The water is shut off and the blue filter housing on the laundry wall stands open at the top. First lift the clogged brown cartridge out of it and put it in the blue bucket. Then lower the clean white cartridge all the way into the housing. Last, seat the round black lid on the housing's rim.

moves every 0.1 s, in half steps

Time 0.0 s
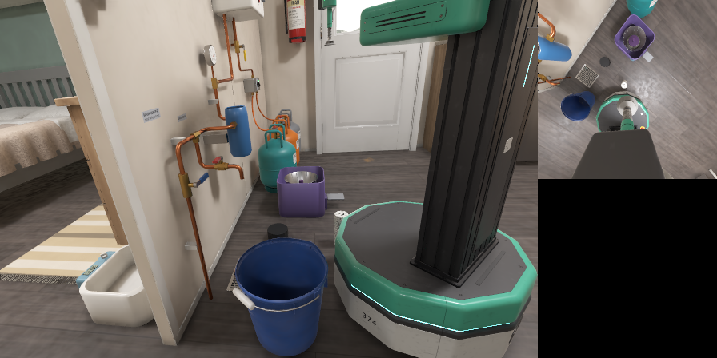C523 R561485546500600500581500559040e591379482

R503500500
R488502499502498501500
R466508494502494501500
R440516489503488502500
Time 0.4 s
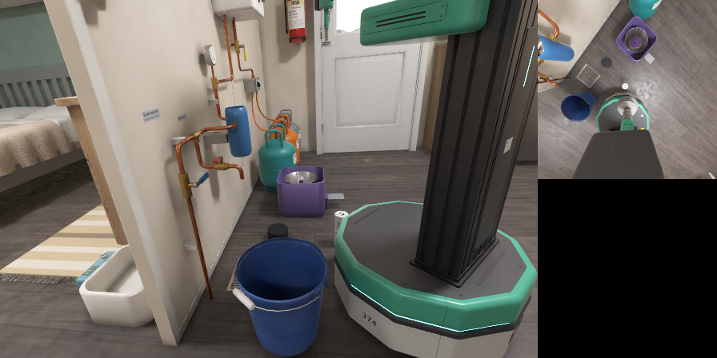C523 R556487545499600501579500562040e590380482

R420522486505484504500
R407524483505482504500
R403524485505482504500
R403524485506484505500
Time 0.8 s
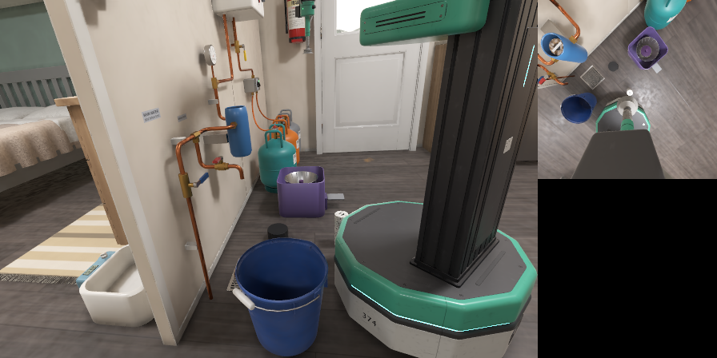C523 R536492542497600504570499571040e581383483

R404524484505484506500
R402524482505484506500
R401526484504486508500
R404526484504488508500
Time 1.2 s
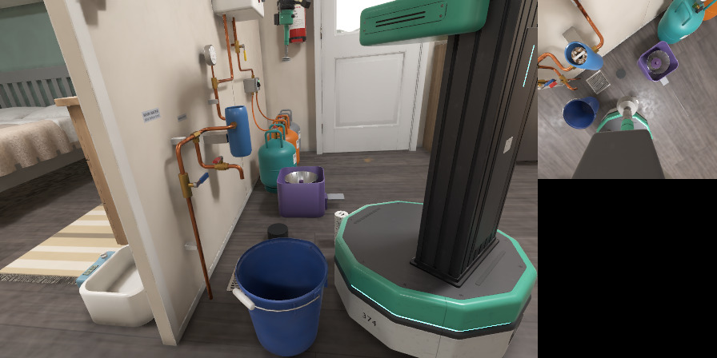C523 R514498538493599507562499578040e571389484

R404524484504488508500
R401522484504488508500
R401524484504490508500
R403524485504490508500
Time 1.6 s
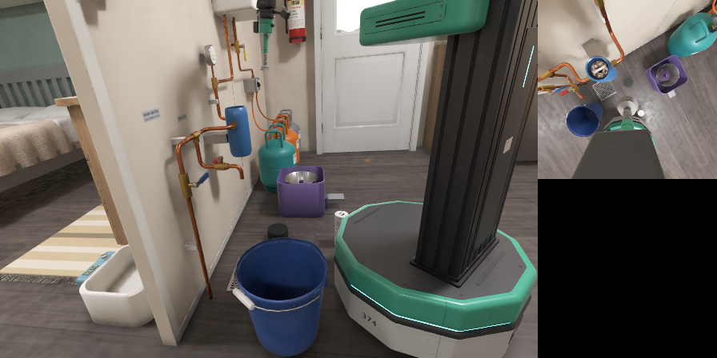C523 R492504534488599509556499583040e560398485

R404524484504490508500
R404526484504492508500
R404528484504494508500
R413540485504494508500
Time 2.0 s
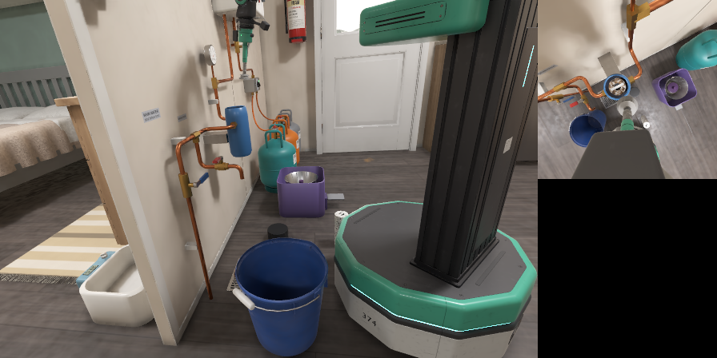C523 R471510531483598510551499586040e548411485

R426556488502494507500
R452560493
R475552496
R493532499502500504500
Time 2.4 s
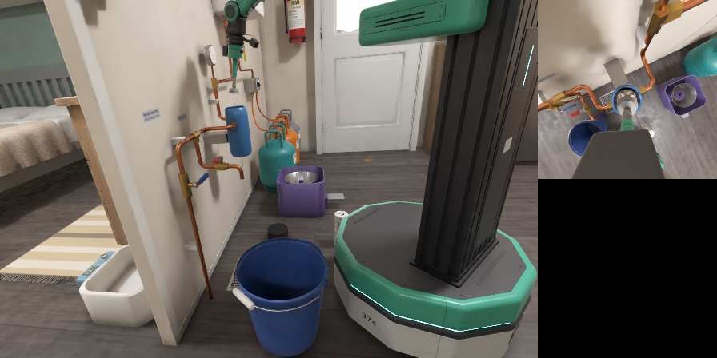C523 R462522529482598510549500587040e541426485

hold
hold
R503498500
hold
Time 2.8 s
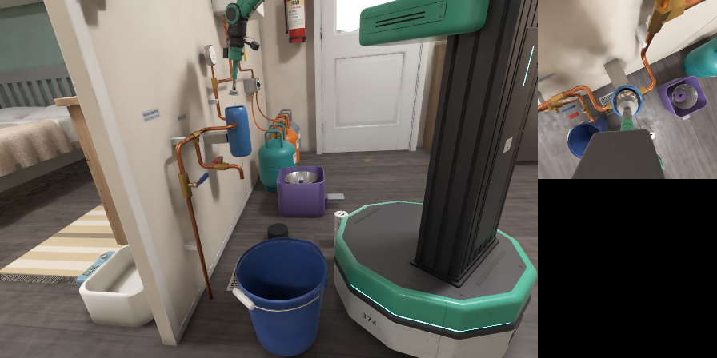C523 R462523529481597511549500587040e541426485

hold
hold
R504496501
hold
R503496500
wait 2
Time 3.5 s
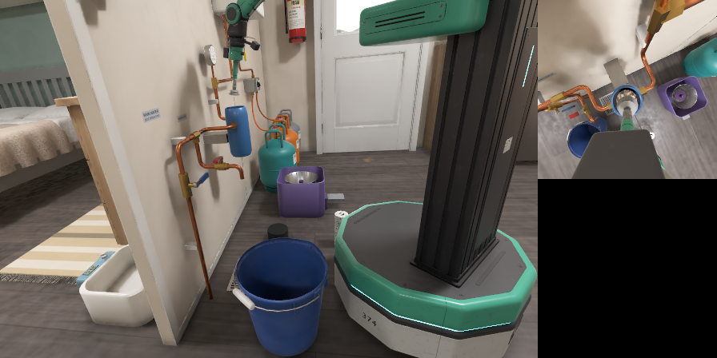C523 R462523529481597511549500587040e541426485

R506516495
R510538490
R509554492500498500500
R502558497
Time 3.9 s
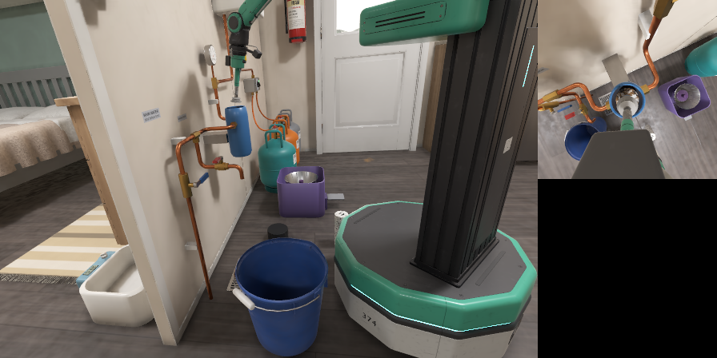C523 R463531528481598511548500588040e540428485

R499548502
R496532502
R496522502
R499522502
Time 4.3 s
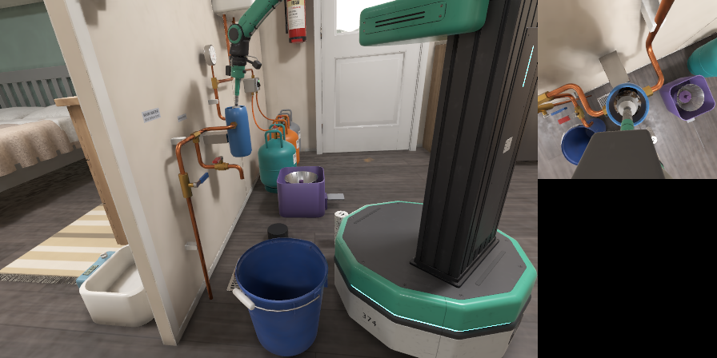C523 R462539528481598511548500588040e539436486

R499520502
R498518503
R500512500
hold
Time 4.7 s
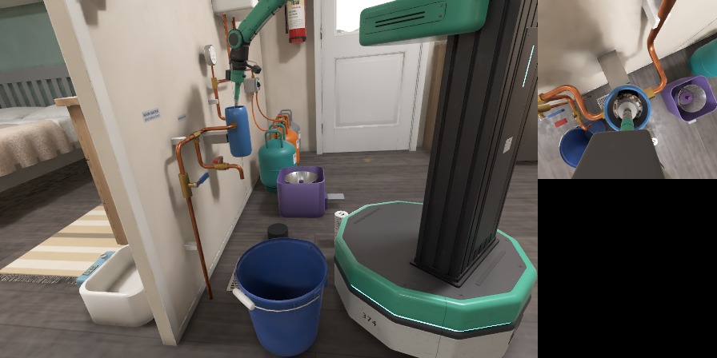C523 R462542529480597511548500588040e538440486

hold
R503500500500500500460
hold
hold
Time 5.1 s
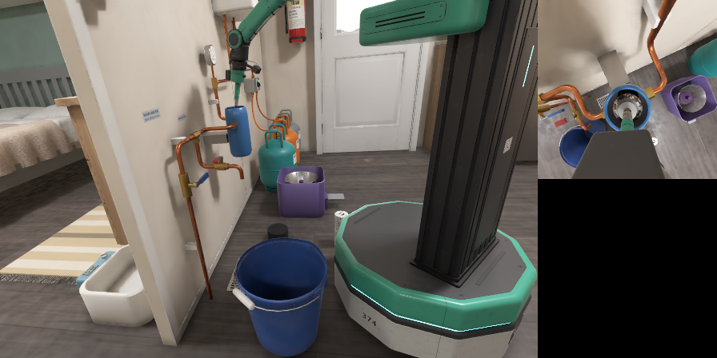C523 R462542529481598511548500588000e538440486

hold
hold
hold
hold
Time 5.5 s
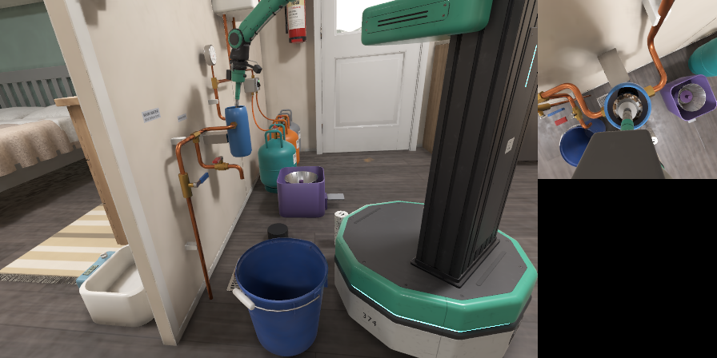C523 R462542528481598511548500588000e538442486

hold
hold
hold
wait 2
R495500504
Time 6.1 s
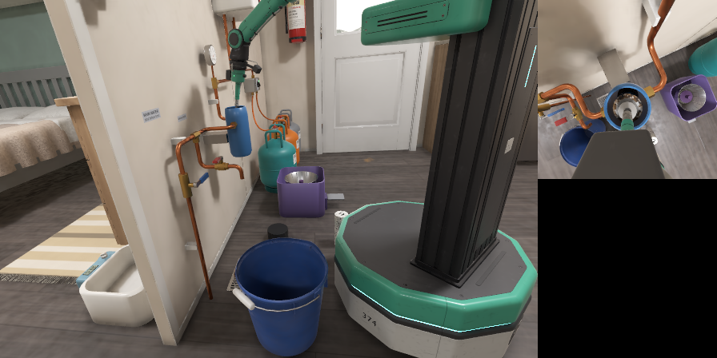C523 R462542528481598511548500588000e538442487

R494502505
R494502505
hold
hold
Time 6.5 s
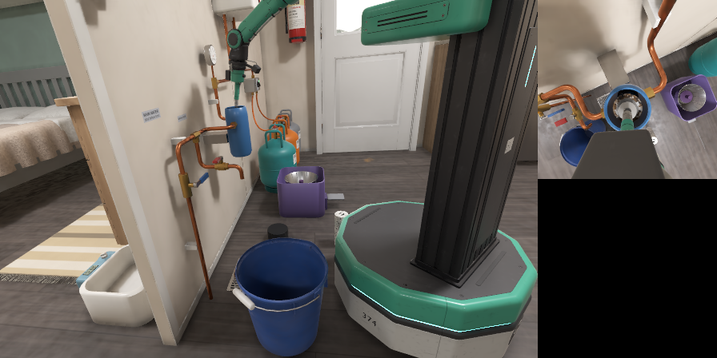C523 R462542529481598510548500588000e538444487

R496480502
R498456503
R498426503
R502414501
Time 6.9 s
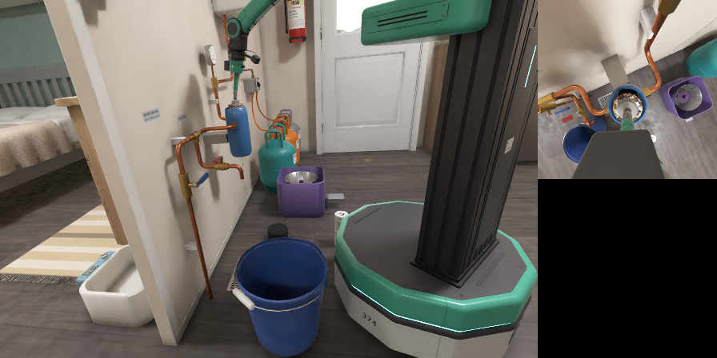C523 R462531529481598511548500588000e539436486

R500402500
R502402501
R502400501
R503402500500500503500
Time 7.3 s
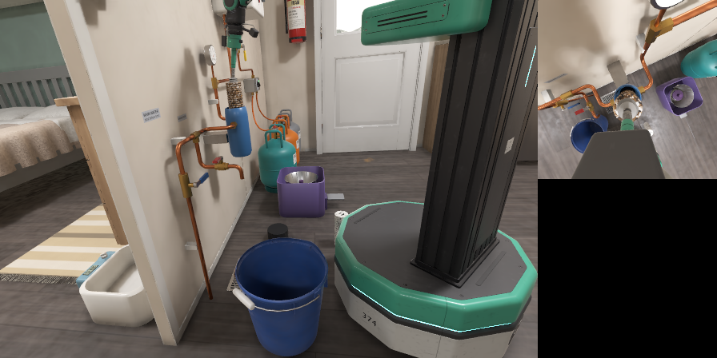C523 R462510528481598511548500588000e542423485

R504404498502500507500
R507412498504500508500
R507428498504500505500
R504452498502500504500
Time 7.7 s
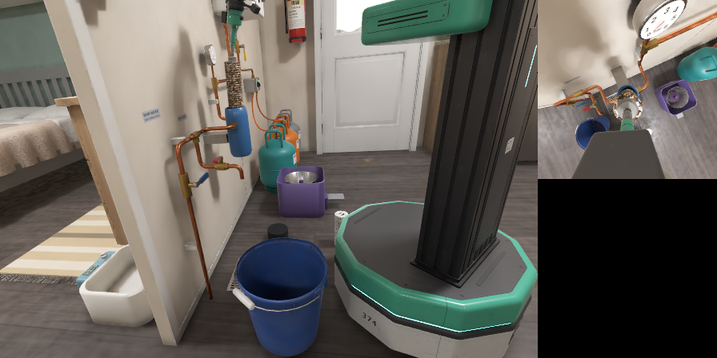C523 R464493527477596513548500588000e547409482

R500476500
hold
R498500503502500501500
hold
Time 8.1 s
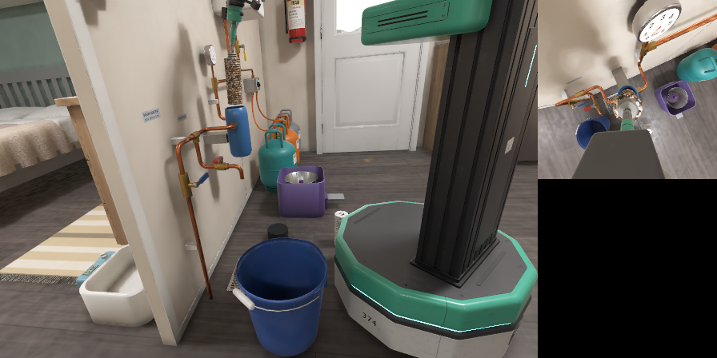C523 R464491527476596513548500588000e548407481

R500502497
R508508481500498503500
R515514458500494503500
R524522433502492501500
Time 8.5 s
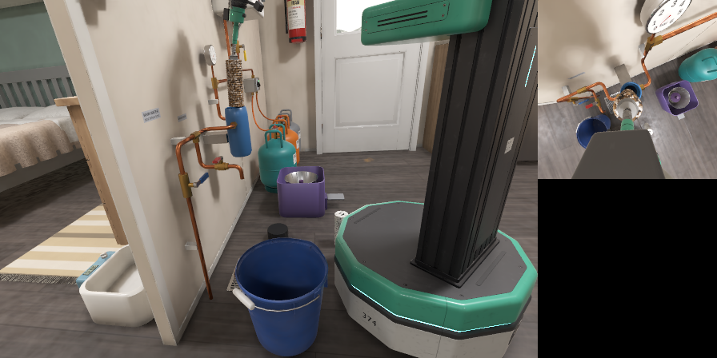C523 R467493521475596513546500589000e550403479

R532530413500488500500
R535534406500486500500
R539540404497486498500
R539546404495484496500
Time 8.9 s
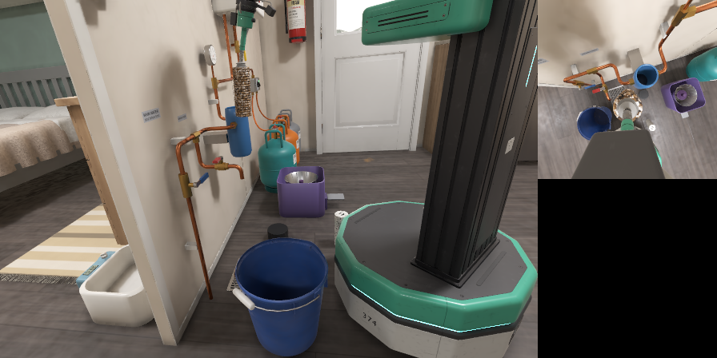C523 R475501501475596510537500593000e555395470

R532530406500484500500
R536532404500484500500
R536532404500482500500
R534532405498480499500
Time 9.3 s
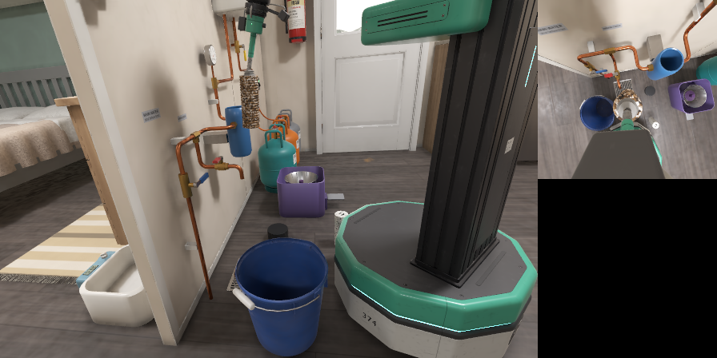C523 R482508480474596507525499597000e558390462

R535532406498480499500
R535532406500480500500
R536532404499478502500
R536532404497476500500
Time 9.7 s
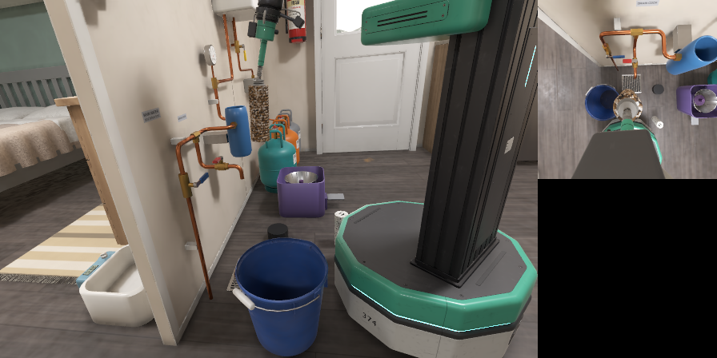C523 R490515459474596503509499600000e560389454

R535532406498476499500
R534532405500476500500
R536534404500474500500
R535532406499474502500
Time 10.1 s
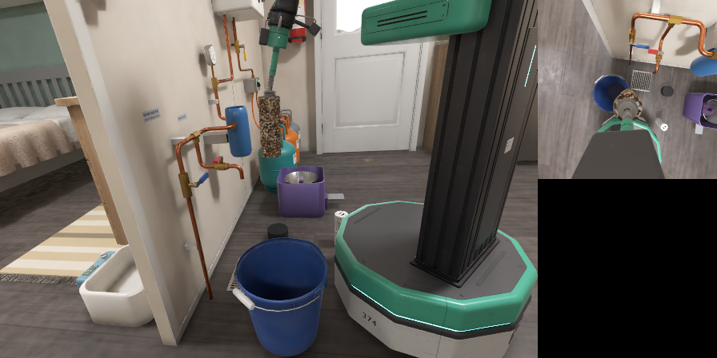C523 R498522439475597499491499600000e560390445

R535534406498474499500
R535532406498474499500
R533530412498474499500
R527524430499478502500
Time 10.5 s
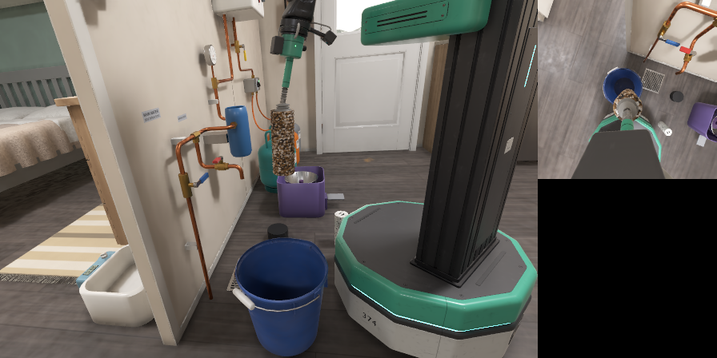C523 R505529419476597494472499596000e559393436

R516516449499484502500
R510508475
R502502491
hold
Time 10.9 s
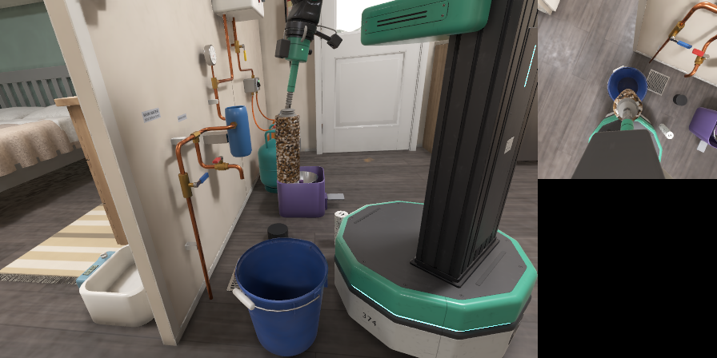C523 R508531414477597493468499595000e559394432

hold
R499498502499500502500
R499504502
R498514503e493510499
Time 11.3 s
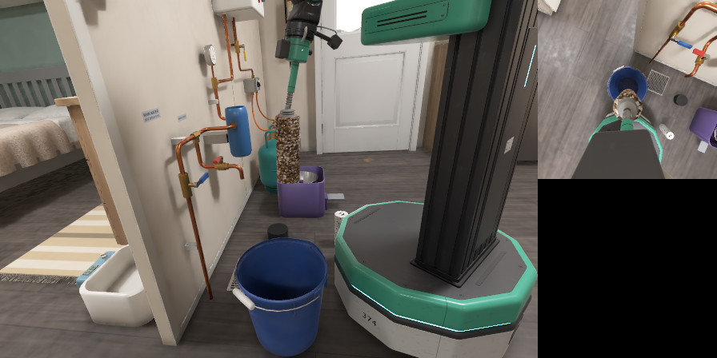C523 R508531414476597493468499595000e559394432

R499526502e490518497
R499524502499500502500e491520498
R497516500e497514500
R496508502e502508501
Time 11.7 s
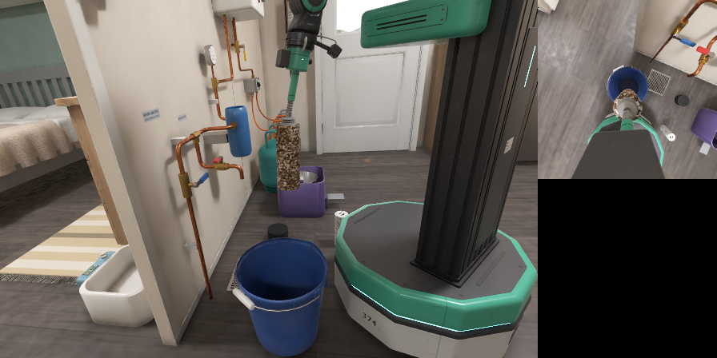C523 R507536414476597492468500595000e557398431

R499506502e503508502
R499510502e502510501
R499512502e502510501
R499510502e502510501
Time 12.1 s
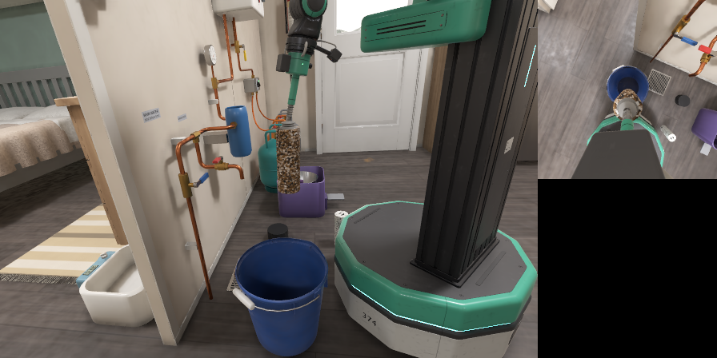C523 R507538414476597492468500595000e557400431

R499508502e502508501
R499506502e502508501
R499508502e502508501
R499510502e502510501
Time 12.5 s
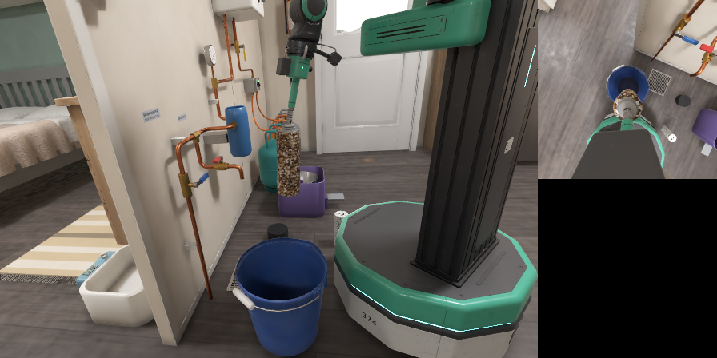C523 R507540414476597492468500595000e557402431

R499512502e502512501
R499510502e502512501
R497510500e502510501
R497510500e500512500
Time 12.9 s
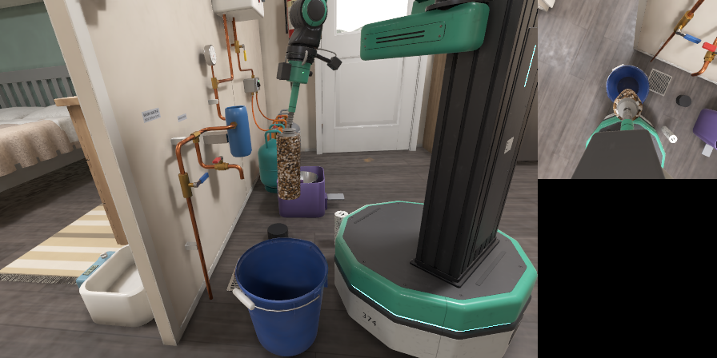C523 R507543414476597492468500595000e557405431

R499510502e502510501
R499510502e502510501
R499510502e502510501
R499508502e502510501
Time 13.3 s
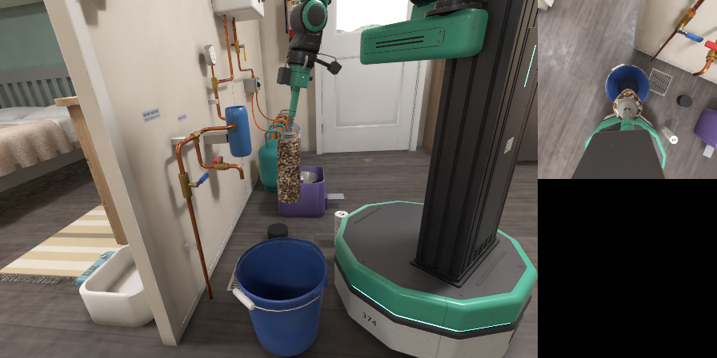C523 R507545414476597492468500595000e557407431

R499510502e502510501
R499512502e500512500
R499510502e502510501
R497510500e502510501
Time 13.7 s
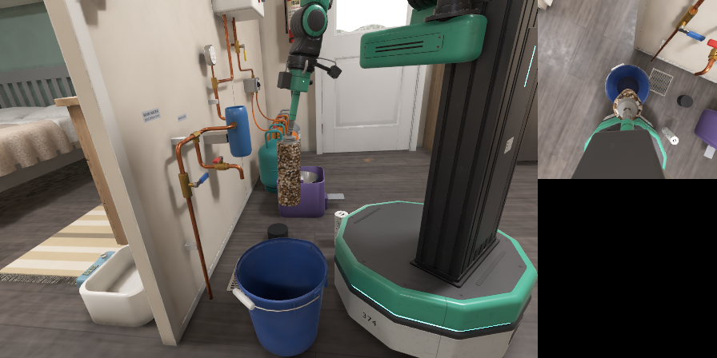C523 R507547414476597492468500595000e557409431

R499508502e502510501
R499508502e502508501
R499508502e502508501
R499510502e502510501
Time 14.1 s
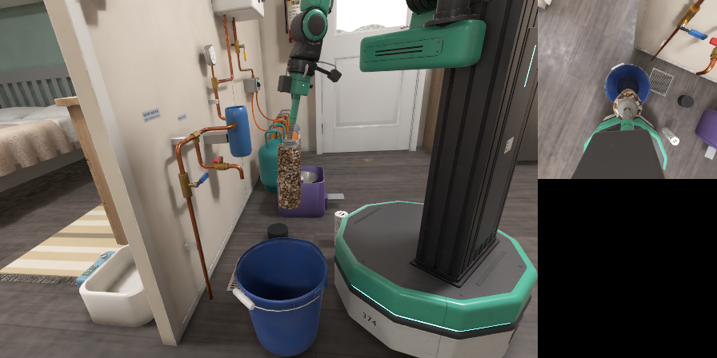C523 R507549414476597492468500595000e557411431

R497510500e502512501
R499512502e500512500
R499510502e500510500
R499508502e502508501
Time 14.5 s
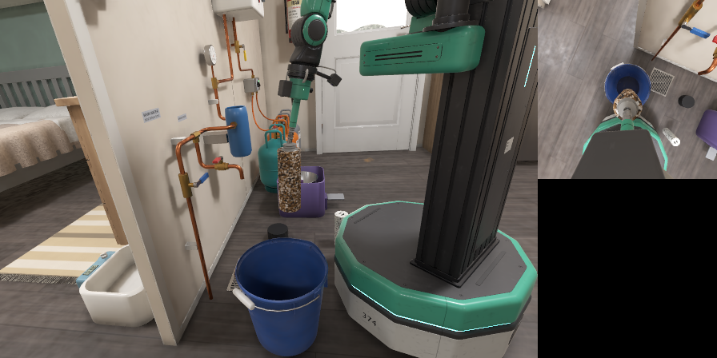C523 R507552414476597492468500595000e557414431

R499506502e504508501
R499510502e502510501
R500510500e502510501
R497512500e500512500
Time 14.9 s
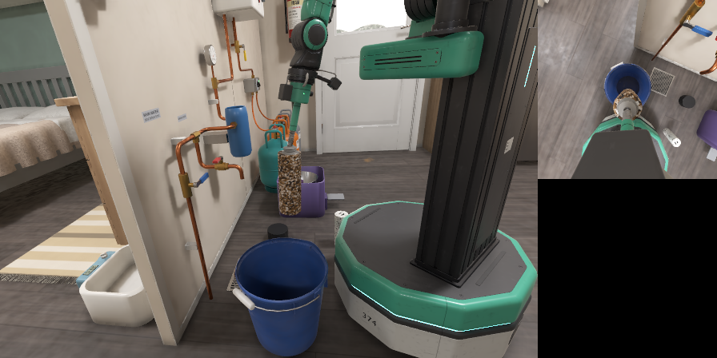C523 R507554414476597492468500595000e557416431

R497508500e502510501
R499508502e502508501
R499506502e502506501
R499506502e502508501
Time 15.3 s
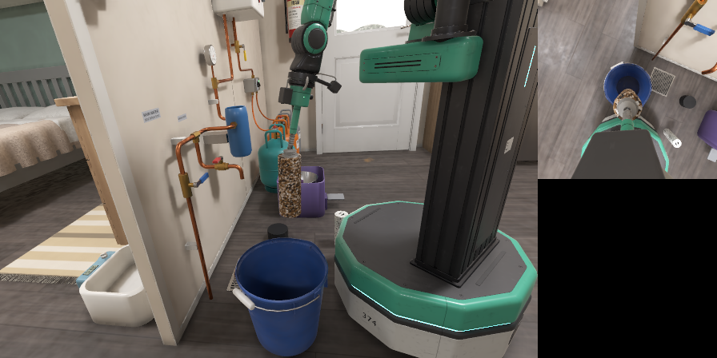C523 R507556414476597492468500595000e557418431

R499510502e502510501
R499510502e502510501
R499512502e500510500
R499510502e500510500
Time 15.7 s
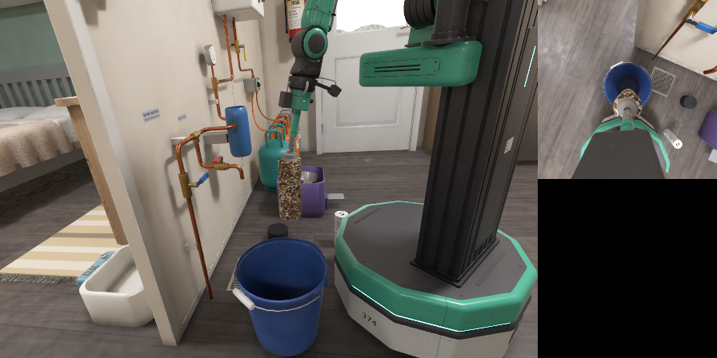C523 R507558414476597492468500595000e557420431

R499508502e502508501
R499506502e504506501
R499510502e502510501
R499510502e502510501
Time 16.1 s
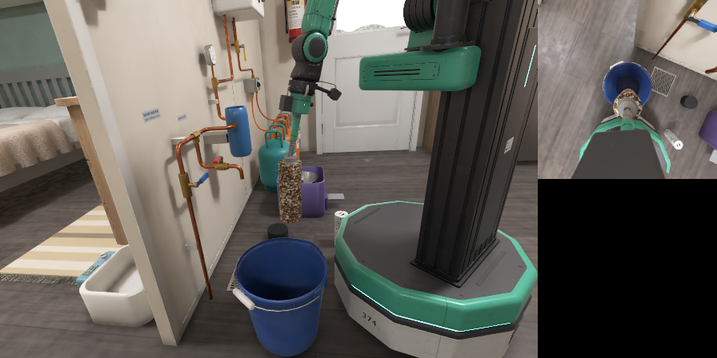C523 R507560414476597492468500595000e557422431

R497510500e500510500
R497508500e500508500
Re503506500
R500508500e502508501
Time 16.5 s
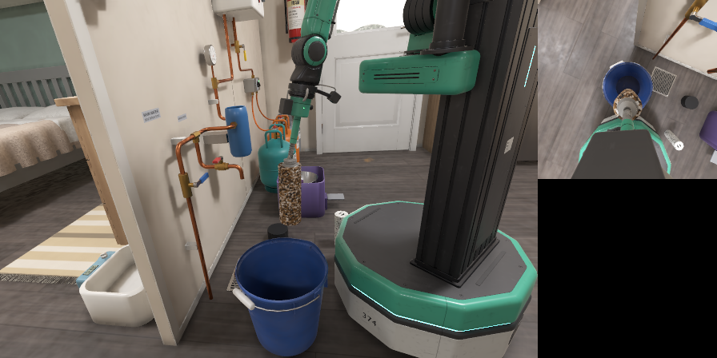C523 R507562414476597492468500595000e557424431

R500508500e502508501
R499508502e502508501
R499506502e503506502
R499510502e502510501
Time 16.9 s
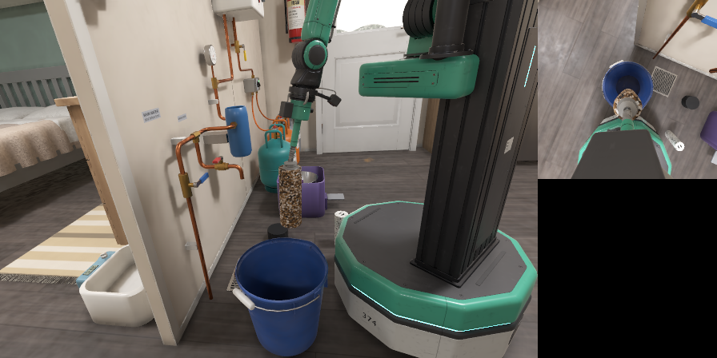C523 R507564414476597492468500595000e557426431

R499510502e502510501
R499510502e500510500
Re502506501
R499504502e502506501
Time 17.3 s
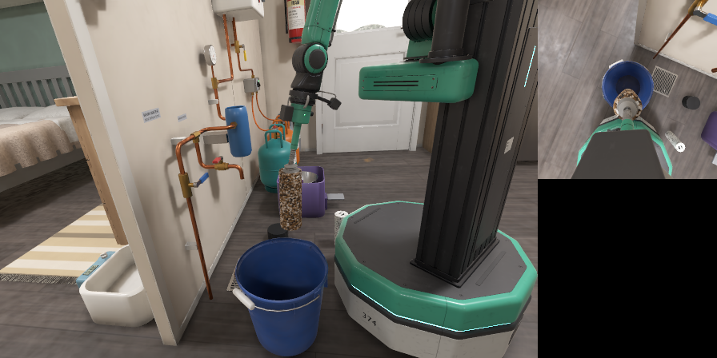C523 R507566414476597492468500595000e557428431

R499506502e502506501
R499508502e502508501
R499510502e502510501
R499512502e500512500
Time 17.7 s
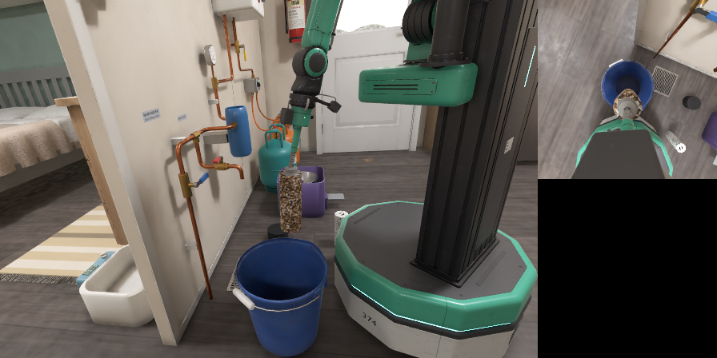C523 R507568414476597492468500595000e557430431

R499510502e500510500
R497506500e502508501
R497504500e504506501
R499508502e502508501
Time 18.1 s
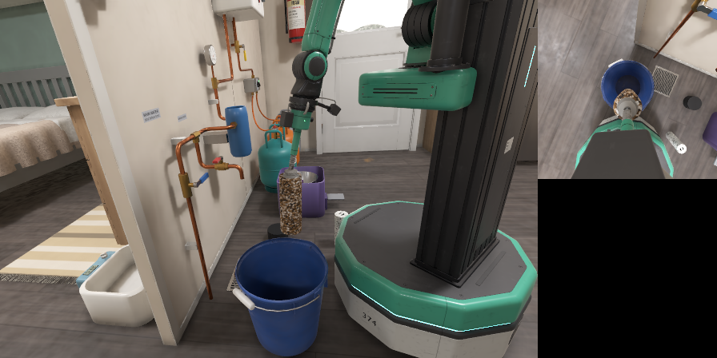C523 R507570414476597492468500595000e557432431

R500510500e500508500
R500508500e500508500
R499506502e502506501
R499506502e502506501
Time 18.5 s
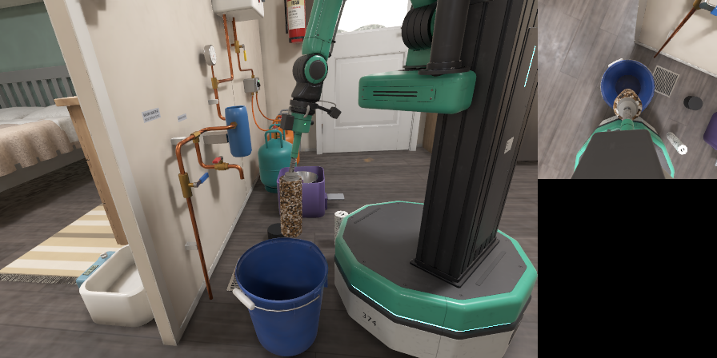C523 R507572414476597492468500595000e557434431

R499506502e502506501
R499504502e502506501
R499504502e502506501
R499506502e502506501
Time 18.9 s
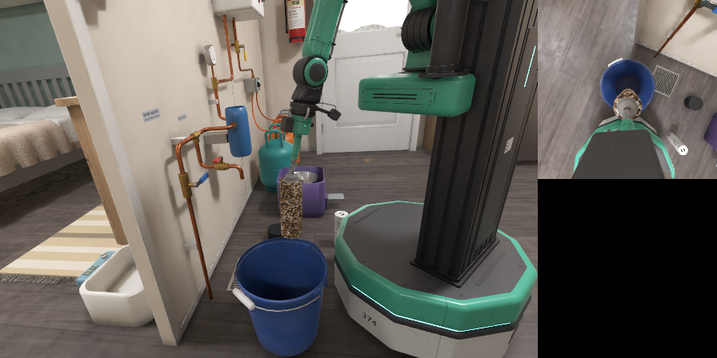C523 R507573414476597492468500595000e557435431

R499508502e500508500
Re502506501
R499506502e502506501
R499508502e502508501
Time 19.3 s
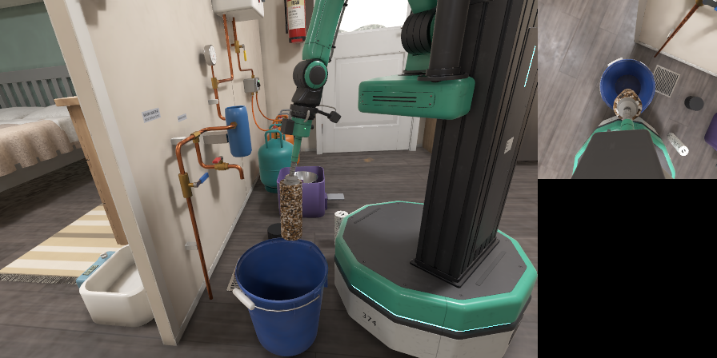C523 R507574414476597492468500595000e557436431

R499510502e500510500
R497506500e502508501
R498508499e502508501
R500506500e503508500
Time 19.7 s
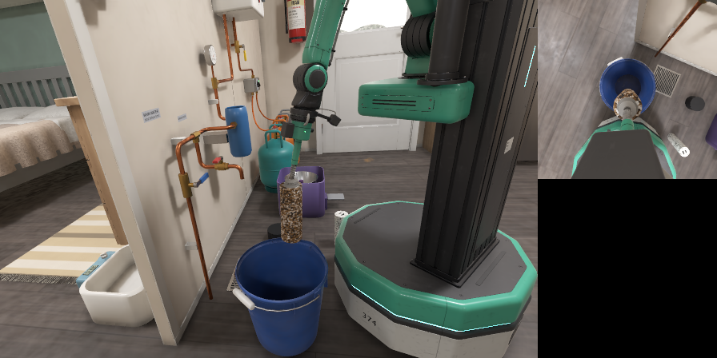C523 R507576414476597492468500595000e557438431

R499508502e502508501
R499508502e502508501
R499508502e502508501
Re504504501
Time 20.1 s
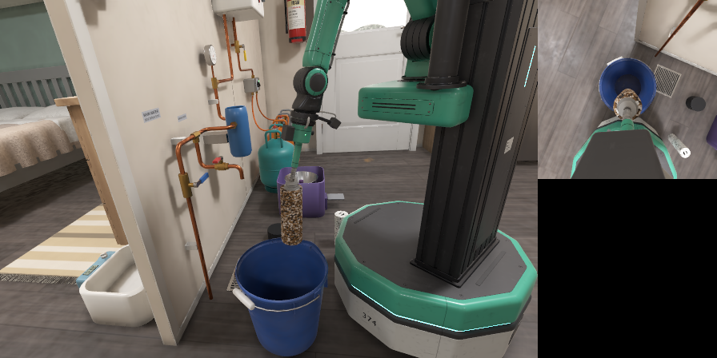C523 R507578414476597492468500595000e557440431

Re506502502
Re506502502
Re506502502
hold
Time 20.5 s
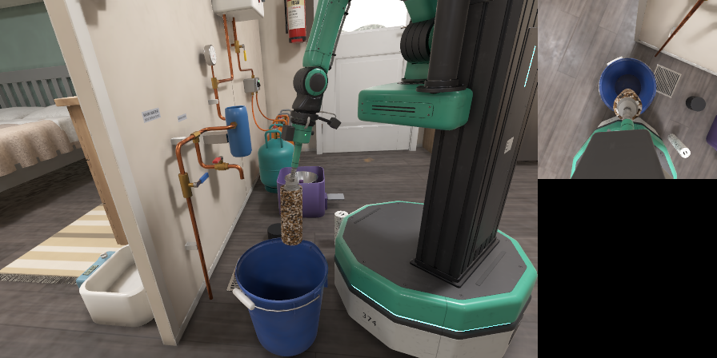C523 R507578414476597492468500595000e558441432

hold
R499500502
R499512502e498510499
R499528502e498524499
R500538500e500536500
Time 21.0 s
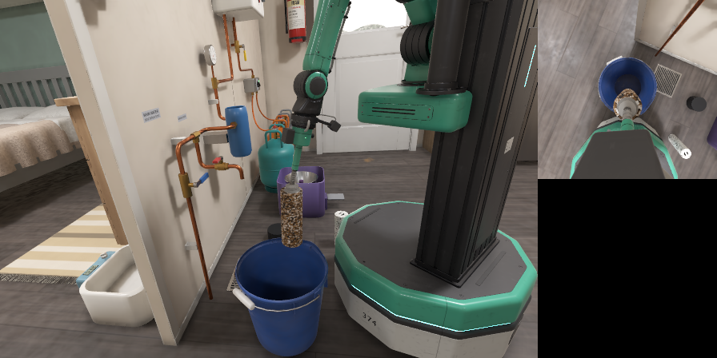C523 R507581414476597492468500595000e558444432

R500532500e503534500
R499520502e503520500
Re502508501
hold
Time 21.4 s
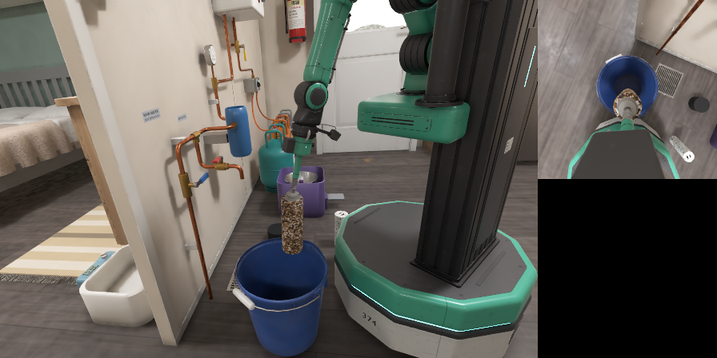C523 R507586414476597492468500595000e558448432

hold
R475506493501500498500
R451518488501502496500
R444548487
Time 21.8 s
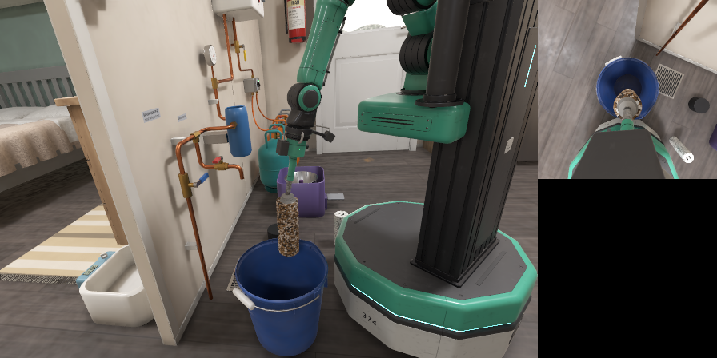C523 R502587413479597493468500595000e554451431

R455580490
R475602493499500502500
R490608497
R499612502
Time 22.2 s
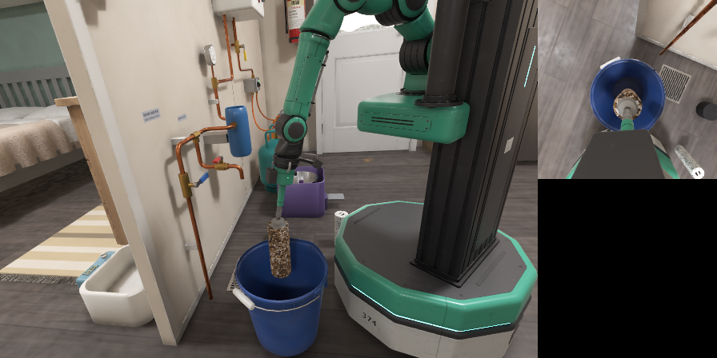C523 R496608411480598493468500595000e543469427

R500612500
R500612500
R500610500
R500610500
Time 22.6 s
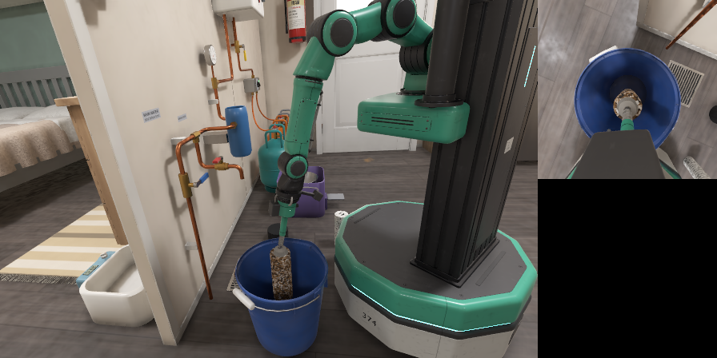C523 R496632411480598493469500595000e537490425

R498610499
R499606502
R499596502
R499572502
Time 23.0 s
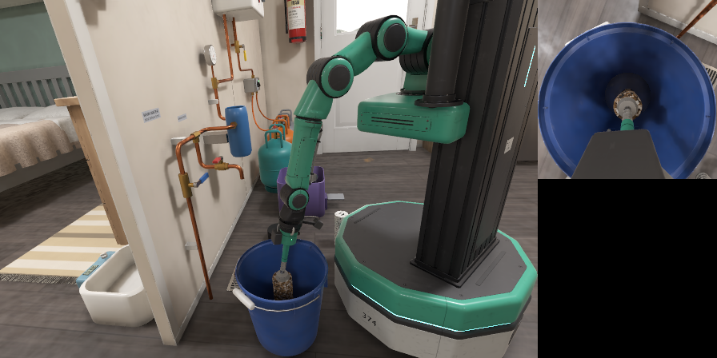C523 R496655411480598493469500595000e537513425

R500550500
R498534499
R500524500
R499512502
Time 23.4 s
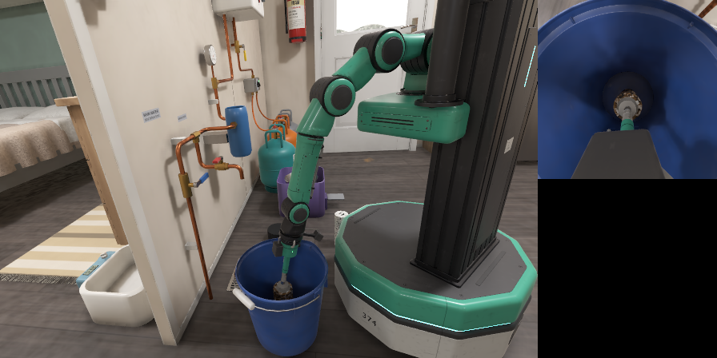C523 R496663411479598493468500595000e538522425

hold
hold
R503504502499500502530
R505496504
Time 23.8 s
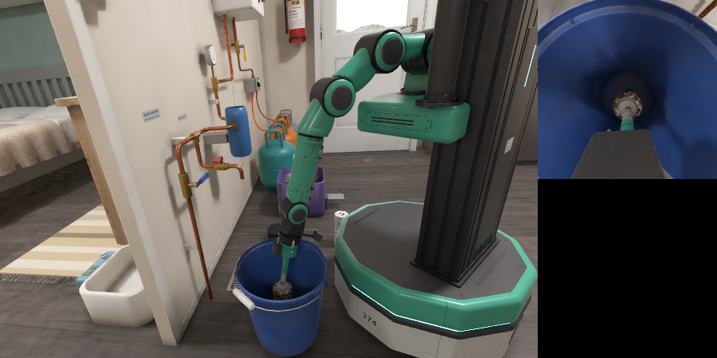C523 R496663411480598493468500595000e538522425

R509474505e488464496
R508446503e475434493
R506416502
R506398502500500500500
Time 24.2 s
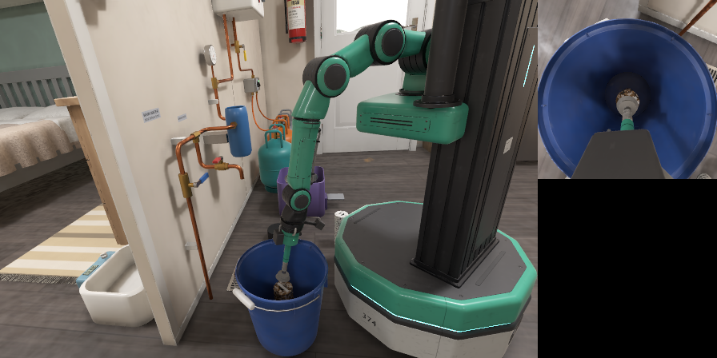C523 R497650412478597493469500595040e535510424

R503390502
R507392508
R519402525501504498500
R536420548500510500500
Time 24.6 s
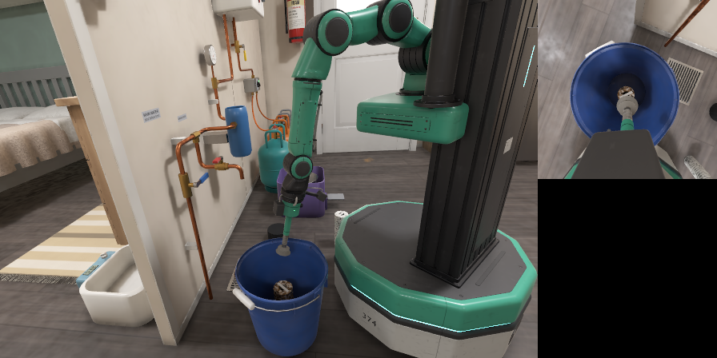C523 R500628415478597493471500596040e536487426

R552456570500514500500
R561486585500518500500
R564506590499522502500
R565512589499524502500
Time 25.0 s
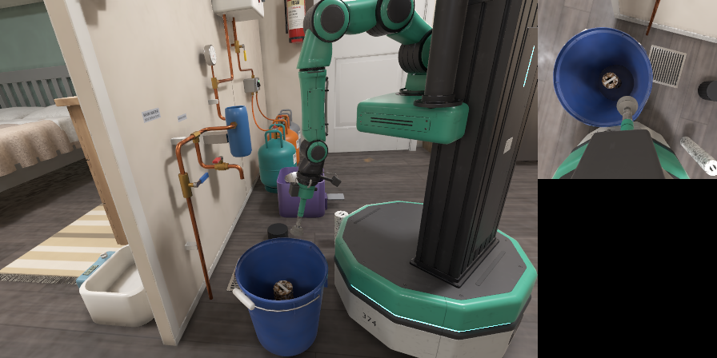C523 R513626433476597496484501599040e537479436

R567516587502524501500
R564518587502526501500
R564520587502530501500
R567520587502532501500
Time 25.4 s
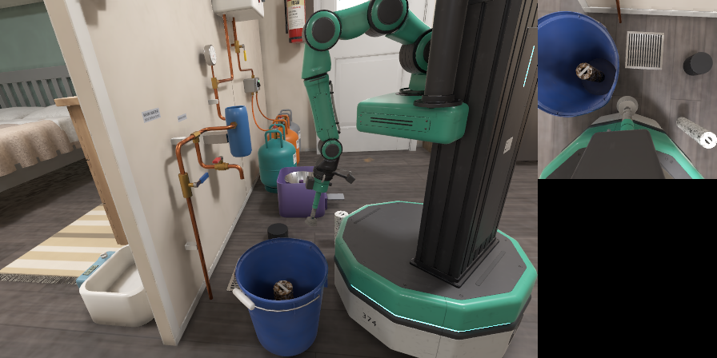C523 R527630452475597501505500600040e537483450

R565522586500534503500
R565524583500536503500
R563522582502538501500
R558520578502538501500
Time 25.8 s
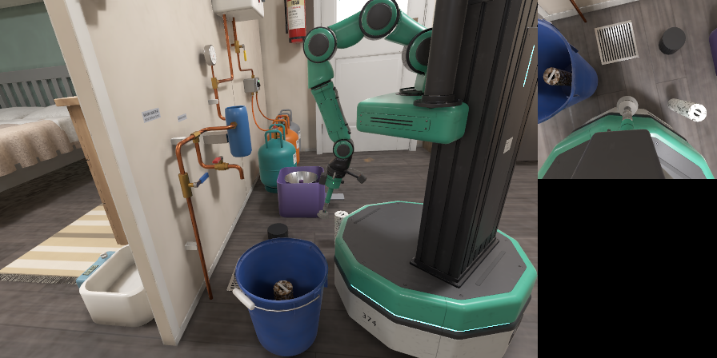C523 R540635470475597507531501595040e540490469

R556520574502538501500
R555520573504538501500
R553520572504538501500
R552518570502538501500
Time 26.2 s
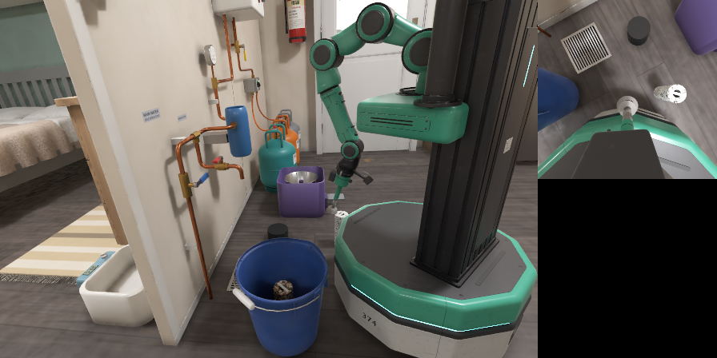C523 R552639486477596515556500583040e548496486

R553518569502538501500
R552518570503538500500
R554518570503538500500
R553520572502538501500
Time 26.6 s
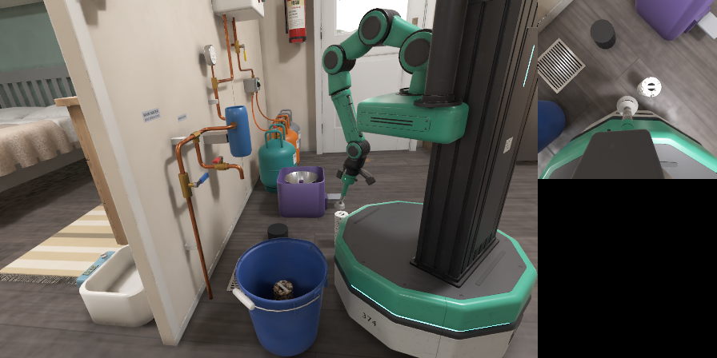C523 R563643501482596521577501564040e561500501

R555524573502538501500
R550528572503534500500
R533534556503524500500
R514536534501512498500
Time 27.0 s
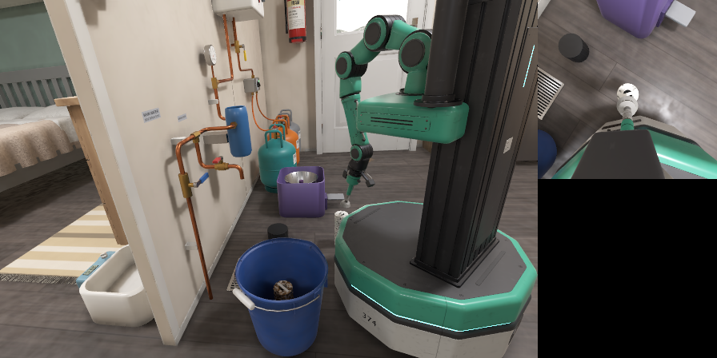C523 R572650514486596525589501546040e574505511

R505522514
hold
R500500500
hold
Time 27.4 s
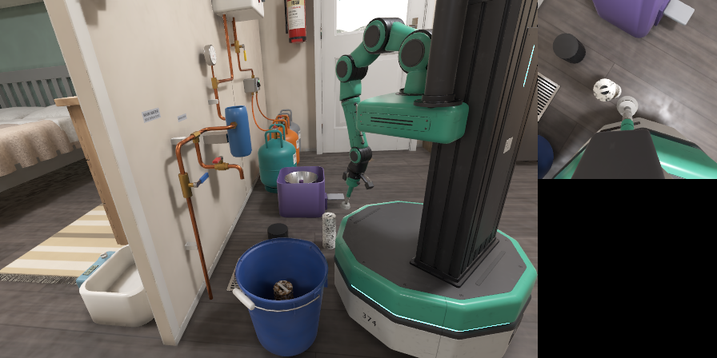C523 R572652515487596526589500546040e575508511

hold
hold
hold
R480500500500494500500
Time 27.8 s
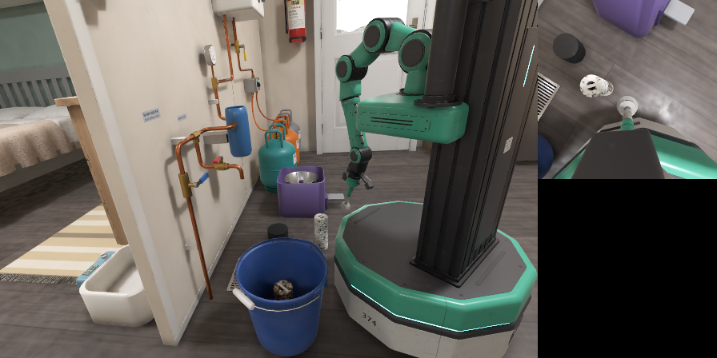C523 R572652515487596526589500546040e575508511

R457504500500486500500
R437508499500480500500
R428514498500478500500
R440526502499482502500
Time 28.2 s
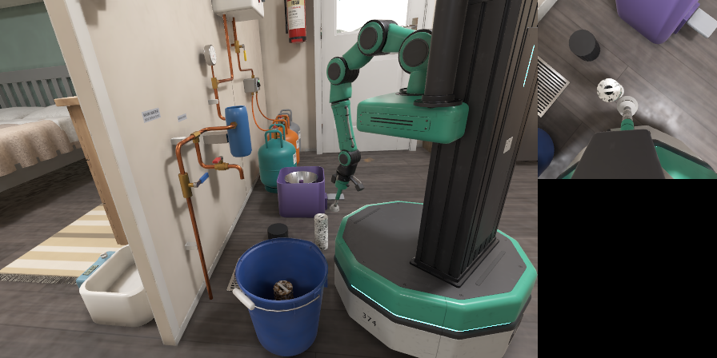C523 R558655515484596524581499558040e566509506

R459536507499488502500
R479534507
R491524508
R498520506
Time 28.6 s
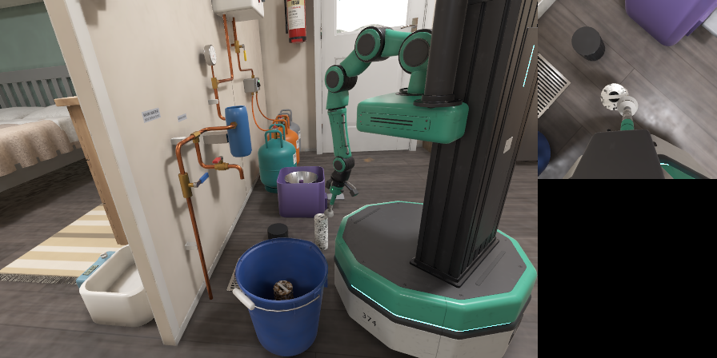C523 R554662517483596523579500561040e564515505

R496522505
R495522506502500501500
R496518505
R499510502
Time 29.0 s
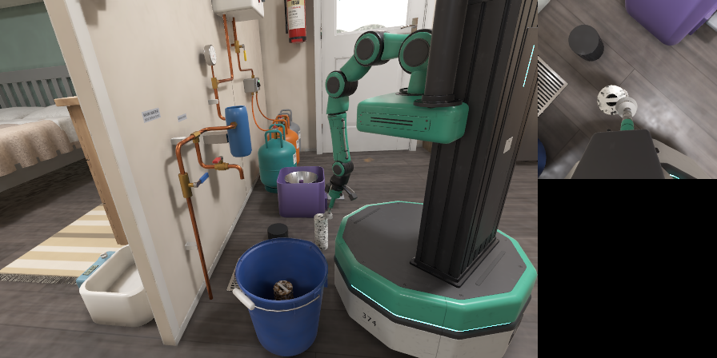C523 R553666518482596523579500561040e564520504

hold
hold
R500500500500500500460
hold
hold
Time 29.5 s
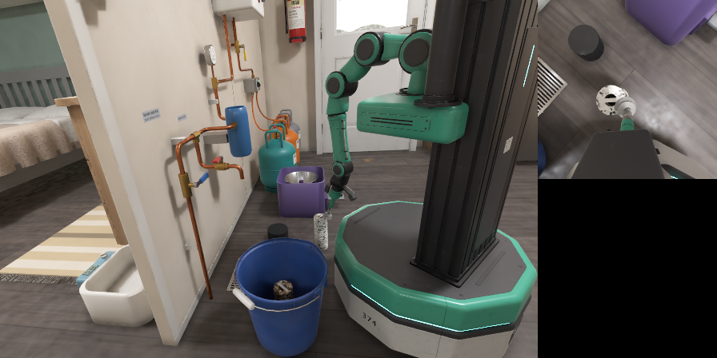C523 R553666518482596523579500561000e564521504

hold
hold
hold
hold
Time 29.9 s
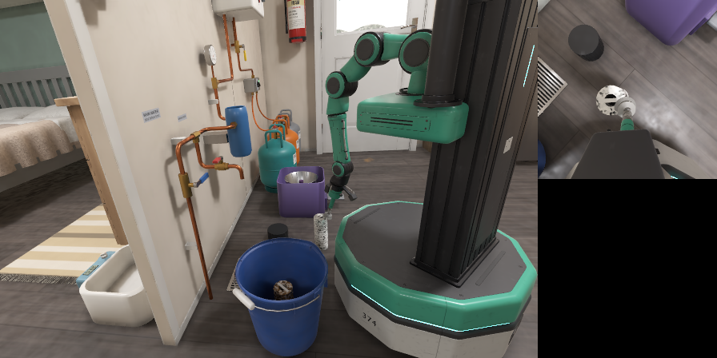C523 R553666518482596523579500561000e564521504

R503500500
R504500498
hold
hold
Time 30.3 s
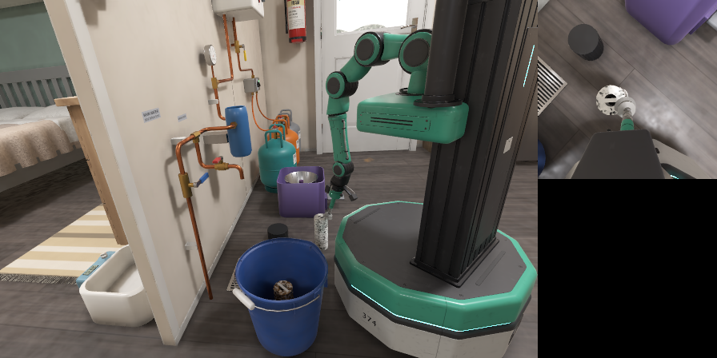C523 R554666517482596523579500561000e564521504

hold
R501498498500500500540
hold
hold
hold
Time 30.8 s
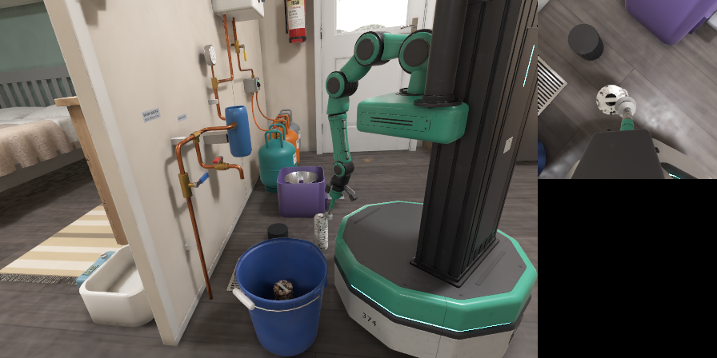C523 R554666517482596523579500561040e564520504

hold
hold
R501488498
R506466492
R501442486500498500500
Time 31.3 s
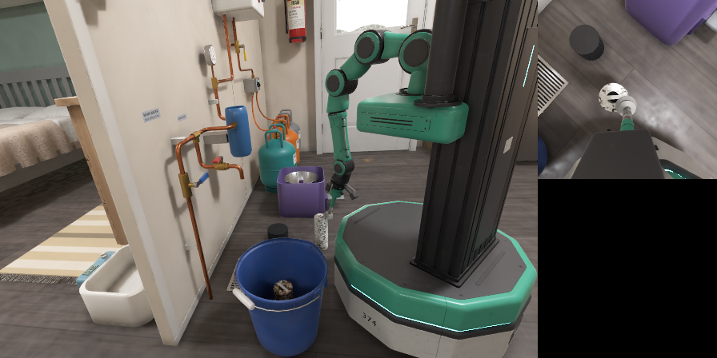C523 R554663516482596523579500561040e564517504

R487422477500492500500
R473434476500488500500
R470472487500488500500
R476504494
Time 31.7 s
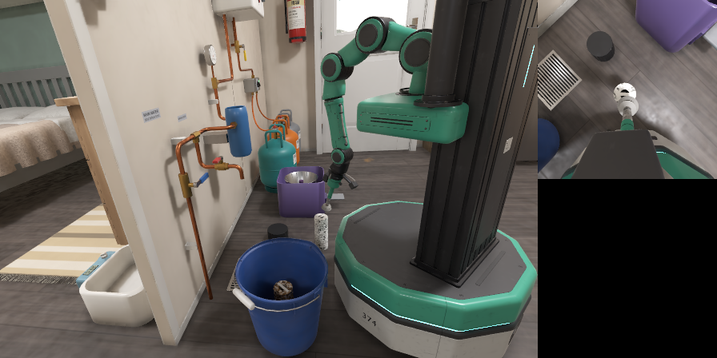C523 R550651512481596522575500566040e559506502

R487508500
R496502502499498502500
hold
hold
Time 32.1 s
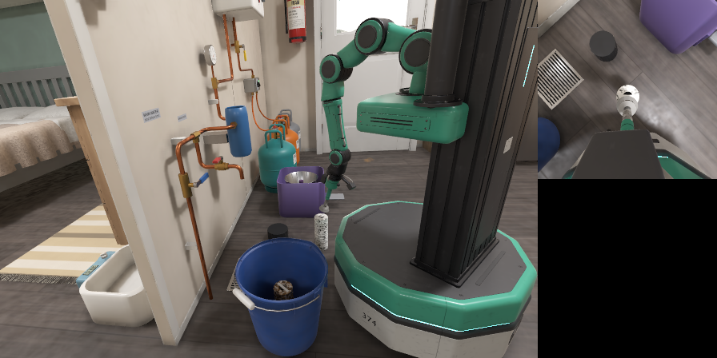C523 R548652512480596521574500568040e559507502

hold
R495518506
R490538513
R490540513
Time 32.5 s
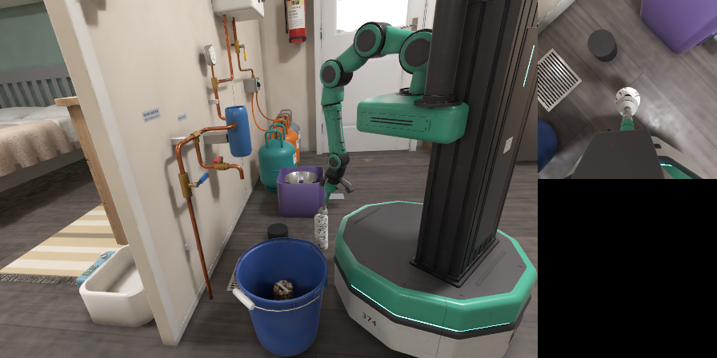C523 R547658514480596521574500568040e559511502

R493532509
R494526508
R494524508
R495524506
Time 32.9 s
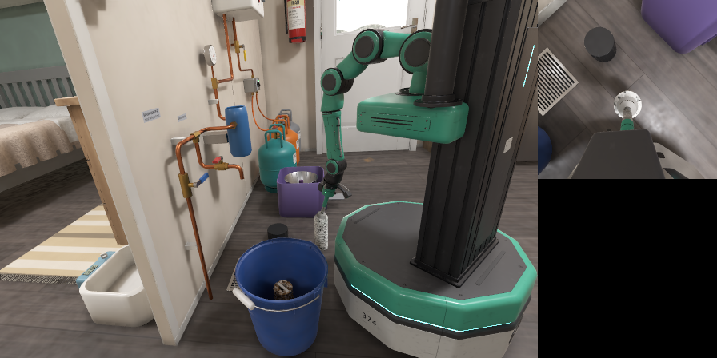C523 R545664516480596521574500568040e559517501

R496522505
R499514502
hold
hold
R501500498500502500460
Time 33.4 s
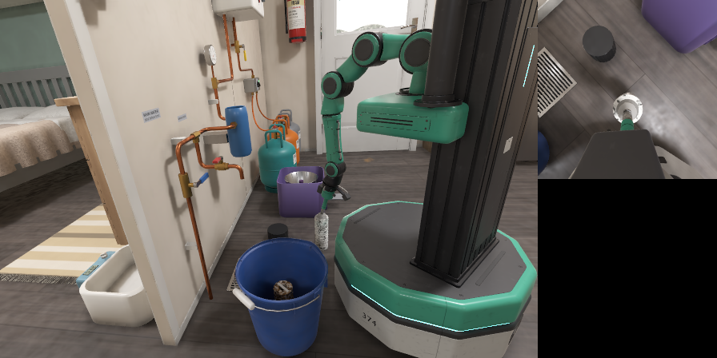C523 R545666516480596521574500568040e560520501

hold
hold
hold
hold
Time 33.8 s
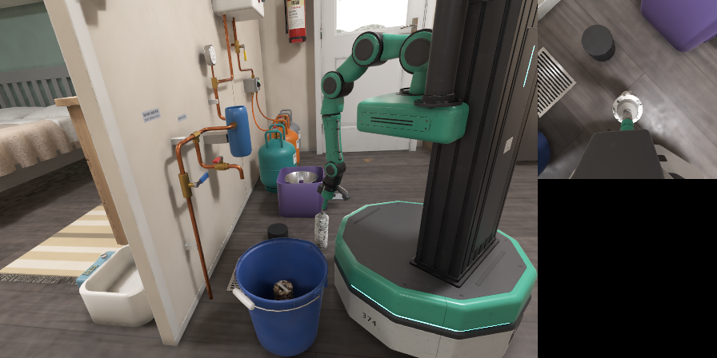C523 R545666516481596521574500567000e559520501

hold
hold
hold
hold
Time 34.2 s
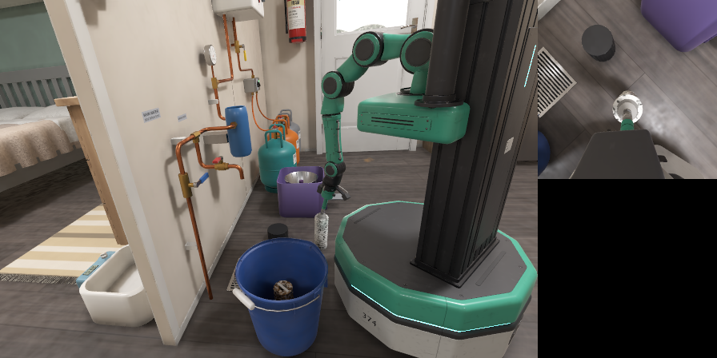C523 R545666516481596520574500567000e559520501

hold
R499502502
hold
hold
R502502501503500502500
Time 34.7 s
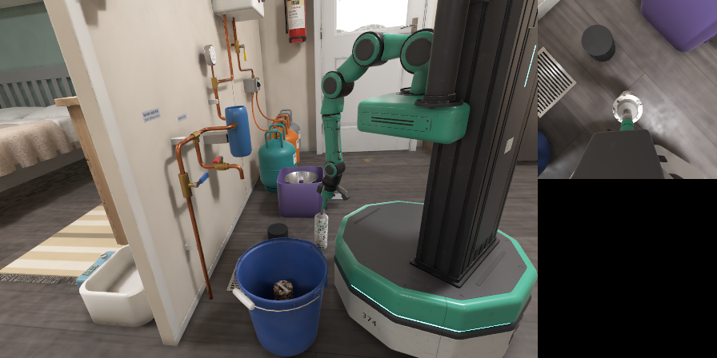C523 R545666516481596520574500567000e559520501

hold
R499498502
R499476502
R497450500502498501500
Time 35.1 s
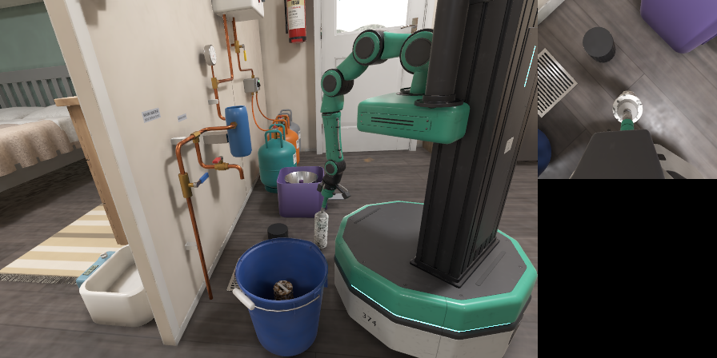C523 R545662516481596521574500567000e559519501

R489422501502496501500
R479404501502496501500
R468396503500494500500
R456400504500492500500
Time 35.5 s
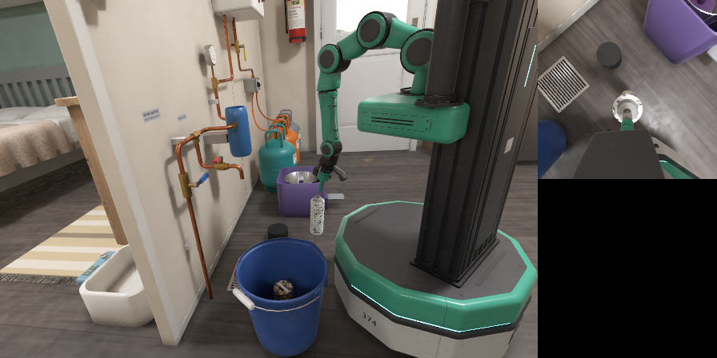C523 R539642517480596520571500570000e556499500

R451402505500490503500
R449402504500490503500
R451402505500490500500
R451402505500490500500
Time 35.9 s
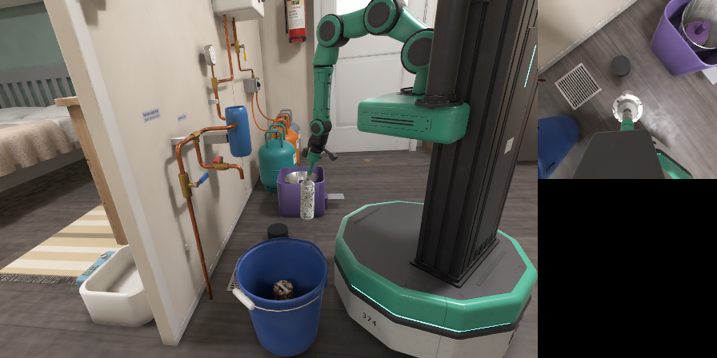C523 R529621517479596519566500575000e555479495

R451402505500492503500
R454408504500494503500
R466434504502496501500
R480462502502496501500
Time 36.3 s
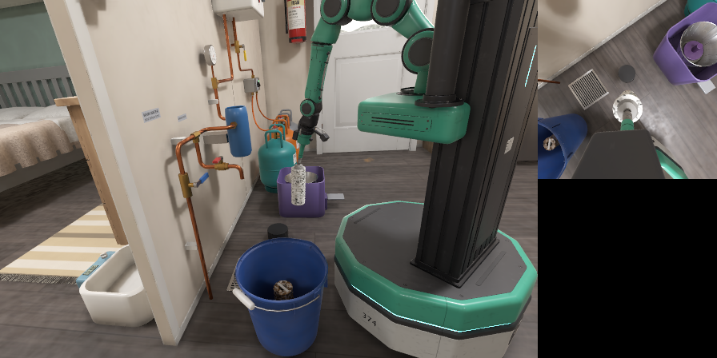C523 R520604518478596518563500578000e557464489

R486476502
R486476502500498503500
R488476503
R489478504502498501500
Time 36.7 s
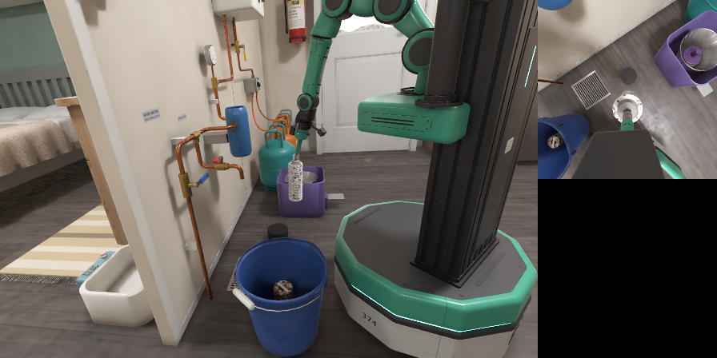C523 R518598518478596518562500579000e558460487

R486476505
R486474505500498503500
R485466503500498503500
R478454503500496503500
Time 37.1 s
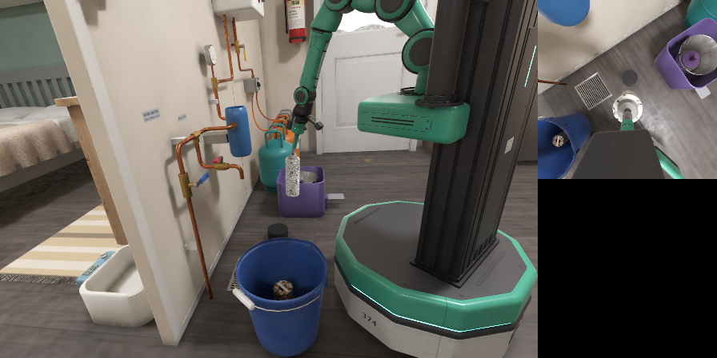C523 R514592518477596517561500580000e559456485

R472444504500494503500
R468436503
R459420504502496501500
R451406505502494501500
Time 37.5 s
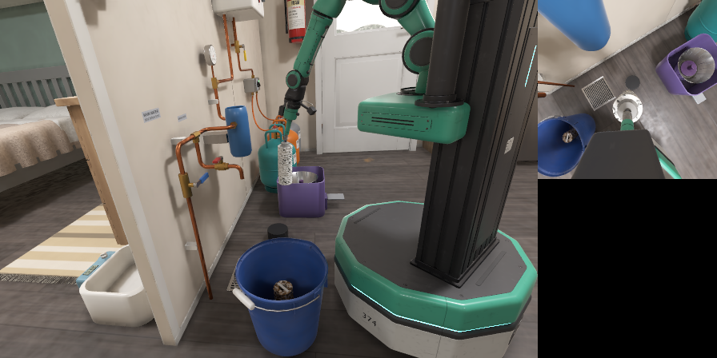C523 R507576518476596517558500582000e562449480

R448400505500492500500
R449402506
R451404505500496503500
R456414504500494503500
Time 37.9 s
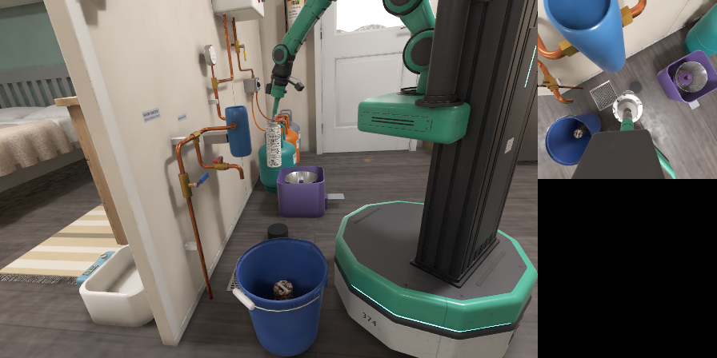C523 R496555519476596515554500584000e565442475

R465432506
R476456504
R489480501
Re497486500
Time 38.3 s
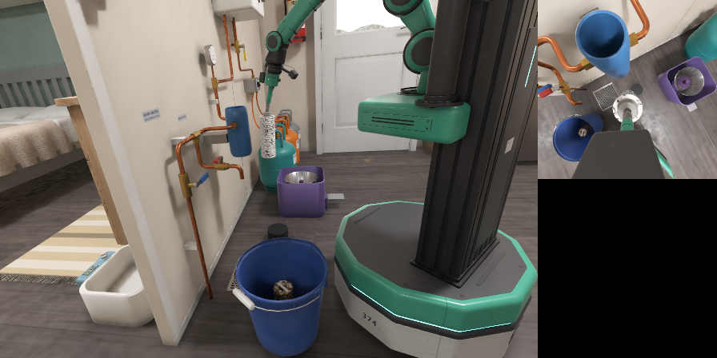C523 R492547519476596514553501585000e566440474

Re496486502
Re496488502
Re496488502
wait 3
R499496502
R499488502e501486498
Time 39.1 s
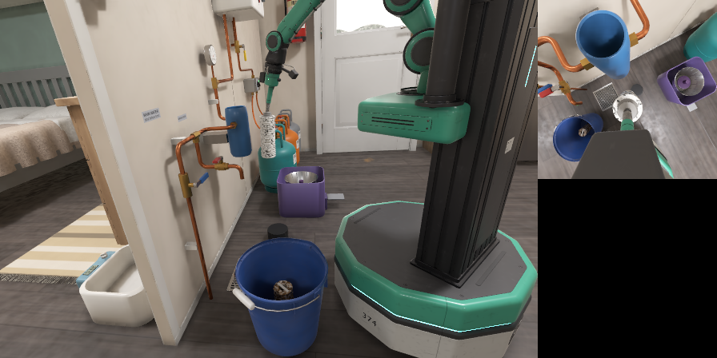C523 R492547519476596514553501585000e566440474

R498478503e501476498
R498470503e501466498
R500464500e502460497
R500454500e505454496
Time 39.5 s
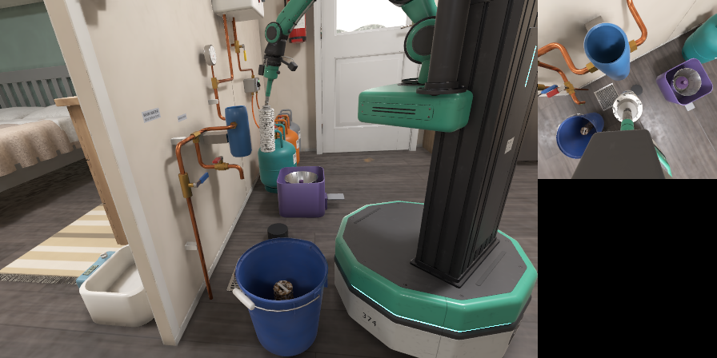C523 R492539519476596514553501585000e566434474

R499450502e506452495
R499452502e505452496
R499454502e505454496
R499460502e502456497
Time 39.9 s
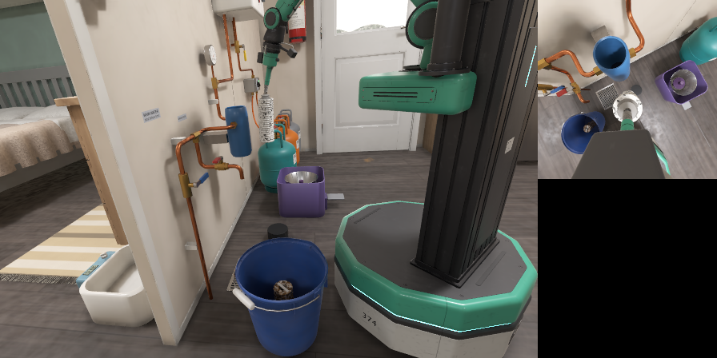C523 R492529519476596514553501585000e567424473

R499460502e502456497
R500460503e502456497
R500460503e504456498
R499462502e502456497
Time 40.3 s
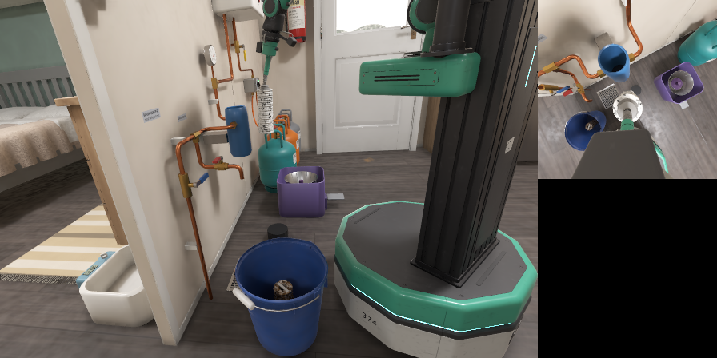C523 R492520519476596514553501585000e567415474

R499458502e502456497
R499458502e502456497
R499458502e504456495
R499460502e502456497
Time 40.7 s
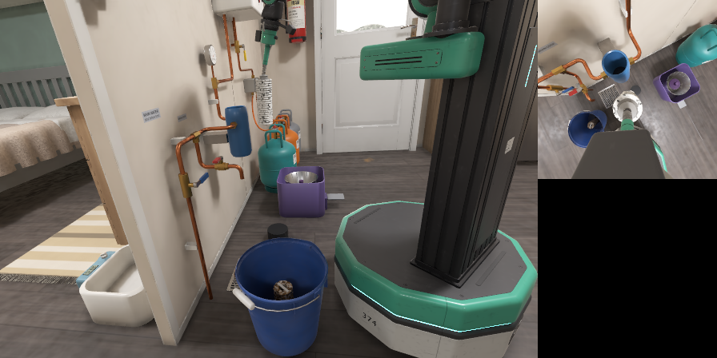C523 R492511519476596514553501585000e567407474

R499462502e502456497
R499460502e502456497
R499458502e505456496
R499460502e502456497
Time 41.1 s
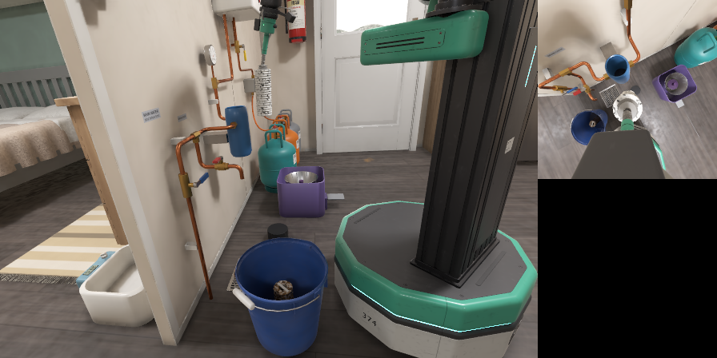C523 R492502519476596514553501585000e567398474

R499460502e502454497
R499458502e502454497
R500458503e505454496
R500460503e504456498
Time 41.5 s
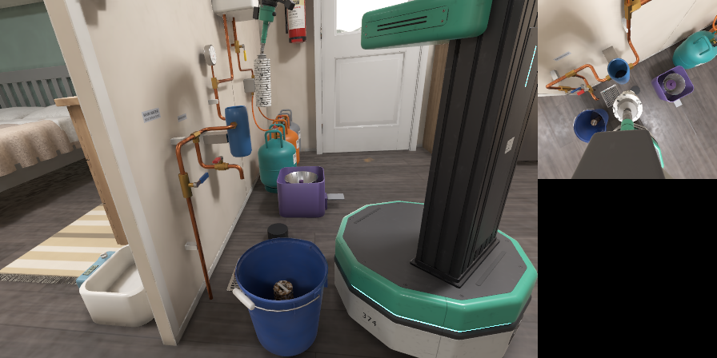C523 R492494519476596514553501585000e567389474

R499460502e502456497
R499460502e502456497
R499462502e502456497
R499472502e500460500
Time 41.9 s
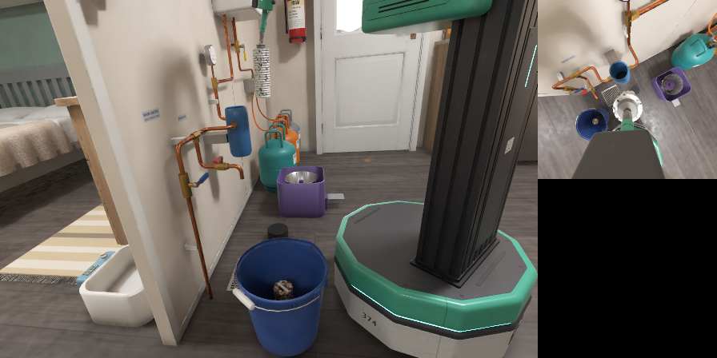C523 R492485519476596514553501585000e567380474

R499482502e500472500
hold
hold
hold
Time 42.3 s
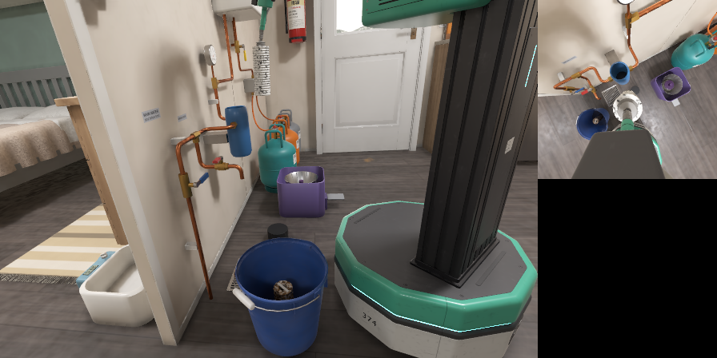C523 R492484519476596514553501585000e566377474

hold
hold
R478498516
R451498530502498501500
R423500544
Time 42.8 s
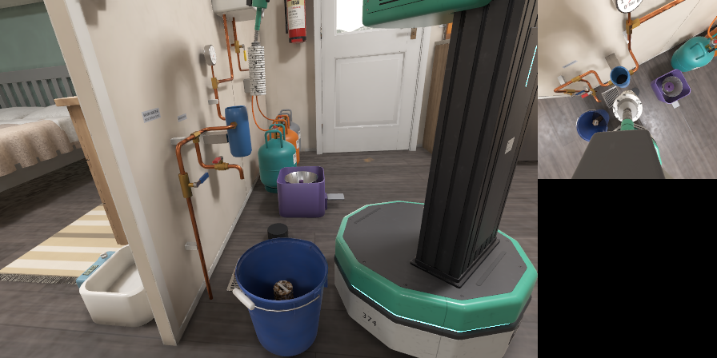C523 R486484523476596514552500585000e563380476

R404498545502498501500
R400500531500496503500
R407504516500494503500
R434522507502494504500
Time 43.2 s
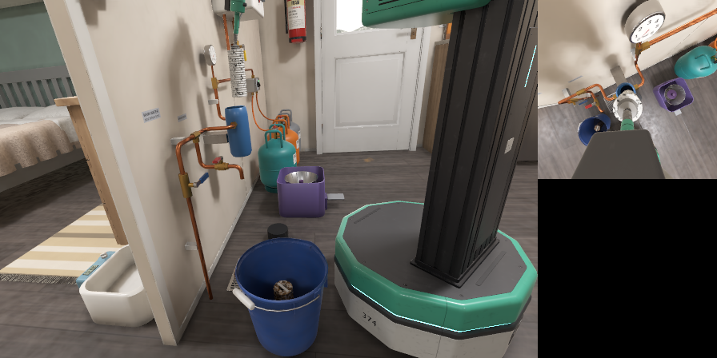C523 R466485528477597512549501587000e549396482

R460542502
R482552501500498503500
R490552503500500500500
R492554507500500497500
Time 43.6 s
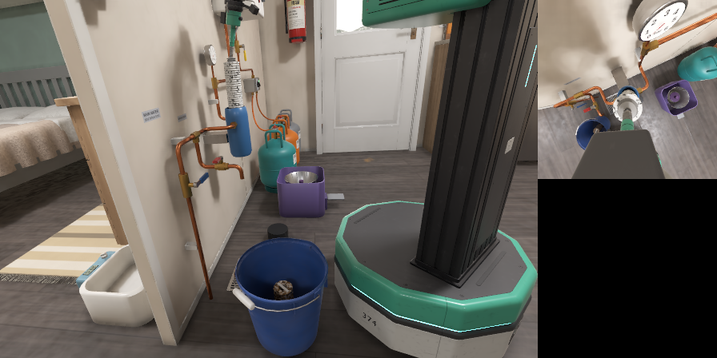C523 R463496528477597512549500587000e545405483

R491552508500500497500
R491550508498500499500
R491552505498500499500
R494564505
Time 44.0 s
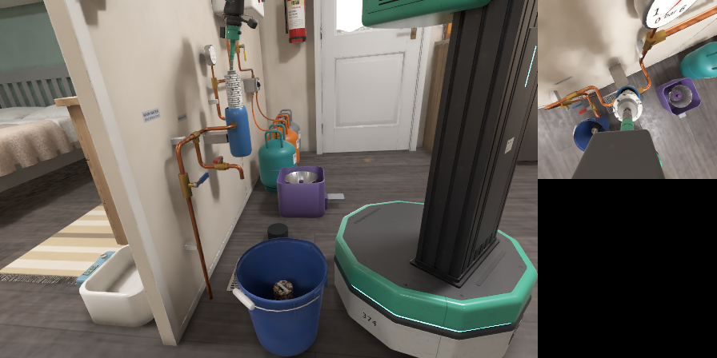C523 R461507529480597510548500588000e541415485

R496580502
R498594503
R496600502
R498596503
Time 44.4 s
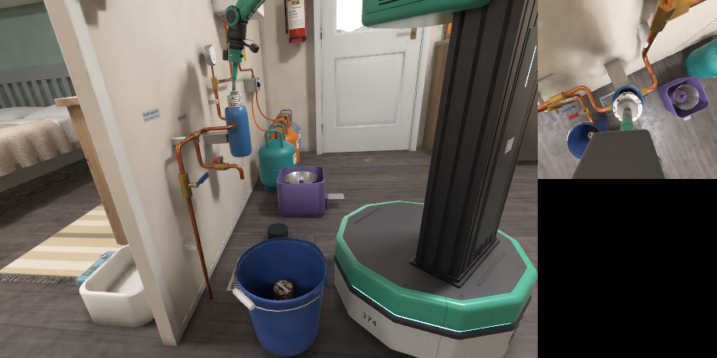C523 R461527529480598510548500587000e539428487

R498586503
R498564503
R496544502
R495528504
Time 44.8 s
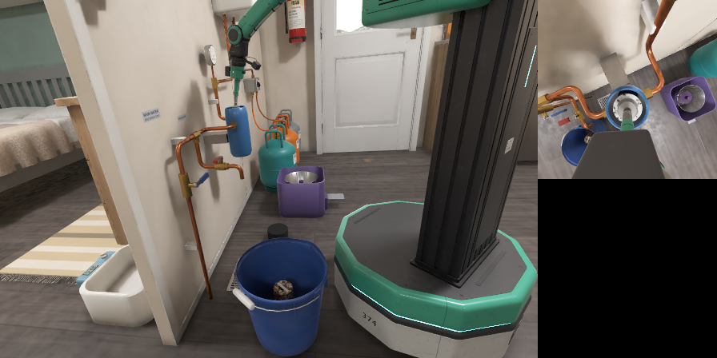C523 R461540529480597511548500587000e538439487

R496526502
R498516503
hold
hold
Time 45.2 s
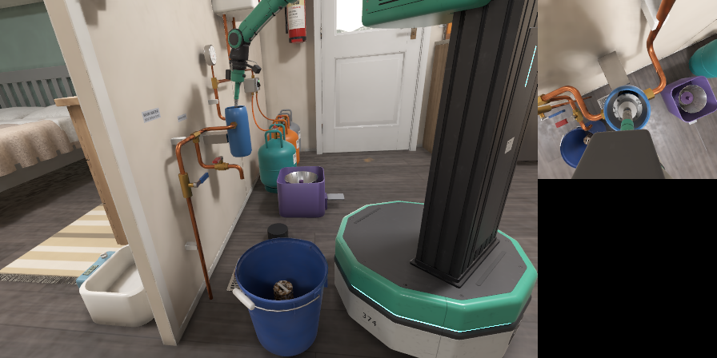C523 R461542529480597511548500587000e538442487

R498502503498500499530
R498496503
R500474500
R504448498
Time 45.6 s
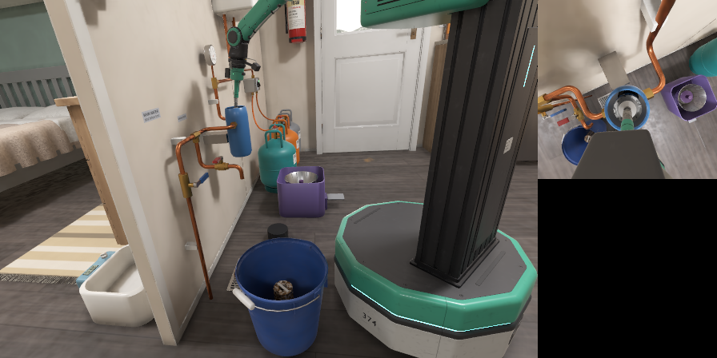C523 R461539529481598510548501587040e538440487

R519424492
R538422487
R566454477502502501500
R589498467502504501500
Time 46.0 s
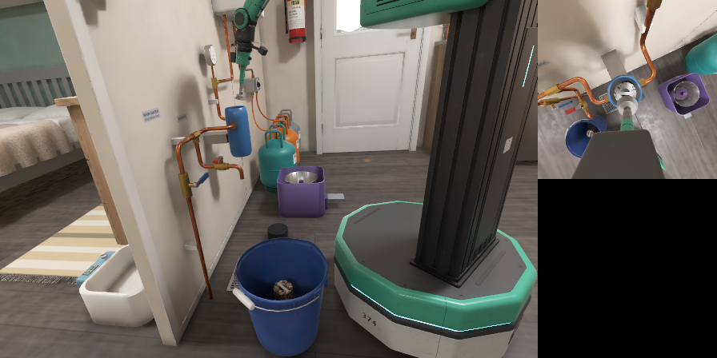C523 R471528525480597511549500587040e542417486

R599522463502504501500
R594522467500504503500
R578518472
R556512480500502500500
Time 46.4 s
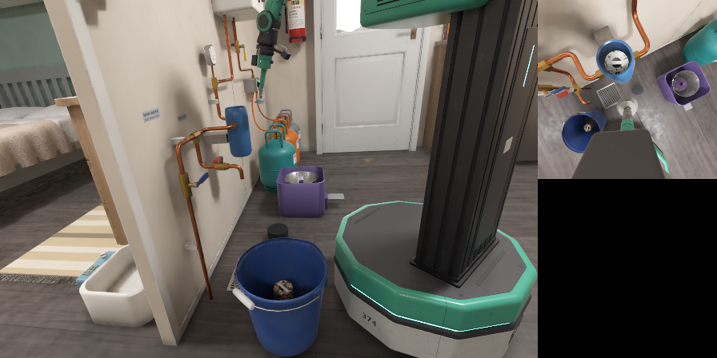C523 R489532519478597512551501586040e548405484

R530506490
hold
hold
hold
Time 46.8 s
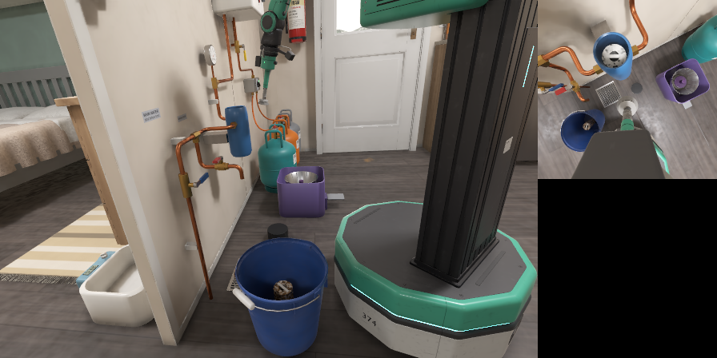C523 R491533519478597513552500586040e549404484

hold
hold
R504496498
hold
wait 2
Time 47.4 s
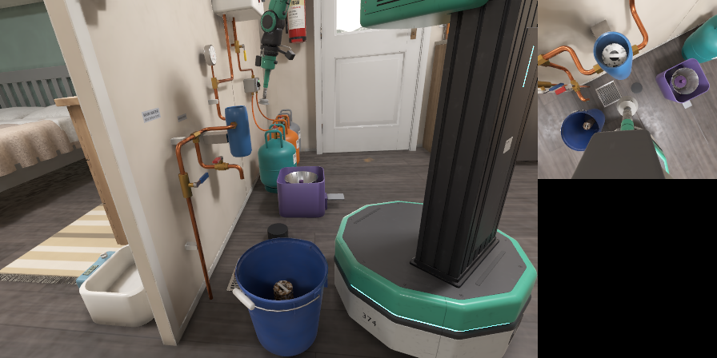C523 R491533518479597513552500586040e549404484

R501500498
R501508498e497510500
R503518500e497520500
R503530500e497530500
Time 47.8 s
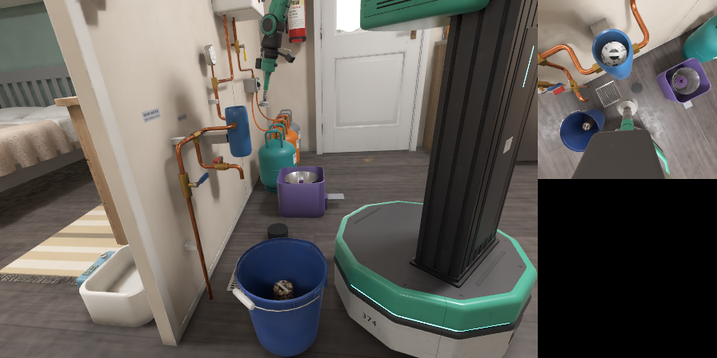C523 R491536518479597513552500586040e549406484

R503538500e496538502
R502540501e496540502
R502532501e497536500
R502528501e501532498
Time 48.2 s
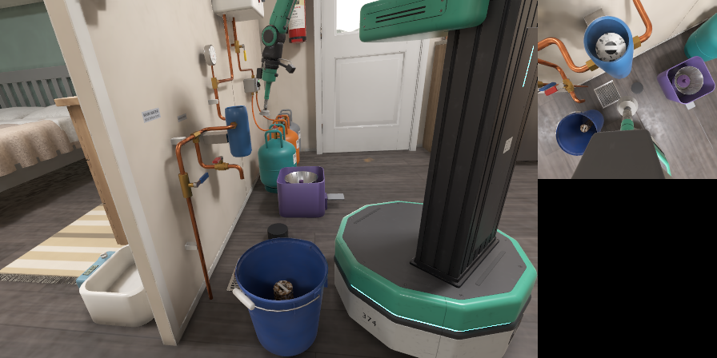C523 R491544518479597513552500586040e548414484

R503534500e498536499
R503534500e500536500
R501530498e498534499
R501526498e501532498
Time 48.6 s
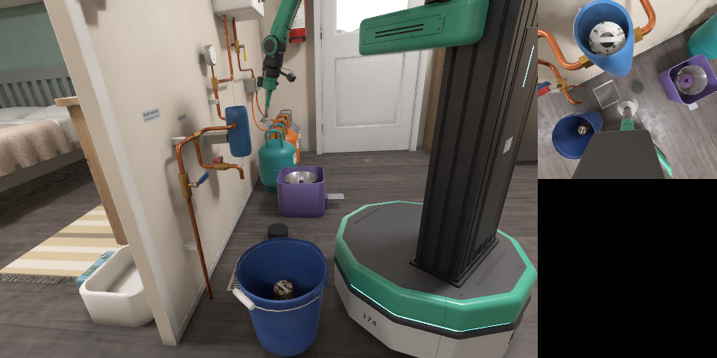C523 R491551518479597513552500586040e548421484

R503534500e500536500
R502536501e497538500
R502530501e500534500
R500532500e500536500
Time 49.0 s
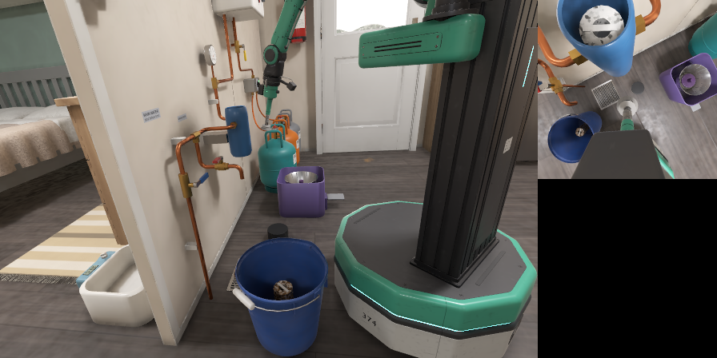C523 R491559518478597513552500586040e548428484

R503532500e498536499
R501534498e500536500
R501532498e500536500
R503534500e500538500
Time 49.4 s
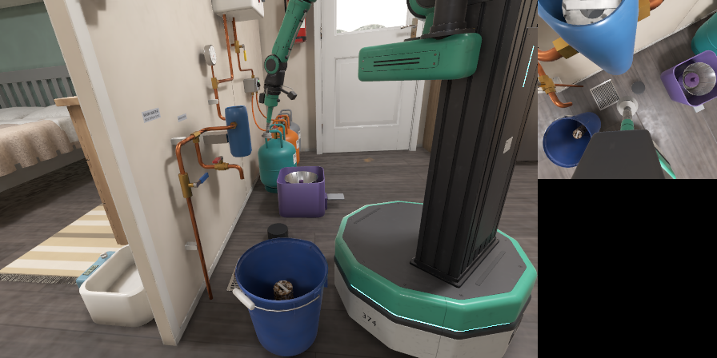C523 R491567518479597513552500586040e548436484

R502536501e499538502
R503534500e499536502
R500530500e500532500
R500528500e498532499
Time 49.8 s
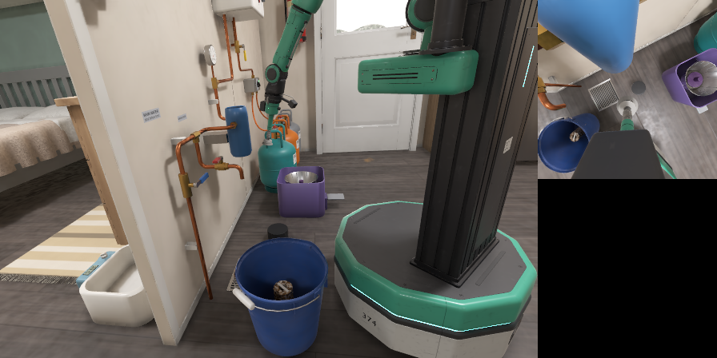C523 R491574518479597513552500586040e548444484

R501528498e500532500
R503528500e500532500
R503530500e500532500
R502530501e499532502
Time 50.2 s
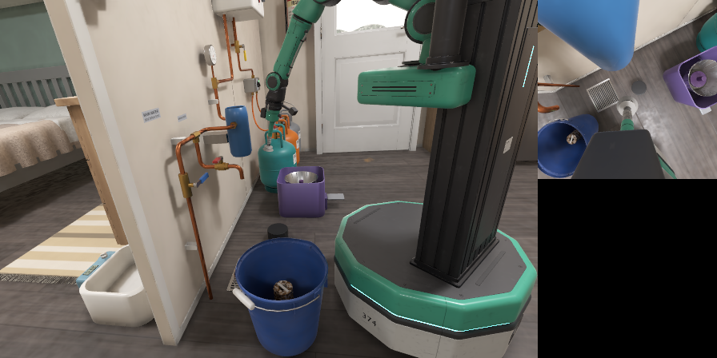C523 R491581518479597513552500586040e549450484

R500526500e500530500
R500524500e500530500
R503522500e501528498
R503516500e503520500
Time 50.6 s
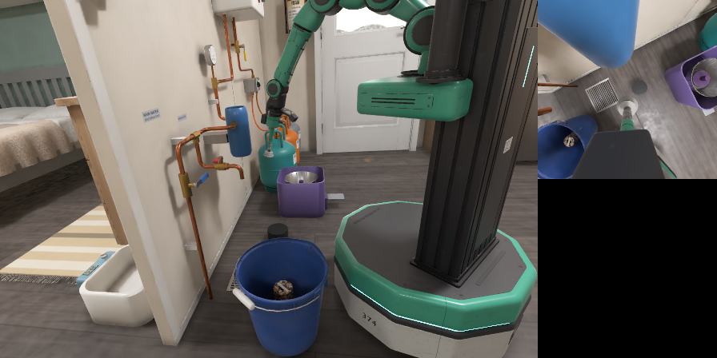C523 R491586518479597513552500586040e549456484

Re501510498
hold
hold
hold
R503502500e499506502
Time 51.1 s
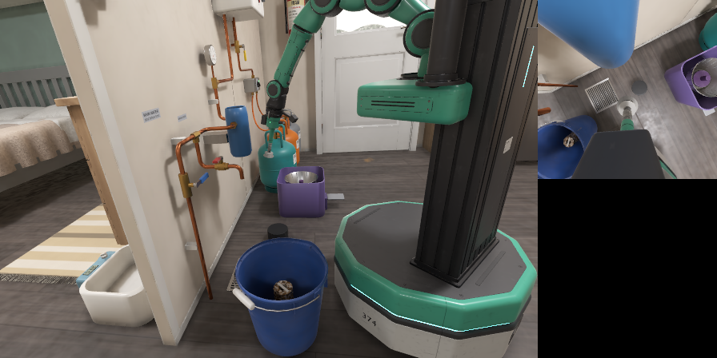C523 R491587518479597513552500586040e549457484

R503510500e500514500
R500522500e500524500
R500532500e497534500
R500540500e496540502
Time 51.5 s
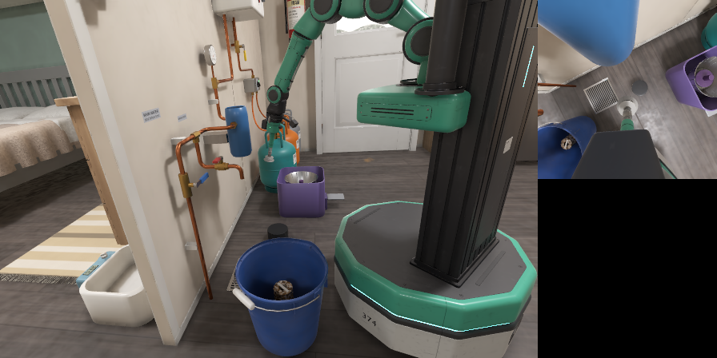C523 R491592518479597513552500586040e549462484

R503540500e496540502
R503534500e499534502
R500526500e500530500
R500526500e500530500
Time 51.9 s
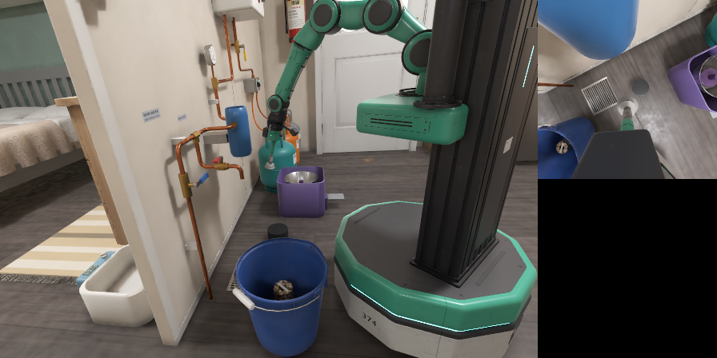C523 R491600518479597513552500586040e548470484

R500526500e500530500
R503530500e499532502
R503526500e500528500
R502524501e500528500
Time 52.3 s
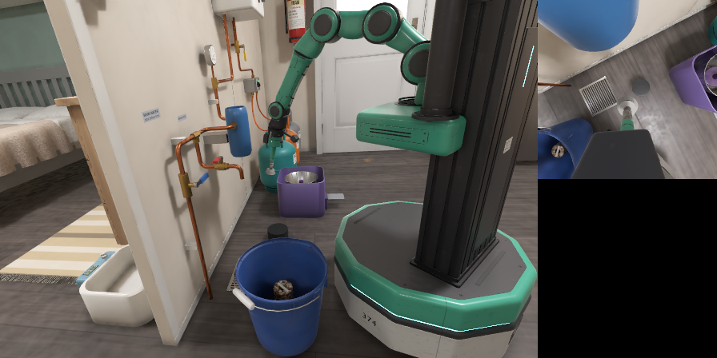C523 R491606518479597513552500586040e548476484

R500524500e500530500
R500532500e499534502
R501528498e500530500
R501526498e500528500
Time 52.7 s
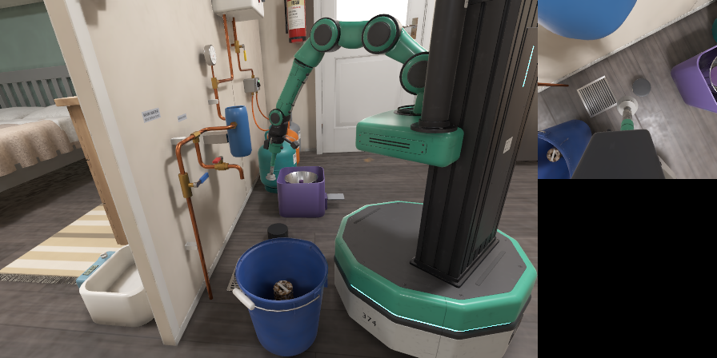C523 R491612518479597513552500586040e548482484

R500526500e500528500
R502530501e499532502
R502524501e500528500
R503524500e500526500
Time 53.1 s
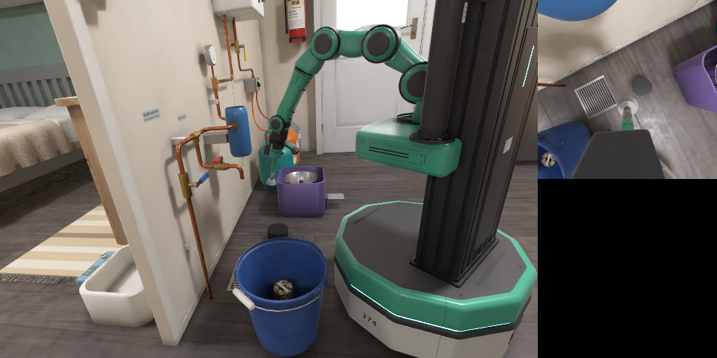C523 R491618518479597513552500586040e548488484

R501522498e500526500
R501526498e500528500
R500524500e500528500
R502526501e499528502
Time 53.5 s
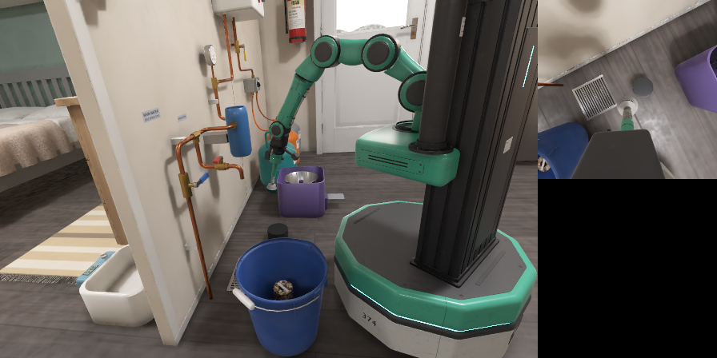C523 R491624518479597513552500586040e549494484

R502522501e499526502
R500522500e500526500
R500524500e500528500
R501528498e499530502
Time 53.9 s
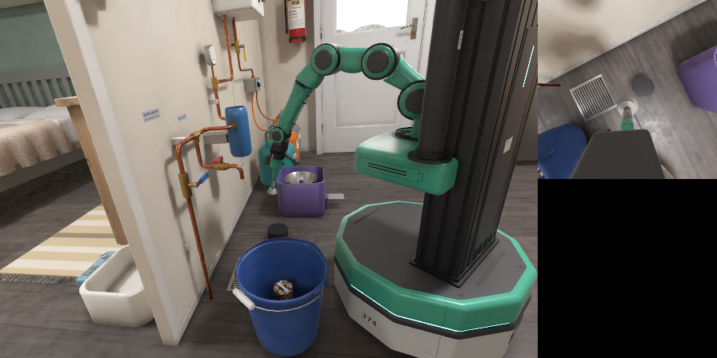C523 R491630518479597513552500586040e549499484

R503526500e499528502
R501522498e500524500
R500520500e500524500
R500522500e500526500
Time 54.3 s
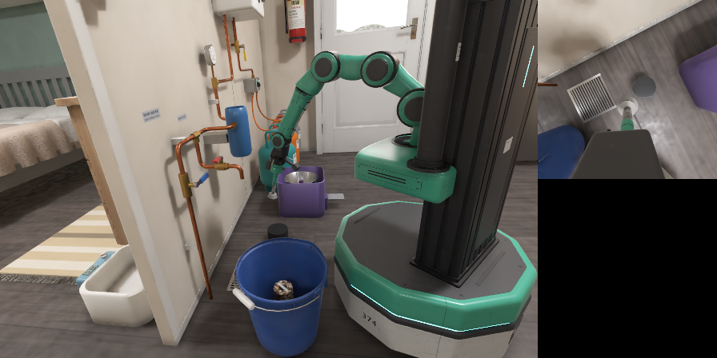C523 R491635518479597513552500586040e548505484

R502524501e499528502
R502522501e500526500
R500520500e500524500
R501514498e501518498
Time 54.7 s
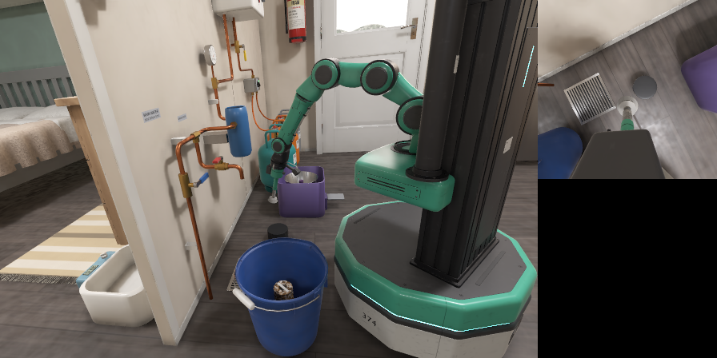C523 R491640518479597513552500586040e549510484

Re501510498
Re501504498
hold
hold
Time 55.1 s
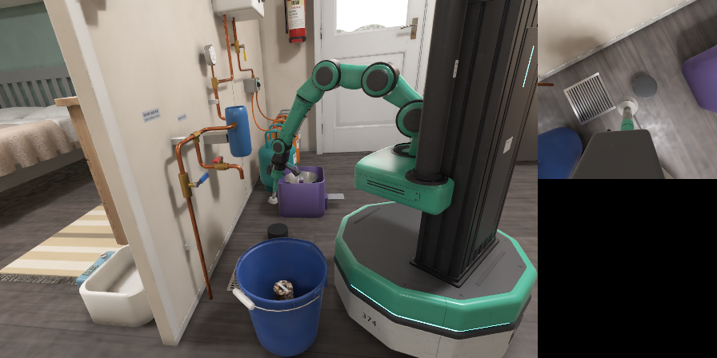C523 R491640518479597513552500586040e549511484

R504518511500502500500
R509542525500506500500
R515566537502508501500
R517578543502510504500
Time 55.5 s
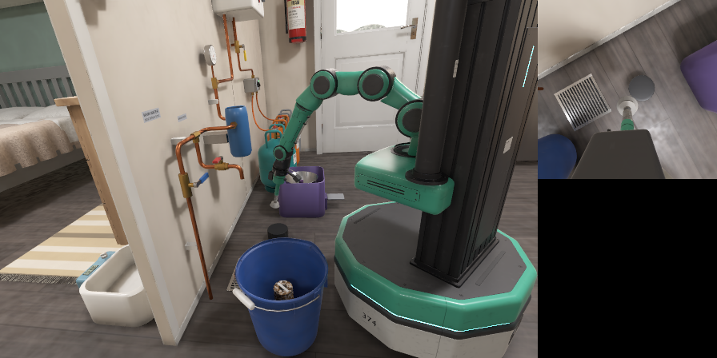C523 R493651524479597514555500583040e548518487

R522588547502512504500
R519588550503510502500
R517586546503510502500
R513582543503508502500
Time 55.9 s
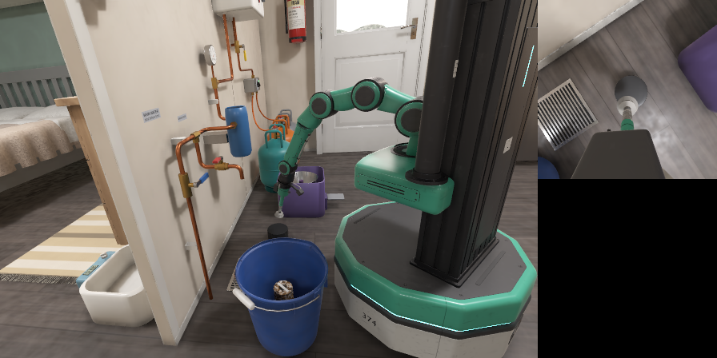C523 R497670534479596516562500579040e547535494

R505568529502506501500
R499548517
R498524509
hold
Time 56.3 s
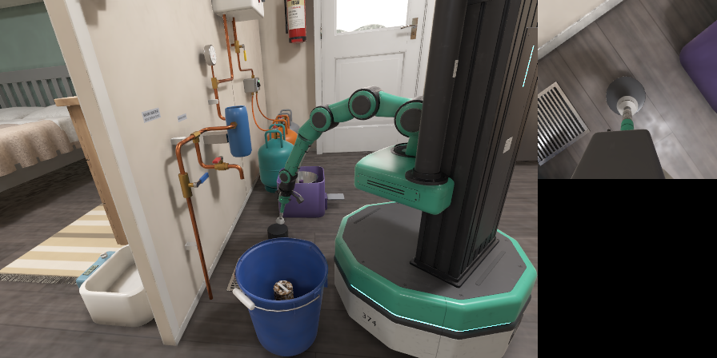C523 R498679538479596517563500577040e548548496

hold
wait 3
R498498499
R497498500
hold
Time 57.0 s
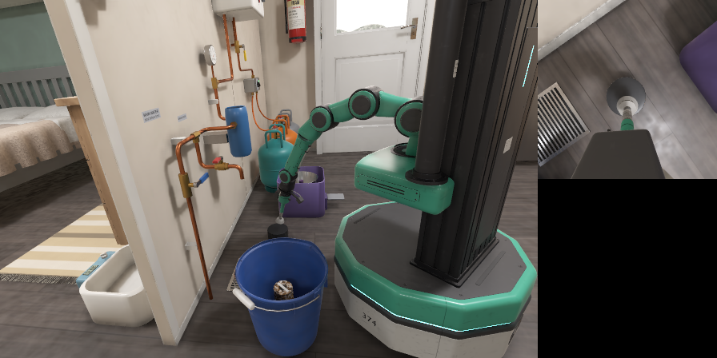C523 R497679537479596517563500577040e548548496

hold
hold
R493518502
R486538505
R486544505
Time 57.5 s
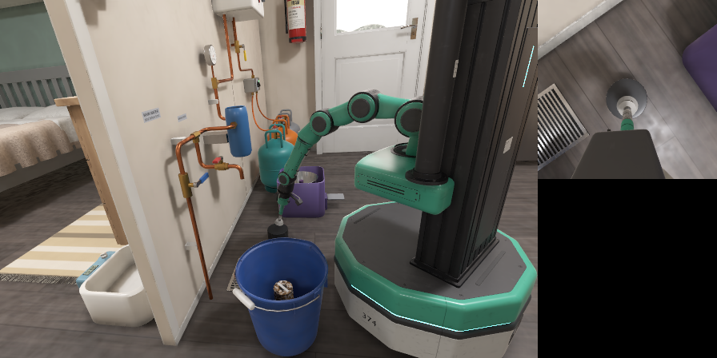C523 R496683538479596517563500577040e548553496

R487534507
R492528507
R494524505
R494522505
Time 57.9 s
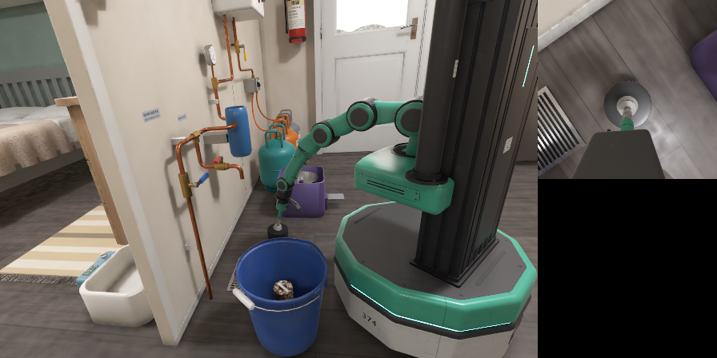C523 R494690539479596517563500578040e548563495

R495522504
R499514502
hold
hold
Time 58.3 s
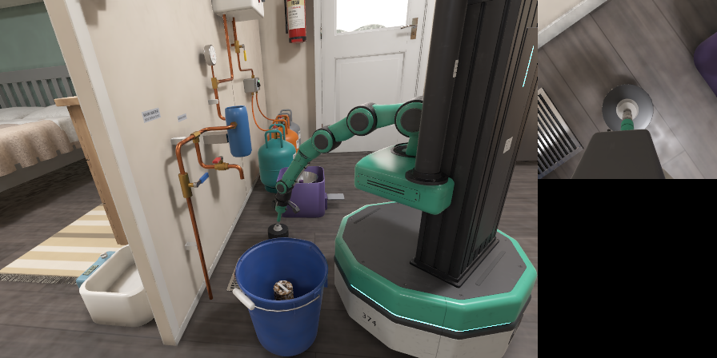C523 R493693540479596517563500578040e549567495

R500500500502498501460
hold
hold
hold
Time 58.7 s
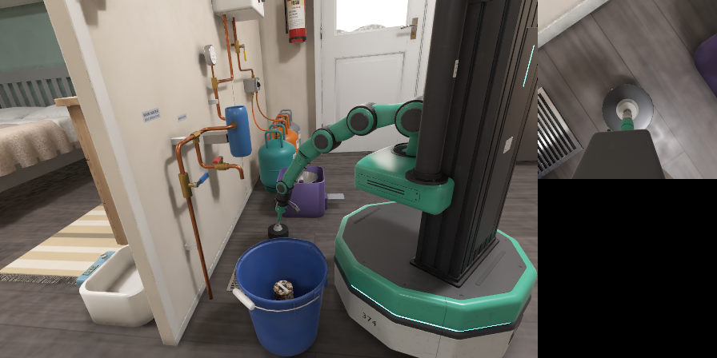C523 R493692540479596517562500578000e549567495

hold
hold
R499502502
hold
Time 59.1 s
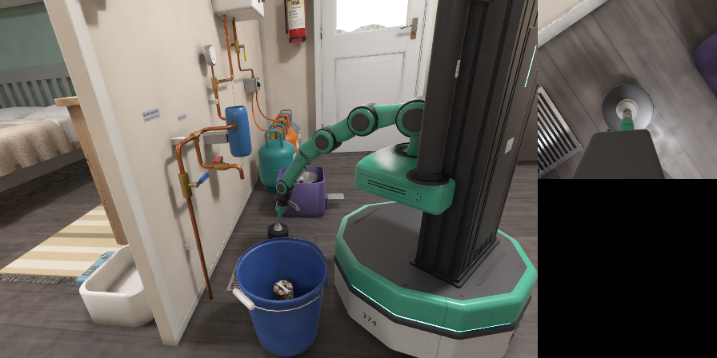C523 R493692540479596517562500578000e549568495

hold
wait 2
R499506502
hold
R500506503
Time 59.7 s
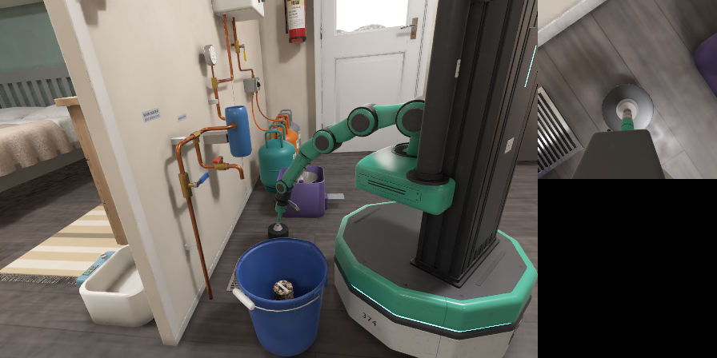C523 R493693540480597516562500578000e549569495

hold
hold
R500482500
R500454500
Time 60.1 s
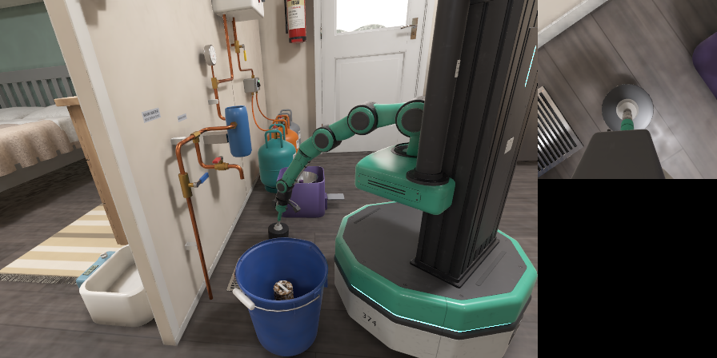C523 R493690540479596517562500578000e549567495

R496418502502494501500
R500400500498486499500
R502390501498478499500
R503392500498470496500
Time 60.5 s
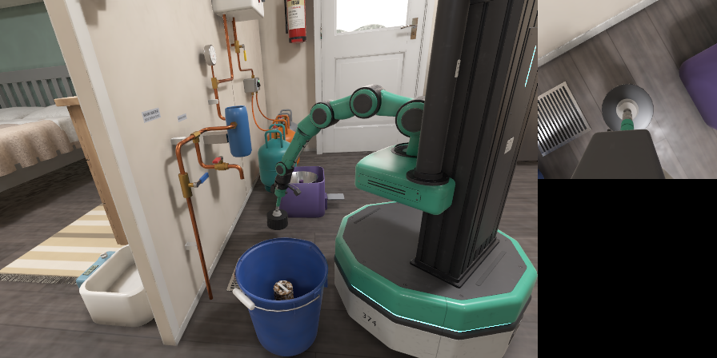C523 R493669540478596514553499585000e548545497

R501392498498466496500
R501390498498466496500
R501390498500466497500
R500390500498464499500
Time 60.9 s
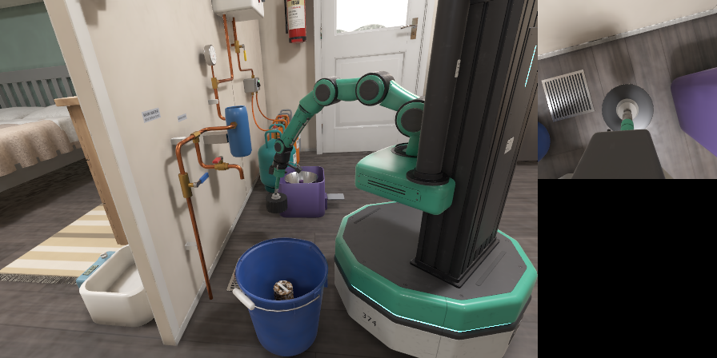C523 R494645539478597509530498596000e551525497

R500394500498466499500
R502398501498468499500
R502420501498474499500
R499444502499482502500
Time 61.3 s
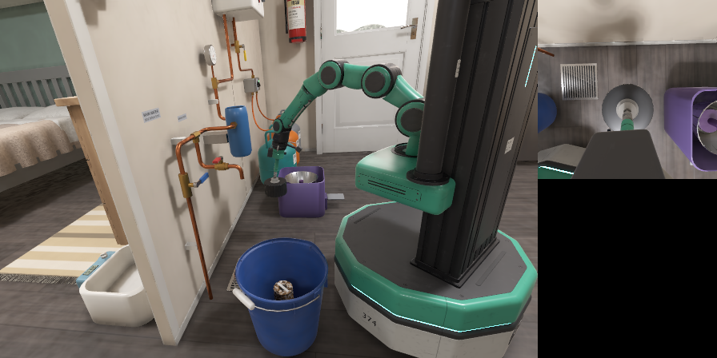C523 R494626539479598503508499600000e556512495

R500472500499490502500
hold
R499500502
hold
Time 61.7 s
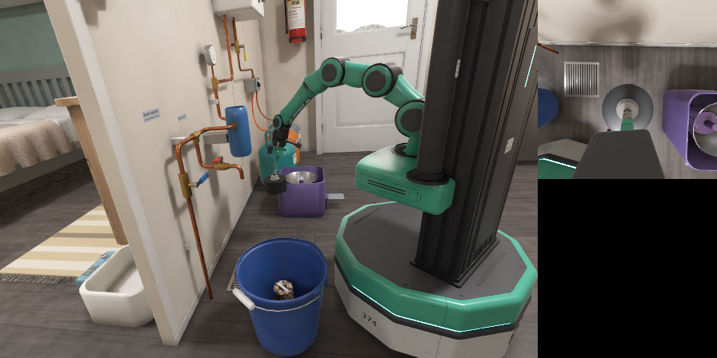C523 R494623539478598502506499600000e556510495

R499500502500500503500
R500496500
R499486502e503480500
R499474502e502468501
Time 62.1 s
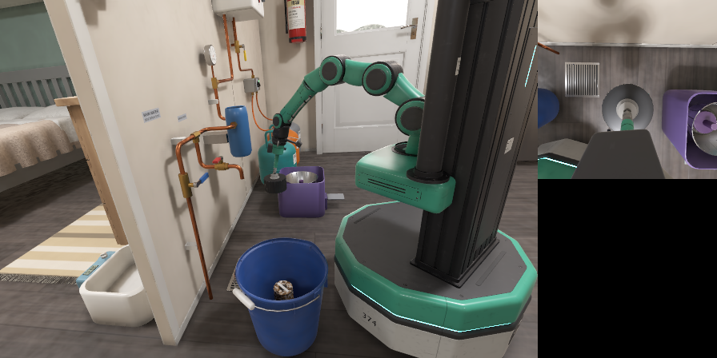C523 R494621539478598502506499600000e557508494

R499466502e502458501
R500460500500500503500e503452500
R500450500e504446498
R499440502e505442496
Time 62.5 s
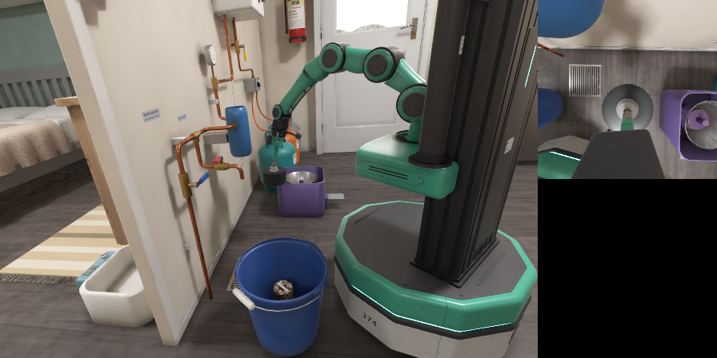C523 R494611539478597502506499600000e557499494

R499444502e504446498
R499452502e503450500
R500460500e500454500
R499458502e500452500
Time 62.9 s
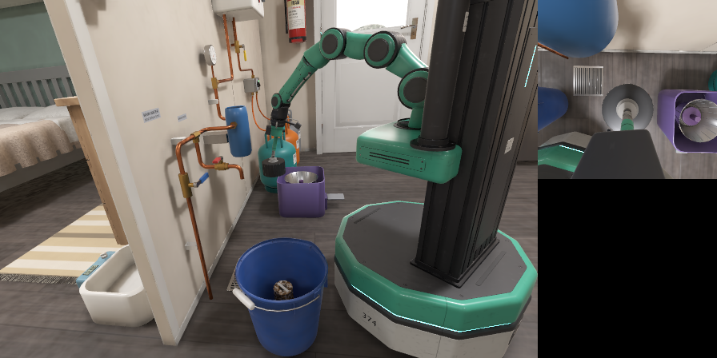C523 R494600539478597502506499600000e557489494

R499456502e503452500
R499458502e503454500
R500458500e503456500
R499460502e503456500
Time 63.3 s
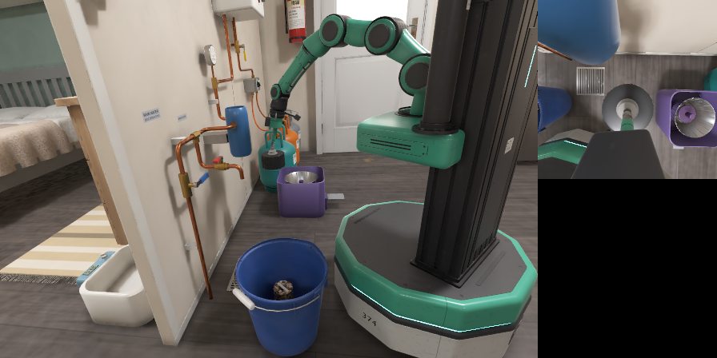C523 R494591539478597502506499600000e557479494

R499462502e502458501
R499462502e502458501
R499460502e503456500
R499460502e503456500
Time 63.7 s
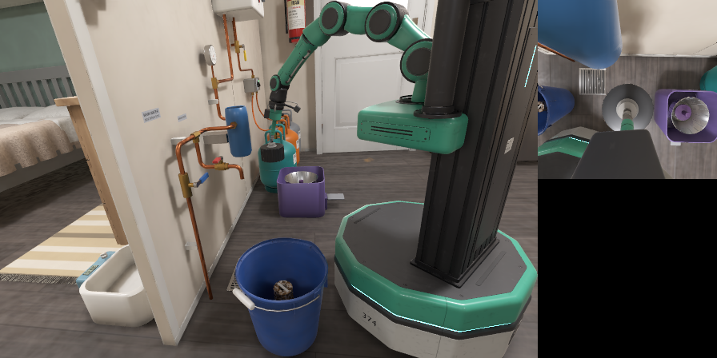C523 R494583539478597502506499600000e557471494

R499462502e503458500
R499464502e503460500
R499466502e503460500
R500462503e503458500
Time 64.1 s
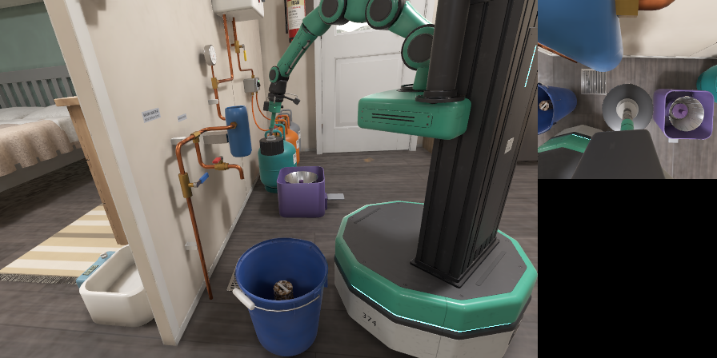C523 R494575539478597502506499600000e557463494

R500462503e503458500
R499466502e500460500
R500476500e499464502
R499484502e498476503
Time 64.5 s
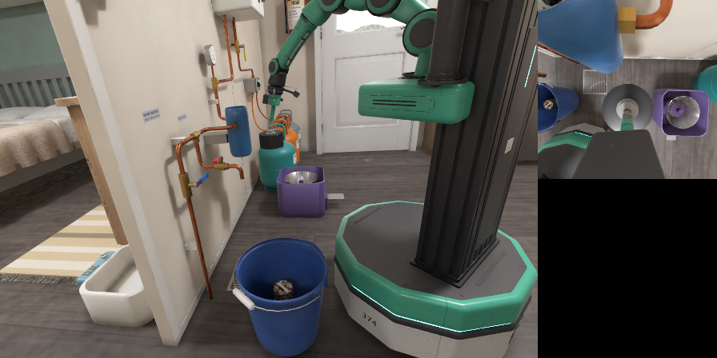C523 R494568539478597502506499600000e557455494

hold
hold
hold
hold
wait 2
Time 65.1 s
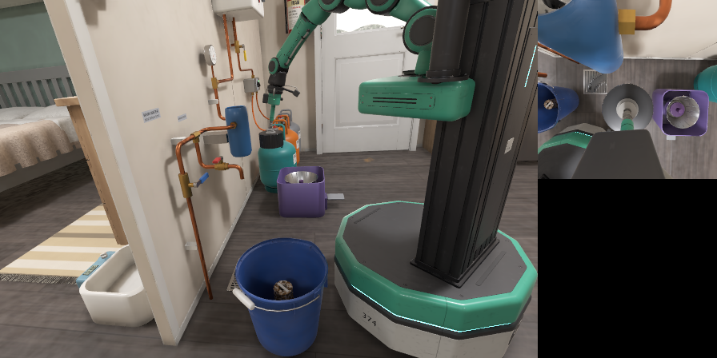C523 R494568539478597502506499600000e556454495

R500492500e501488498
R500482500e501478498
R499472502e501468498
R499464502e501462498
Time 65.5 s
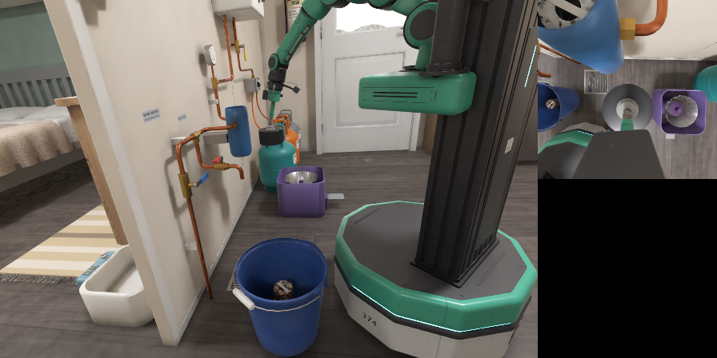C523 R494564539478597502506499600000e556451495

R499454502e504454498
R499452502e504452498
R499456502e503454500
R499462502e503458500
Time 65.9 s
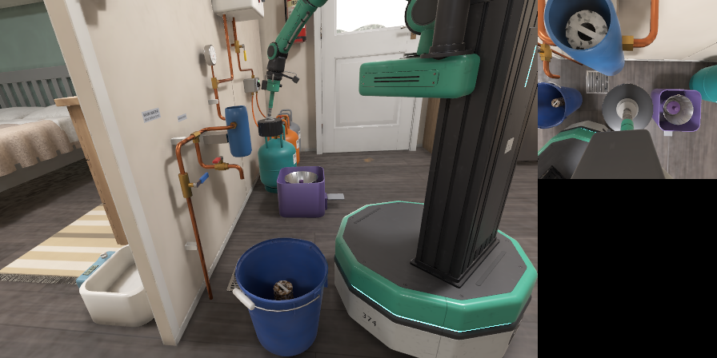C523 R494554539478597502506499600000e557442494

R499464502e503460500
R500464503e503460500
R500464503e503460500
R499464502e503460500
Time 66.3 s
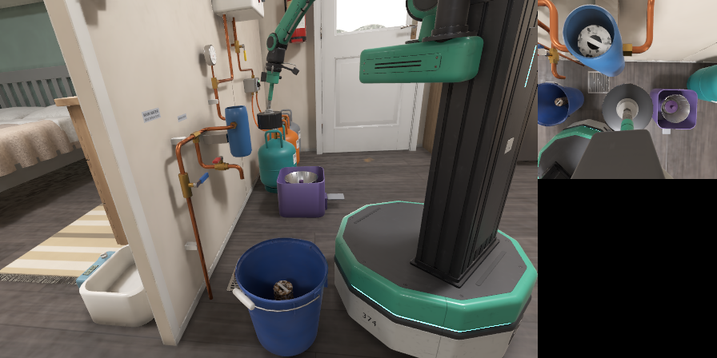C523 R494546539478597502506499600000e557434494

R499464502e501460498
R499466502e500462500
R499466502e501462498
R499468502e501462498
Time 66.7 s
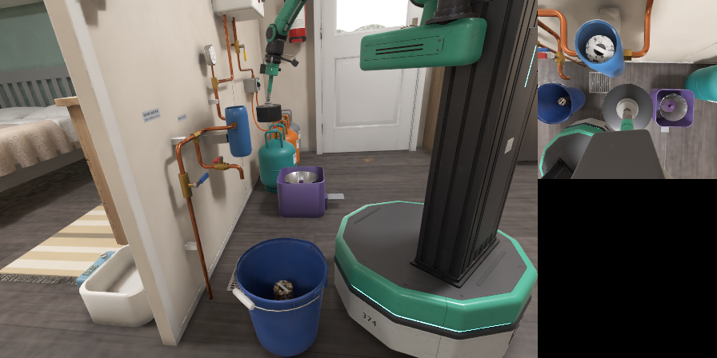C523 R494539539478597502506499600000e557427494

R499466502e503460500
R499464502e503460500
R500464503e503460500
R500464503e503460500
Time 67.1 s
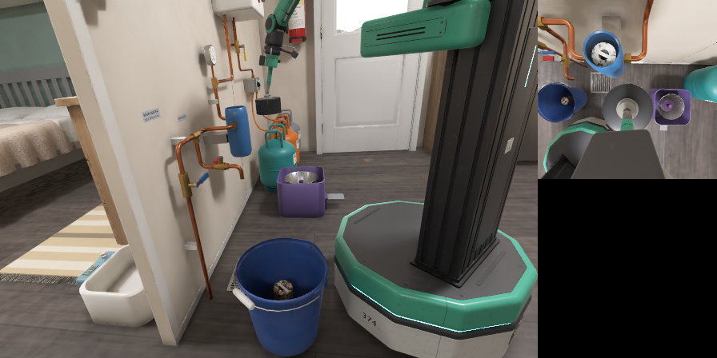C523 R494531539478597502506499600000e557419494

R499466502e503462500
R499468502e501464498
R499468502e501464498
R499468502e501464498
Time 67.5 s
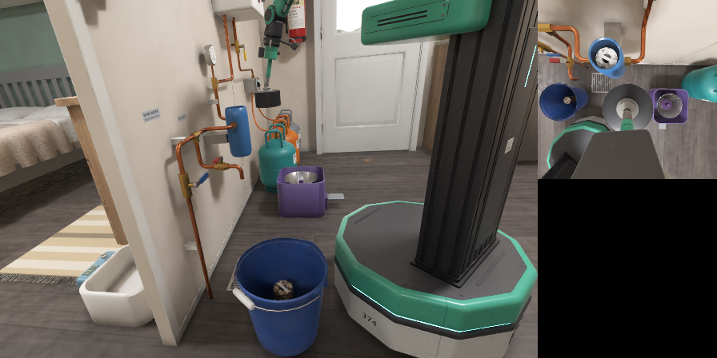C523 R494524539478597502506499600000e557412494

R499468502e501464498
R499470502e503464500
R500470503e502464501
R500468503e503462500
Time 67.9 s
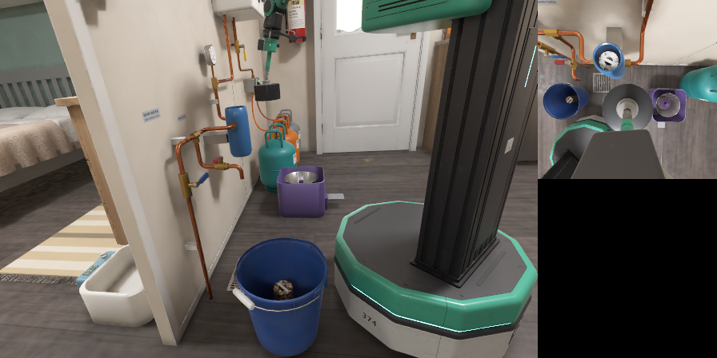C523 R494517539478597502506499600000e557405494

R499468502e501464498
R499476502e500468500
R499488502e499478502
hold
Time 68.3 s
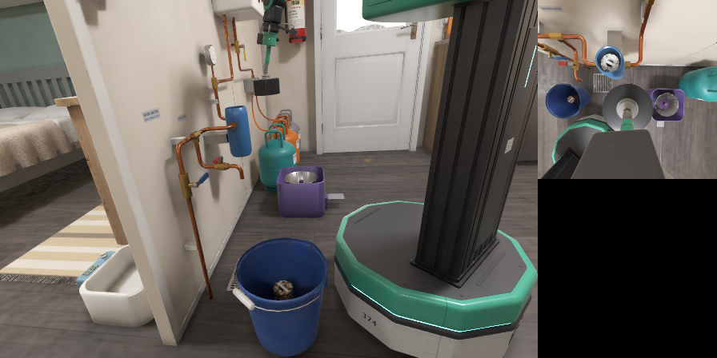C523 R494513539478597502506499600000e556399495

hold
hold
hold
hold
R499494502e503490500
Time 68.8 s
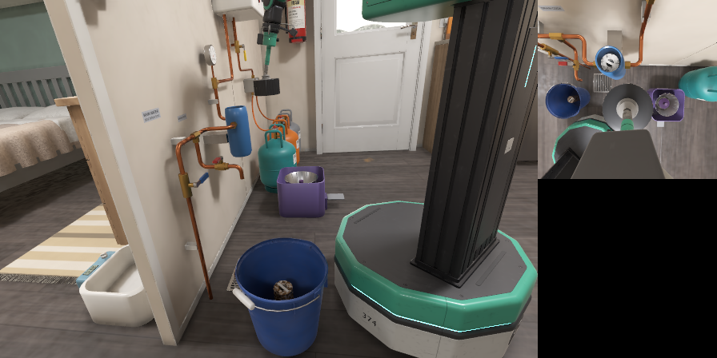C523 R494513539478597502506499600000e556399495

R499486502e503482500
R499480502e503476500
R500486503e503480500
hold
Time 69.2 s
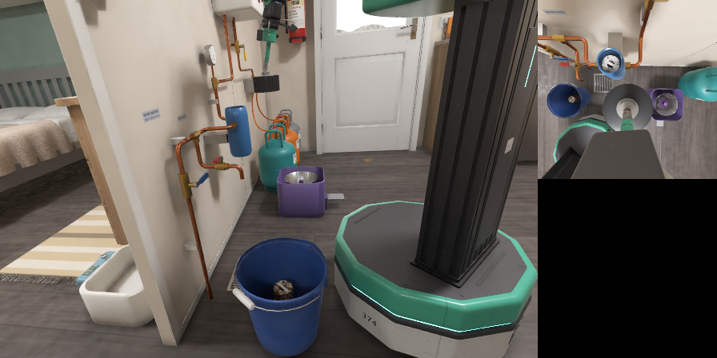C523 R494510539478597502506499600000e556396495

hold
R499500502
hold
hold
R474502495499496502500
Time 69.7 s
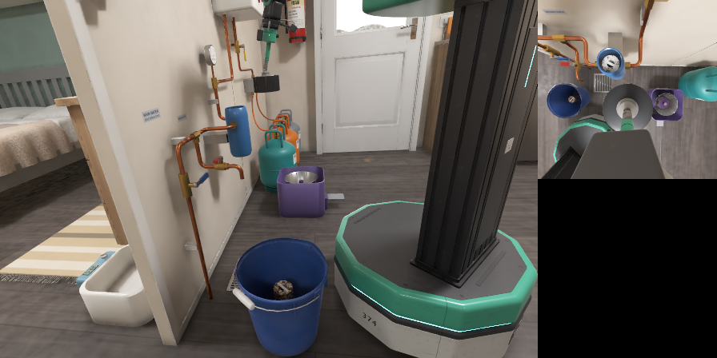C523 R494510539478597502505499600000e556396495

R447506487499492502500
R420510479500488503500
R404510474500484503500
R396512470500484503500
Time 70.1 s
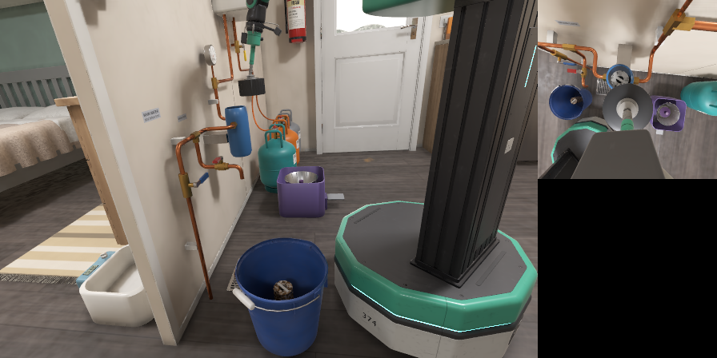C523 R476512533478598500495499600000e549405493

R396516470500486503500
R417532476500490503500
R443548486500492503500
R468548495
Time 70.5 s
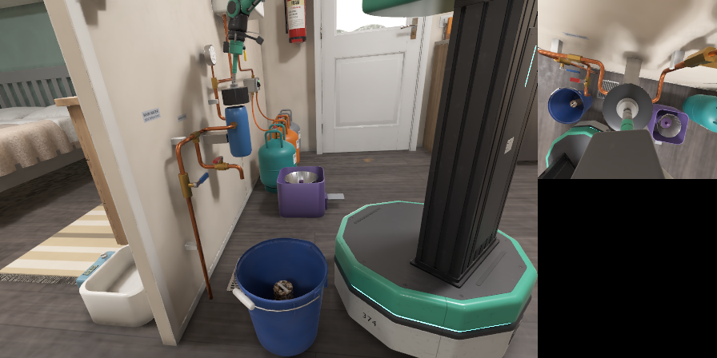C523 R462519528479598498488499599000e540425490

R486536502
R494526505
R498524503
R498516503
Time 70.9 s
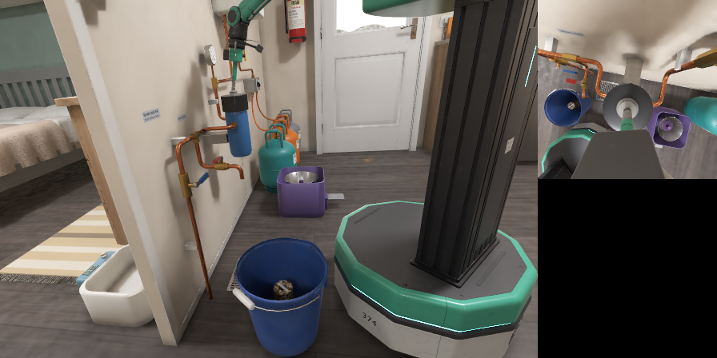C523 R461525528478598498488499599000e540433490

hold
R499504502
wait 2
R499508502
R499510502499502502500
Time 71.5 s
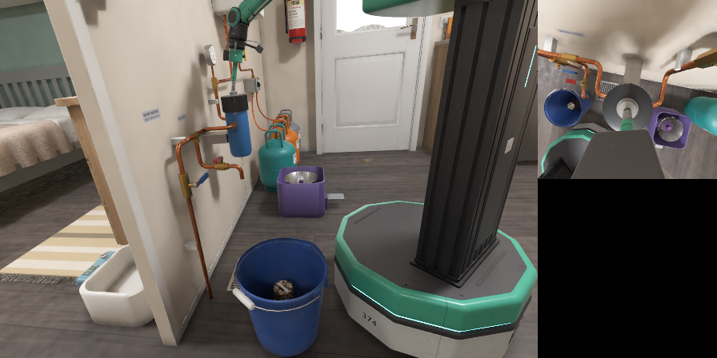C523 R461525528478597498488499599000e540433490

R499510502499514502500
R498510503500528503500
R498510503500536503500
R498510503499536502500
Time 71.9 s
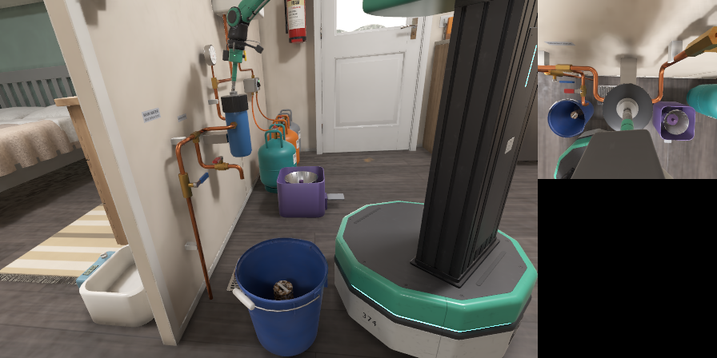C523 R461525529478597503508499600000e539431489

R498510503499536502500
R499510504500536503500
R499510504500538503500
R499510504499538502500
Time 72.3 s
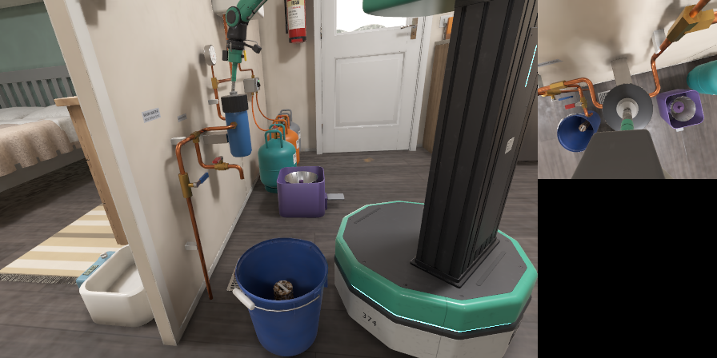C523 R461525529479597508534500594000e539429488

R500510503500536503500
R500510503502536501500
R500510503500538500500
R500510503500538503500
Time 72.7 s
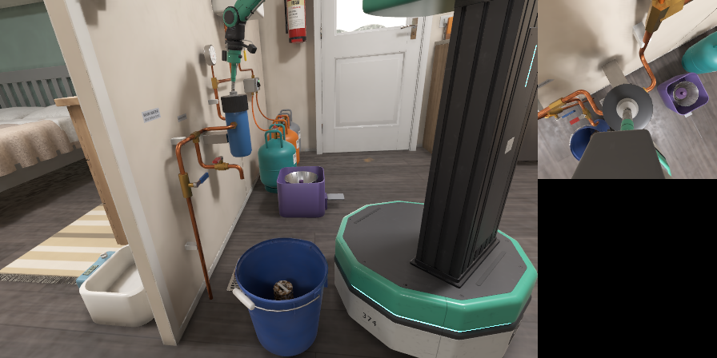C523 R461525529482598513557500582000e538429486

R500510503500536503500
R500510503502536501500
R500510503502538501500
R500508503502538501500
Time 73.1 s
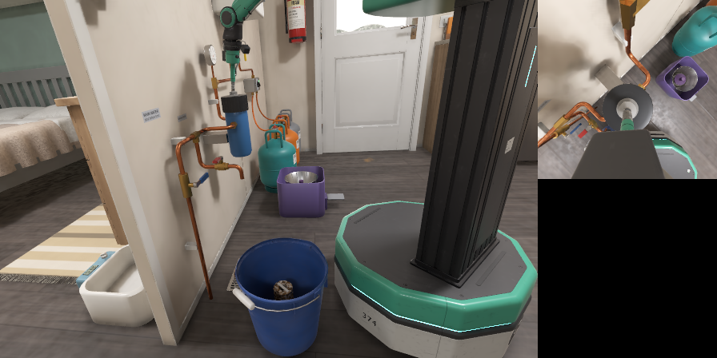C523 R461525529486598517576500564000e537430485

R500508503502536501500
R500508503502534501500
R500508503502522501500
R500508503502510501500
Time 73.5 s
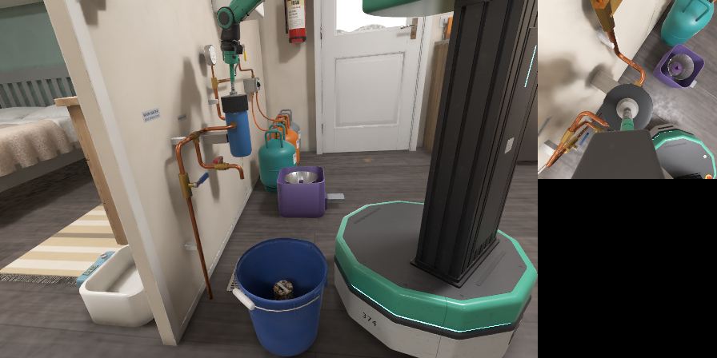C523 R461525530489598519587500549000e536434484

hold
hold
R499504502501500498530
R499498502
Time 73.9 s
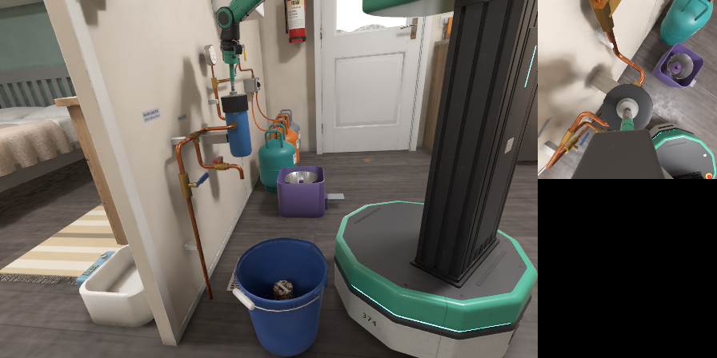C523 R461525530490598519587499549000e536434484

R499482502
R499466502502498501500
R503468500500486500500
R508486496500472500500
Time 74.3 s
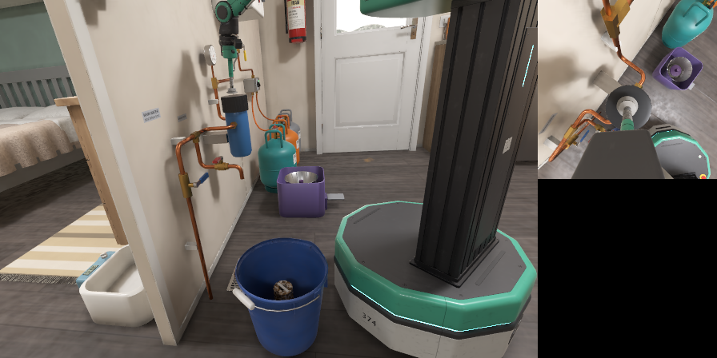C523 R461521530489598519584499555040e536427483

R509498492498466499500
R506498492498464499500
R506500495498464499500
R508500496497466500500
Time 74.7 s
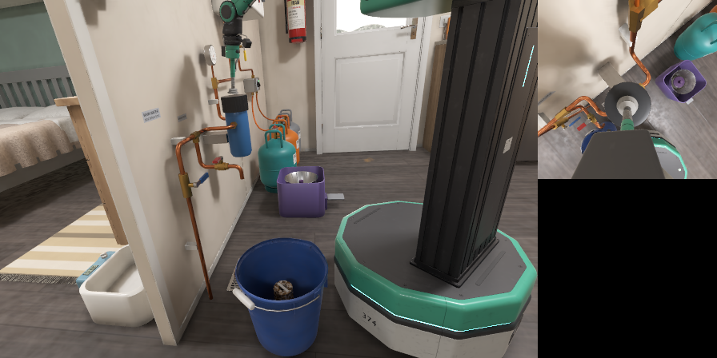C523 R462521528485598514567499575040e538423484

R508496496497466500500
R510498497498464499500
R510498497498464499500
R510500497498464499500
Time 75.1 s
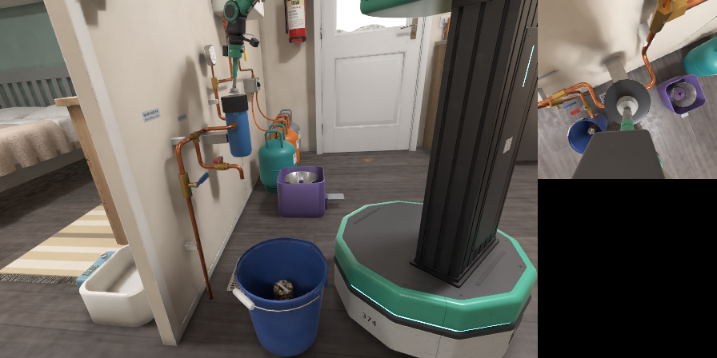C523 R463521528483598509545500589040e539421486

R508498499500464500500
R510498500500466500500
R510498500498466499500
R509498502498464499500
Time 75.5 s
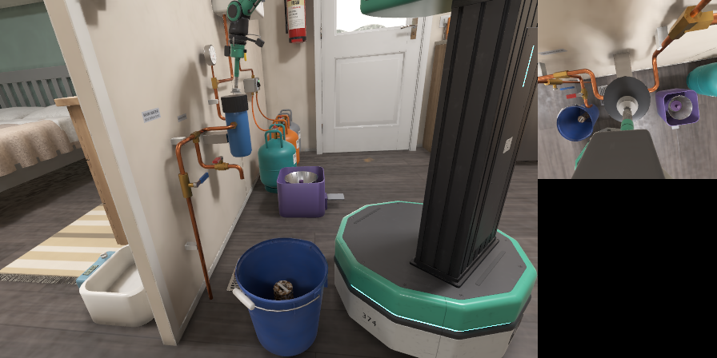C523 R465521528482598504520500598040e540420488

R509498502498464499500
R509498505498466499500
R509498505500466497500
R509500505501466498460
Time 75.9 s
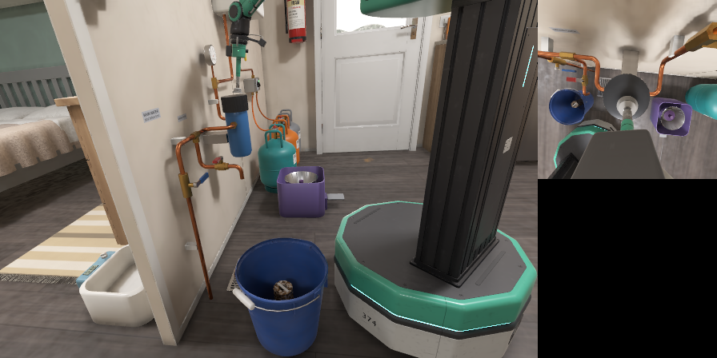C523 R466521529483599499494500600040e541423490

R506512502500478500500
R503522500
R503524500
R503520500
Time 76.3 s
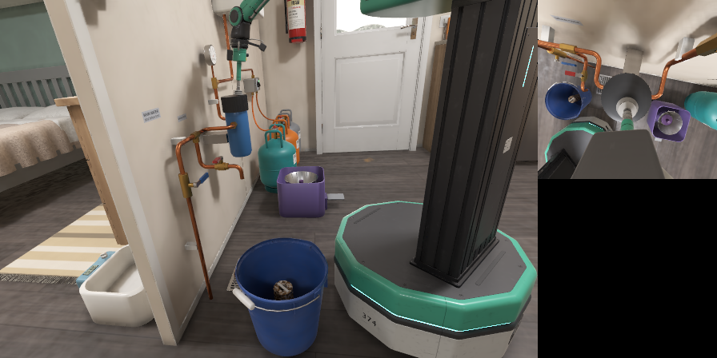C523 R466525529483598498488500599000e541428491

R506514499
R506508499
hold
R507506498496502502500
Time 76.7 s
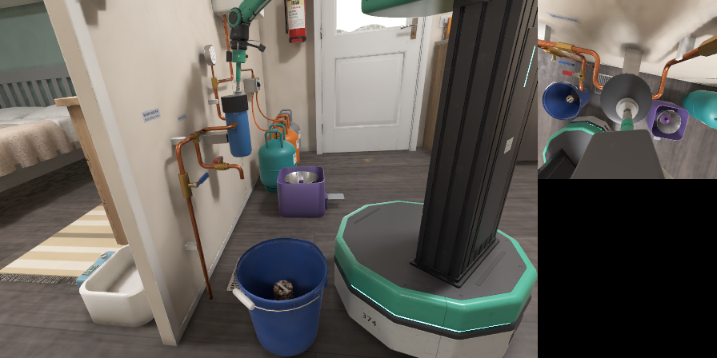C523 R466526529484599499488499599000e540431490

R507506498498516503500
R506506495496530505500
R506506492496538505500
R506506492496540505500
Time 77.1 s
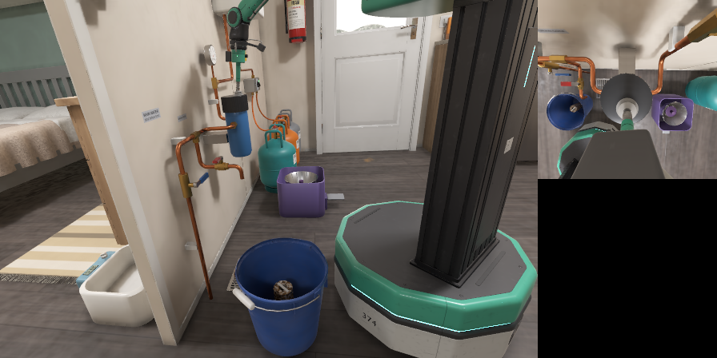C523 R466526528485599503509498600000e540428489

R506506492496540505500
R506506492498540506500
R505506491498540506500
R505506491498540506500
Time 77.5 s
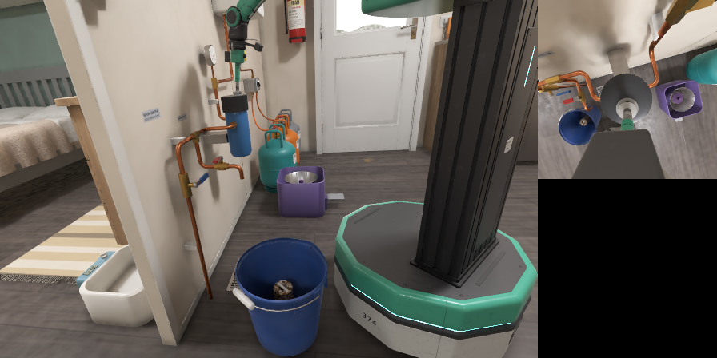C523 R466526527486599507537499593000e539426487

R505506491499540504500
R502506491499540504500
R502506491499540504500
R502506491501540506500
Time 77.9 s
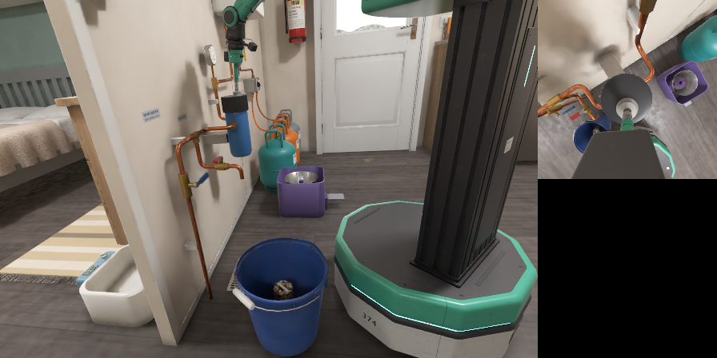C523 R465526526488599510562499578000e538426486

R500506490501540506500
R499508492502540504500
R499508492502540504500
R497508490502540504500
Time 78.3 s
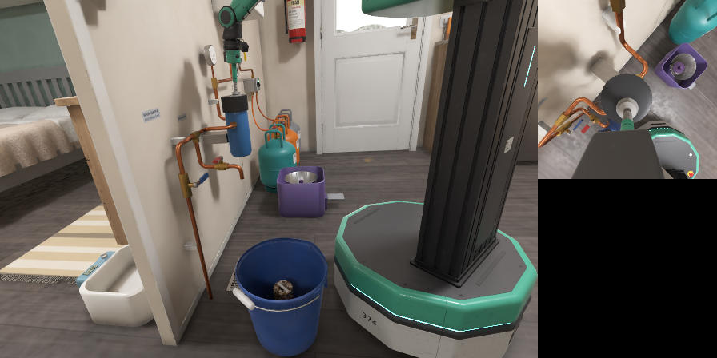C523 R464526526492599513582499558000e537429484

R496508492502540504500
R496508492504538505500
R498508493505524504500
R499508494503510502500
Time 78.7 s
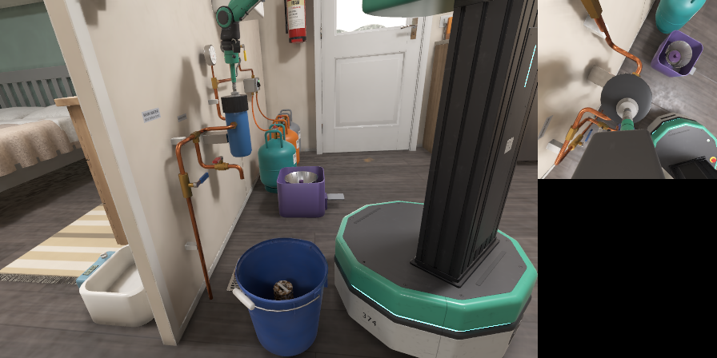C523 R464526525493599515592500540000e536432483

hold
hold
R502504494502502501530
R501498493
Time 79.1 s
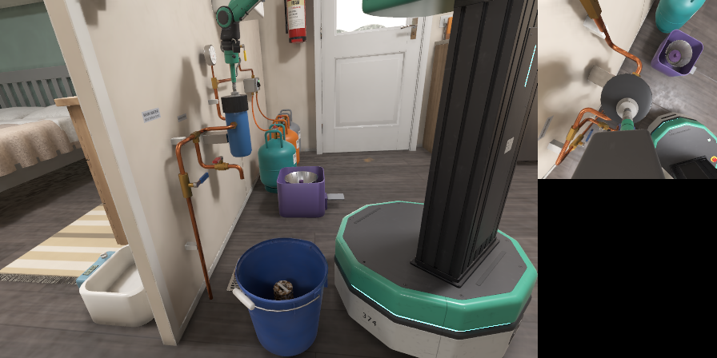C523 R464526525493599515592500540000e536432483

R501482493
R501470496504498501500
R503474502503486502500
R508488503500474503500
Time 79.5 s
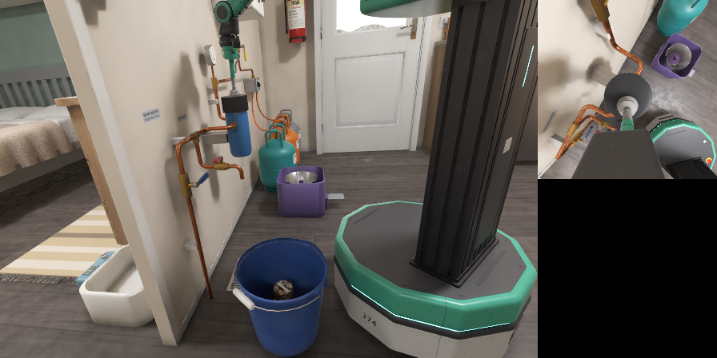C523 R464522524493599515589500546040e536425482

R509498505499468502500
R508498503500466500500
R506498502500464500500
R506496502500464500500
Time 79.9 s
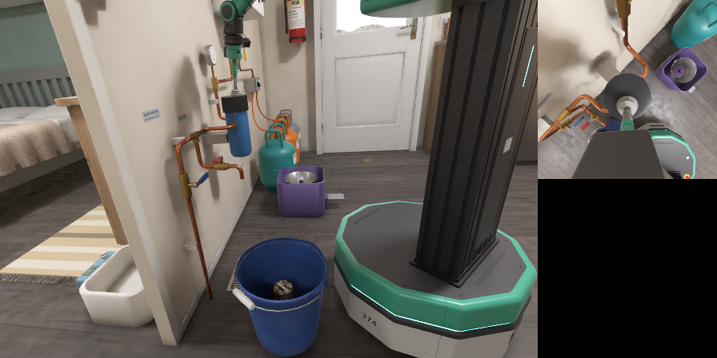C523 R465522525489599513574500567040e538421484

R508498503500466500500
R508498503500466500500
R505498504499466502500
R505498504499466502500
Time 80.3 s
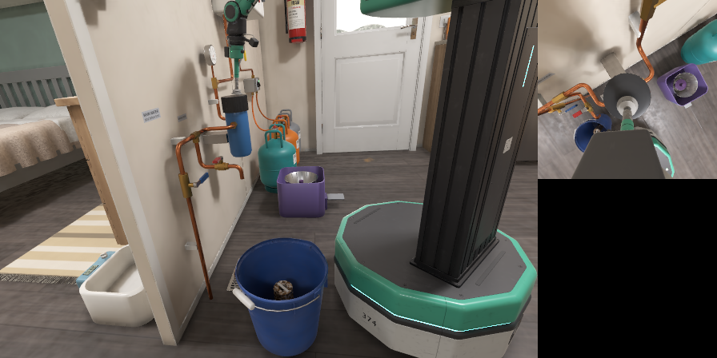C523 R465522526486599509555500583040e539419485

R505498504500466500500
R506498505500464500500
R506498505500466500500
R505498506500466500500
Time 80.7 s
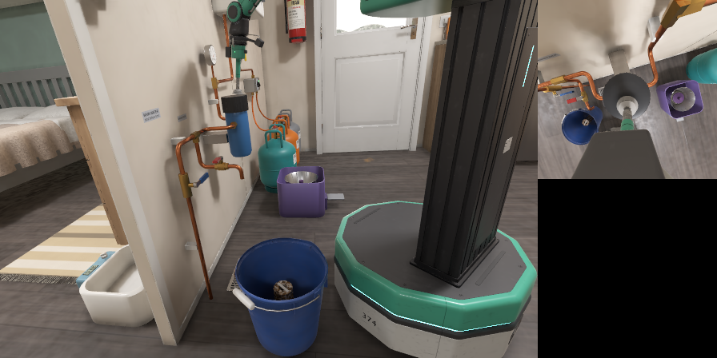C523 R466522527484599505532500595040e540420487

R502498504500466500500
R502498504500466500500
R504496505499466502500
R504496505499464502500
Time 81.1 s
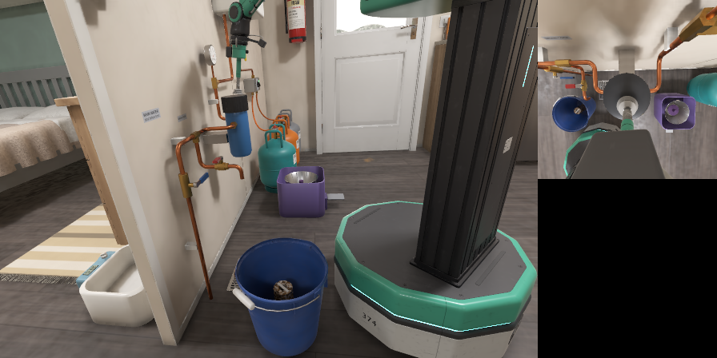C523 R466522529483598501507501600040e541422489

R504498505500464500500
R502500504500468500460
R502510504500480500500
R502518501
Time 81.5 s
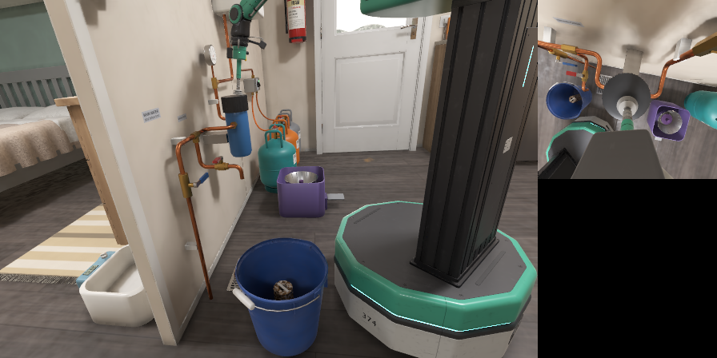C523 R466524529483599497488500599000e541426491

R503522500
R506520499
R508518499
hold
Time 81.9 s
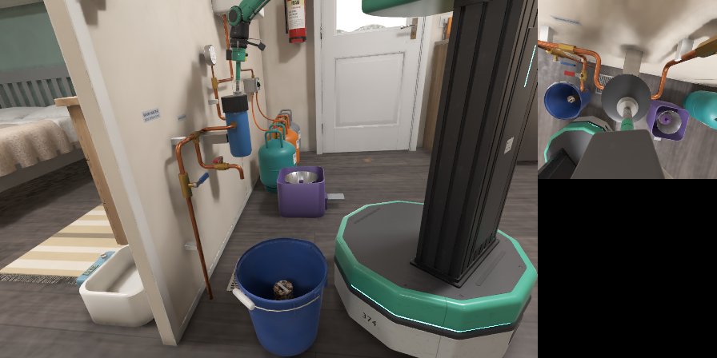C523 R466525529484599498488499599000e540431491

hold
R508518499498504503500
R508518496498516503500
R508518493499530502500
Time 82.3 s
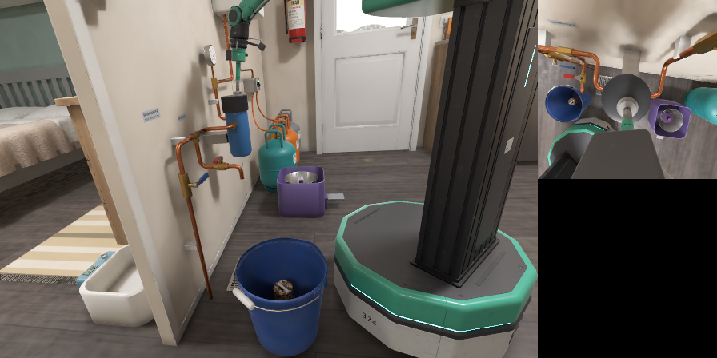C523 R466525529484599500495500600000e540430490

R508518493499538502500
R509518492498540503500
R507518491500540503500
R507518491500540503500
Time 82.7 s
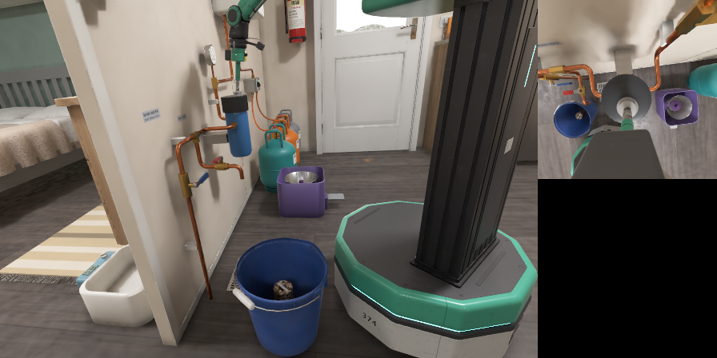C523 R465525528484599504524500597000e539427489

R507516491500540503500
R505516491500540503500
R505516491500540503500
R503516490500540503500
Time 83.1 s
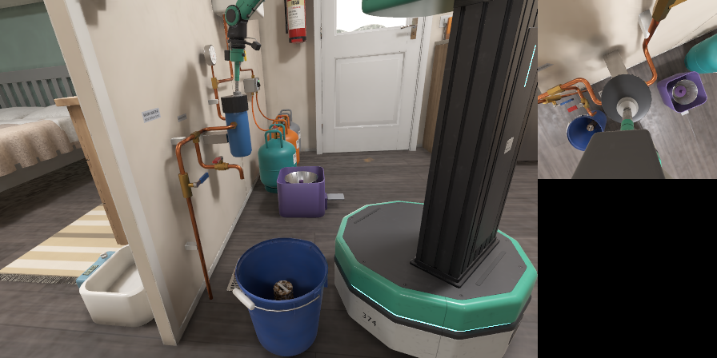C523 R465525527486599508550500587000e539425487

R503516490500540503500
R503516490502540501500
R501516488502540501500
R500516490503540502500
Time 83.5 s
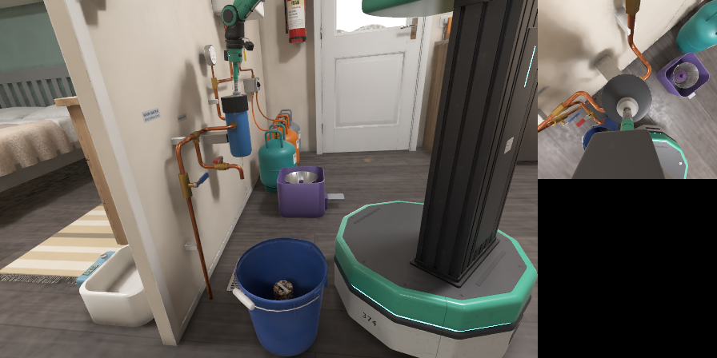C523 R465525526489599511572500569000e537426485

R500516490503540502500
R499516489502542501500
R497516490502542501500
R497516490504538501500e491506488
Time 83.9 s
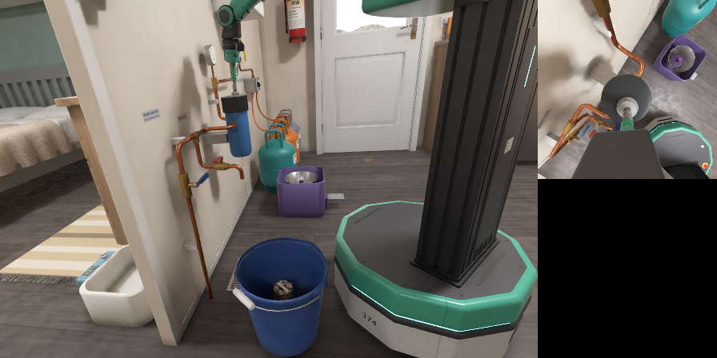C523 R464525525492599514589501546000e536430483

R499516492504524501500e493496489
Re498490493
R501514493
hold
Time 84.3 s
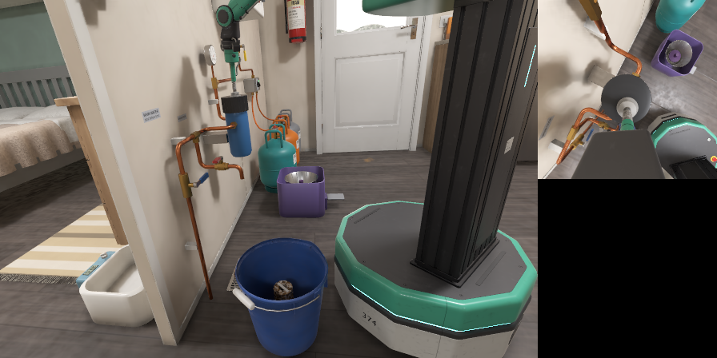C523 R464525525493599514592501540000e536431483

R501514493503502500530
R501508493
R501498493
R501482496
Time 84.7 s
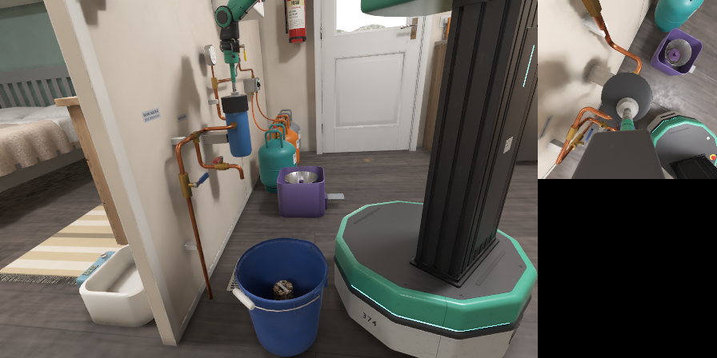C523 R463525524494599515592500539040e536430482

R501466498503498502500
R504476501502486501500
R509494502502474501500
R509504502500466500500
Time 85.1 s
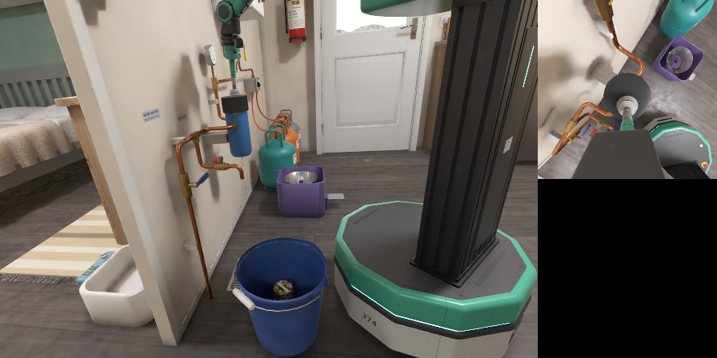C523 R464522525491598515586500551040e536423482

R508500503500464500500
R508498503500466500500
R508498503499466502500
R506498502499466502500
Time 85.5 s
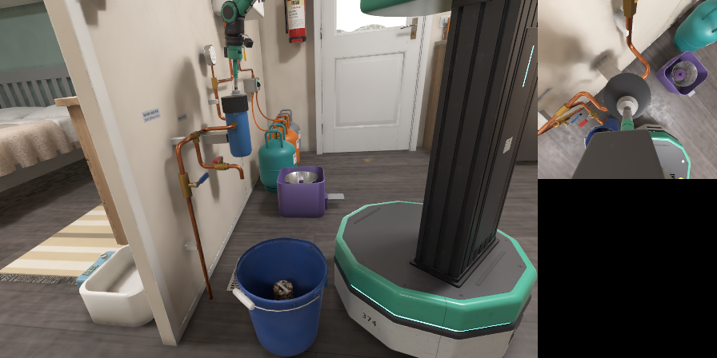C523 R465523525488599512570500571040e538420484

R505498504500466500500
R506498505500466500500
R506498505500466500500
R505496504500466500500
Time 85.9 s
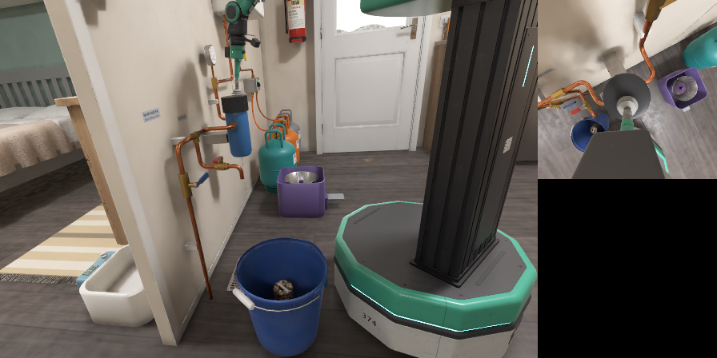C523 R466522526485599509550500587040e539419486

R505498504500464500500
R505498504499464502500
R505498506500466500500
R504498505500466500500
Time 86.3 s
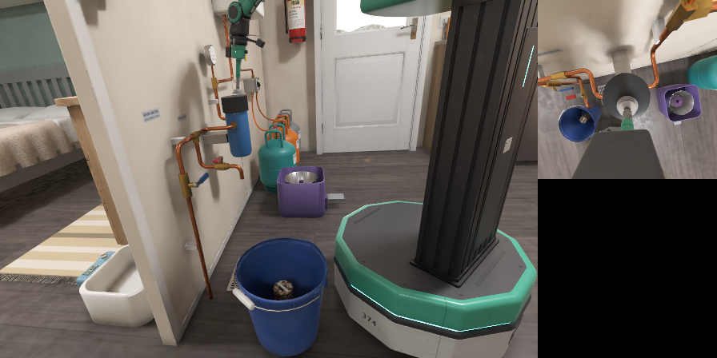C523 R466522528483599505526500597040e540419488

R502498504500466500500
R504498505500466500500
R504498505500466500500
R504498505499466502500
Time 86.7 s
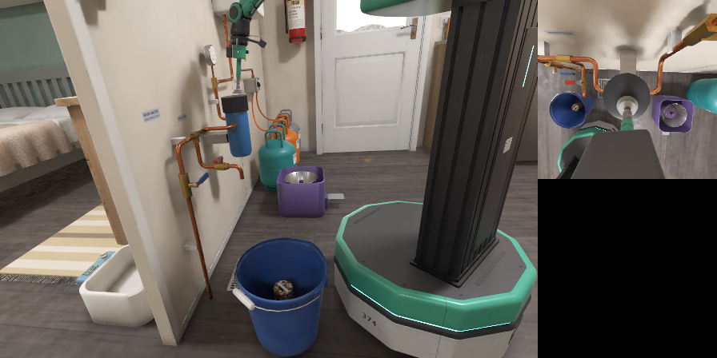C523 R466522529483599500500500600040e540422490

R502500504499468502460
R502508504500480500500
R503520500
R503522500
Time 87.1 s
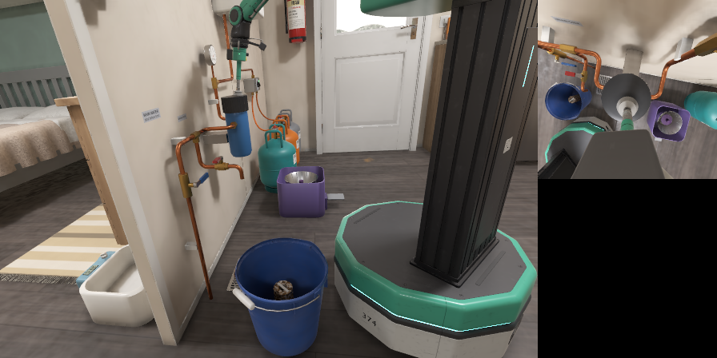C523 R466525529483598498488500599000e541426491

R506520499500500500500
R508518499
hold
hold
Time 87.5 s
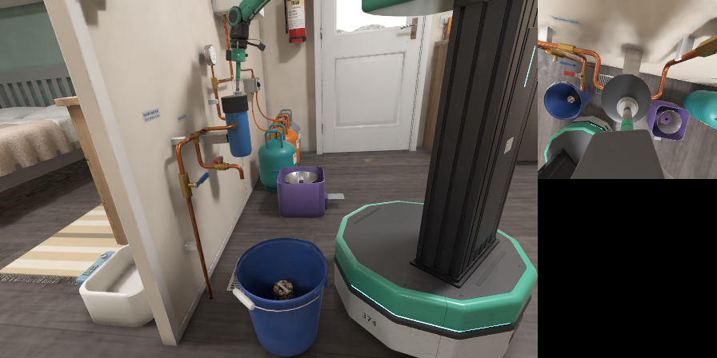C523 R465525529484599499488499599000e540431491

R508518499498502503500
R508518496498516503500
R508518493498530503500
R508518493499538502500
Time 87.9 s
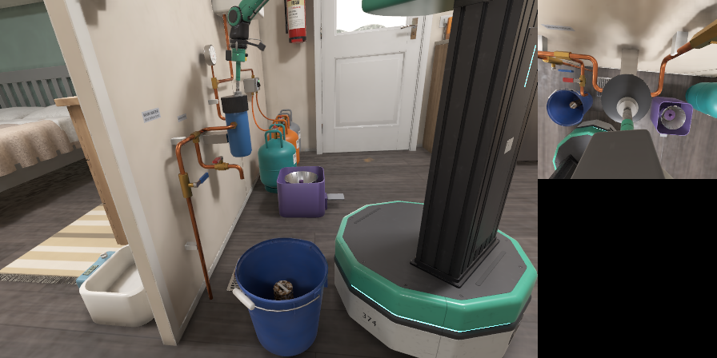C523 R466525529484599501502500600000e540429490

R507516491500540503500
R507516491500540503500
R507516491500540503500
R507516491500540503500
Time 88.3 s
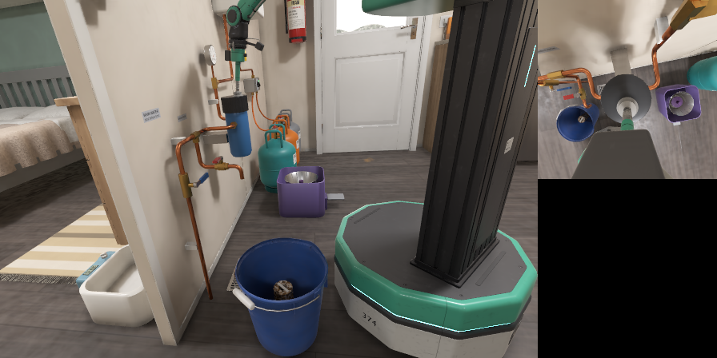C523 R465525528485599505531500595000e539426488

R506516489500540503500
R505516491500540503500
R503516490500540503500
R503516490500542503500
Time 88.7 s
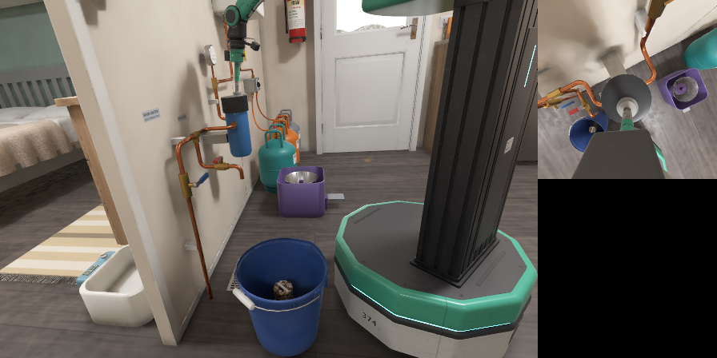C523 R465525527486599509554500584000e538425487

R501516488500546503500
R500516487502546501500
R495516486503546502500
R492516484503546502500
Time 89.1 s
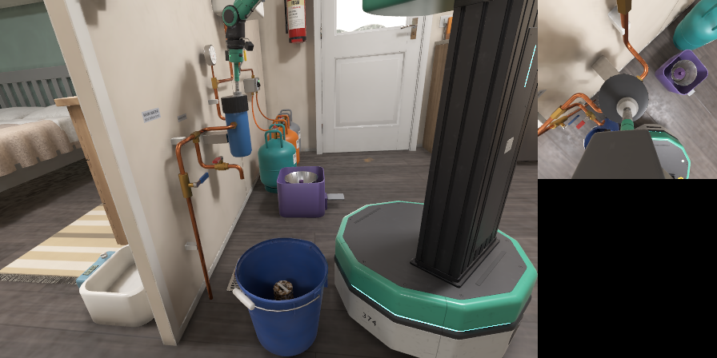C523 R466525527490599512575500566000e537426485

R488516483503548502500
R483516482505546504500
R481516482503544502500
R478514483505530504500
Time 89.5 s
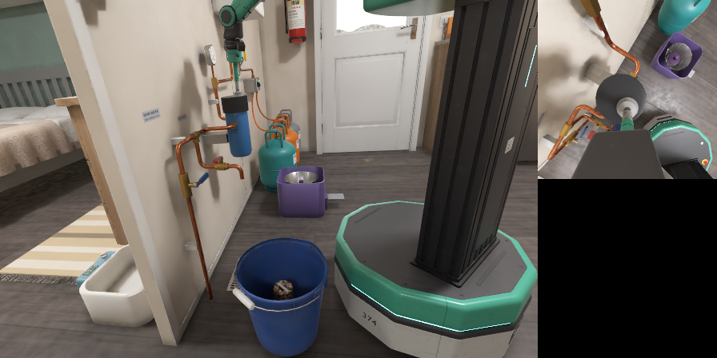C523 R466525526494599514590500544000e536430484

hold
R478514486503510502500
hold
hold
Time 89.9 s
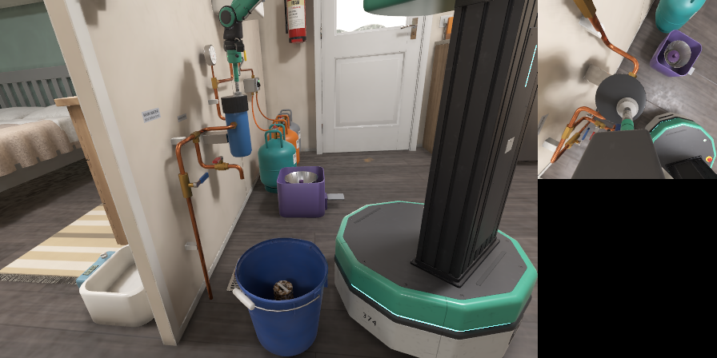C523 R466526526494599514591500542000e536430484

R488506493505508504530
R494496498
R497480498504506501500
R501460493
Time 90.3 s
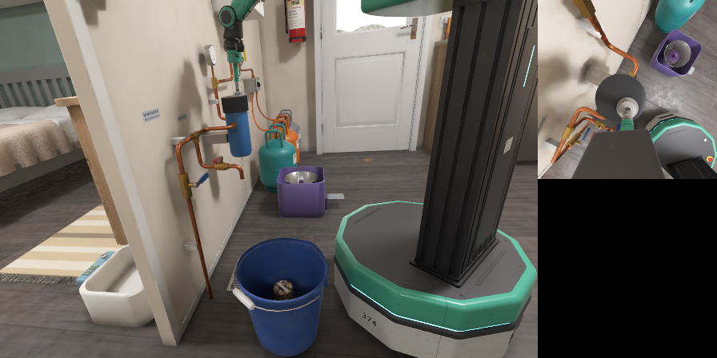C523 R466526526494599514591500541000e536427484

R523444480
R550430468
R569428460
R587460453
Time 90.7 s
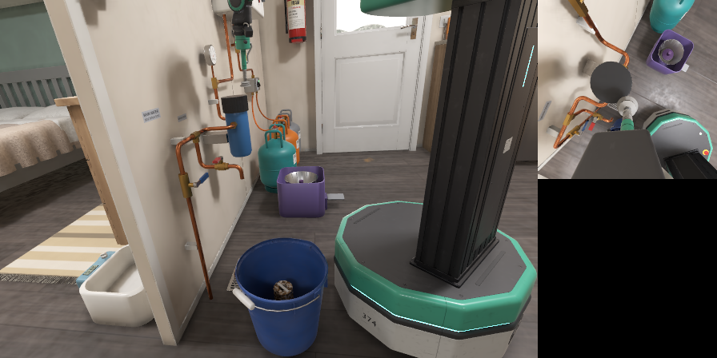C523 R478515519493598516592500539040e541404480

R577466459
R569468463
R552474469
R537482478
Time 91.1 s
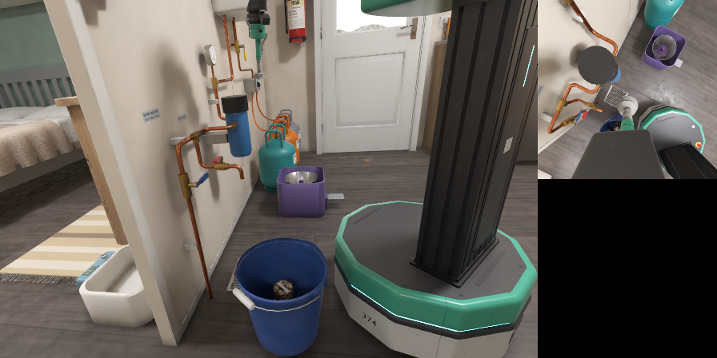C523 R490508512493598516592500539040e549389476

R521490489
hold
hold
hold
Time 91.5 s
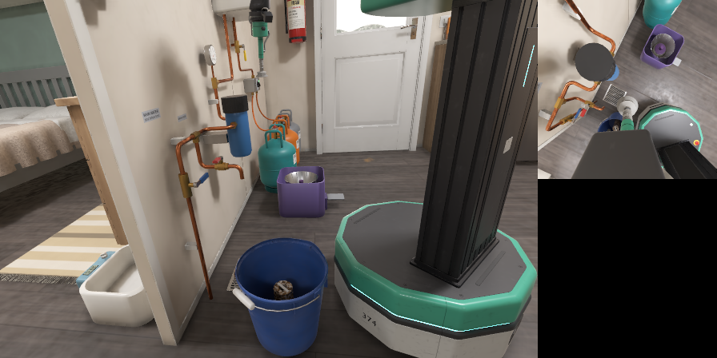C523 R492508512493598516592500539040e551387475

hold
hold
R503494500
R504494498
hold
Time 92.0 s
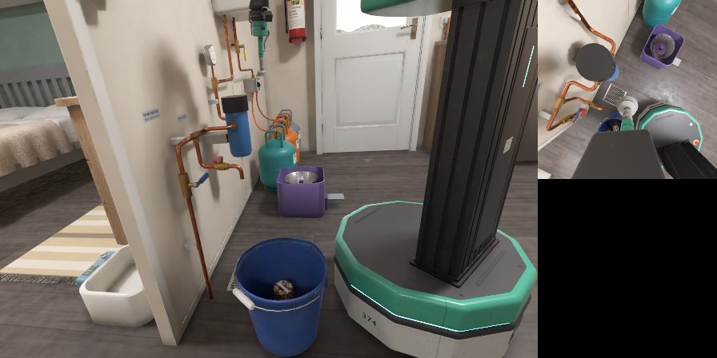C523 R492507512493598516592500539040e551386475

hold
hold
hold
hold
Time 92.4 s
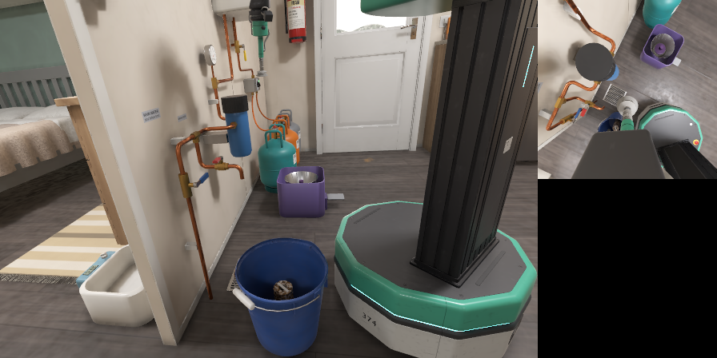C523 R492507511493598516592500539040e551386475

hold
hold
hold
hold
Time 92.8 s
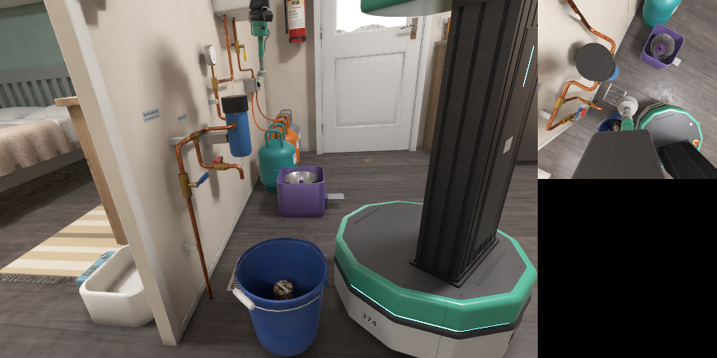C523 R492507511493598516592500539040e551386475

done
